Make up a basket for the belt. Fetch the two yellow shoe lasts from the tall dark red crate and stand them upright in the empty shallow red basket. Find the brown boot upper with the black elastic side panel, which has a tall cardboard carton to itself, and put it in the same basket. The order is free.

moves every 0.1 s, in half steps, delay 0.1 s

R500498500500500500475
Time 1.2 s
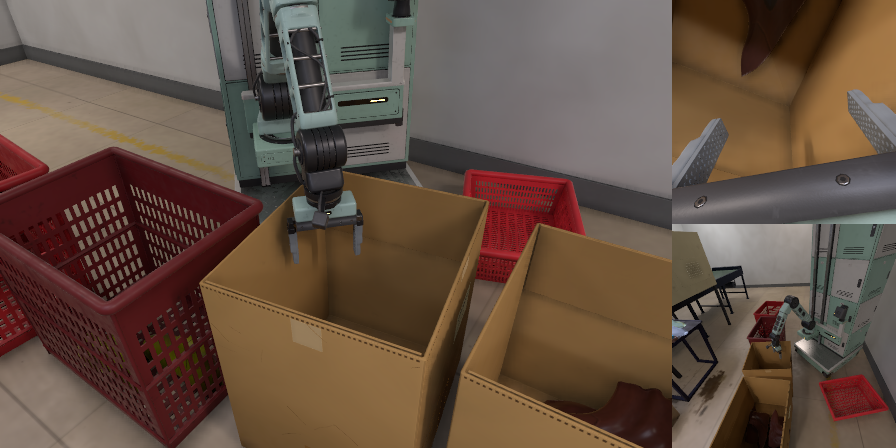C535 R492648432500600500402500482110e477524485

R504486495500496500500
R510468486500488500500
R515444477500480500500
R514428471500476500500
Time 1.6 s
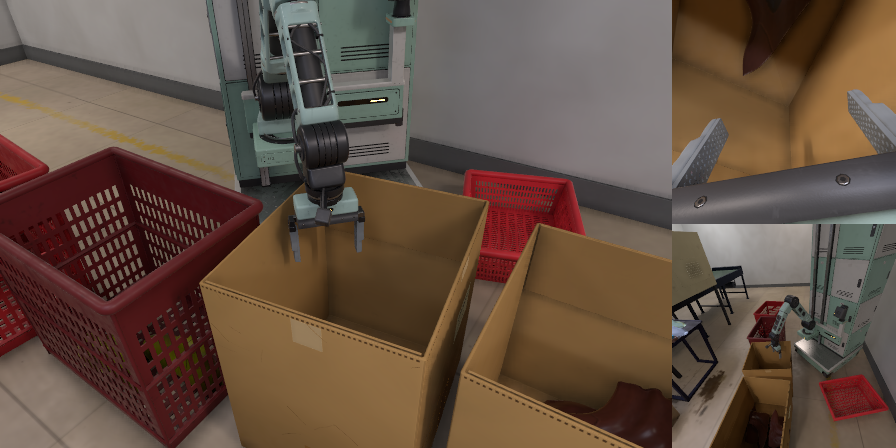C535 R493644430500600500403500477095e476524486

R507414468500470500500
R492400469500466500500
R474394474500464500500
R453394482499466498500
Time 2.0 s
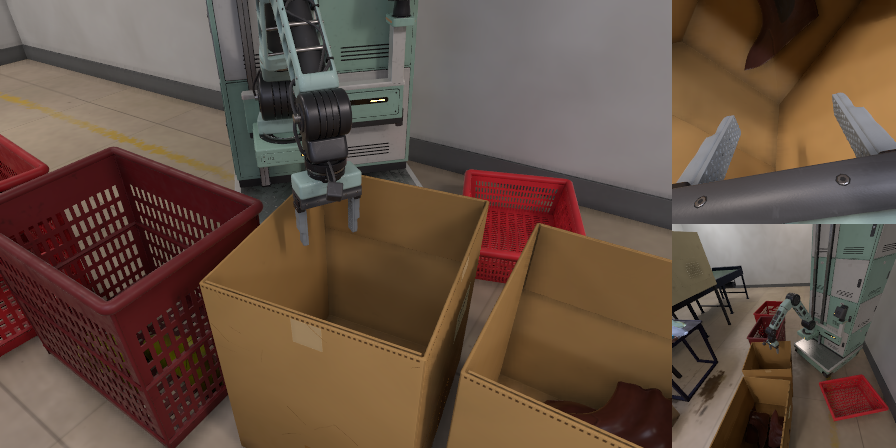C535 R493627424500600500409500457085e474521490

R431408493499470498500
R412422501497474500500
R398444509498478501500
R389460513500480500500
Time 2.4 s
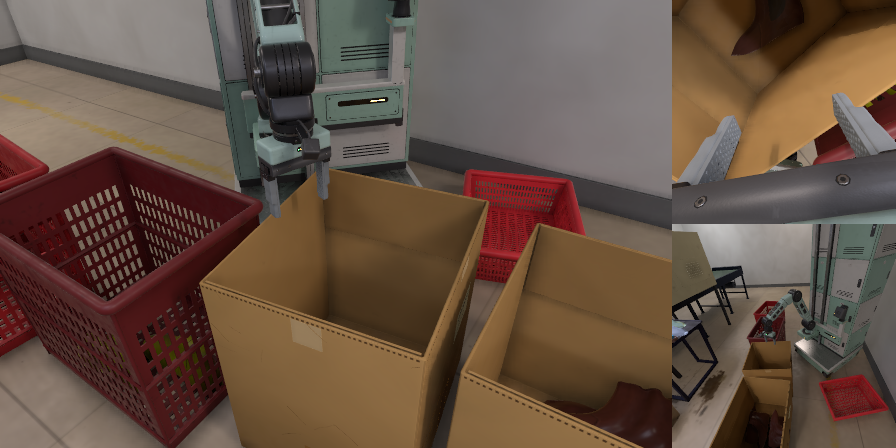C535 R480610423501600499420500441085e467516499

R384480516500482500500
R381496518500484500500
R383512519500484500500
R385526518500486500500
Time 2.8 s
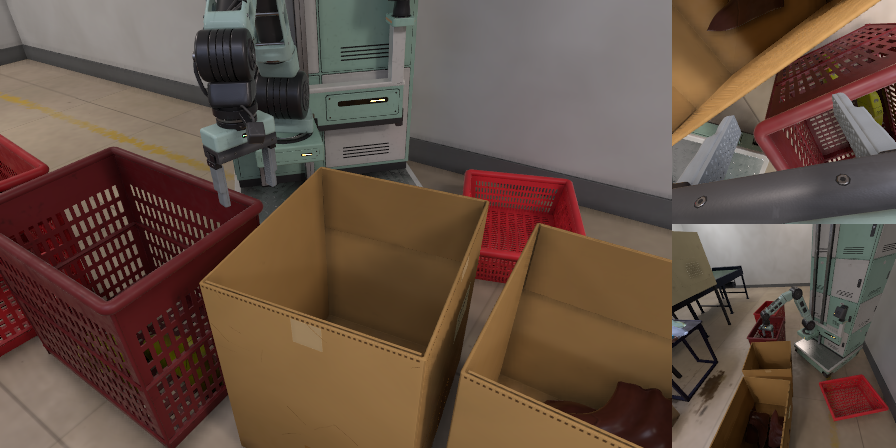C535 R457607426501600499427500431085e461514504

R390542517500488500500
R397556514497488500500
R409570510497490500500
R419584506497492500500
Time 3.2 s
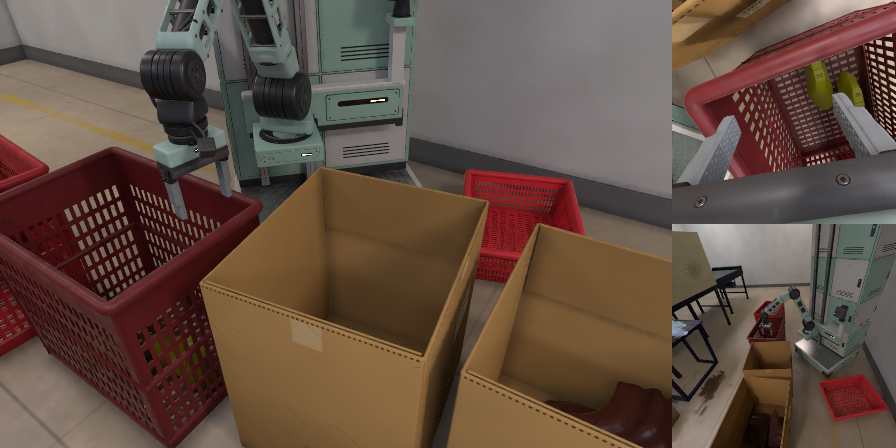C535 R437616429502600499434500425085e454515503

R432594504500492500500
R443602503500492500500
R453606499497492500500
R462610498497494500500
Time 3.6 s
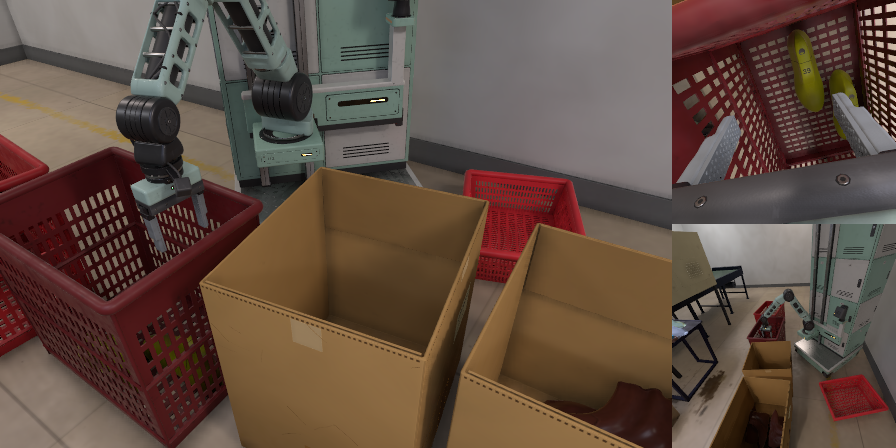C535 R424635430503600499438501422085e445521494

R469610498497496500500
R473608497499496498500
R478602496499496498500
R481594494
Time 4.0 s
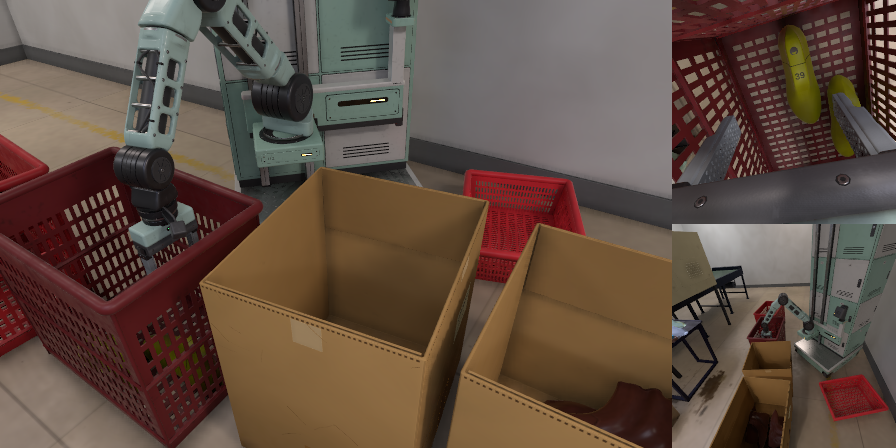C535 R417656429504600498441501420085e436531483

R485586496498496501500
R485574496
R488564496
R490556497
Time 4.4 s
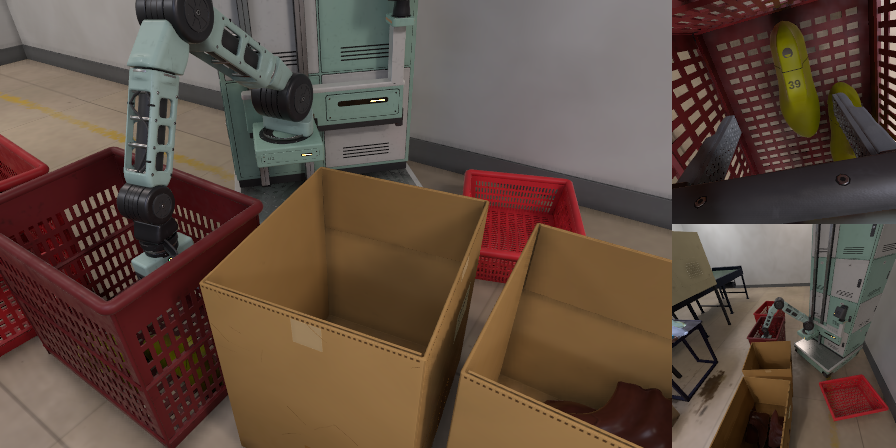C535 R414673428504600497442500418085e429542474

R493540497500498500500
hold
hold
hold
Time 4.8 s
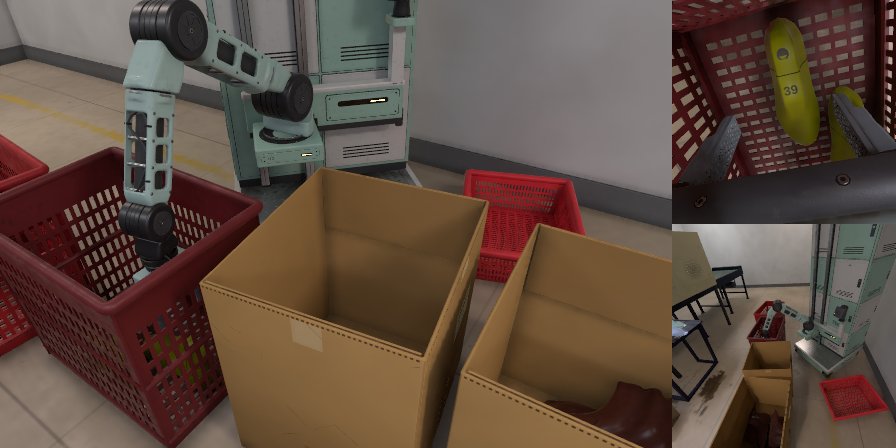C535 R413680428505600498443501418085e426548470

hold
hold
hold
R501496502
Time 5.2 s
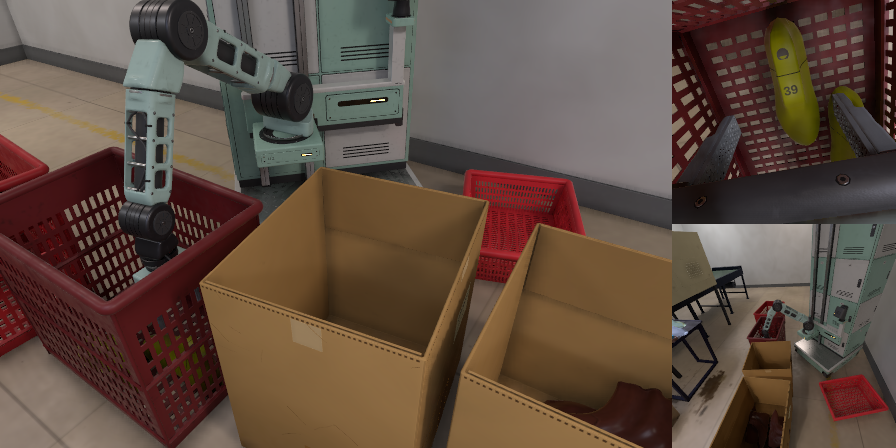C535 R413680428504600497443500418085e426548471

hold
hold
hold
R500498500
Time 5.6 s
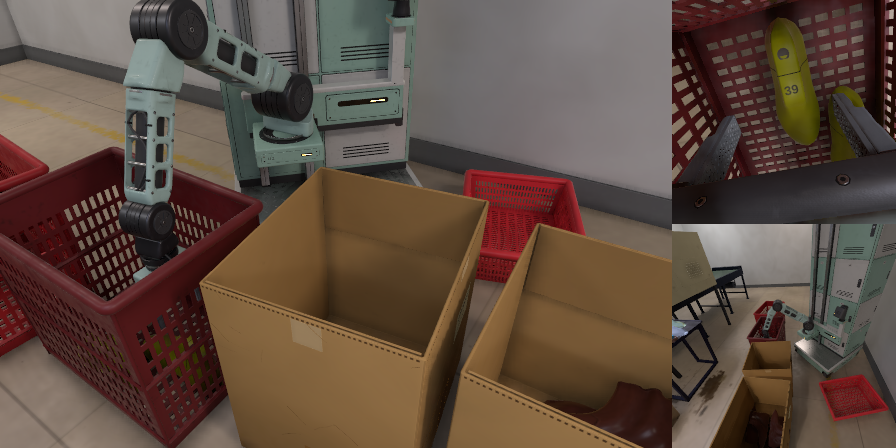C535 R413680428504600498443500418085e426548471

R500508500e500510500
R500526500e500528500
R501544502e500544500
R500550500e500550500
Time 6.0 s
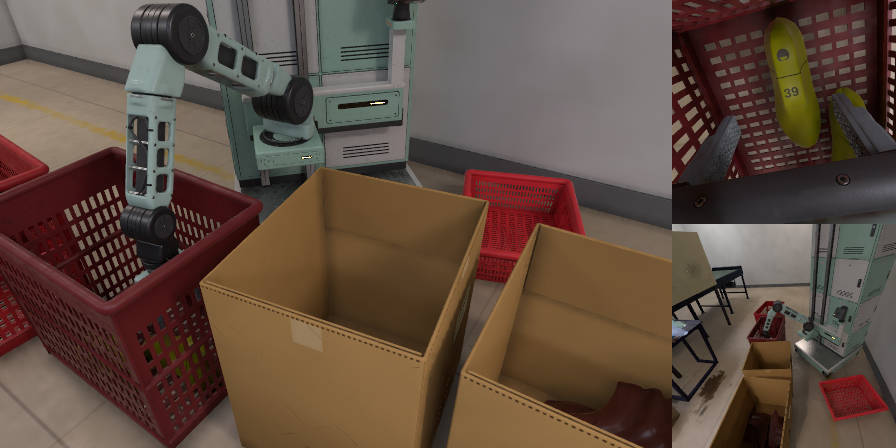C535 R413683428504600497443500418085e426550470

R500546500e500548500
R500536500e502540503
hold
R500504500
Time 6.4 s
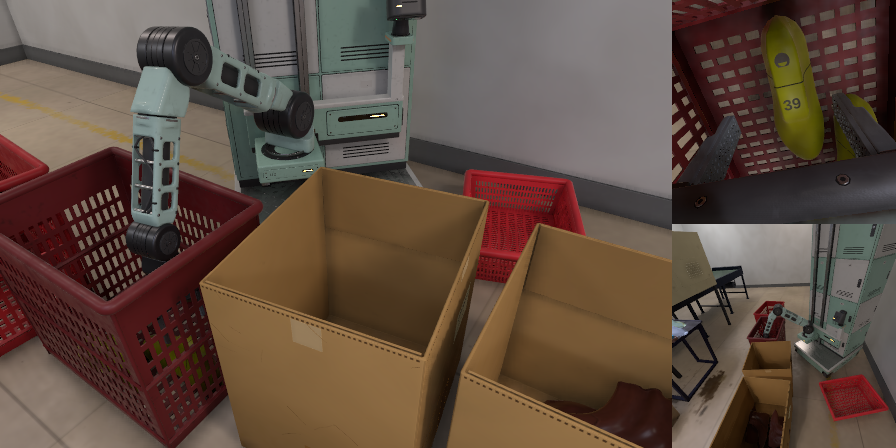C535 R413692428504600498443500418085e426559470

hold
hold
hold
R493518497500500503500
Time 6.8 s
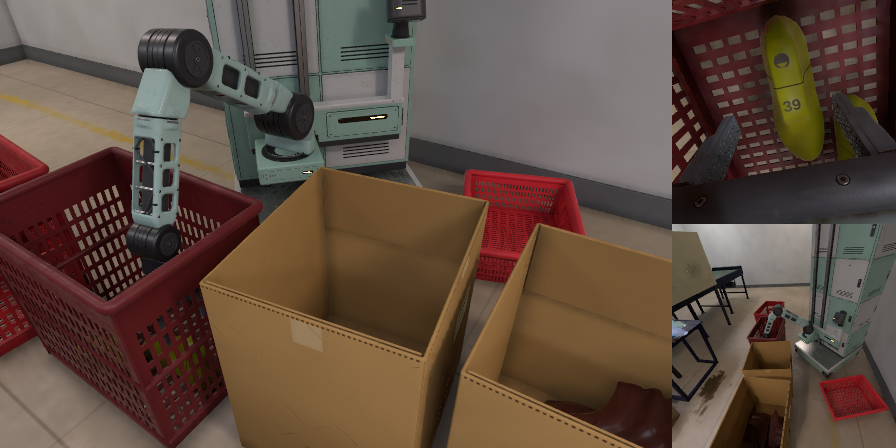C535 R413692428504600498443500418085e426560471

R487540495501502504500
R484558494502502506500
R487562495
R490558500502500503500
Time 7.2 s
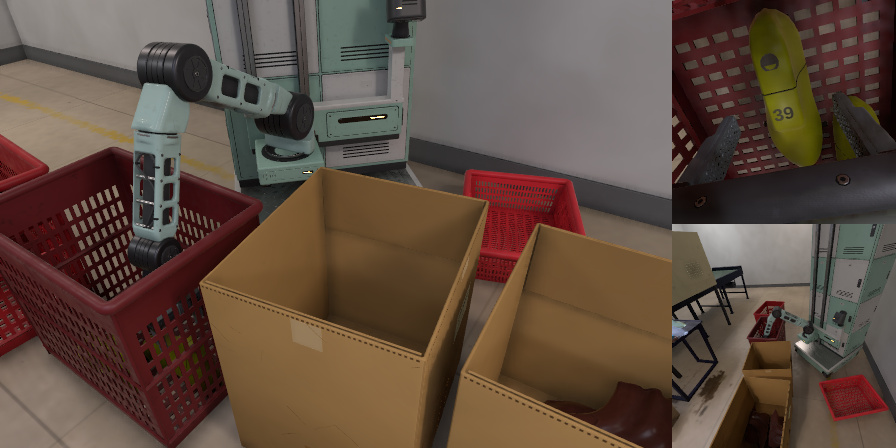C535 R411700427502600498442500418085e426565467

R492550503
R497540502
R498532501500500503500
R500518500
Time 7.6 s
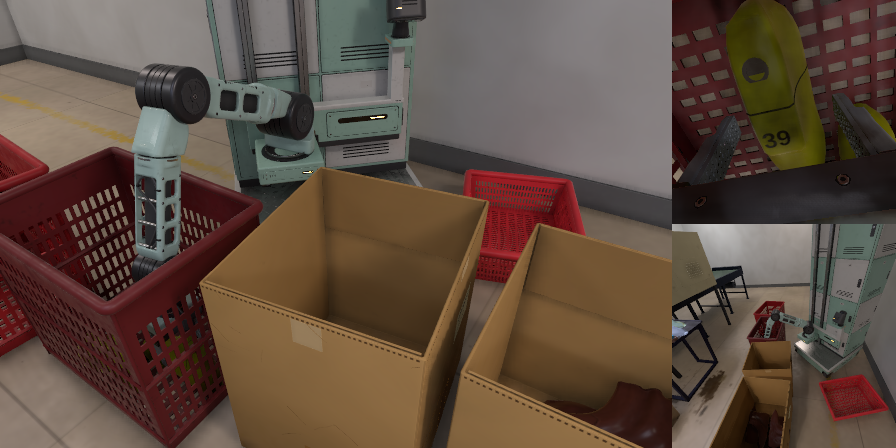C535 R410710427501600499442500418085e424574463

hold
hold
hold
R500496500500500500460
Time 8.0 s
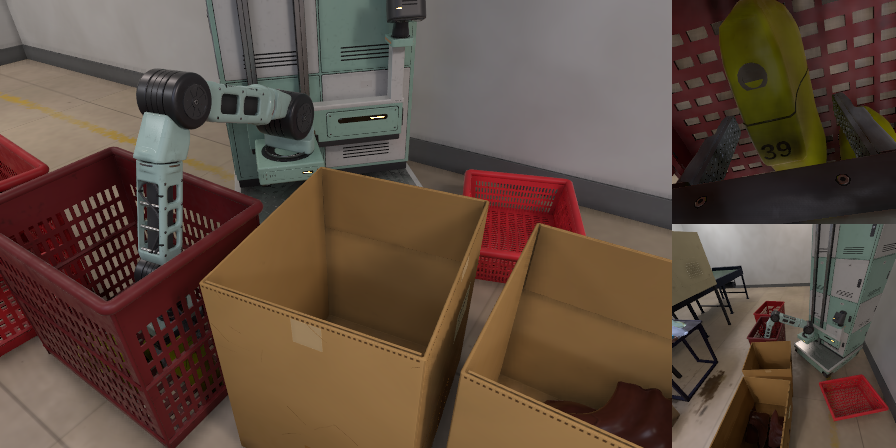C535 R410712427500600499442499418085e425576461

R500498500500500500460
R500498500500500500460
hold
R500496500500500500460
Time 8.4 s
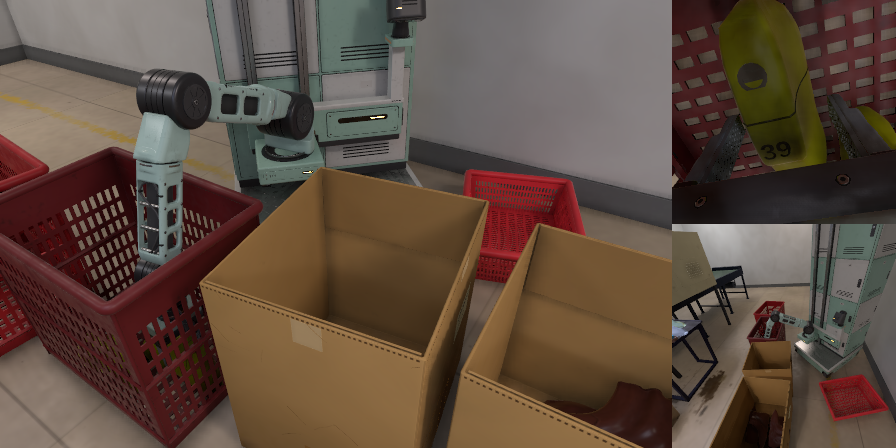C535 R410712427500600500442500418061e425576461

R500496500500500500460
R500496500500500500490
R500496500500500500490
R500490500500500500490
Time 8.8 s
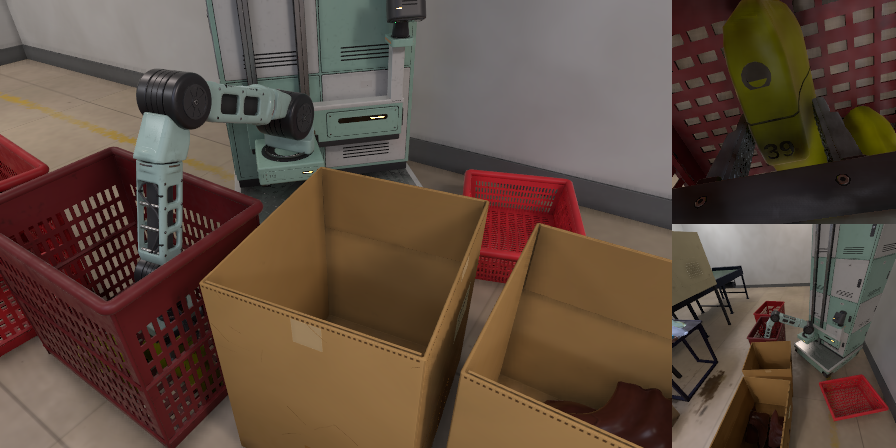C535 R410712427500600500442500418051e425576461

R500474500
R500456500
R499438498
R496424505
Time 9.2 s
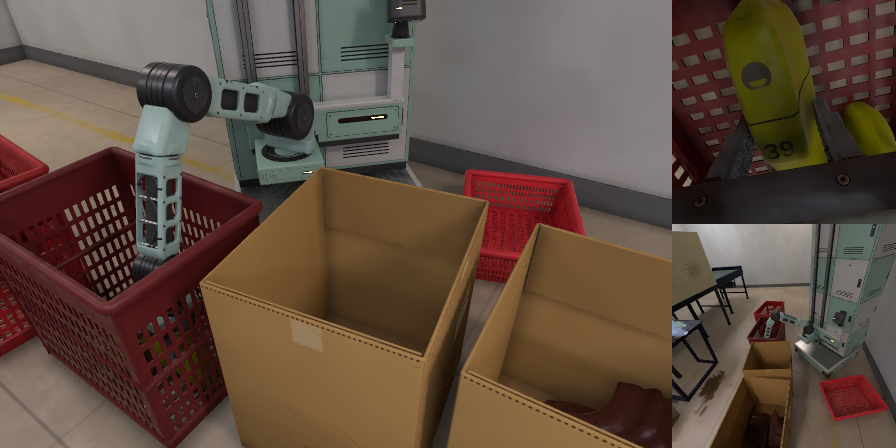C535 R410707427500600500442500418051e425573463

R494410512498502501500
R492404523500504500500
R489400525500506500500
R487398526500506500500
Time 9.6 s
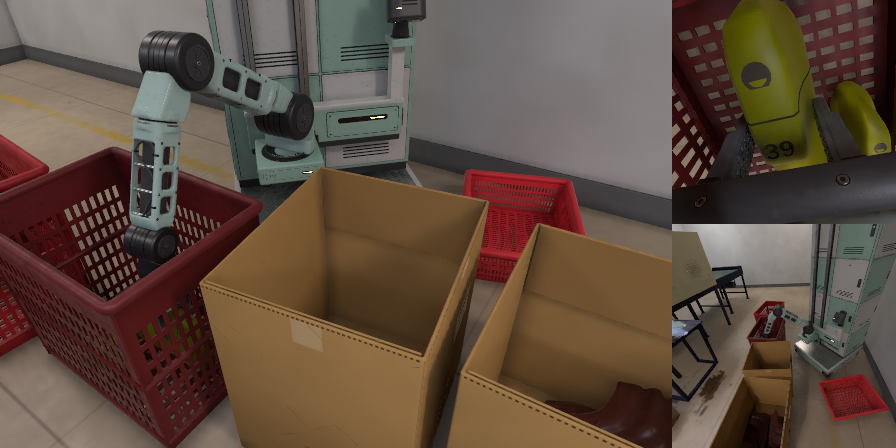C535 R409691430500600500441500419051e427561470

R489402523500506500500
R491410519
R492416513501504502500e526452540
R495424511e527458535
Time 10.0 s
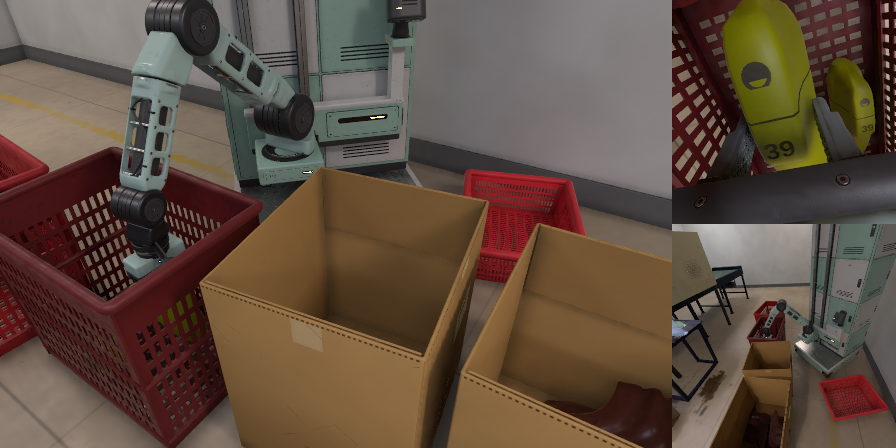C535 R407674434500600500438500421051e429549480

R497432510498504501500
R497448507
R498470504
hold
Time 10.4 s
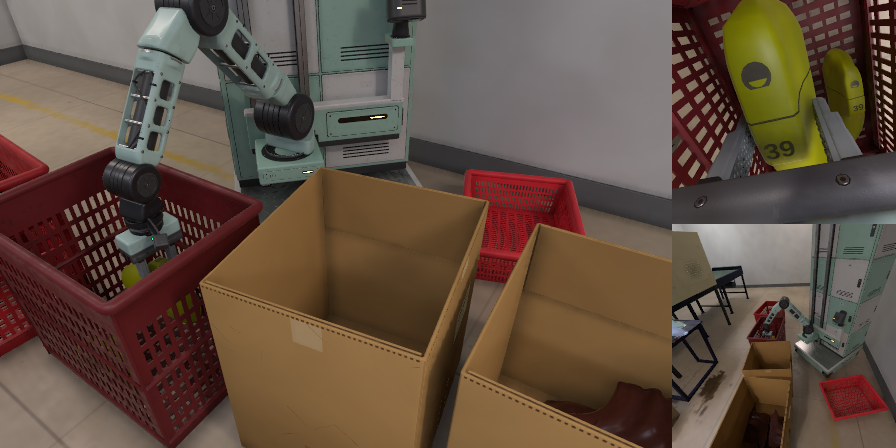C535 R406663436500600499436499423051e434541487

hold
hold
hold
R500468503500502500500
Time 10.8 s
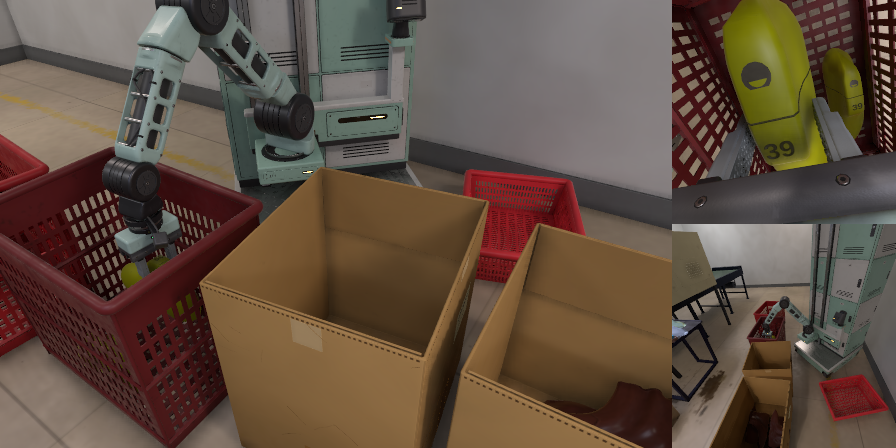C535 R406662436500600499437499423051e434541487

R497440507
R497410507500504500500
R497400507501506502500
R501386504501506502500
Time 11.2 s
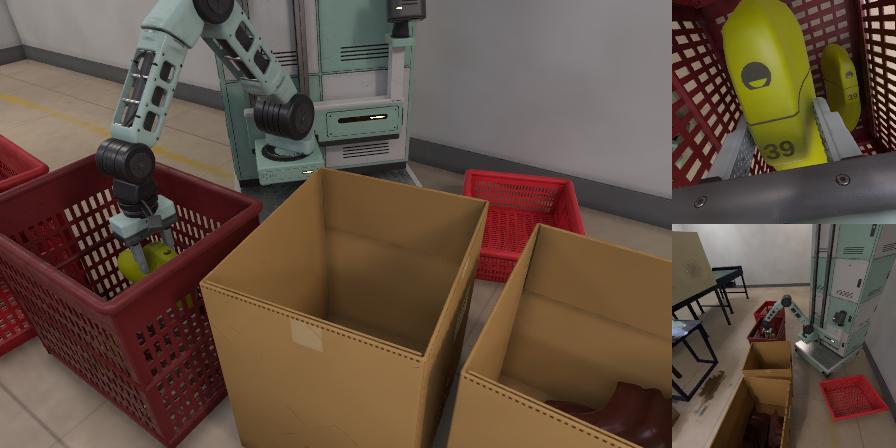C535 R405651437500600499435500424051e436537492

R502376503500506500500
R508372501500508500500
R512372499498508501500
R521376495498508501500
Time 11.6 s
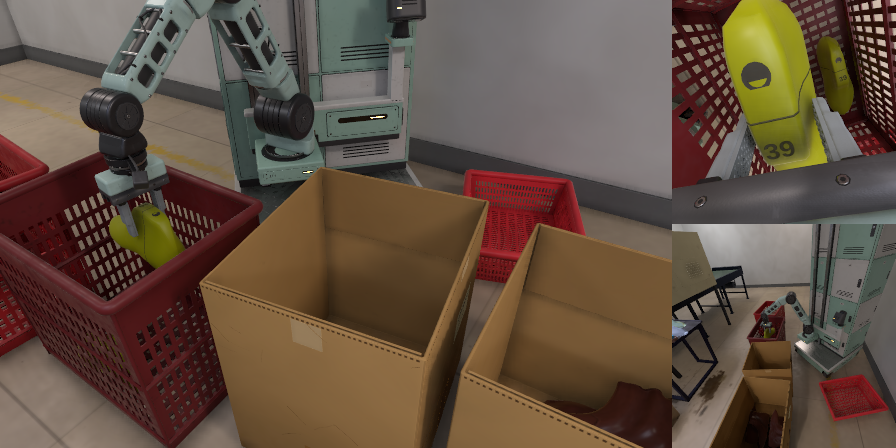C535 R406629437500600500431500427051e442530502

R529378489498508501500
R545384480500510500500
R558392474500510500500
R573404468500508500500
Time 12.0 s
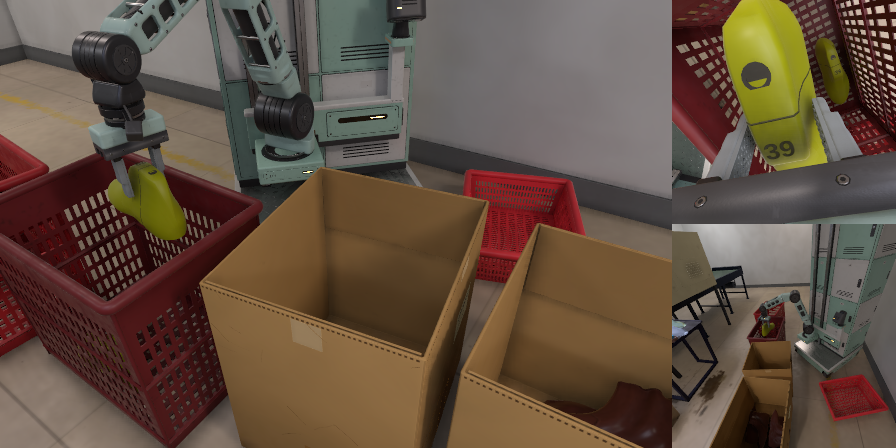C535 R413606435500600500427500432051e449526509

R585416464500508500500
R598430465500508500500
R603442466500510500500
R611452470498510501500
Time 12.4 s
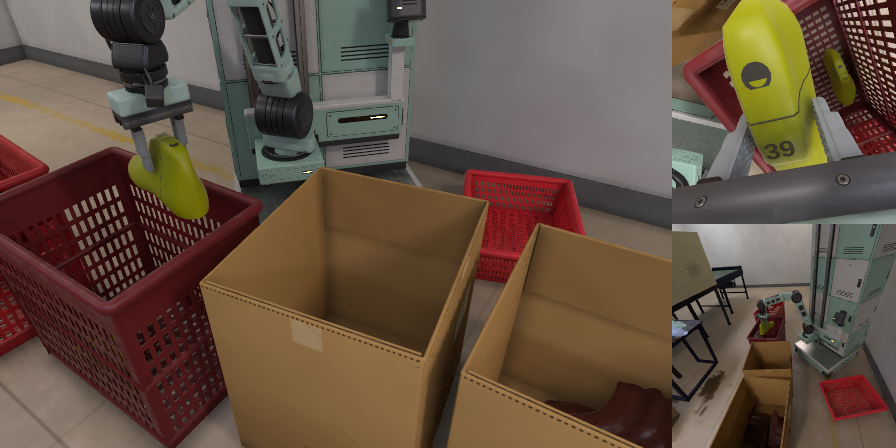C535 R429592428500600500423500436051e454525509

R616458474500510500500
R618464480500510500500
R622468485499510498500
R622472492499512498500
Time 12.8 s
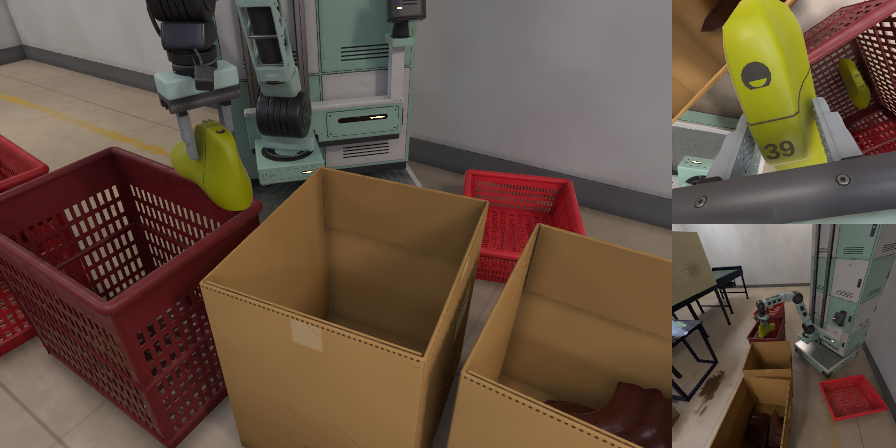C535 R451585423499600500419500442051e459525508

R622474499500512500500
R619476506500512500500
R624478512500512500500
R619480519500512500500
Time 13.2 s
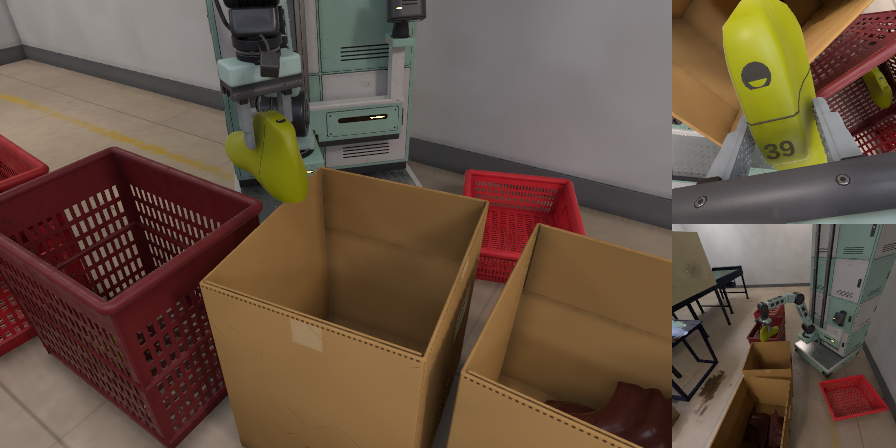C535 R475581422500600500414500449051e464525507

R623484525500514500500
R618490531500514500500
R617492537500514500500
R614494544500514500500
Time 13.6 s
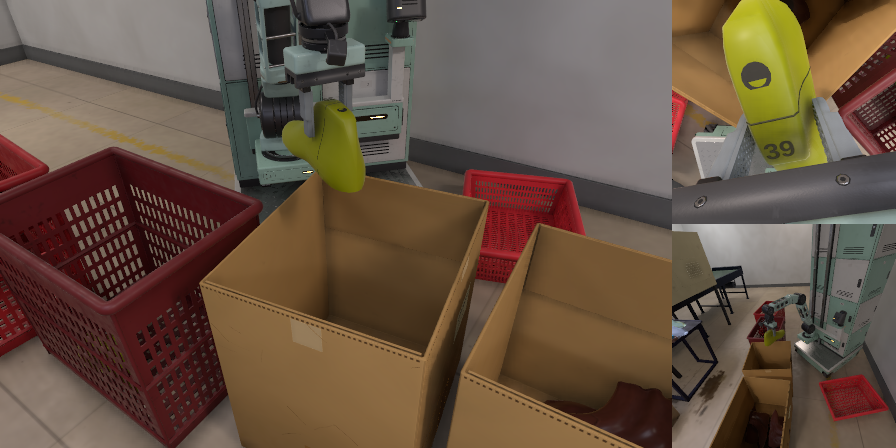C535 R498579427499600500410499457051e470525507

R616498550500514500500
R611504553500514500500
R608508558500514500500
R604512564500514500500
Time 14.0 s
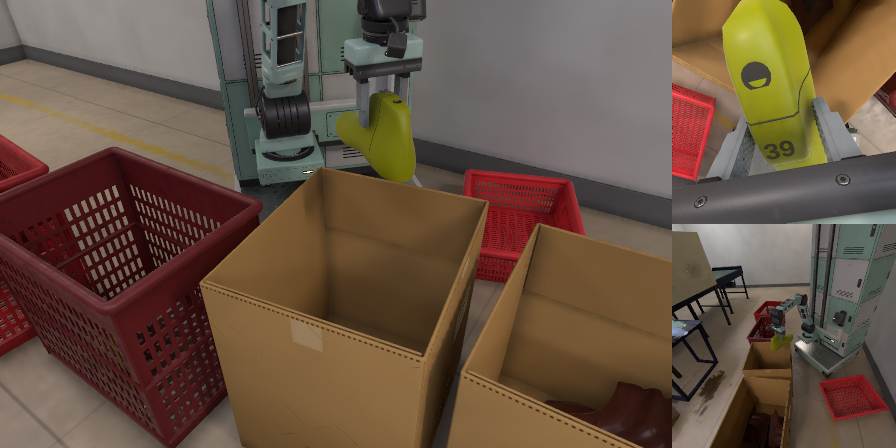C535 R520580436499600500406499467051e476525508

R602516567500514500500
R599522570500514500500
R597526574500514500500
R591530573500514500500
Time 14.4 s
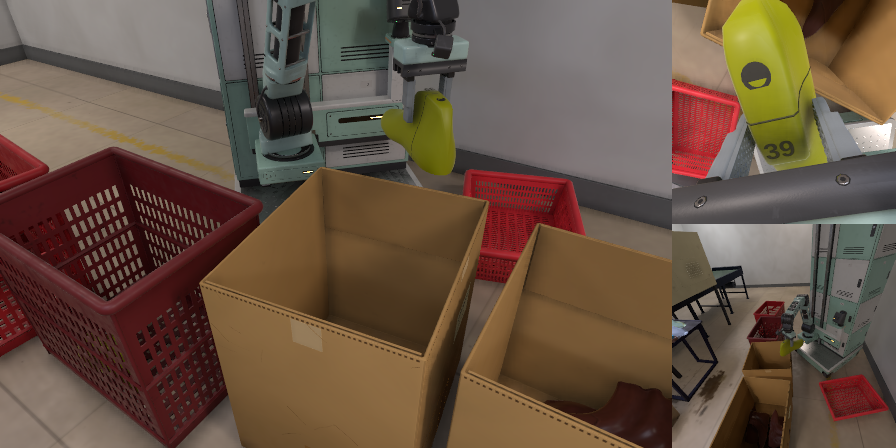C535 R540584448499600500403499476051e481526510

R592534574499514498500
R589542574502514499500
R585546572502514499500
R583550571500514500500
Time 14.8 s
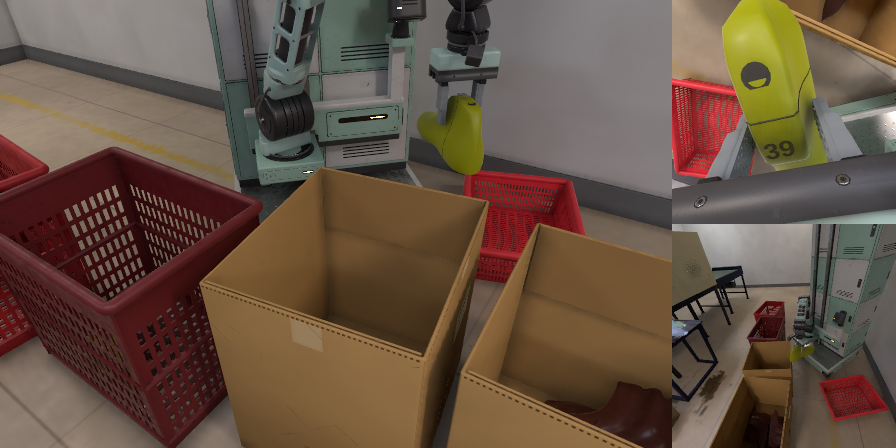C535 R557592462499600500401499486051e487527511

R583554571500514500500
R583556571500514500500
R582560567500514500500
R580560568500514500500
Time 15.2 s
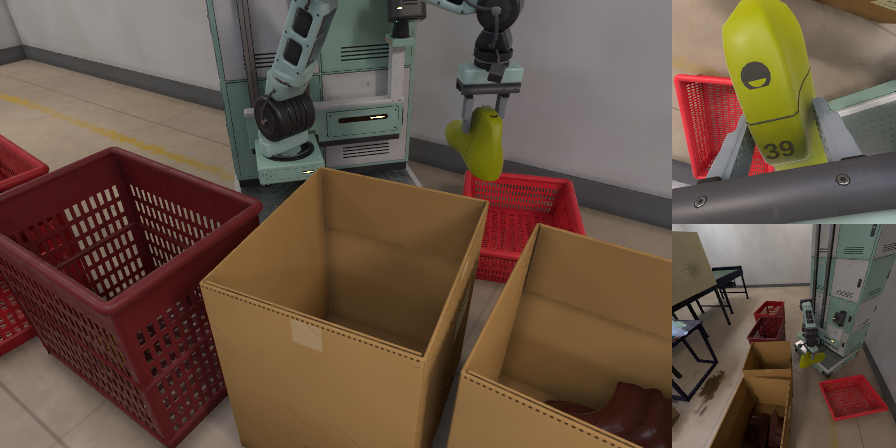C535 R573604475499600500400499496051e496530510

R579560566502514499500
R579562566502512499500
R580562564500512500500
R578566565500512500500
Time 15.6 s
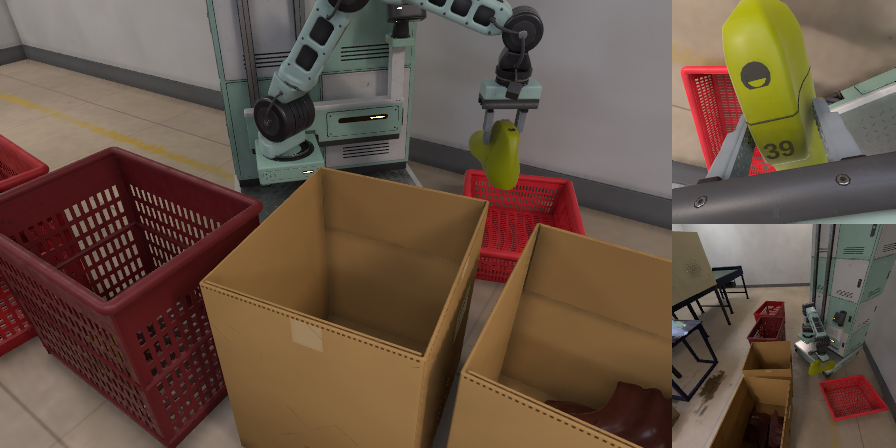C535 R589617488499600500400499505051e508535510

R578566565500512500500
R577568563500512500500
R578568562500512500500
R577568560500512497500e571562513
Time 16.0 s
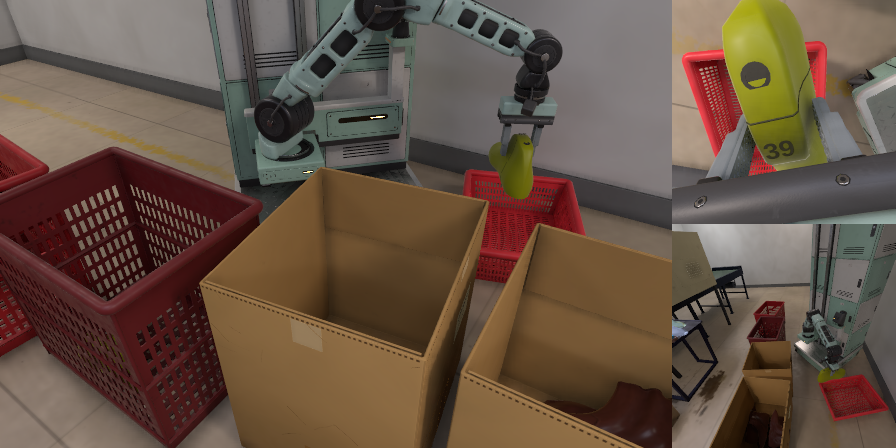C535 R604630500498600500401499513051e523545511

R576572562500512497500e570568516
R573574558502510499500
R571576558500510500500
R566578551500508500500
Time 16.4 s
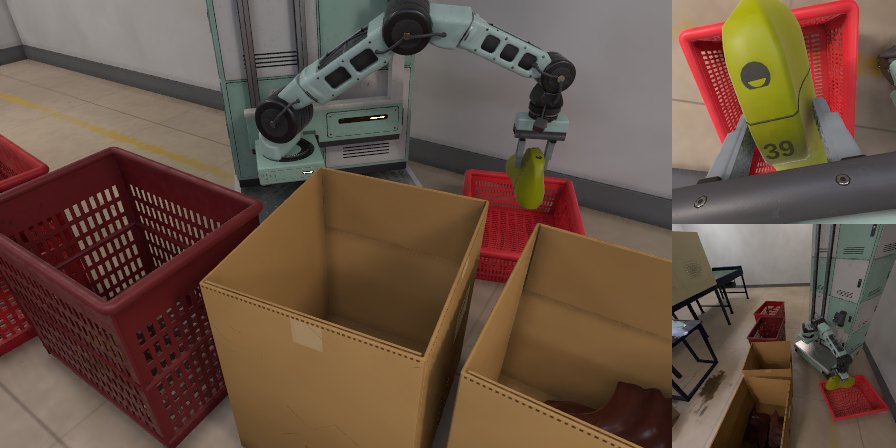C535 R619645511499600500402499521051e537558515

R560578546500508500500
R547576535500506500500
R538572529499506498500
R527568520
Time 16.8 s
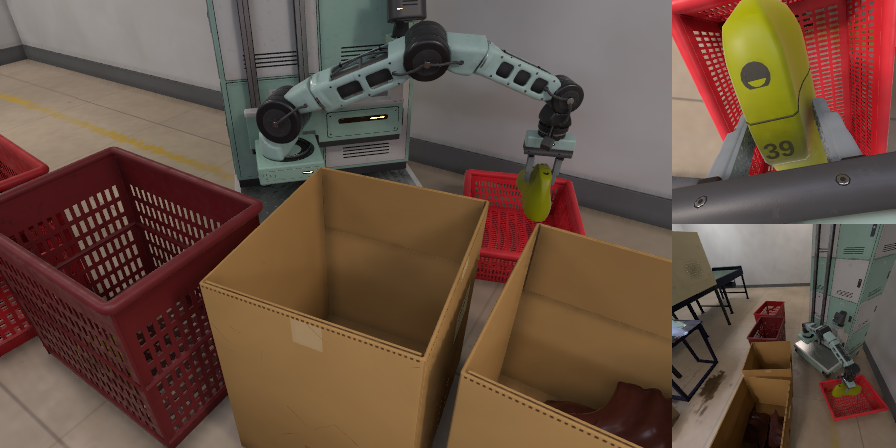C535 R630661520499600500403499526051e549574520

R519562513502502499500
R510554507
R504546502
R500526500
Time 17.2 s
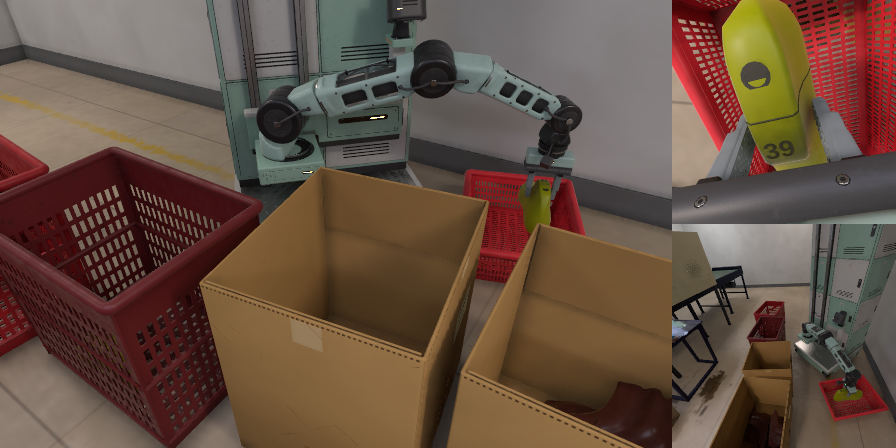C535 R634674522499600500404499528051e554585522

hold
hold
hold
hold
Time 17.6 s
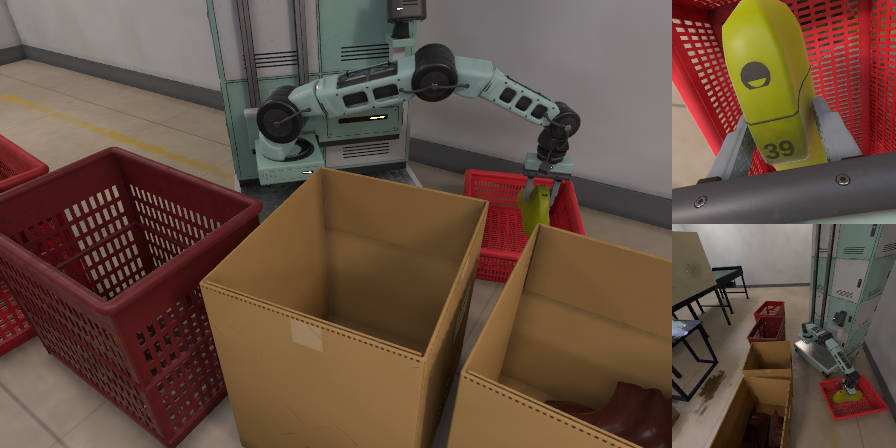C535 R634677522499600500404499527051e555587522

R500514500
R500536500
R498558501500502500500
R501566502
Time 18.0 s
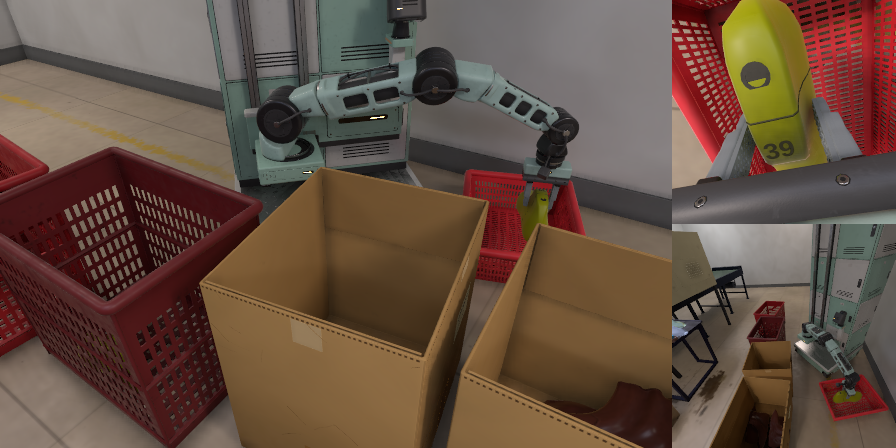C535 R634682522499600500404499528051e555589522

R501570502
R500568500
R498564501
R500558500
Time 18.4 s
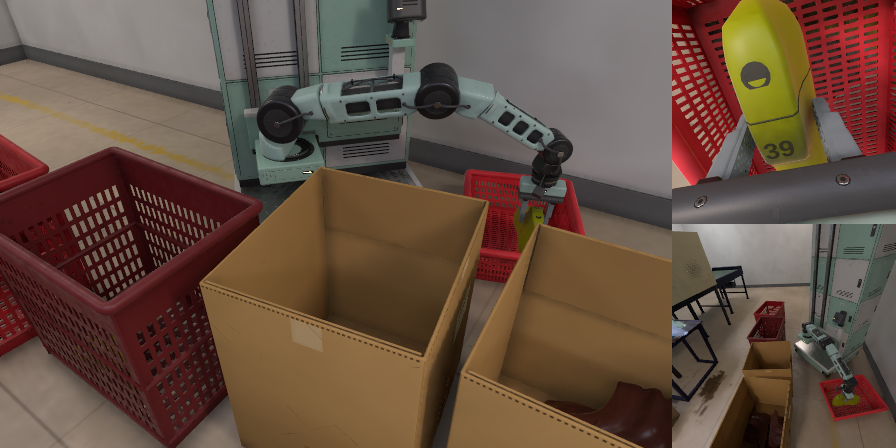C535 R634696522499600500404499528051e558598523

R500550500
R500544500
R500538500
R500532500
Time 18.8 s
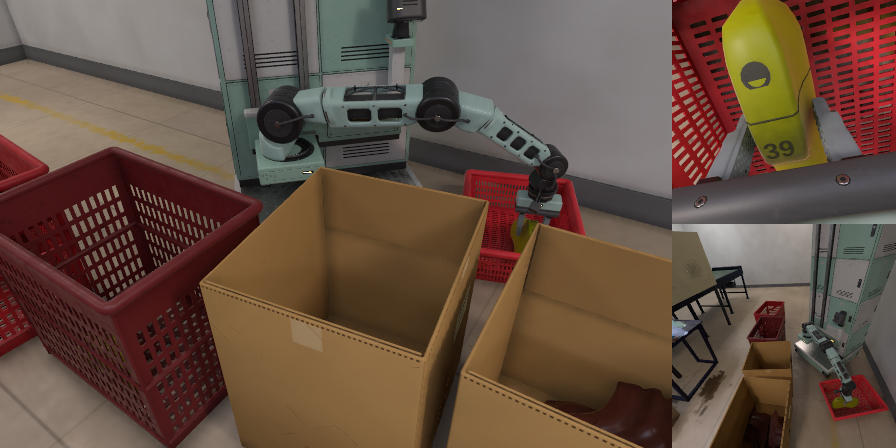C535 R634706522499600500404499528051e559606523

R500522500
R500520500500500500525
R500510500
hold
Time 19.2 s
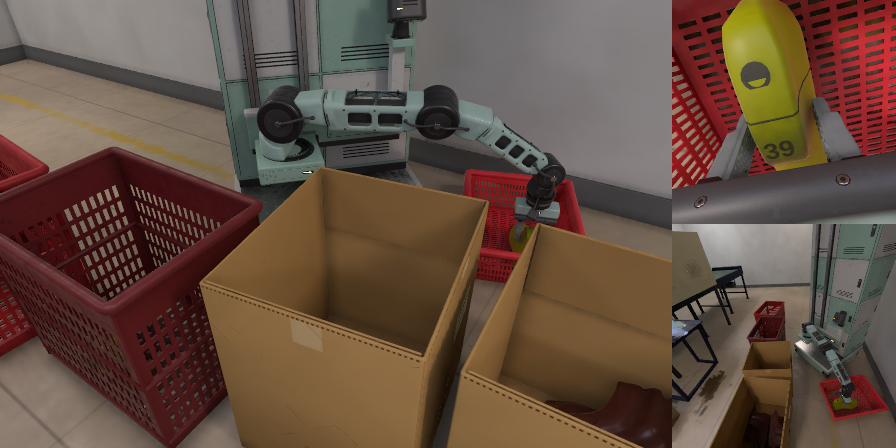C535 R634712522499600500404499528051e559611524

hold
hold
hold
hold
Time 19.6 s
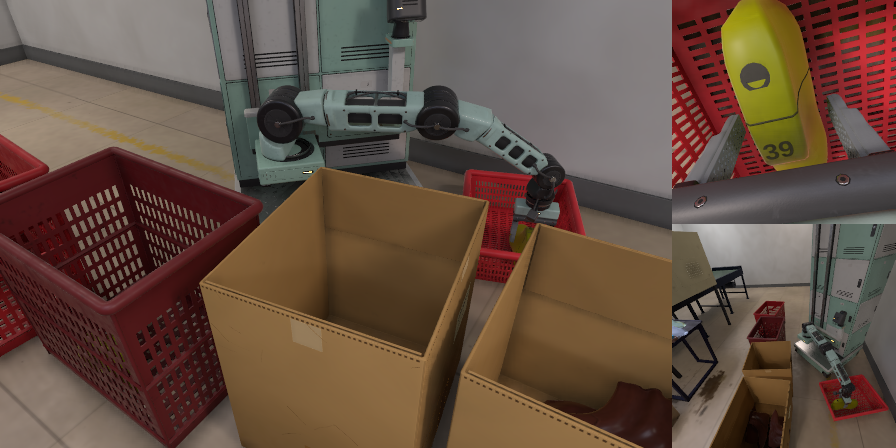C535 R634712522500600500404499528076e559612524

hold
hold
R500476500
R500450500
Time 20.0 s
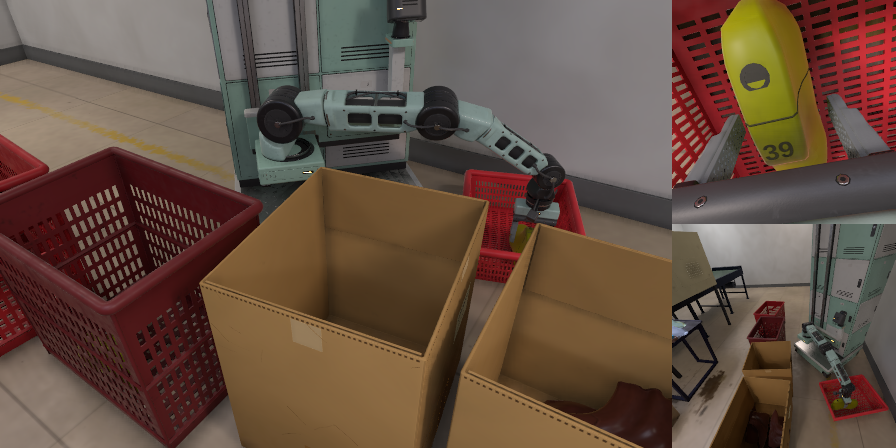C535 R634712522499600500404499528076e559612524

R502422499e492438489
R499410498
R490396490
R481390479500496500500
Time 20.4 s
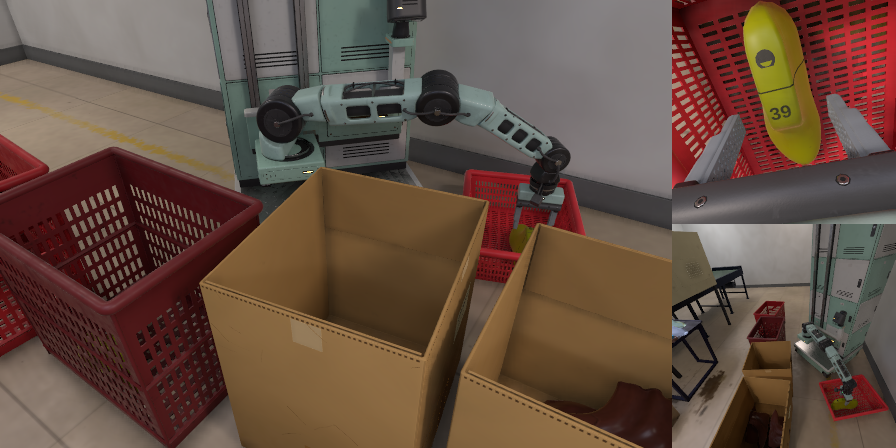C535 R634697522500600500404500528076e558602522

R468390462500494500500
R457394450500492500500
R446402441501492502500
R439410435501490502500
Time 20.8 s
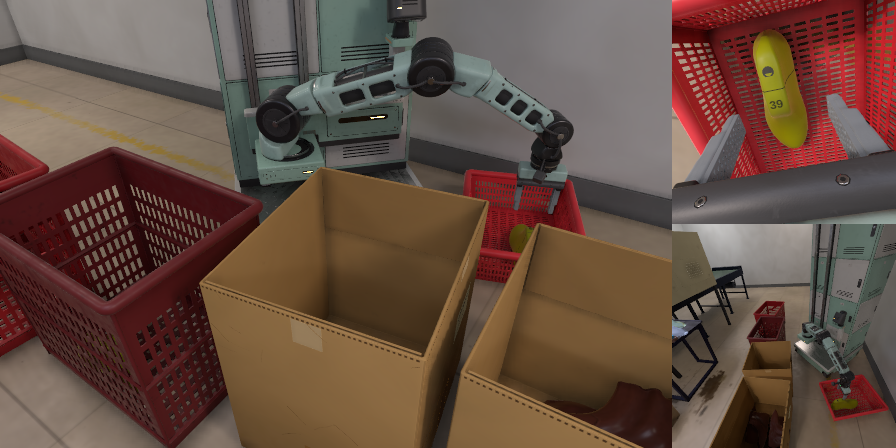C535 R627677514500600500403500525076e552582518

R435416433501490502500
R433418433500490500500
R431420434500490500500e433426457
R426420434501488502500
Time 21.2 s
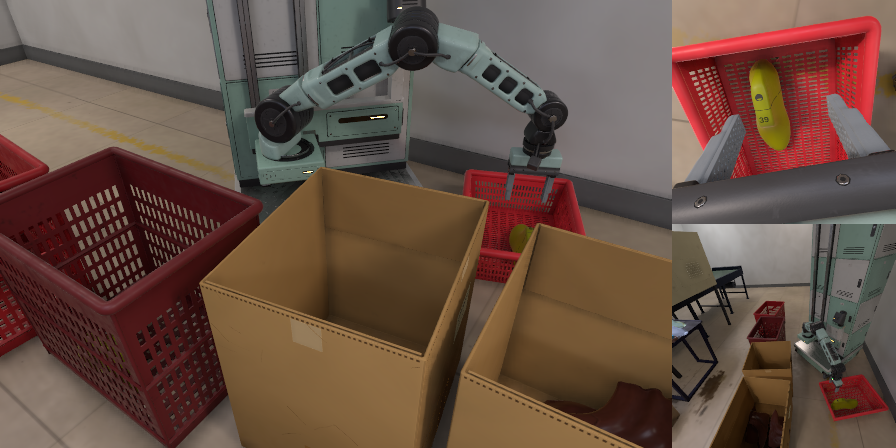C535 R614661502500600501402500518076e541565510

R423422437501488502500
R422422438501488502500
R421424441500488500500
R418422440500488500500
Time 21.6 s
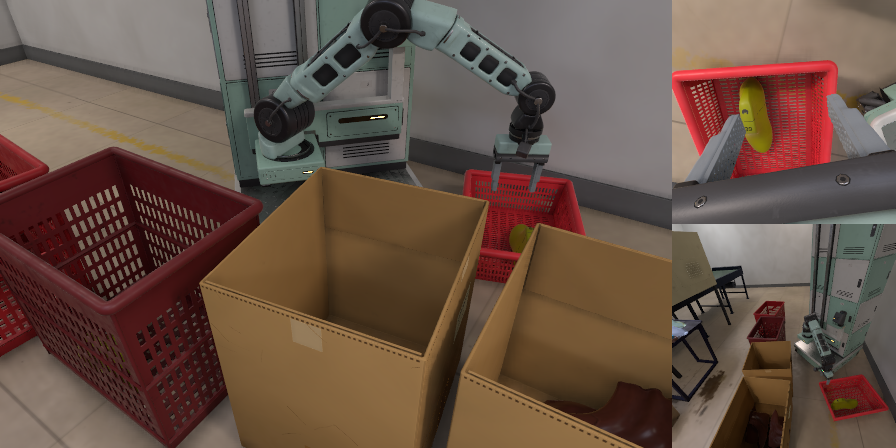C535 R599646489500600501401500510076e526551504

R418426440500490500500
R416426440501490502500
R417430441501488502500
R414430441501488502500
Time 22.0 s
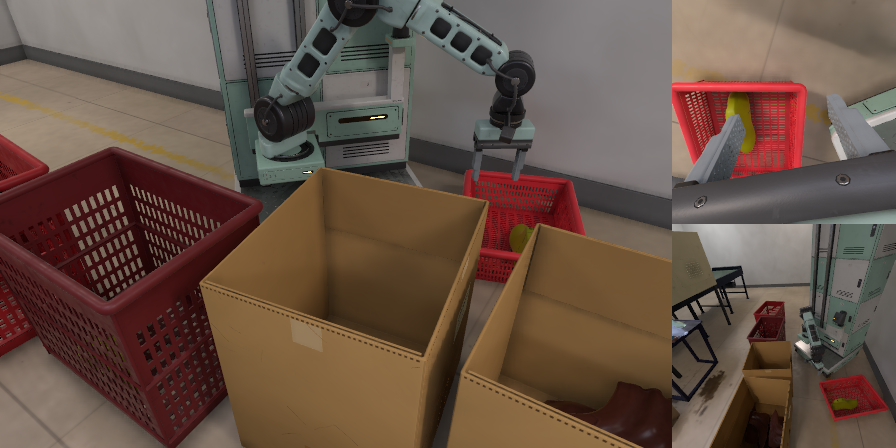C535 R583632478500600501400500503076e511540502

R412434442503488500500
R411436443503488500500
R407438446504486502500
R402442445504484502500
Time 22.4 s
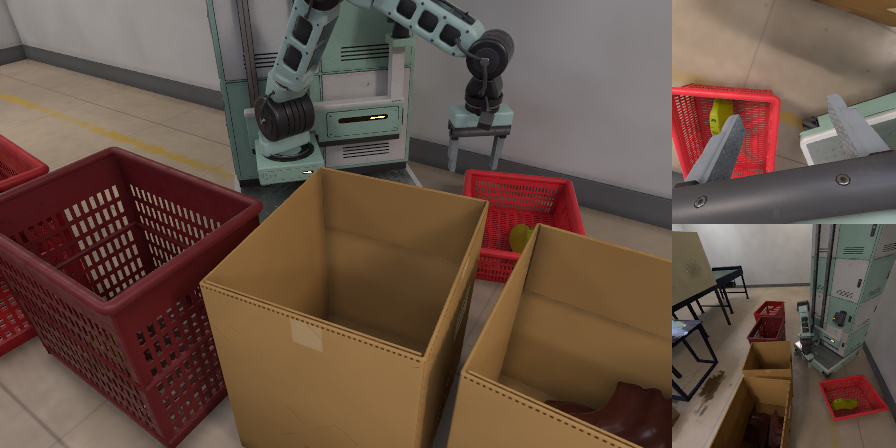C535 R566619467500600503400500494076e497533503

R400450446504484502500
R397456445503484500500
R394464448504484502500
R389470447504484502500
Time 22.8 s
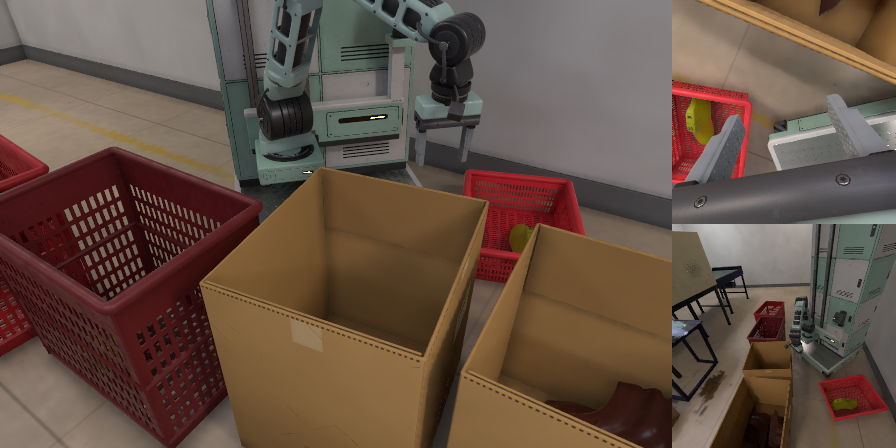C535 R547610457499600505401500483076e486528506

R388478449504484502500
R386484451504482502500
R386488451504482502500
R386492453505482504500
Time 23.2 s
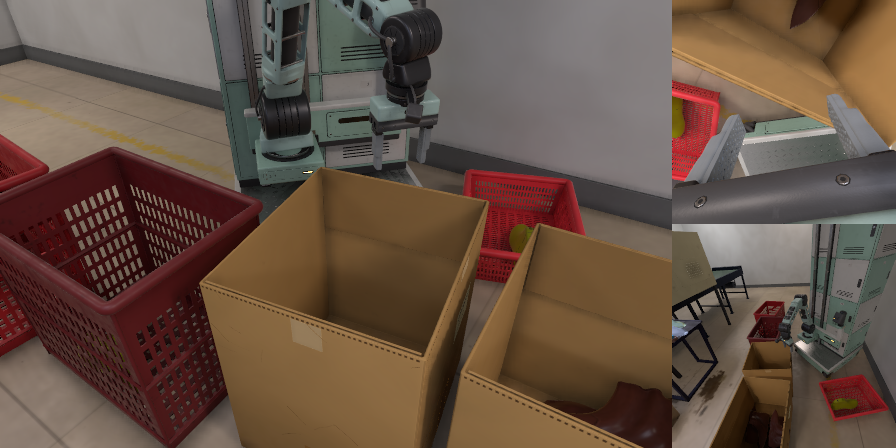C535 R525606447498600508404500472076e477526508

R383496456505482504500
R382498459505482504500
R380500465505482504500
R378500469505482504500
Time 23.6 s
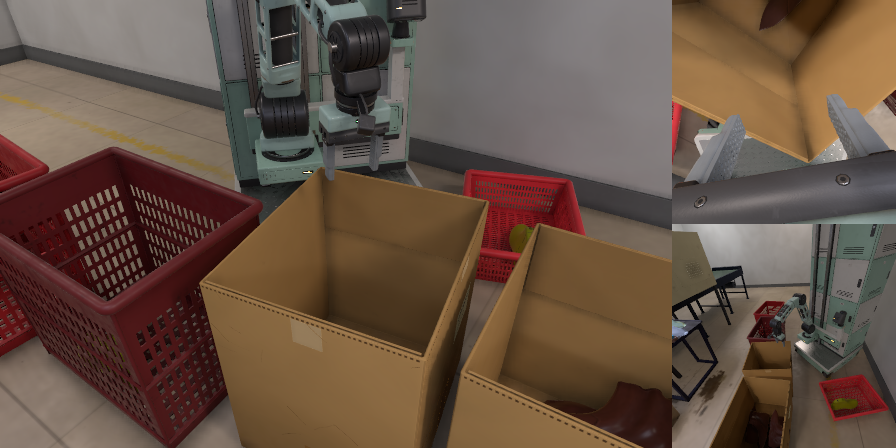C535 R502605439495599511408500461076e472525507

R375502476504482502500
R378504481504484502500
R376508488502484503500
R377512492502484503500
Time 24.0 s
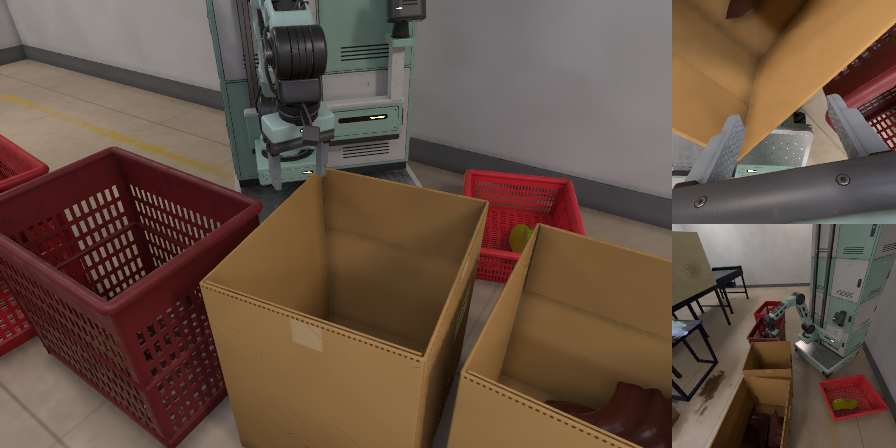C535 R478606434492599514413500450076e466525507

R377516496501482502500
R378520498501482502500
R378528501501484502500e464504494
R382538503501484502500
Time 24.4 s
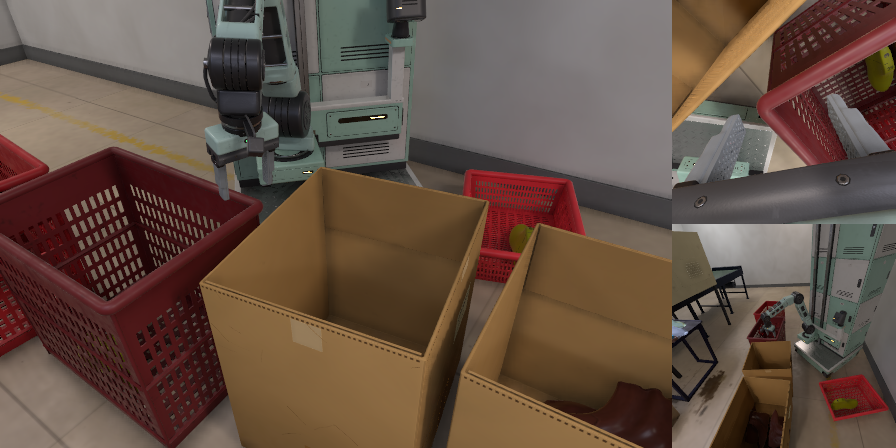C535 R454610434490599514420500440076e461525507

R387550504501484502500
R394560502500484503500
R401570502500486503500
R407578504501488504500
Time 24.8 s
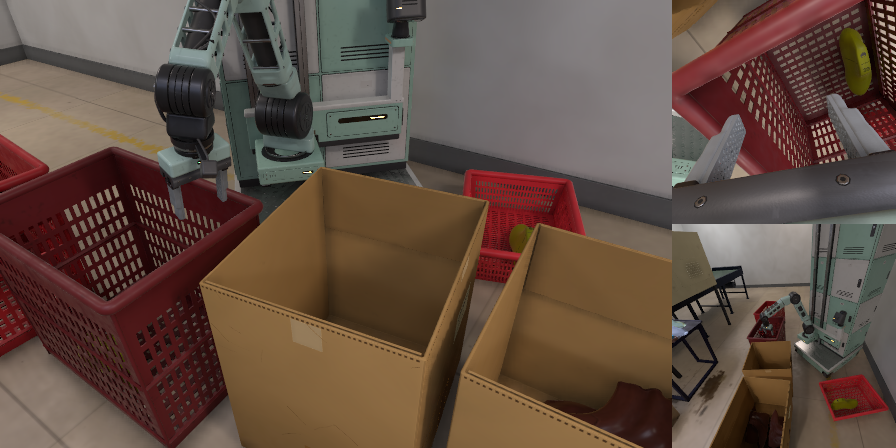C535 R433620434488598513427500432076e454527504

R413586505502488503500
R417592505502488503500
R421596502502488503500
R425598502502490503500
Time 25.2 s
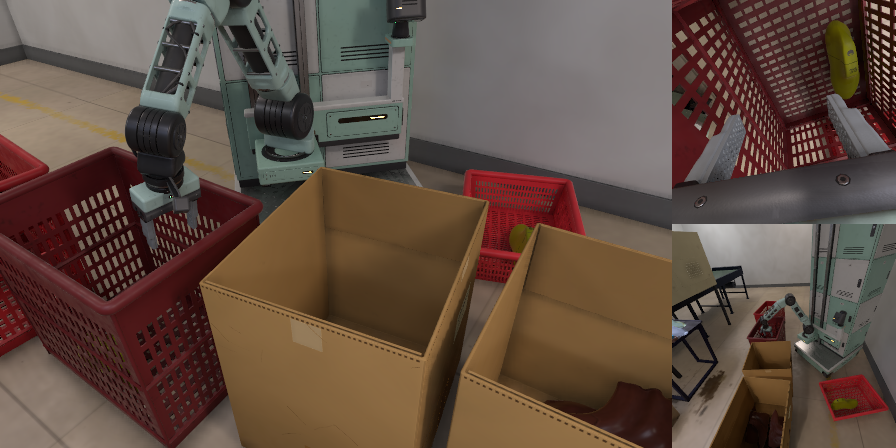C535 R416638435485598514432500426076e446532496

R428598499501490504500
R426600499501490504500
R428600495501490504500
R427598493502492503500
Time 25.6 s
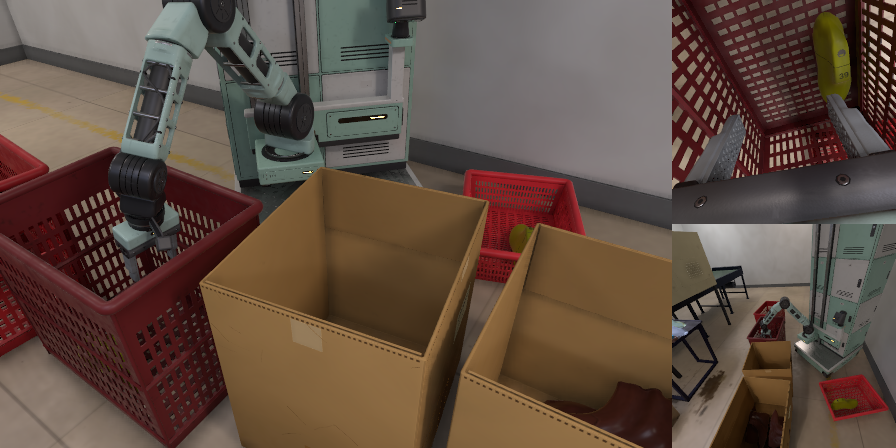C535 R402657435482597514438500422076e437540486

R427594490501494504500
R429592489501494504500
R433584489501494504500
R439574487
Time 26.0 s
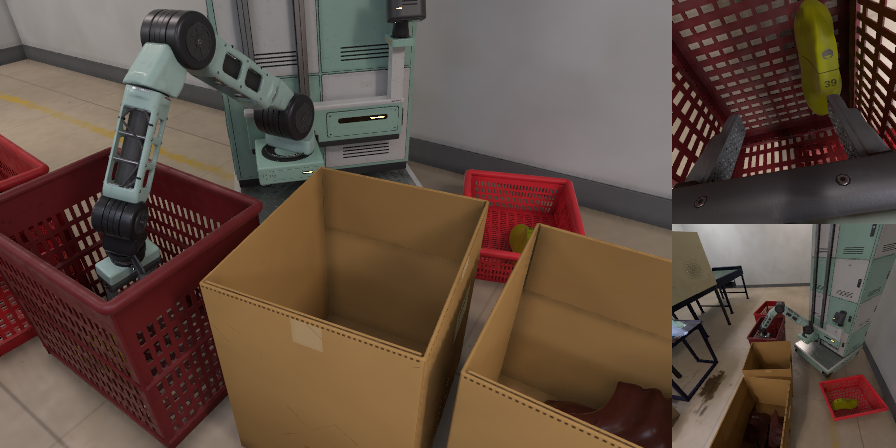C535 R388676434479597515441500419076e428554476

R442564484500496503500
R446558487
R455548485500498503500
R462540488501498502500
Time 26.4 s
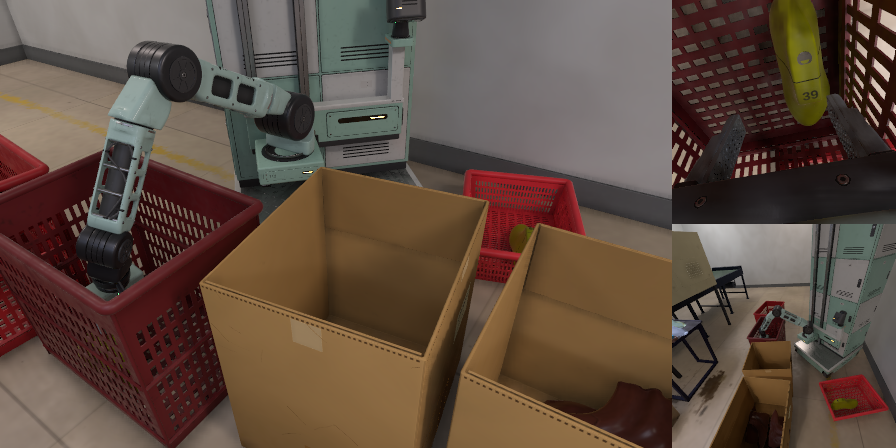C535 R377689431478596515443500418076e420566470

R476522490
hold
hold
hold
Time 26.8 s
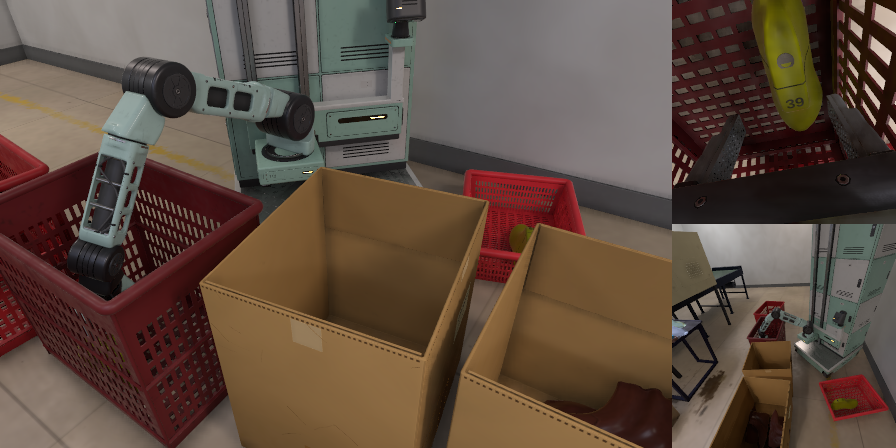C535 R373693430478596515444500417076e416573468

hold
hold
R490516497498498497500
R479536495495496493500
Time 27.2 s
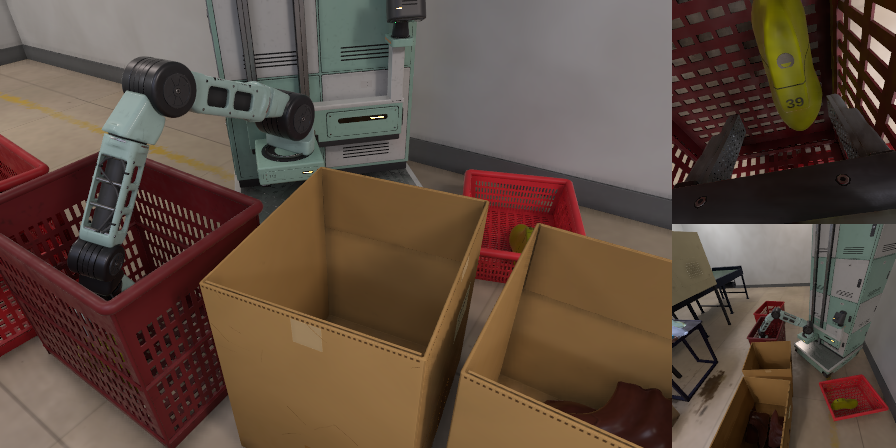C535 R373693429477596515444500417076e417572468

R474554499493498490500
R478558501493498490500
R485556503494498492500
R488550504494498495500
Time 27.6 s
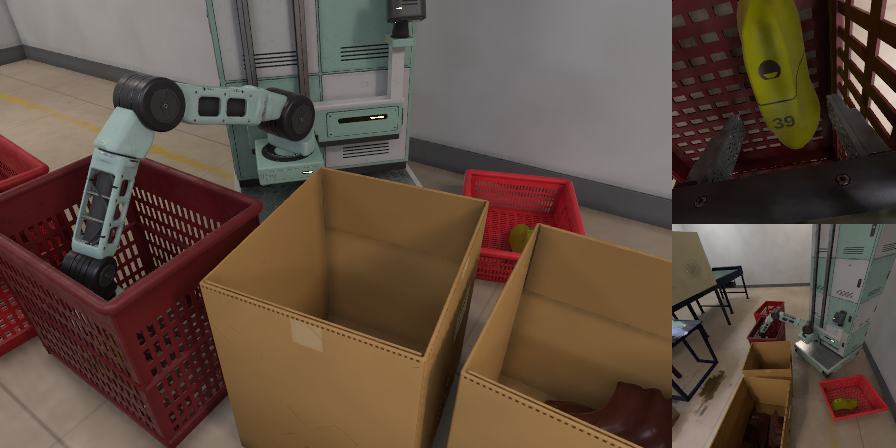C535 R368704429483598511445500416076e409580469

R492538503
R495530503
R498516501499500498500
hold
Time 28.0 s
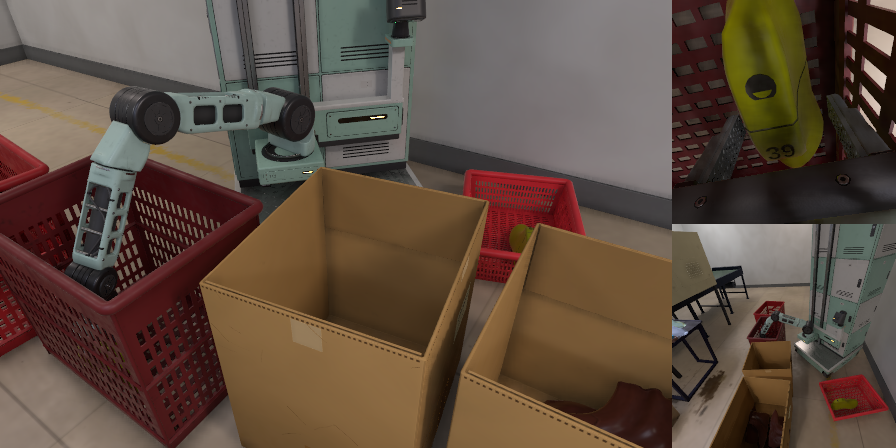C535 R367711430485598509446499416076e406586469

hold
hold
R500498500500500500460
R500498500500500500460
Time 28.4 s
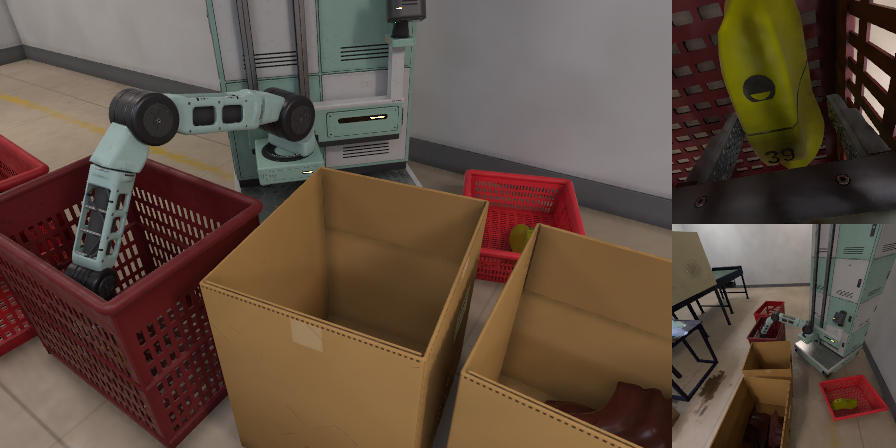C535 R367712430486599509446499416076e405587469

R500498500500500500460
hold
R501498502500500500460
R500498500500500500490
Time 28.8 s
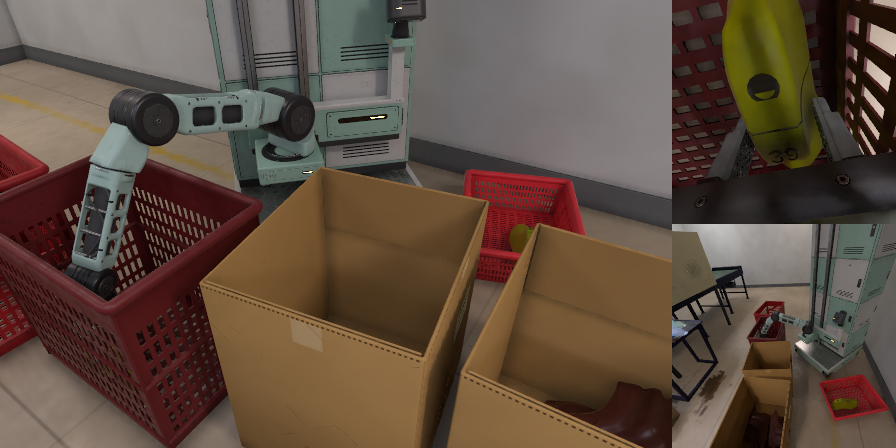C535 R367712430486599509446500416051e405588469

R501494502500500500490
R500482500500500500490
R500466500
R499444498
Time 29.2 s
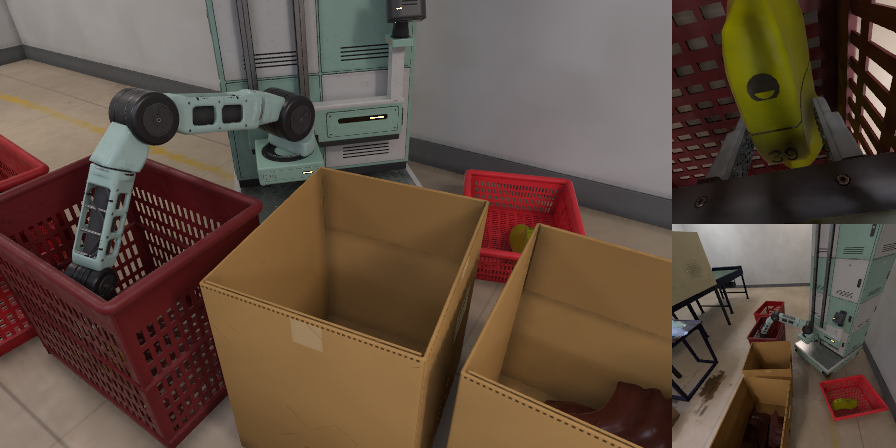C535 R367711430486599509446500416052e405587470

R501428502
R512418514
R523414525
R535410532
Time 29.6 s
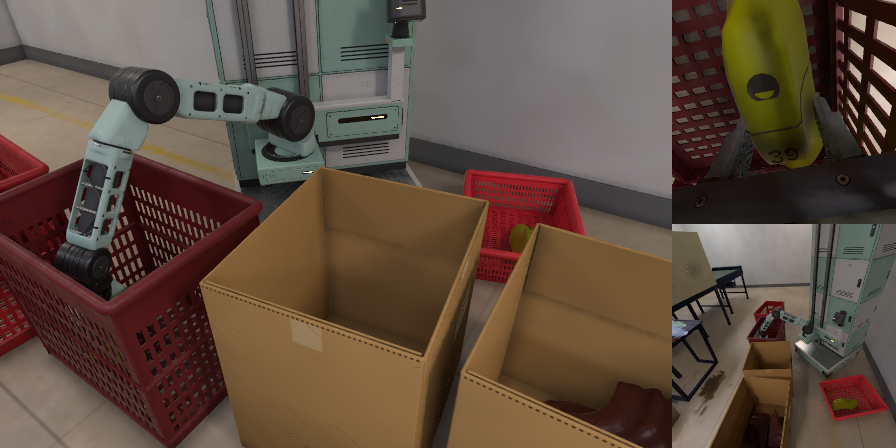C535 R368698431486599509446500416052e407578473

R538404532501502502500
R537404528
R533412523500502500500
R532418517500502500500
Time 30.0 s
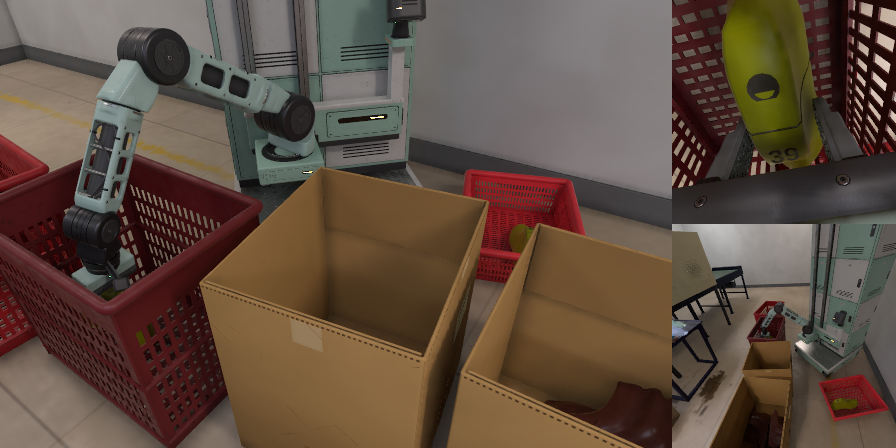C535 R375681437485598509445500417052e413561479

R529424514500504500500
R526432509
R522442507
R515462504
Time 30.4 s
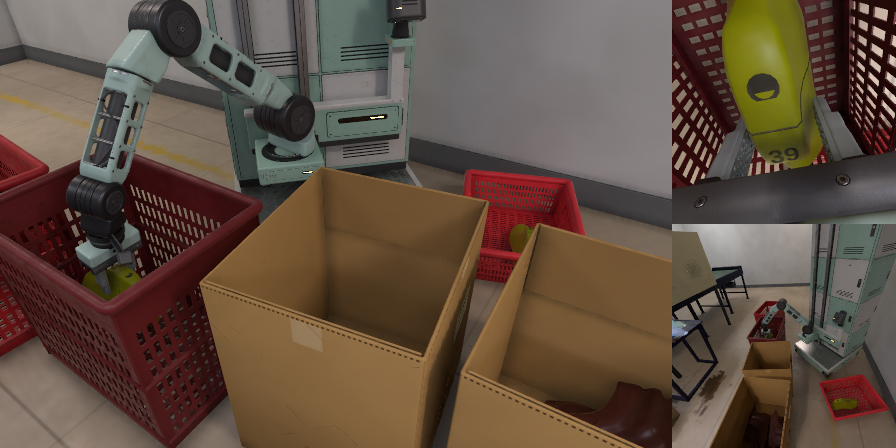C535 R380668439486599509443500418052e419550485

R507480503
hold
hold
hold
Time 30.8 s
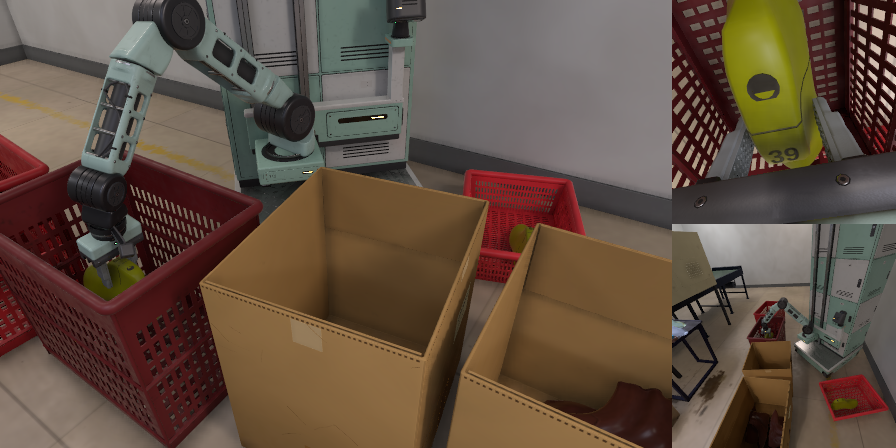C535 R382665440486599509443500418052e421548487

R510470500500502500500
R521444502500504500500
R531416502498506501500
R538404505500506500500
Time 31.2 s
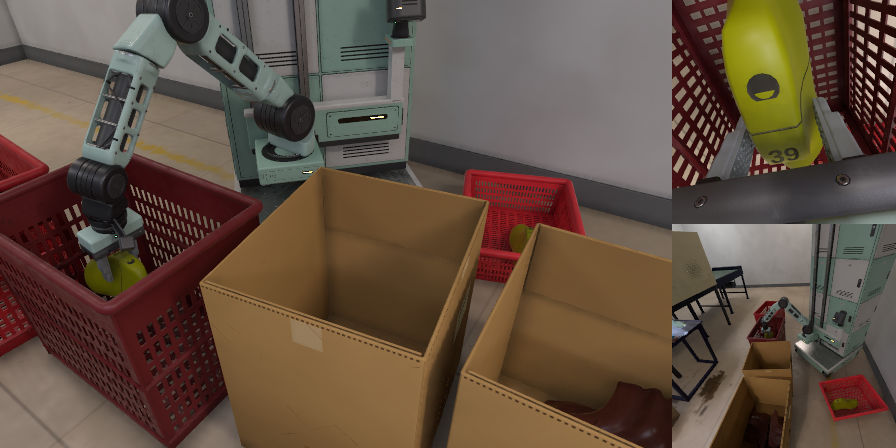C535 R384659440486599510442500418052e423545489

R544392503500508500500
R549386500500508500500
R552382497498508501500
R553382495500510500500
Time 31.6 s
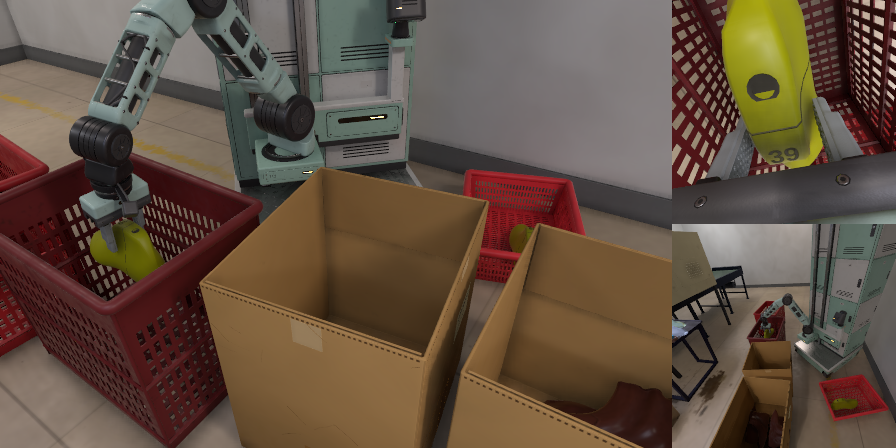C535 R393639440487599510438500422052e432536497

R555384495500512500500
R559384493500512500500
R563386492500512503500
R568390489500512500500
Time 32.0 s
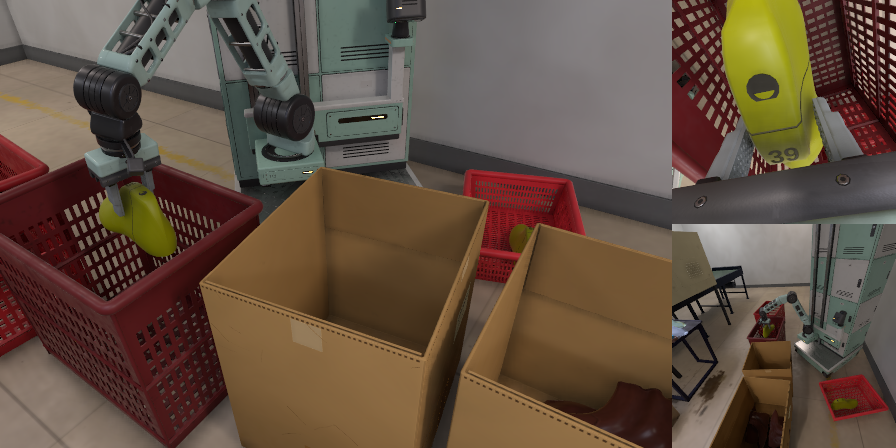C535 R403618439487599511432500427052e442529504

R576398486500512500500
R583408483500512500500
R594418480500512500500
R601428480500514500500
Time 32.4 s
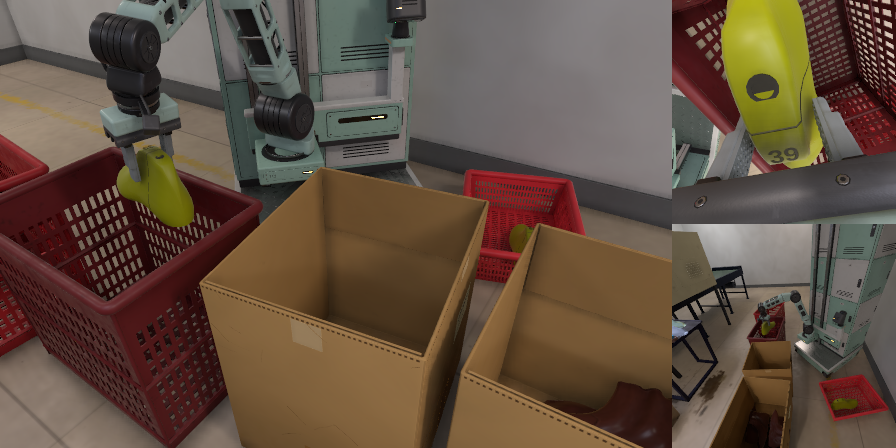C535 R418599436488598513426500432051e449526509

R607438481500514500500
R614444481498514501500
R618454483500514500500e520500493
R618460487500514500500e519500492
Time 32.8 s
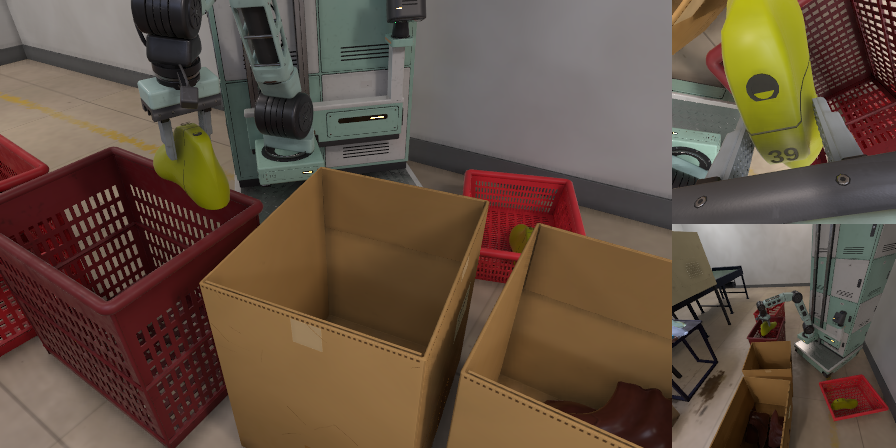C535 R439588432489598513420499440051e455525509

R623468494500514500500e520502491
R623472501500514500500
R625478507500514500500
R622480514500516500500
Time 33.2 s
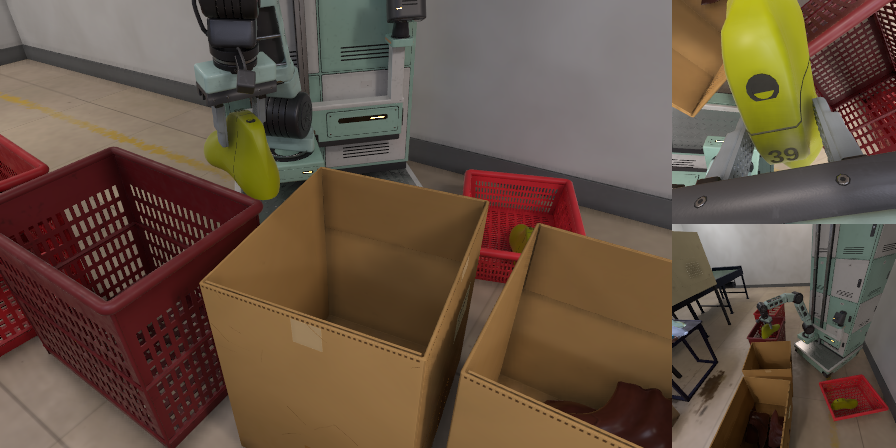C535 R462583430490598515415499448051e459526507

R622484519500516500500
R621486525499516498500
R622490531499514498500
R620490538500516500500
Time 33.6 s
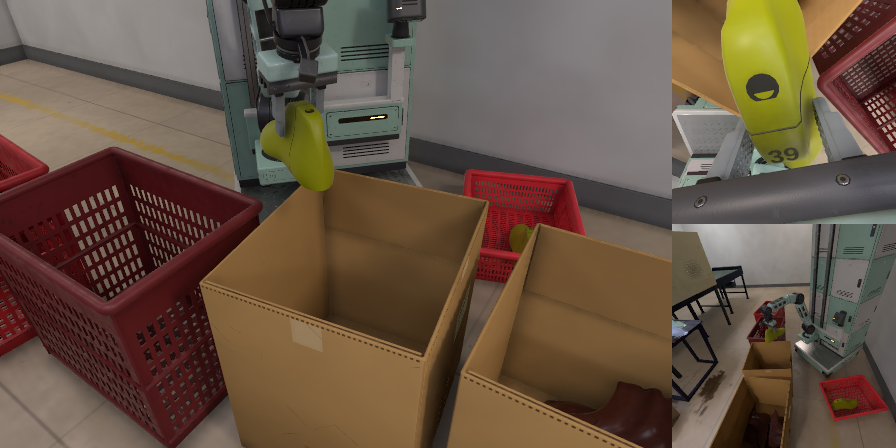C535 R486581434492599515409499458051e464526506

R621494542500516500500
R616498545500516500500
R615504551500516500500
R612506558500516500500
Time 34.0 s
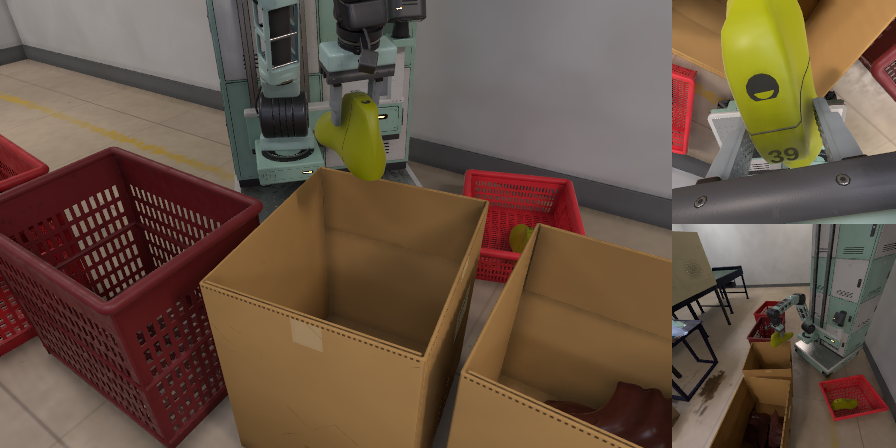C535 R509581441494599516405499468051e470526507

R607510561500516500500
R605514565500516500500
R600520569502516499500
R597526574502514499500
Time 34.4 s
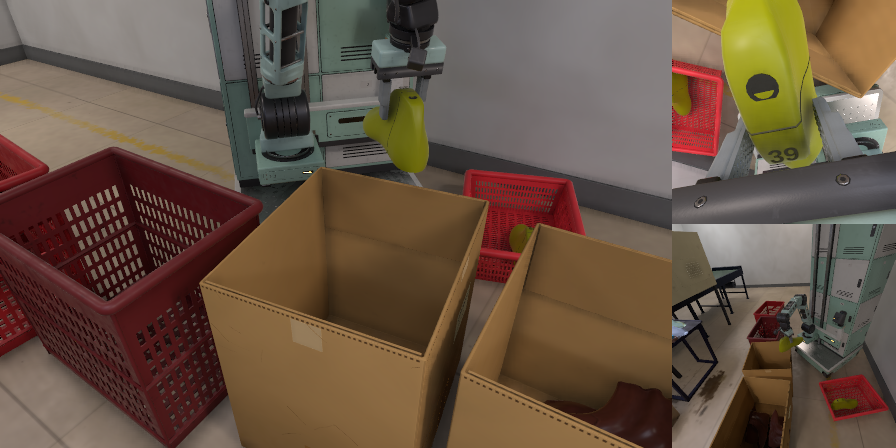C535 R530584453495599516402499479051e476526508

R592532574500514500500
R590540576500516500500
R585546575500516500500
R580550575500516500500
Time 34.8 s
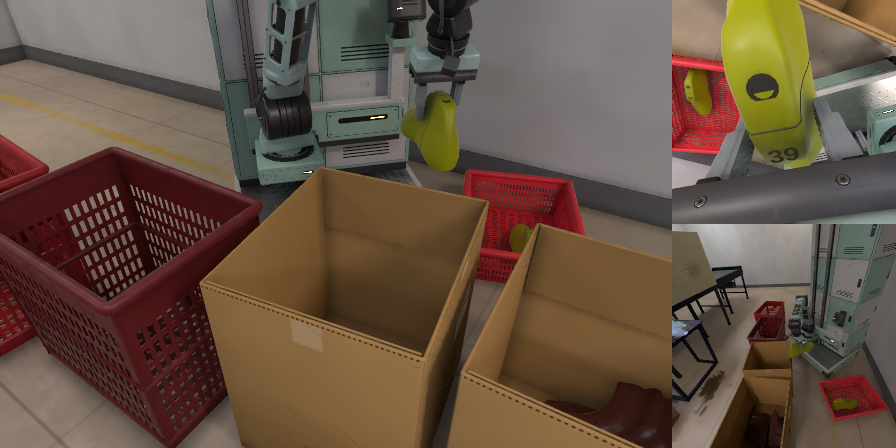C535 R548592467497598517401499489051e481526509

R580556575500516500500
R577560573500514500500
R575564572500514500500
R573564571499514498500
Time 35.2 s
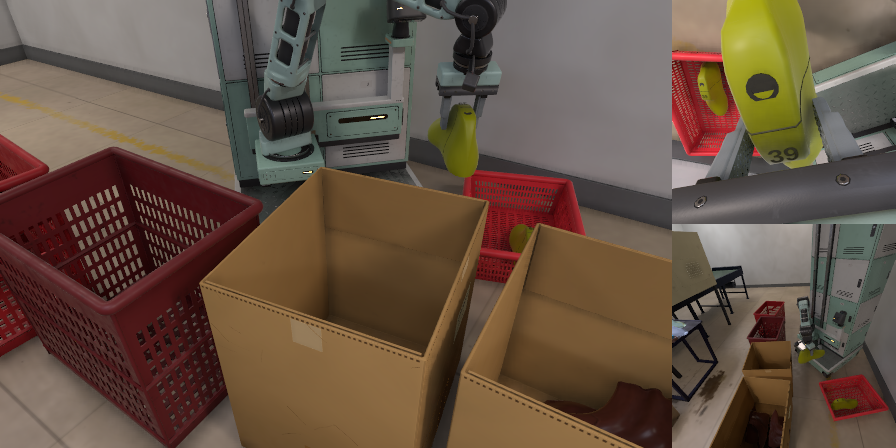C535 R563603481499599517400499499051e488528508

R571566572502514499500e546520485
R570566571502512499500
R569568573500512500500
R569570573500512500500
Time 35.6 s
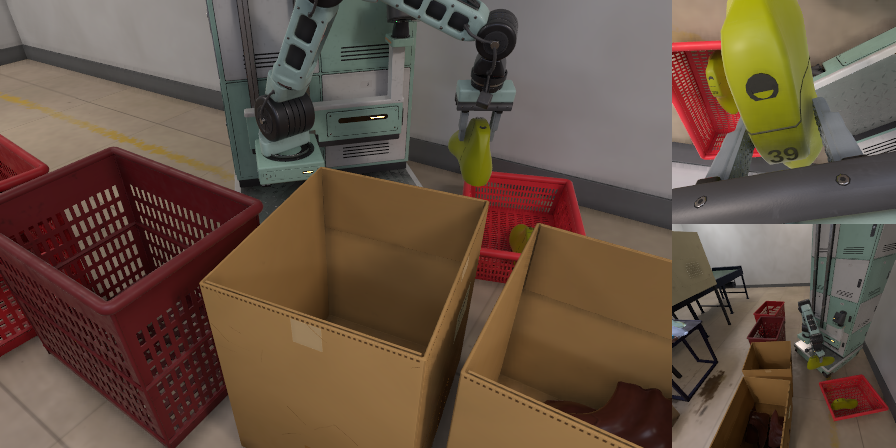C535 R577617495501598517400499508051e497532506

R568572572500512500500
R567572570500512500500
R565574571500512500500
R563574568500510500500
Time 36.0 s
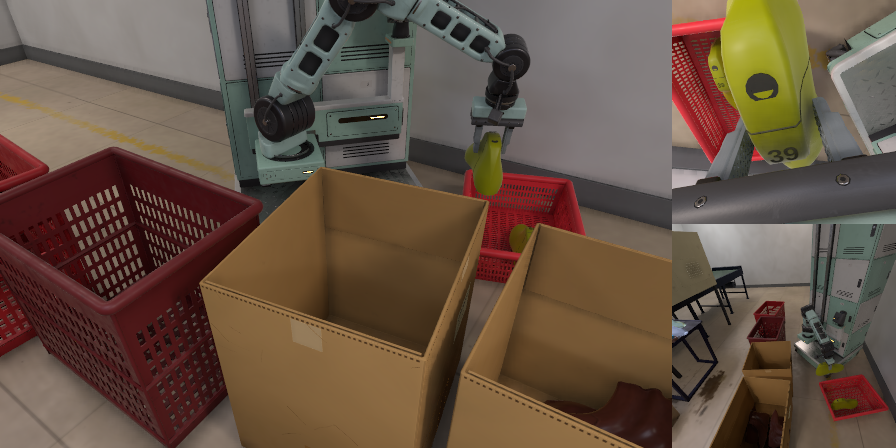C535 R591632509502599517401499517051e510538506

R562578566500510497500
R558580562499510498500
R553582558500508500500
R548582550500508500500
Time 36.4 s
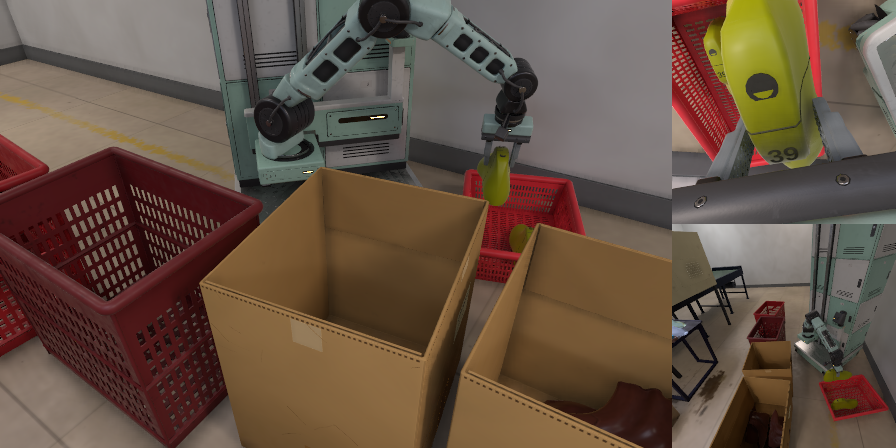C535 R602648521503599516403499524051e525547508

R539582541
R531578530500506500500
R522572521e540550501
R514566512
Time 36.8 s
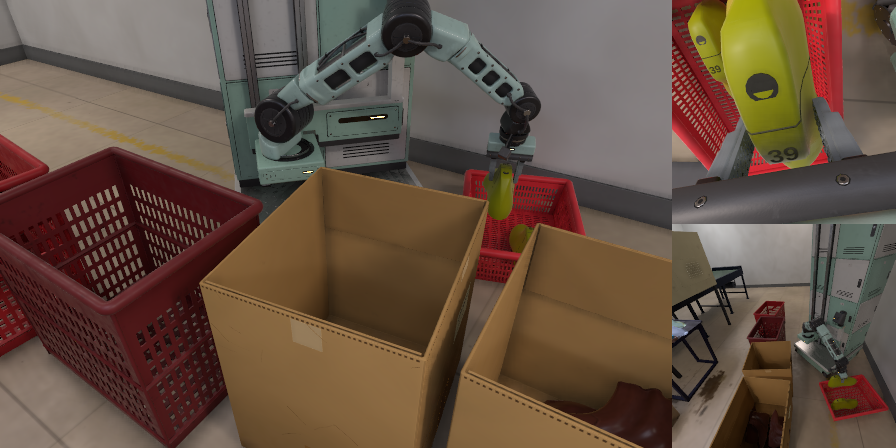C535 R610665529503599517404499528051e536558512

R507556507
R504546502
R500526500
hold
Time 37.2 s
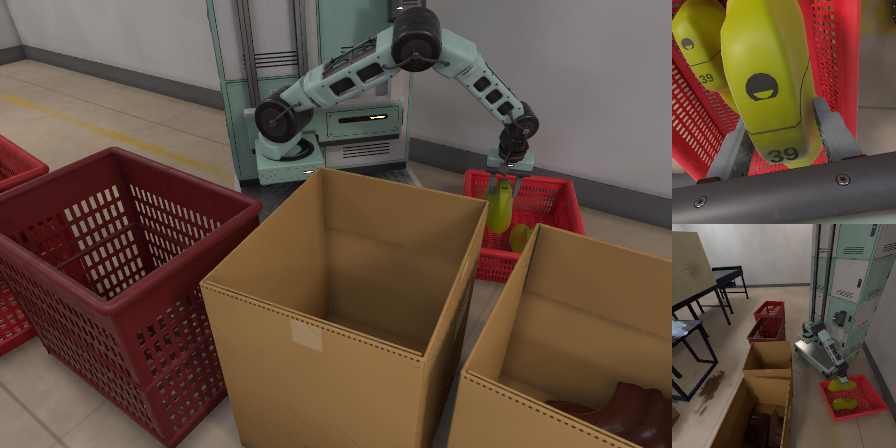C535 R611676530504599517404499528051e542566511

hold
hold
R500514500
R500536500
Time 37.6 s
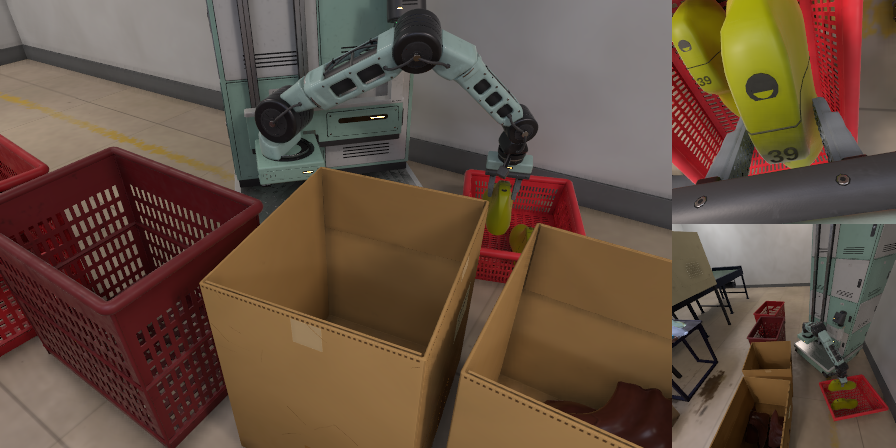C535 R611677530504599517404499528051e542566511

R500558500
R500566500
R499570498
R500568500
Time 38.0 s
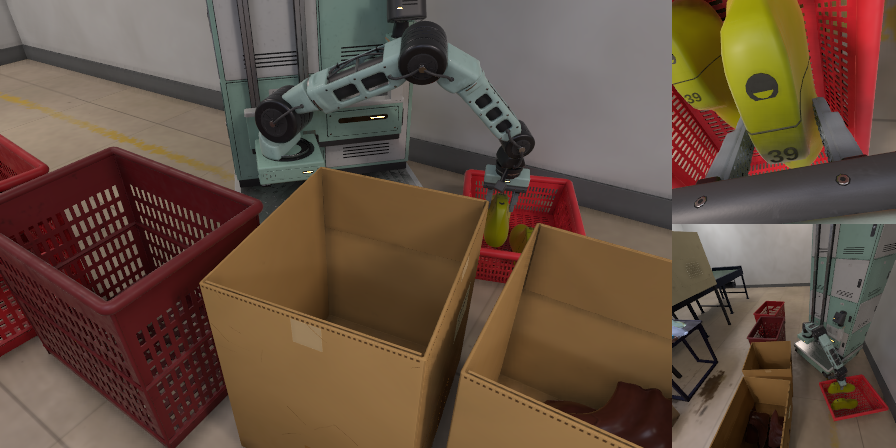C535 R611689530504599517404499528051e546573511

R500564500
R498560501
R500552500
R500544500
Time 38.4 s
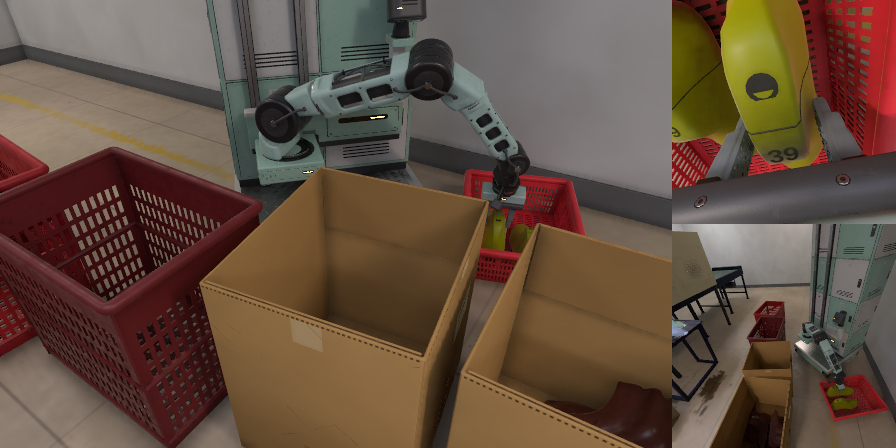C535 R611702530504599517404499528051e550582511

R502536499500502497500
R499530498
R499524498
R498520501500500500525
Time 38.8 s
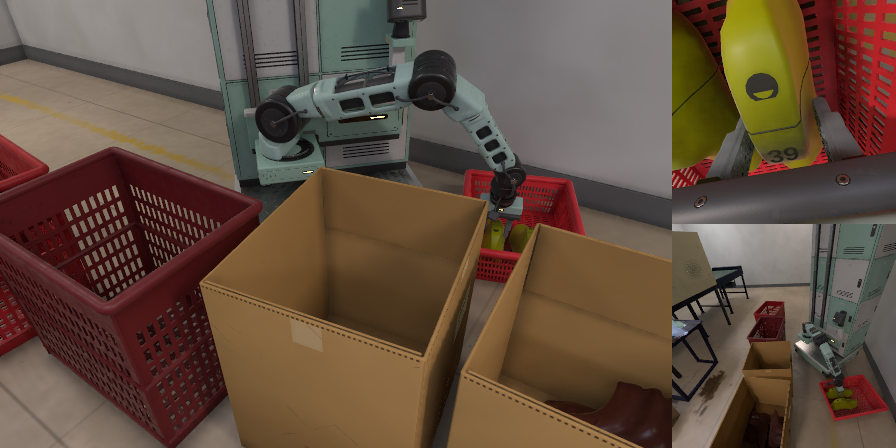C535 R611710530505598517404500529051e552588511

R498512501
hold
R500500500
hold
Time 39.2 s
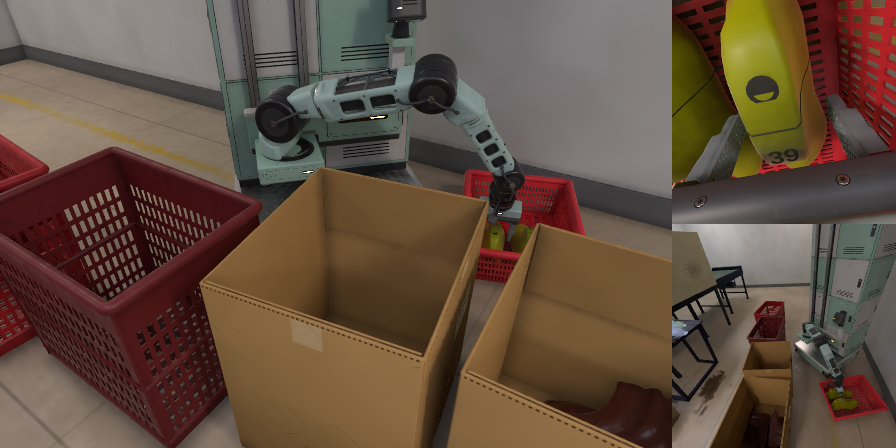C535 R611712530505598517404500529076e553590512

hold
hold
hold
hold
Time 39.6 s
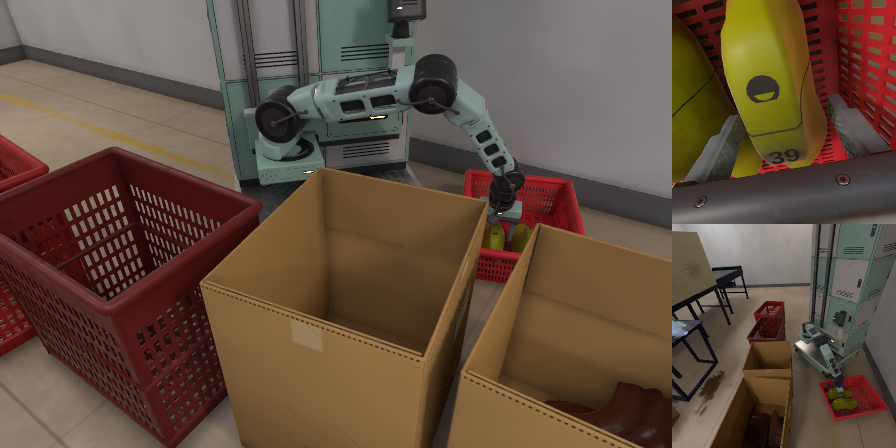C535 R611712530505598517404500529076e553590512

R499476498e494486492
R498452497
R499426496
R498414494498500501534
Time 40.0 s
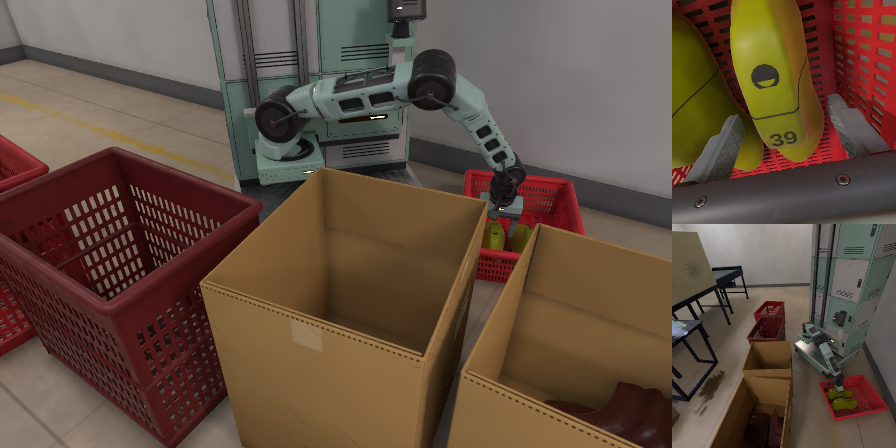C535 R611706530505598517404500529076e552587510

R495398486
R485390476
R476390463
R469394453498502501500
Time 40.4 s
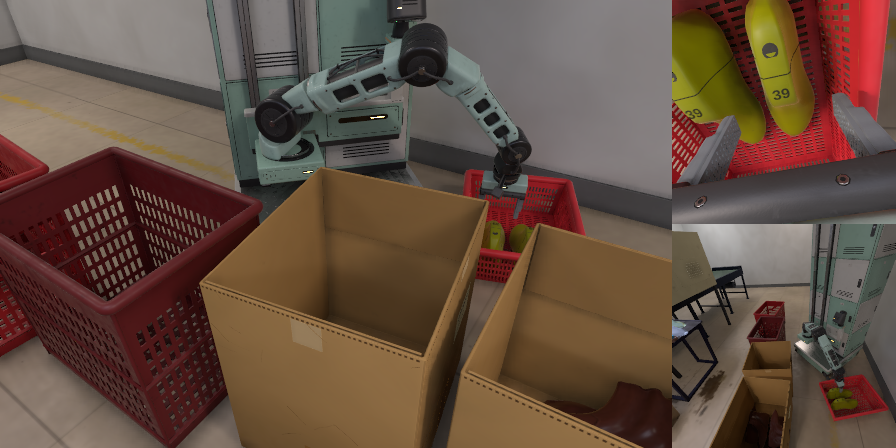C535 R609687527505599516404500529100e546573510

R462400443498504501500e438426471
R457406440498504501500
R451412432498506501500
R449412431497504502500
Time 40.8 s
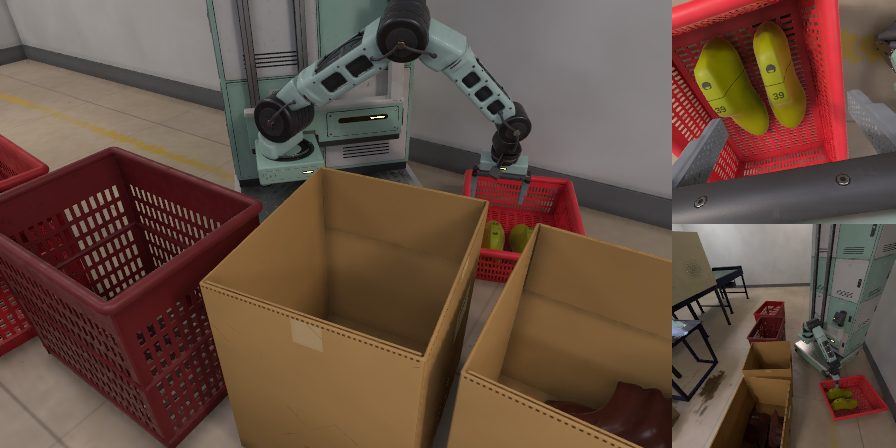C535 R602668516505599515405500531110e534559505

R445416429497504502500
R445418426498504501500
R442422426498506501500
R443422427498506501500
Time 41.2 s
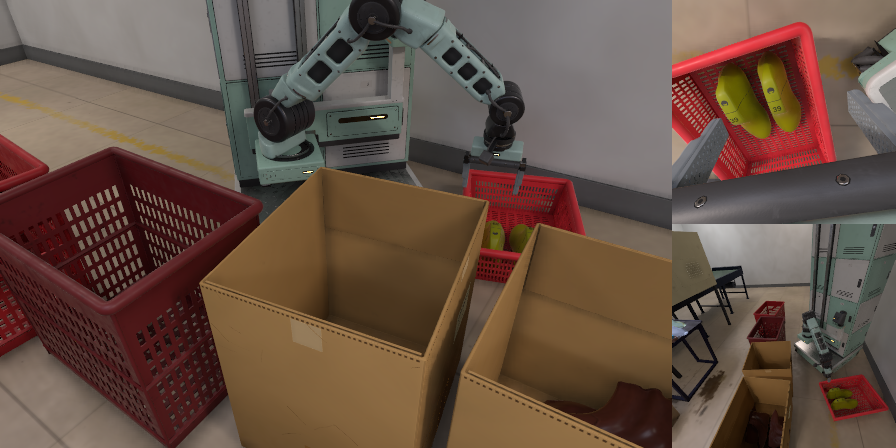C535 R591652502505599513406500534110e521547502

R443424427498504501500
R443422423498504501500
R441426424497504502500
R441426424497506502500
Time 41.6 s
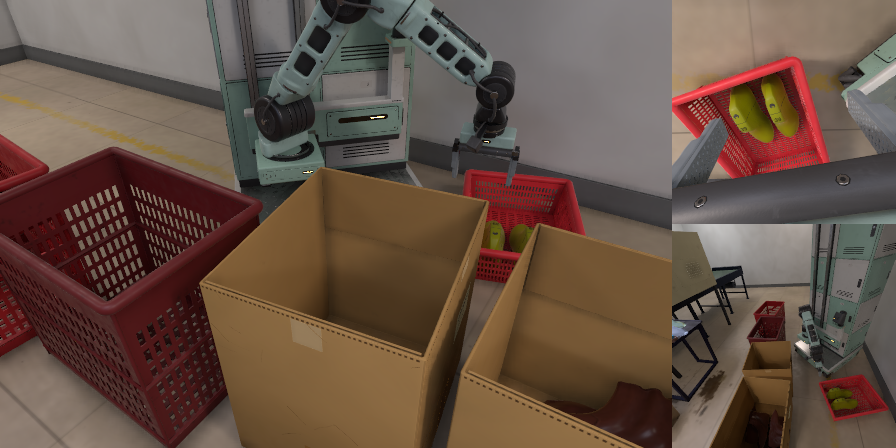C535 R580638488505599512407500537110e507538501

R441428424
R440430422498504501500
R438430419498504501500
R436434420498506501500e454488494
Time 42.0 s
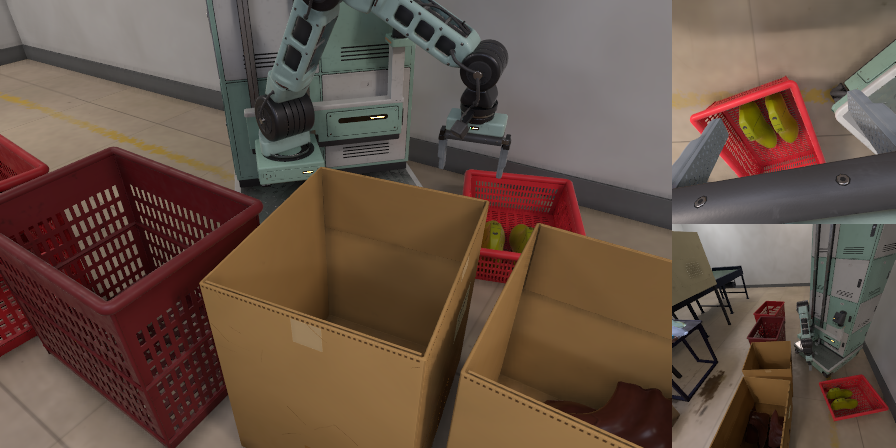C535 R568624473505599510408500540110e497533502

R435440419498506501500e459492490
R433444415498506501500
R430452412498506501500
R429464411
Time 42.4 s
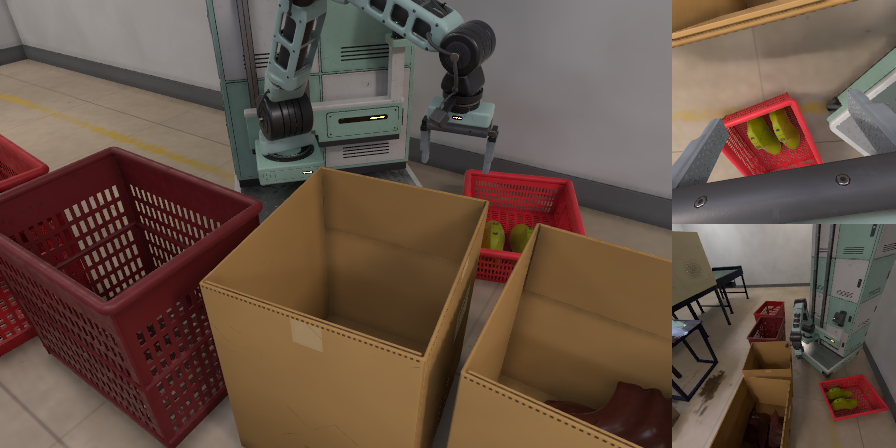C535 R555612457504599509410500543110e488531501

R427484412501506502500
R425504411500506500500
R427532417500508500500
R431552424498506501500
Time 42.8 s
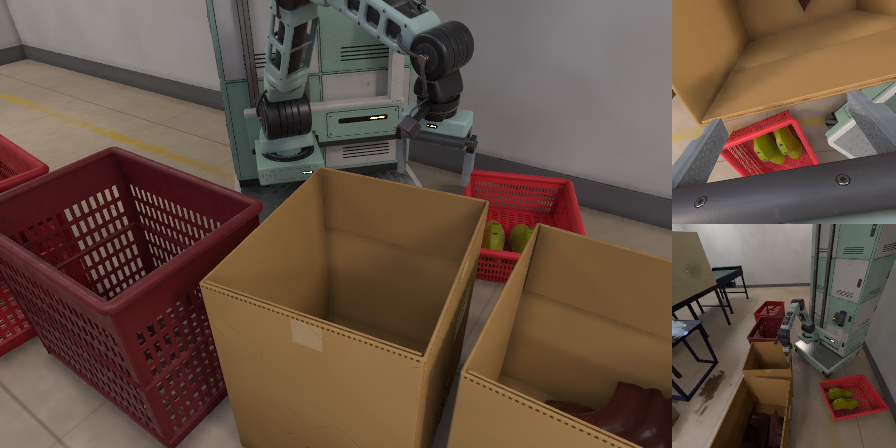C535 R541610440505599509412500547110e484532497

R436574435498506501500
R442586446498506501500
R448596454500506500500
R451600459500506500500
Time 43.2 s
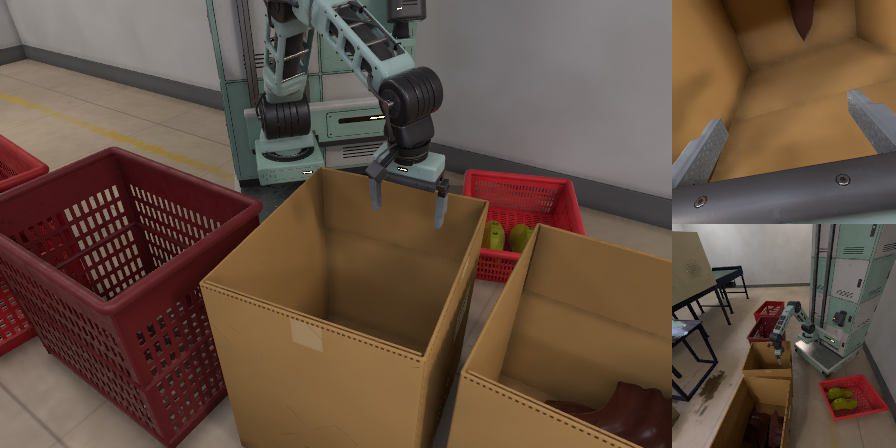C535 R529625428505599509414499550110e481536489

R453604465500506500500
R456604470498506501500
R458610476
R462610481497504502500
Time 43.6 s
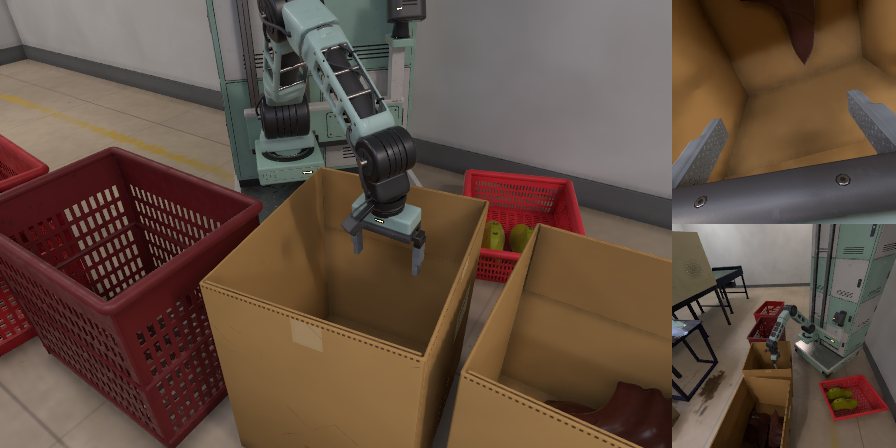C535 R520646421505599509416499554110e480542479

R465614488496504501500e495544452
R467614492494504502500e498546452
R470616496494504502500
R472614498495502503500
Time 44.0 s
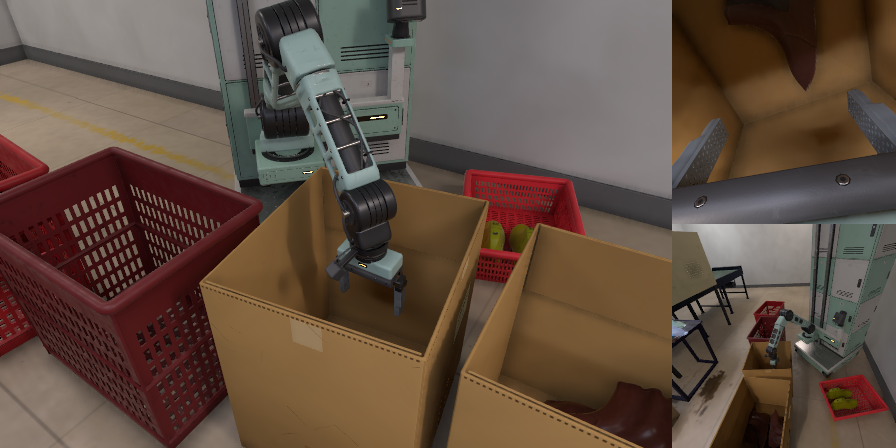C535 R513668418504600507417499556110e479551470

R473612500495502503500
R474606501495502503500
R478598503495502503500
R479590505495500503500
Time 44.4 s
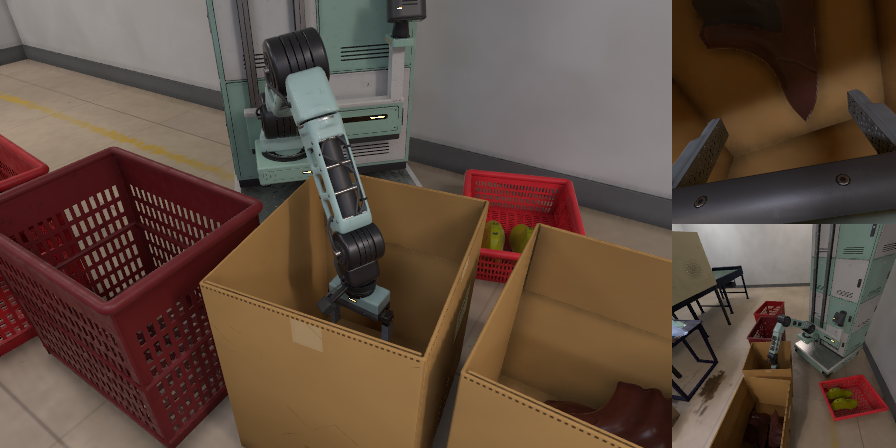C535 R508690418502600504418499557110e482561462

R482580503494500502500
R485572503494500502500
R485564503
R487552502497502502500
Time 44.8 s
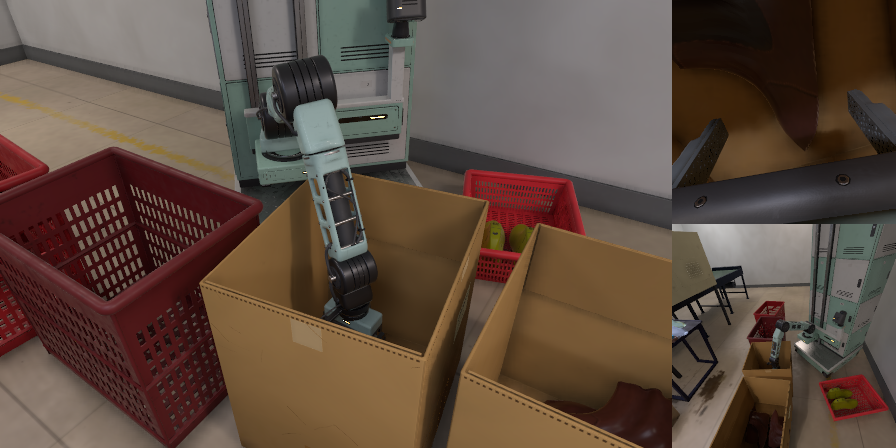C535 R504706419500600501418500557110e485571456

R491532501
hold
hold
hold
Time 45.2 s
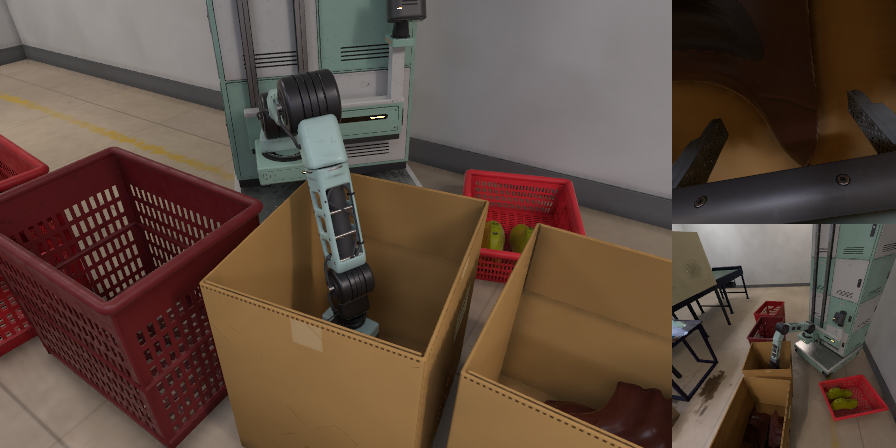C535 R503712419499600500418500558110e487577454

R503516508
R506534513500502500500
R508550519
R509548516500502500500
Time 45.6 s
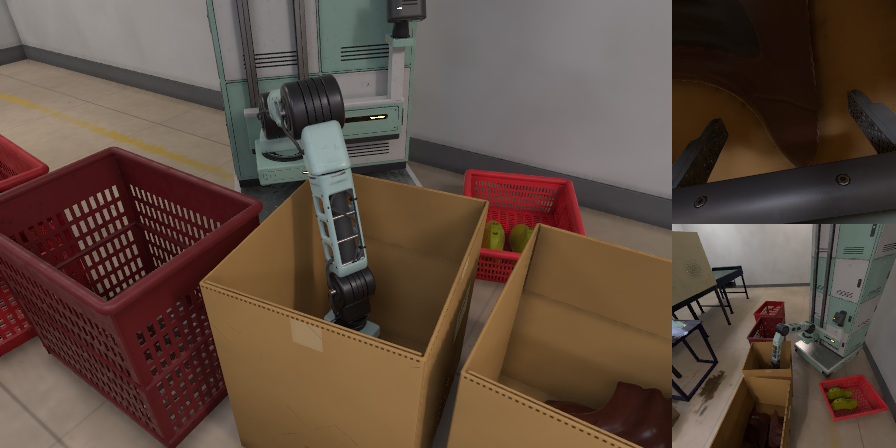C535 R504716421499600500419499558110e488579453

R509546516500502500500
R508540511
R505532507
R502524503500500500460
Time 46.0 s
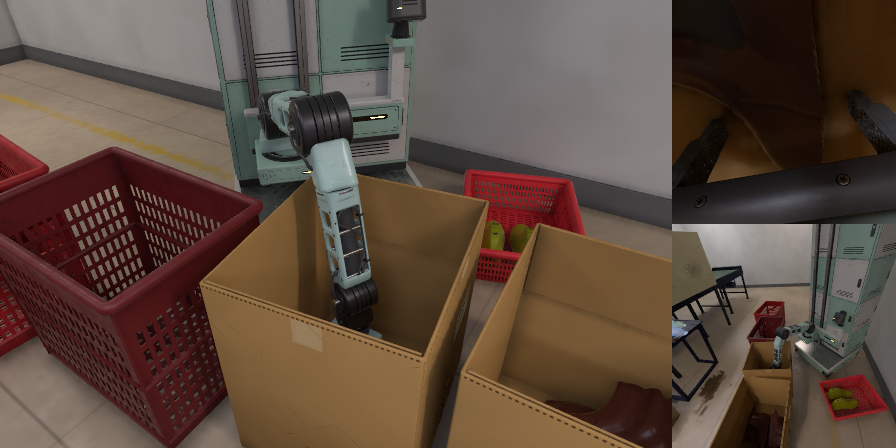C535 R505725424499600500419499559110e492586452

R503512500500500500460
R504504499500500500460
R506502498
R503500498501500502460
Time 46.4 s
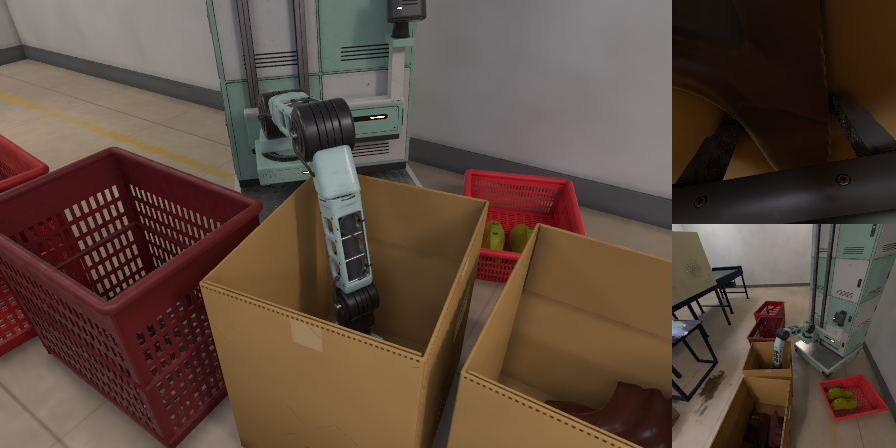C535 R506727424501600499419501559073e492589451

R505500497501500502490
R507500495498500501490
R505500497500500500490
R505500497501500502490
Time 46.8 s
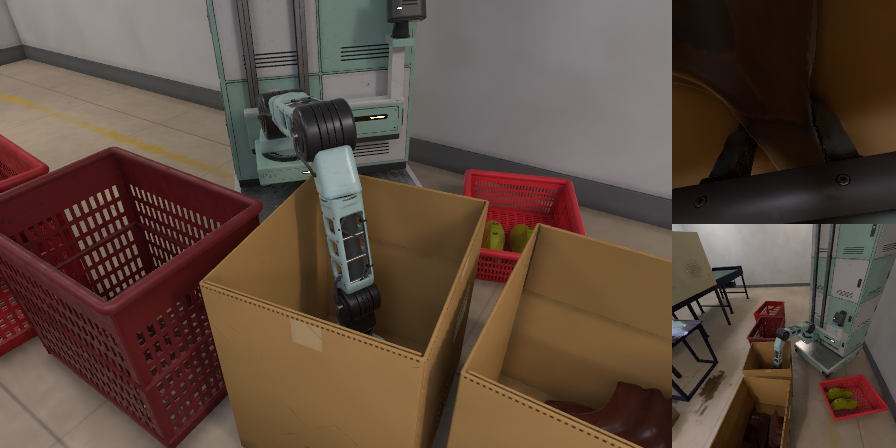C535 R507727423500600500419500559047e493589451

R507500495500500500490
R507500495500500500490
R508500494500500500490
R507498495500500500490
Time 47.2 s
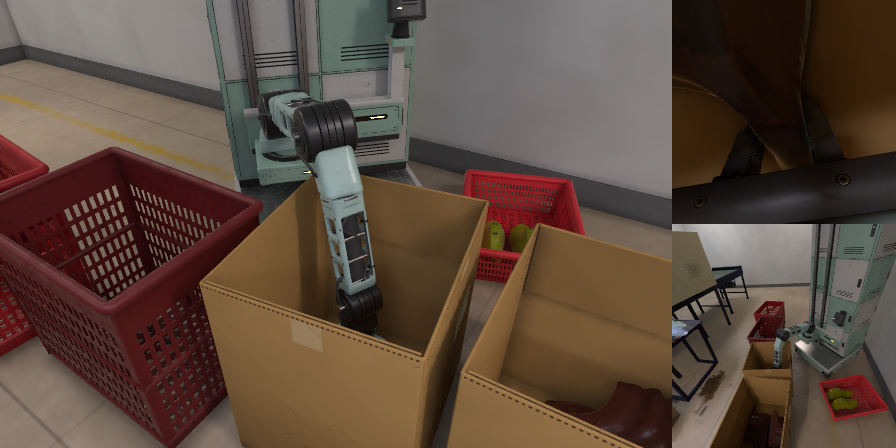C535 R508727422500600500420500559034e493589451

R505484497498500501490
R502466499500500500490
R500444500500500500490
R498430497500498500490e476446512
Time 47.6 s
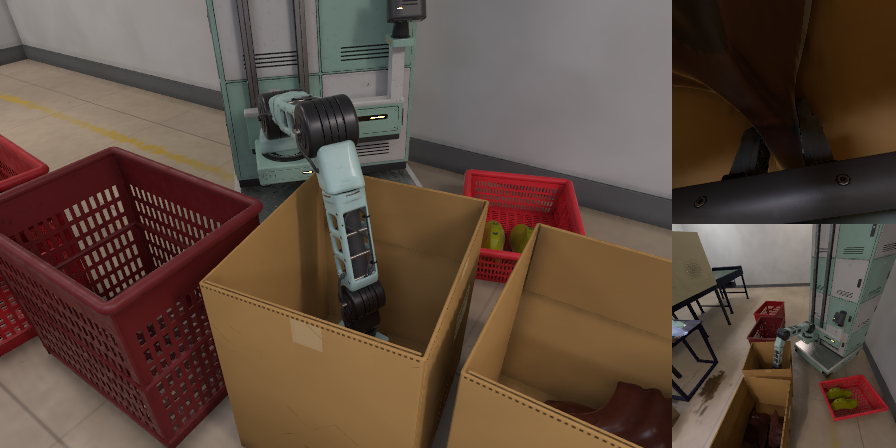C535 R509724422500600500420500560024e494587452

R496414491502494499490e467434516
R492406486503490498490e458434517
R488402484503486498491e455434520
R490406485503484498491e455440520
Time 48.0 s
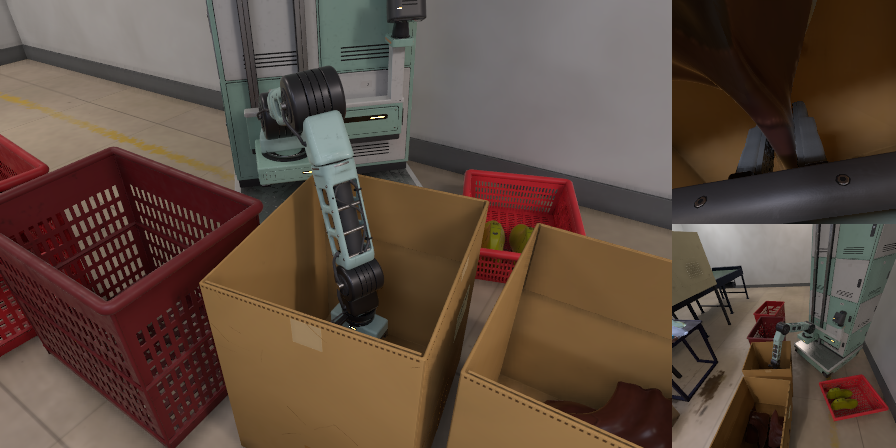C535 R508708420501600501417500556017e488576455

R490412485503484498491e459448519
R492420489504484499491e462454519
R494428492504486499500e469460519
R494440495502488499500e476468517
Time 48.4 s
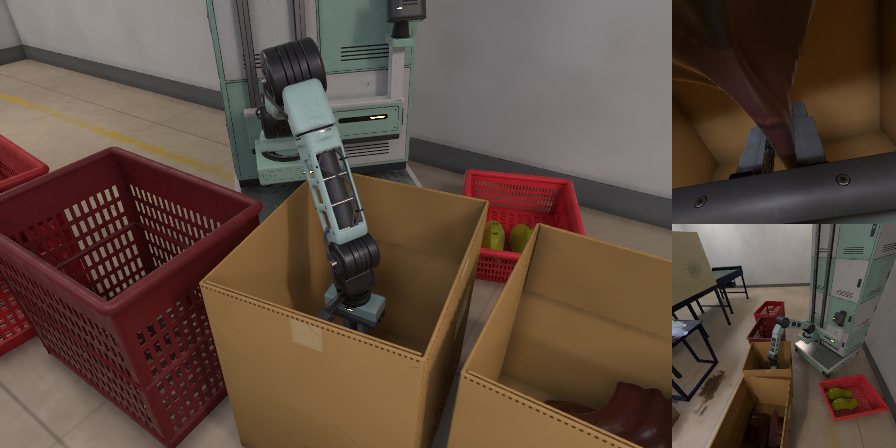C535 R506691418501600504411499547017e480565459

R495460496
R497482500500496500500
R500496500
hold
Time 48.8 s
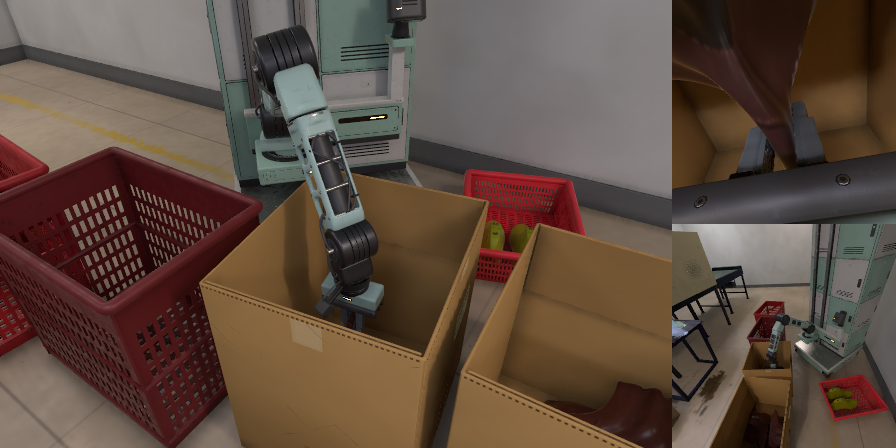C535 R505685417502600505410499543017e477560462

hold
hold
hold
R498472501500496500500
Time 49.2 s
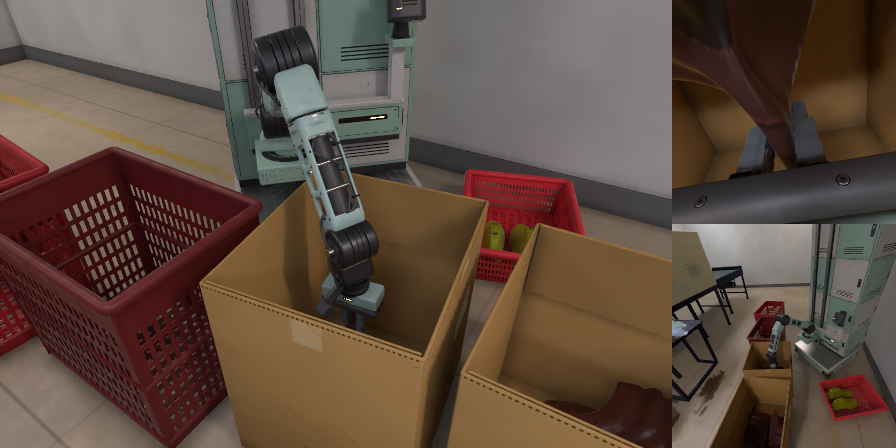C535 R505685417502600505410499543017e477561461

R496442501502490499500
R493412500503484498500
R493400500503482498500
R490388500504482499500
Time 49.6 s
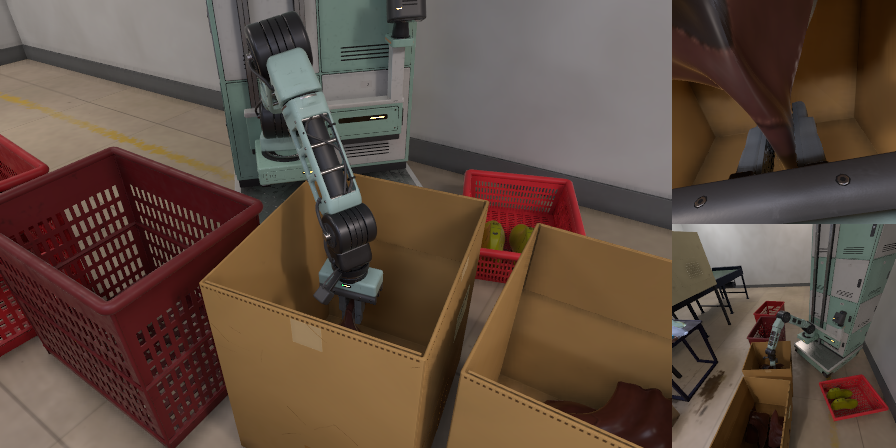C535 R504674417502600506407500536017e474556465

R493378500503482500500
R491376501503482500500
R492372503502484499500
R493372507502486499500
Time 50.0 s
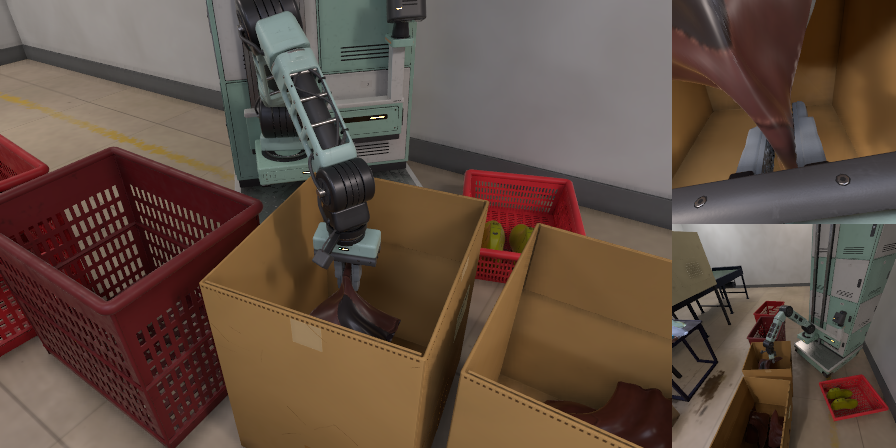C535 R502651417501600508403499525017e470546474

R498374511500488500500e484458550
R504376517498490501500
R509378523498494501500
R517380534497494500500
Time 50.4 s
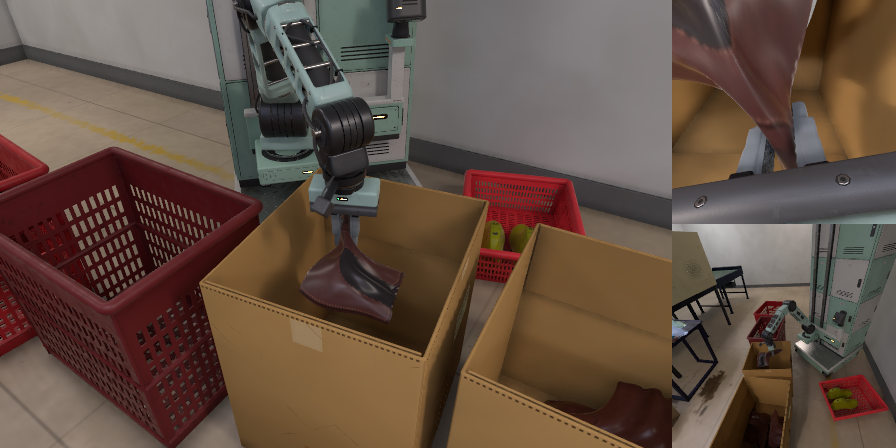C535 R502627419501600508402499518017e467537484

R526384543497494500500
R536390551496492501500
R544398552496492501500
R557406555496488501500
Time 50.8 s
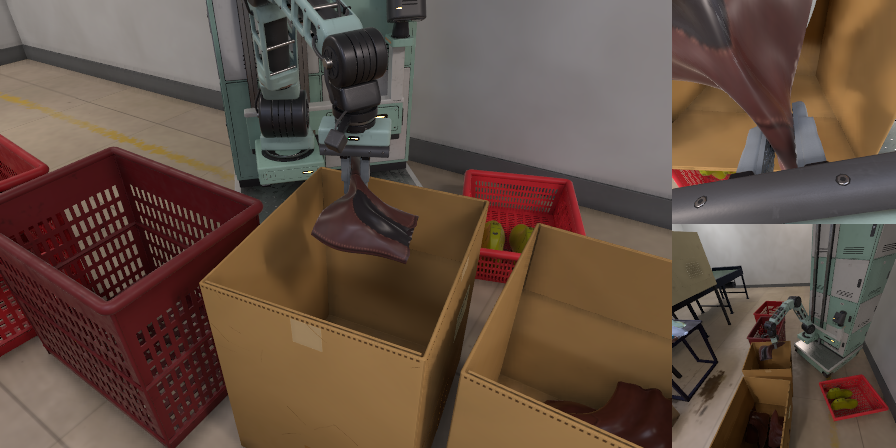C535 R507605428500600506401500513017e469530497

R569414559496482501500
R580428561497476500500
R588440562498472501500
R596458567500466500500
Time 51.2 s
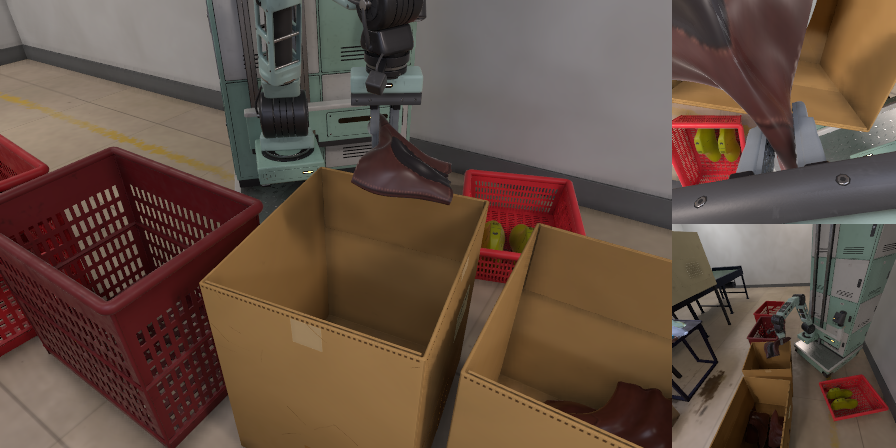C535 R521590438500600504400500501017e472526506

R598476573500462500500
R596492577502458499500
R596502579500458500500
R591514580500458500500
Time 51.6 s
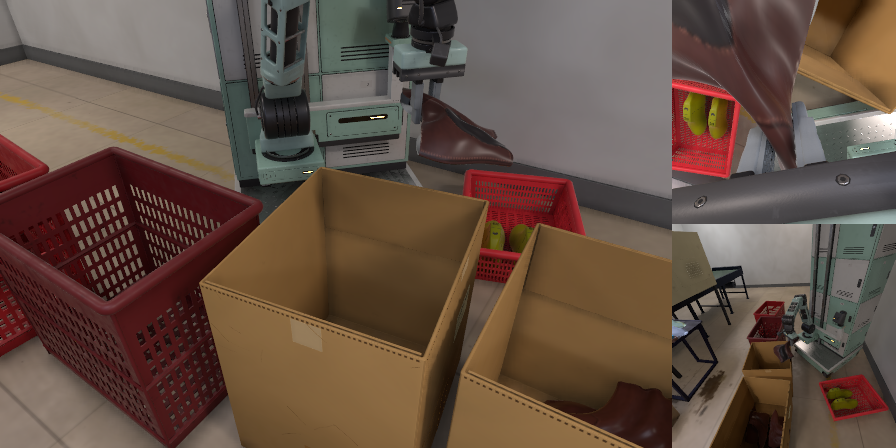C535 R540586452498600504403499476016e477526507

R591522583500458500500
R586530583502458499500e529510489
R582538584502458499500e531512485
R579544584502458499500
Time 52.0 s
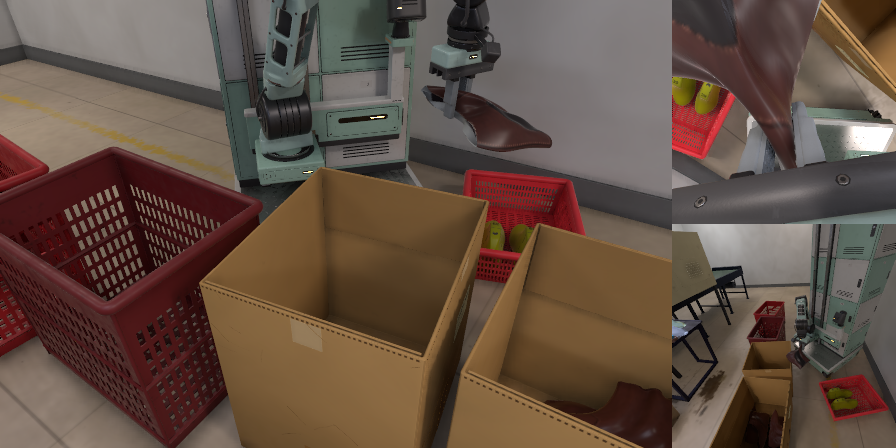C535 R557591467497600503414499450016e483527506

R577550585500460500500
R576556583500462500500
R571560582500464500500
R570564581502464499500
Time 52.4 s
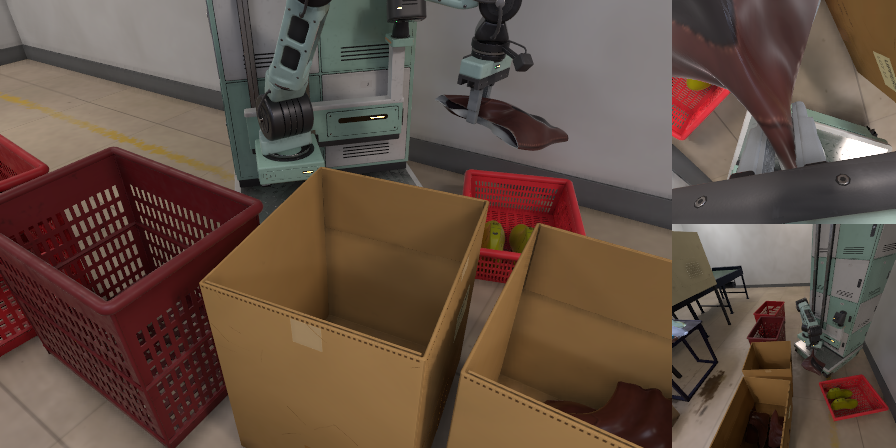C535 R572601483495600503430499429016e492531504

R567564580502464499500
R568568579502464499500
R566568579499466498500
R564572577499466498500
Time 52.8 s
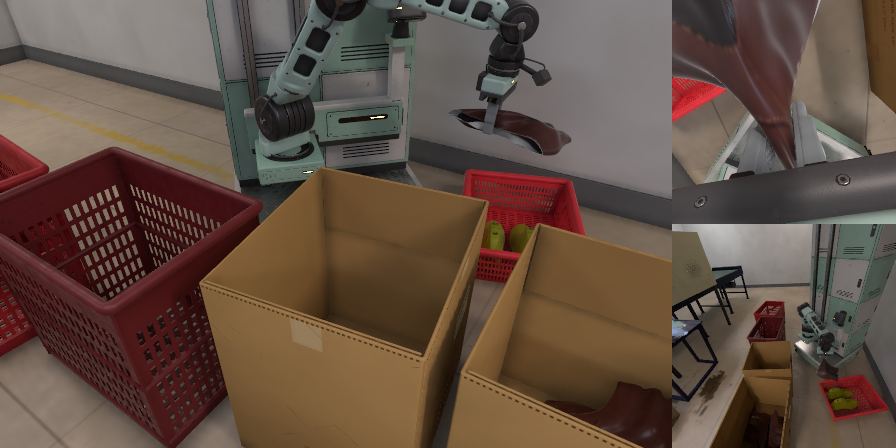C535 R585614498495600503449499414016e504536501

R563572578499466498500
R563574575500466497500
R563576575500468497500
R561578572499468496500e573558510
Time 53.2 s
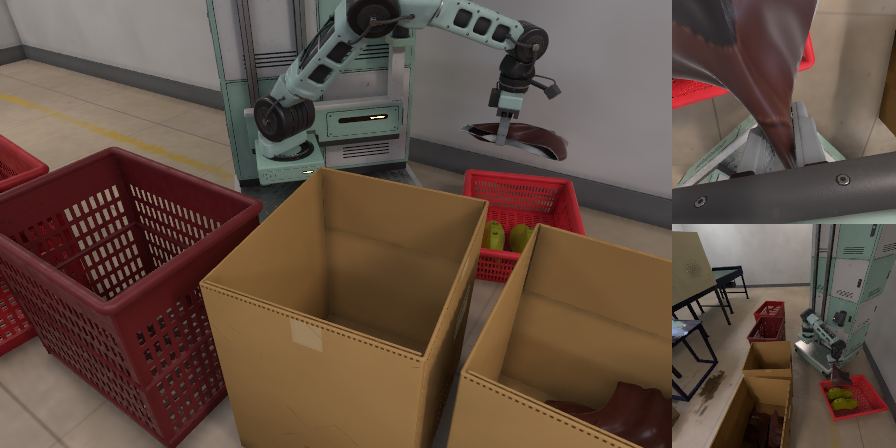C535 R598629513495600501469499405016e518545502

R559580573499468496500
R558582572499468496500
R557584570500468497500
R554588569500470497500
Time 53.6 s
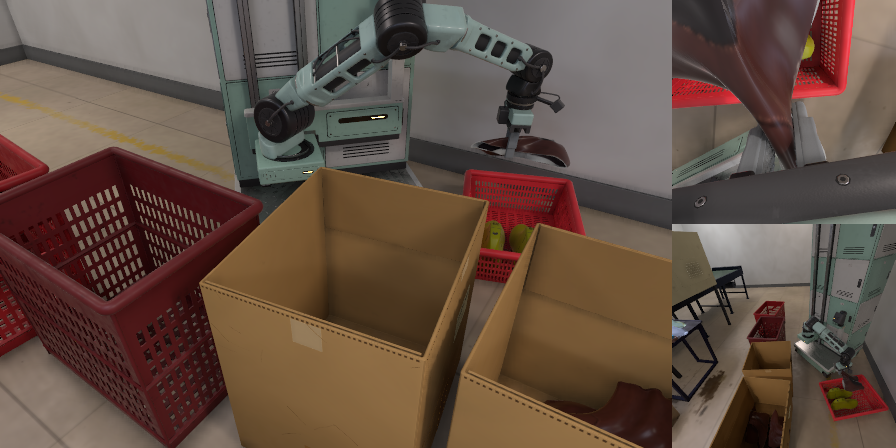C535 R609644527496600500490499401016e532557504

R552588566499472496500
R551594565499472496500
R549596558499474496500
R543602553501476494500e551586530
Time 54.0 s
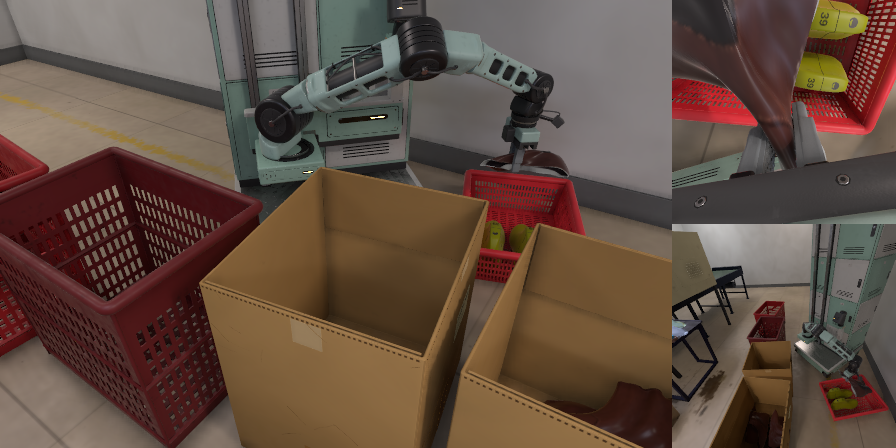C535 R619662539498600499509499400016e545571511

R536606548501478494500
R527608535500484497500
R519606523500490497500
R511602509
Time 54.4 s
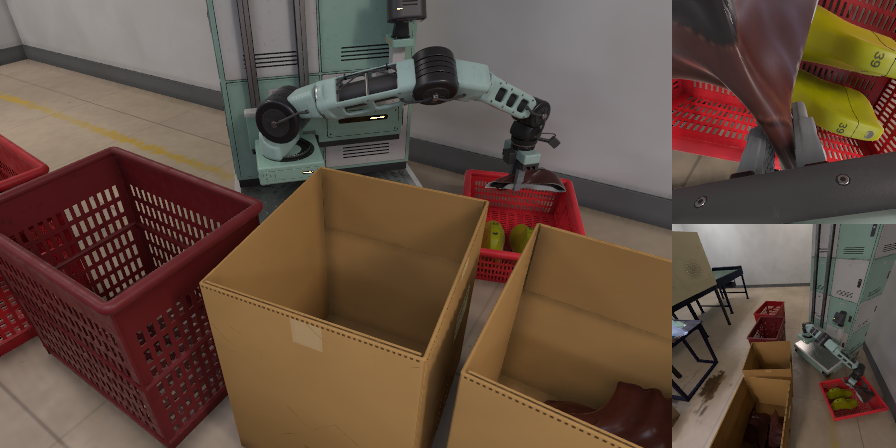C535 R626683548500600499522499402016e554587518

R505596504
R502584499
R499574498
R500564500
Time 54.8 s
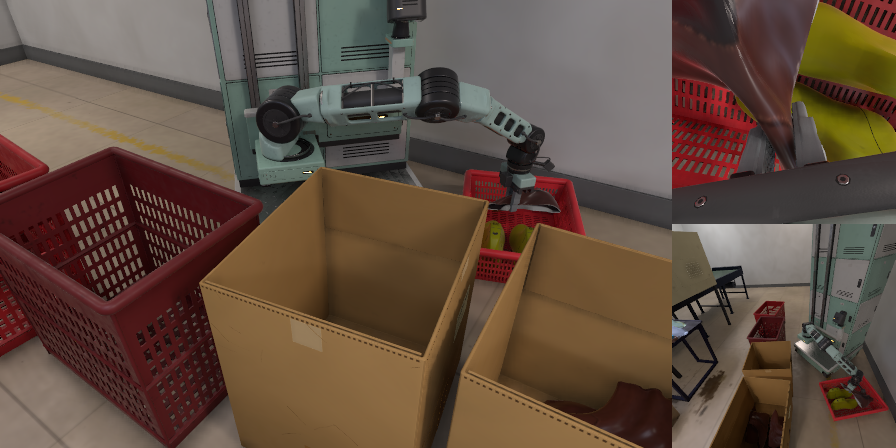C535 R627701549500600499523499403016e558600521

R500554500
R500542500
R500532500500498500540
R500520500500498500540
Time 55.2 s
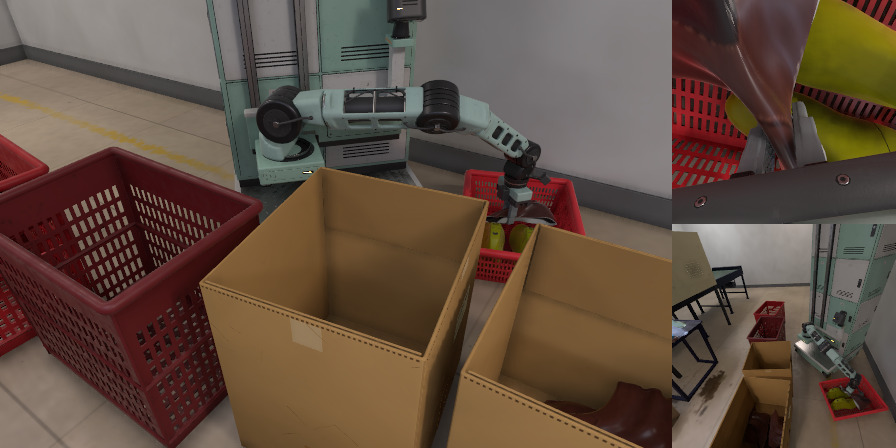C535 R627712549500600499523499403016e559608522

R500506500500500500540
R500500500500500500540
R500498500500500500523
hold
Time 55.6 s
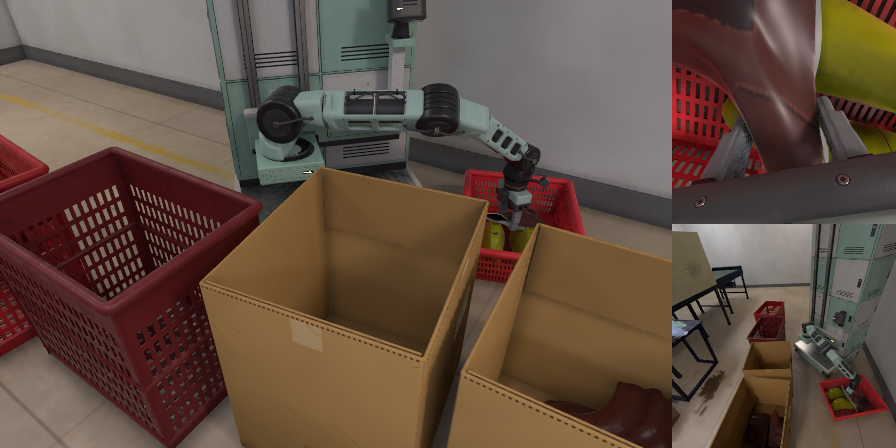C535 R627713548500600499523499403057e559610523

hold
hold
hold
hold
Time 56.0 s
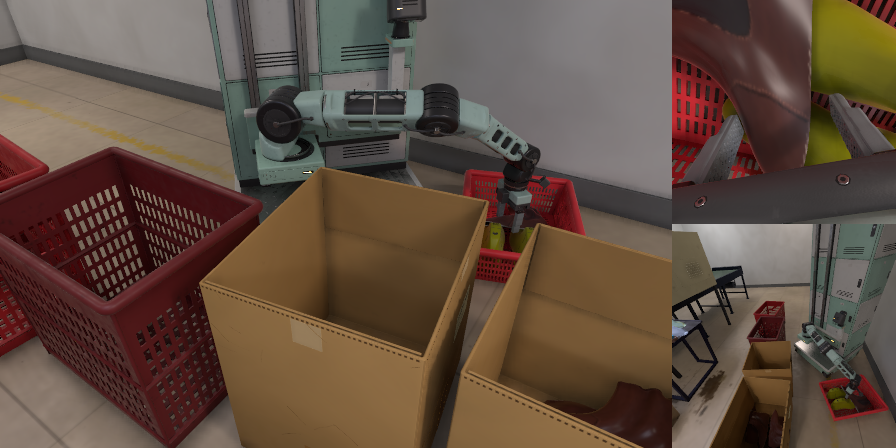C535 R627713549500600499523499403080e559610523

hold
hold
hold
R500480500e496488491
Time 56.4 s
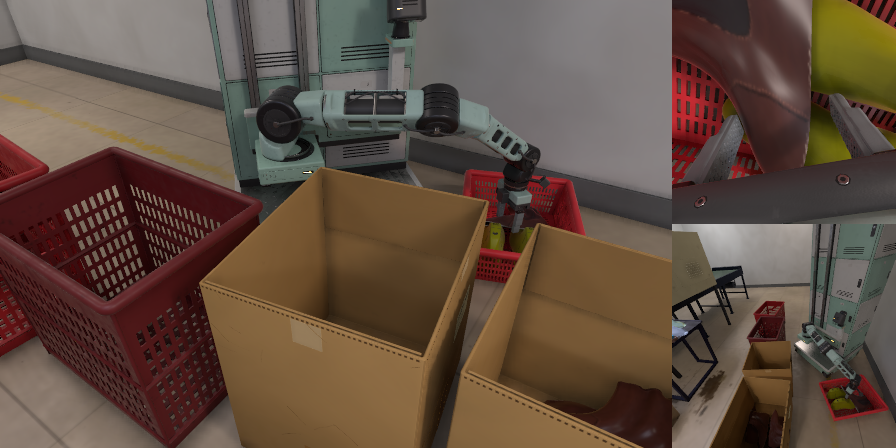C535 R627713549500600500523499403080e559610523

R500460500e494472487
R500440500e494460485
R499428498e492448489
R492416499500502500500e486434483
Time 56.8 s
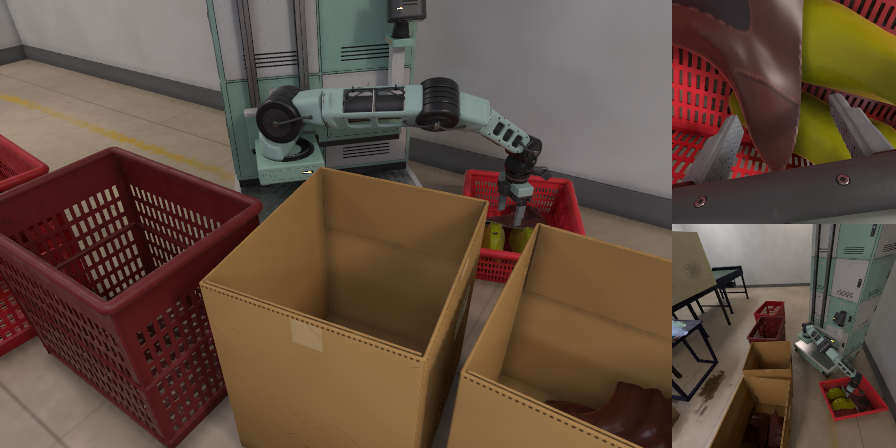C535 R627706549500600499523499403080e558606521

R483404500500502497500
R462402498501504494500
R445408495501506492500
R433420496501508492500
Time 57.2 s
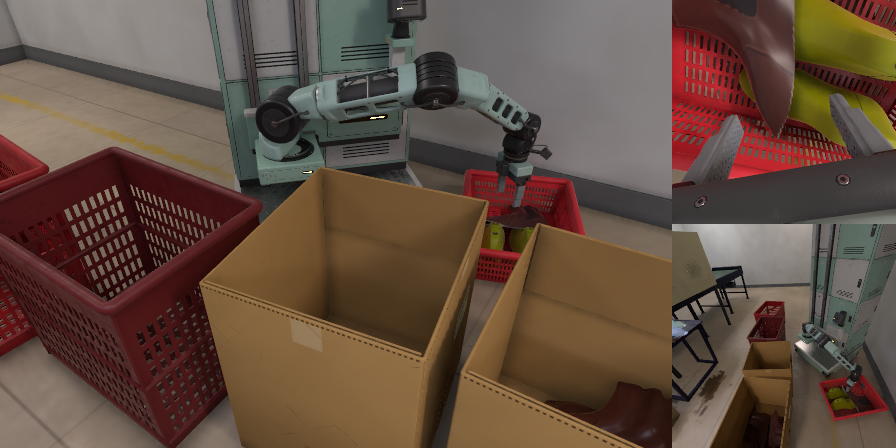C535 R622688548503600500522499402080e555590517

R430430495501508492500
R433442496503506493500
R438448495503506493500
R443456496503506493500
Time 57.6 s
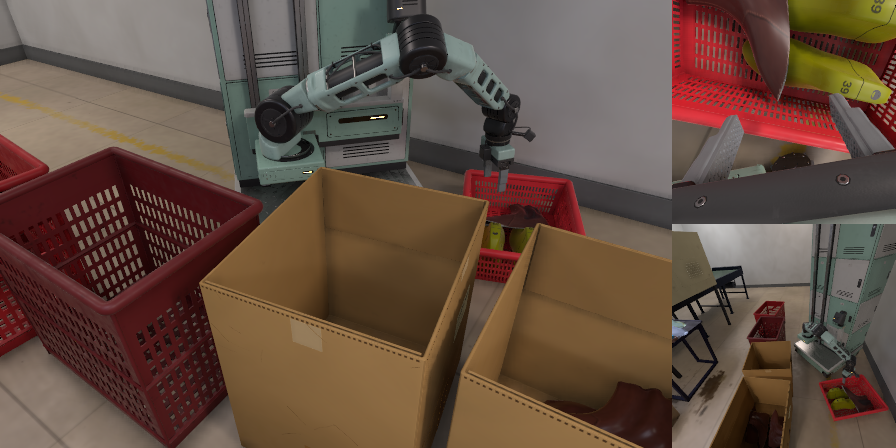C535 R609675548509600501517499401080e545570513

R449460497503506493500e457444488
R457468498501504494500
R466472497
R479484498
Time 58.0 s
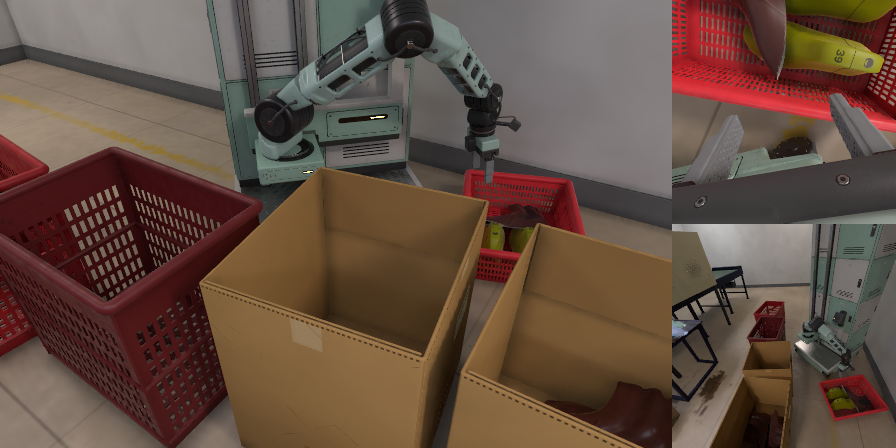C535 R600668547514599501513499401080e536558511

R492492499502502499500
R498498501
R500500500500500500500
hold
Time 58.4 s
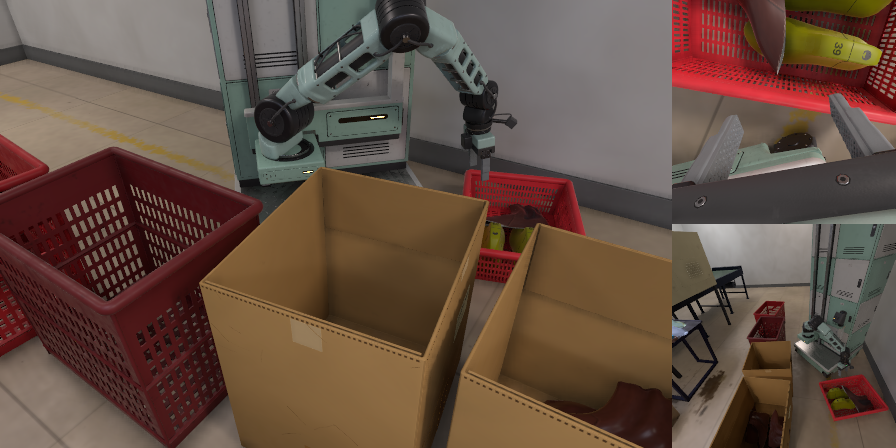C535 R598666547515599502512500401080e533555511

R500500500
hold
hold
hold
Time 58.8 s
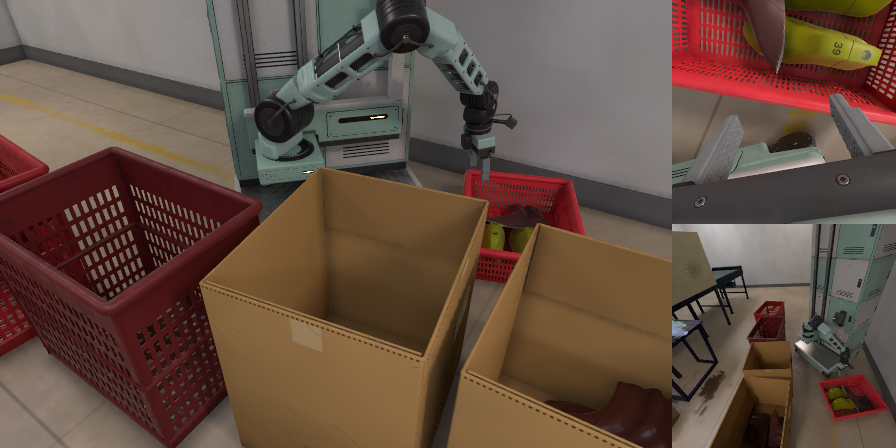C535 R598667547514599501513500401080e534555511

hold
hold
hold
hold
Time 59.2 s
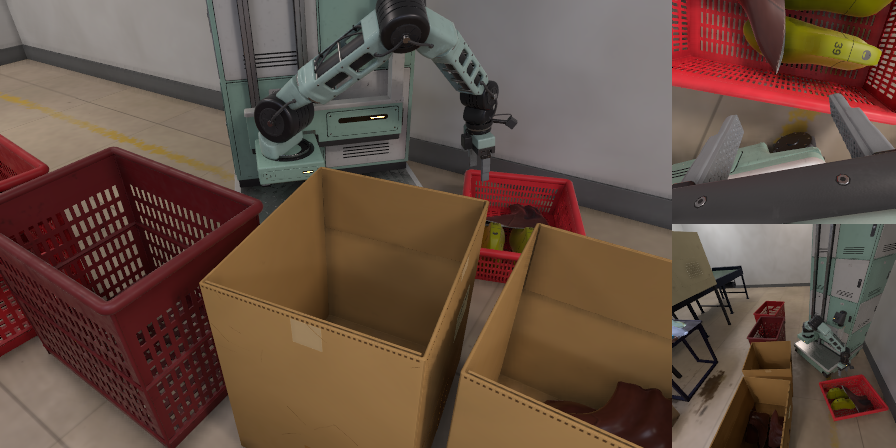C535 R598667547514599501513499401080e534555511

hold
hold
hold
hold
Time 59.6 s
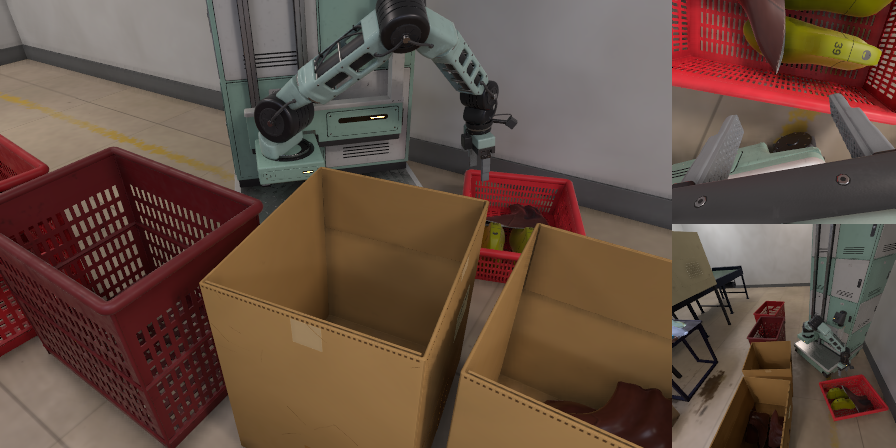C535 R598667547514599501513499401080e534555511

hold
hold
hold
hold
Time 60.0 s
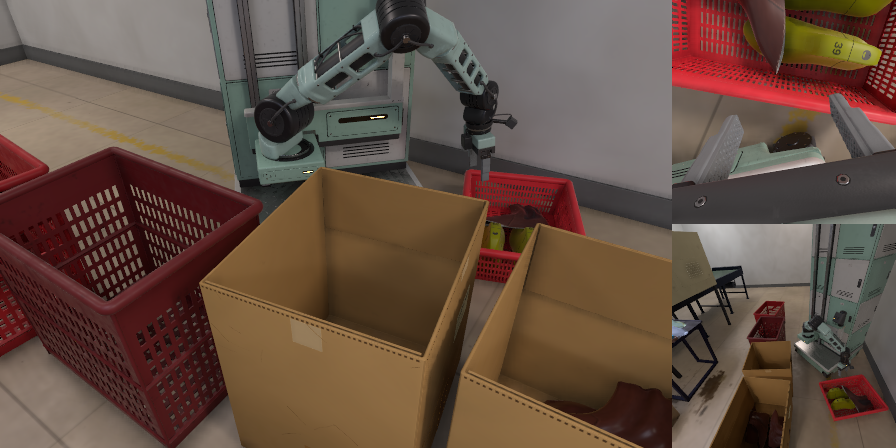C535 R598667547514599501513499401080e534555511

done
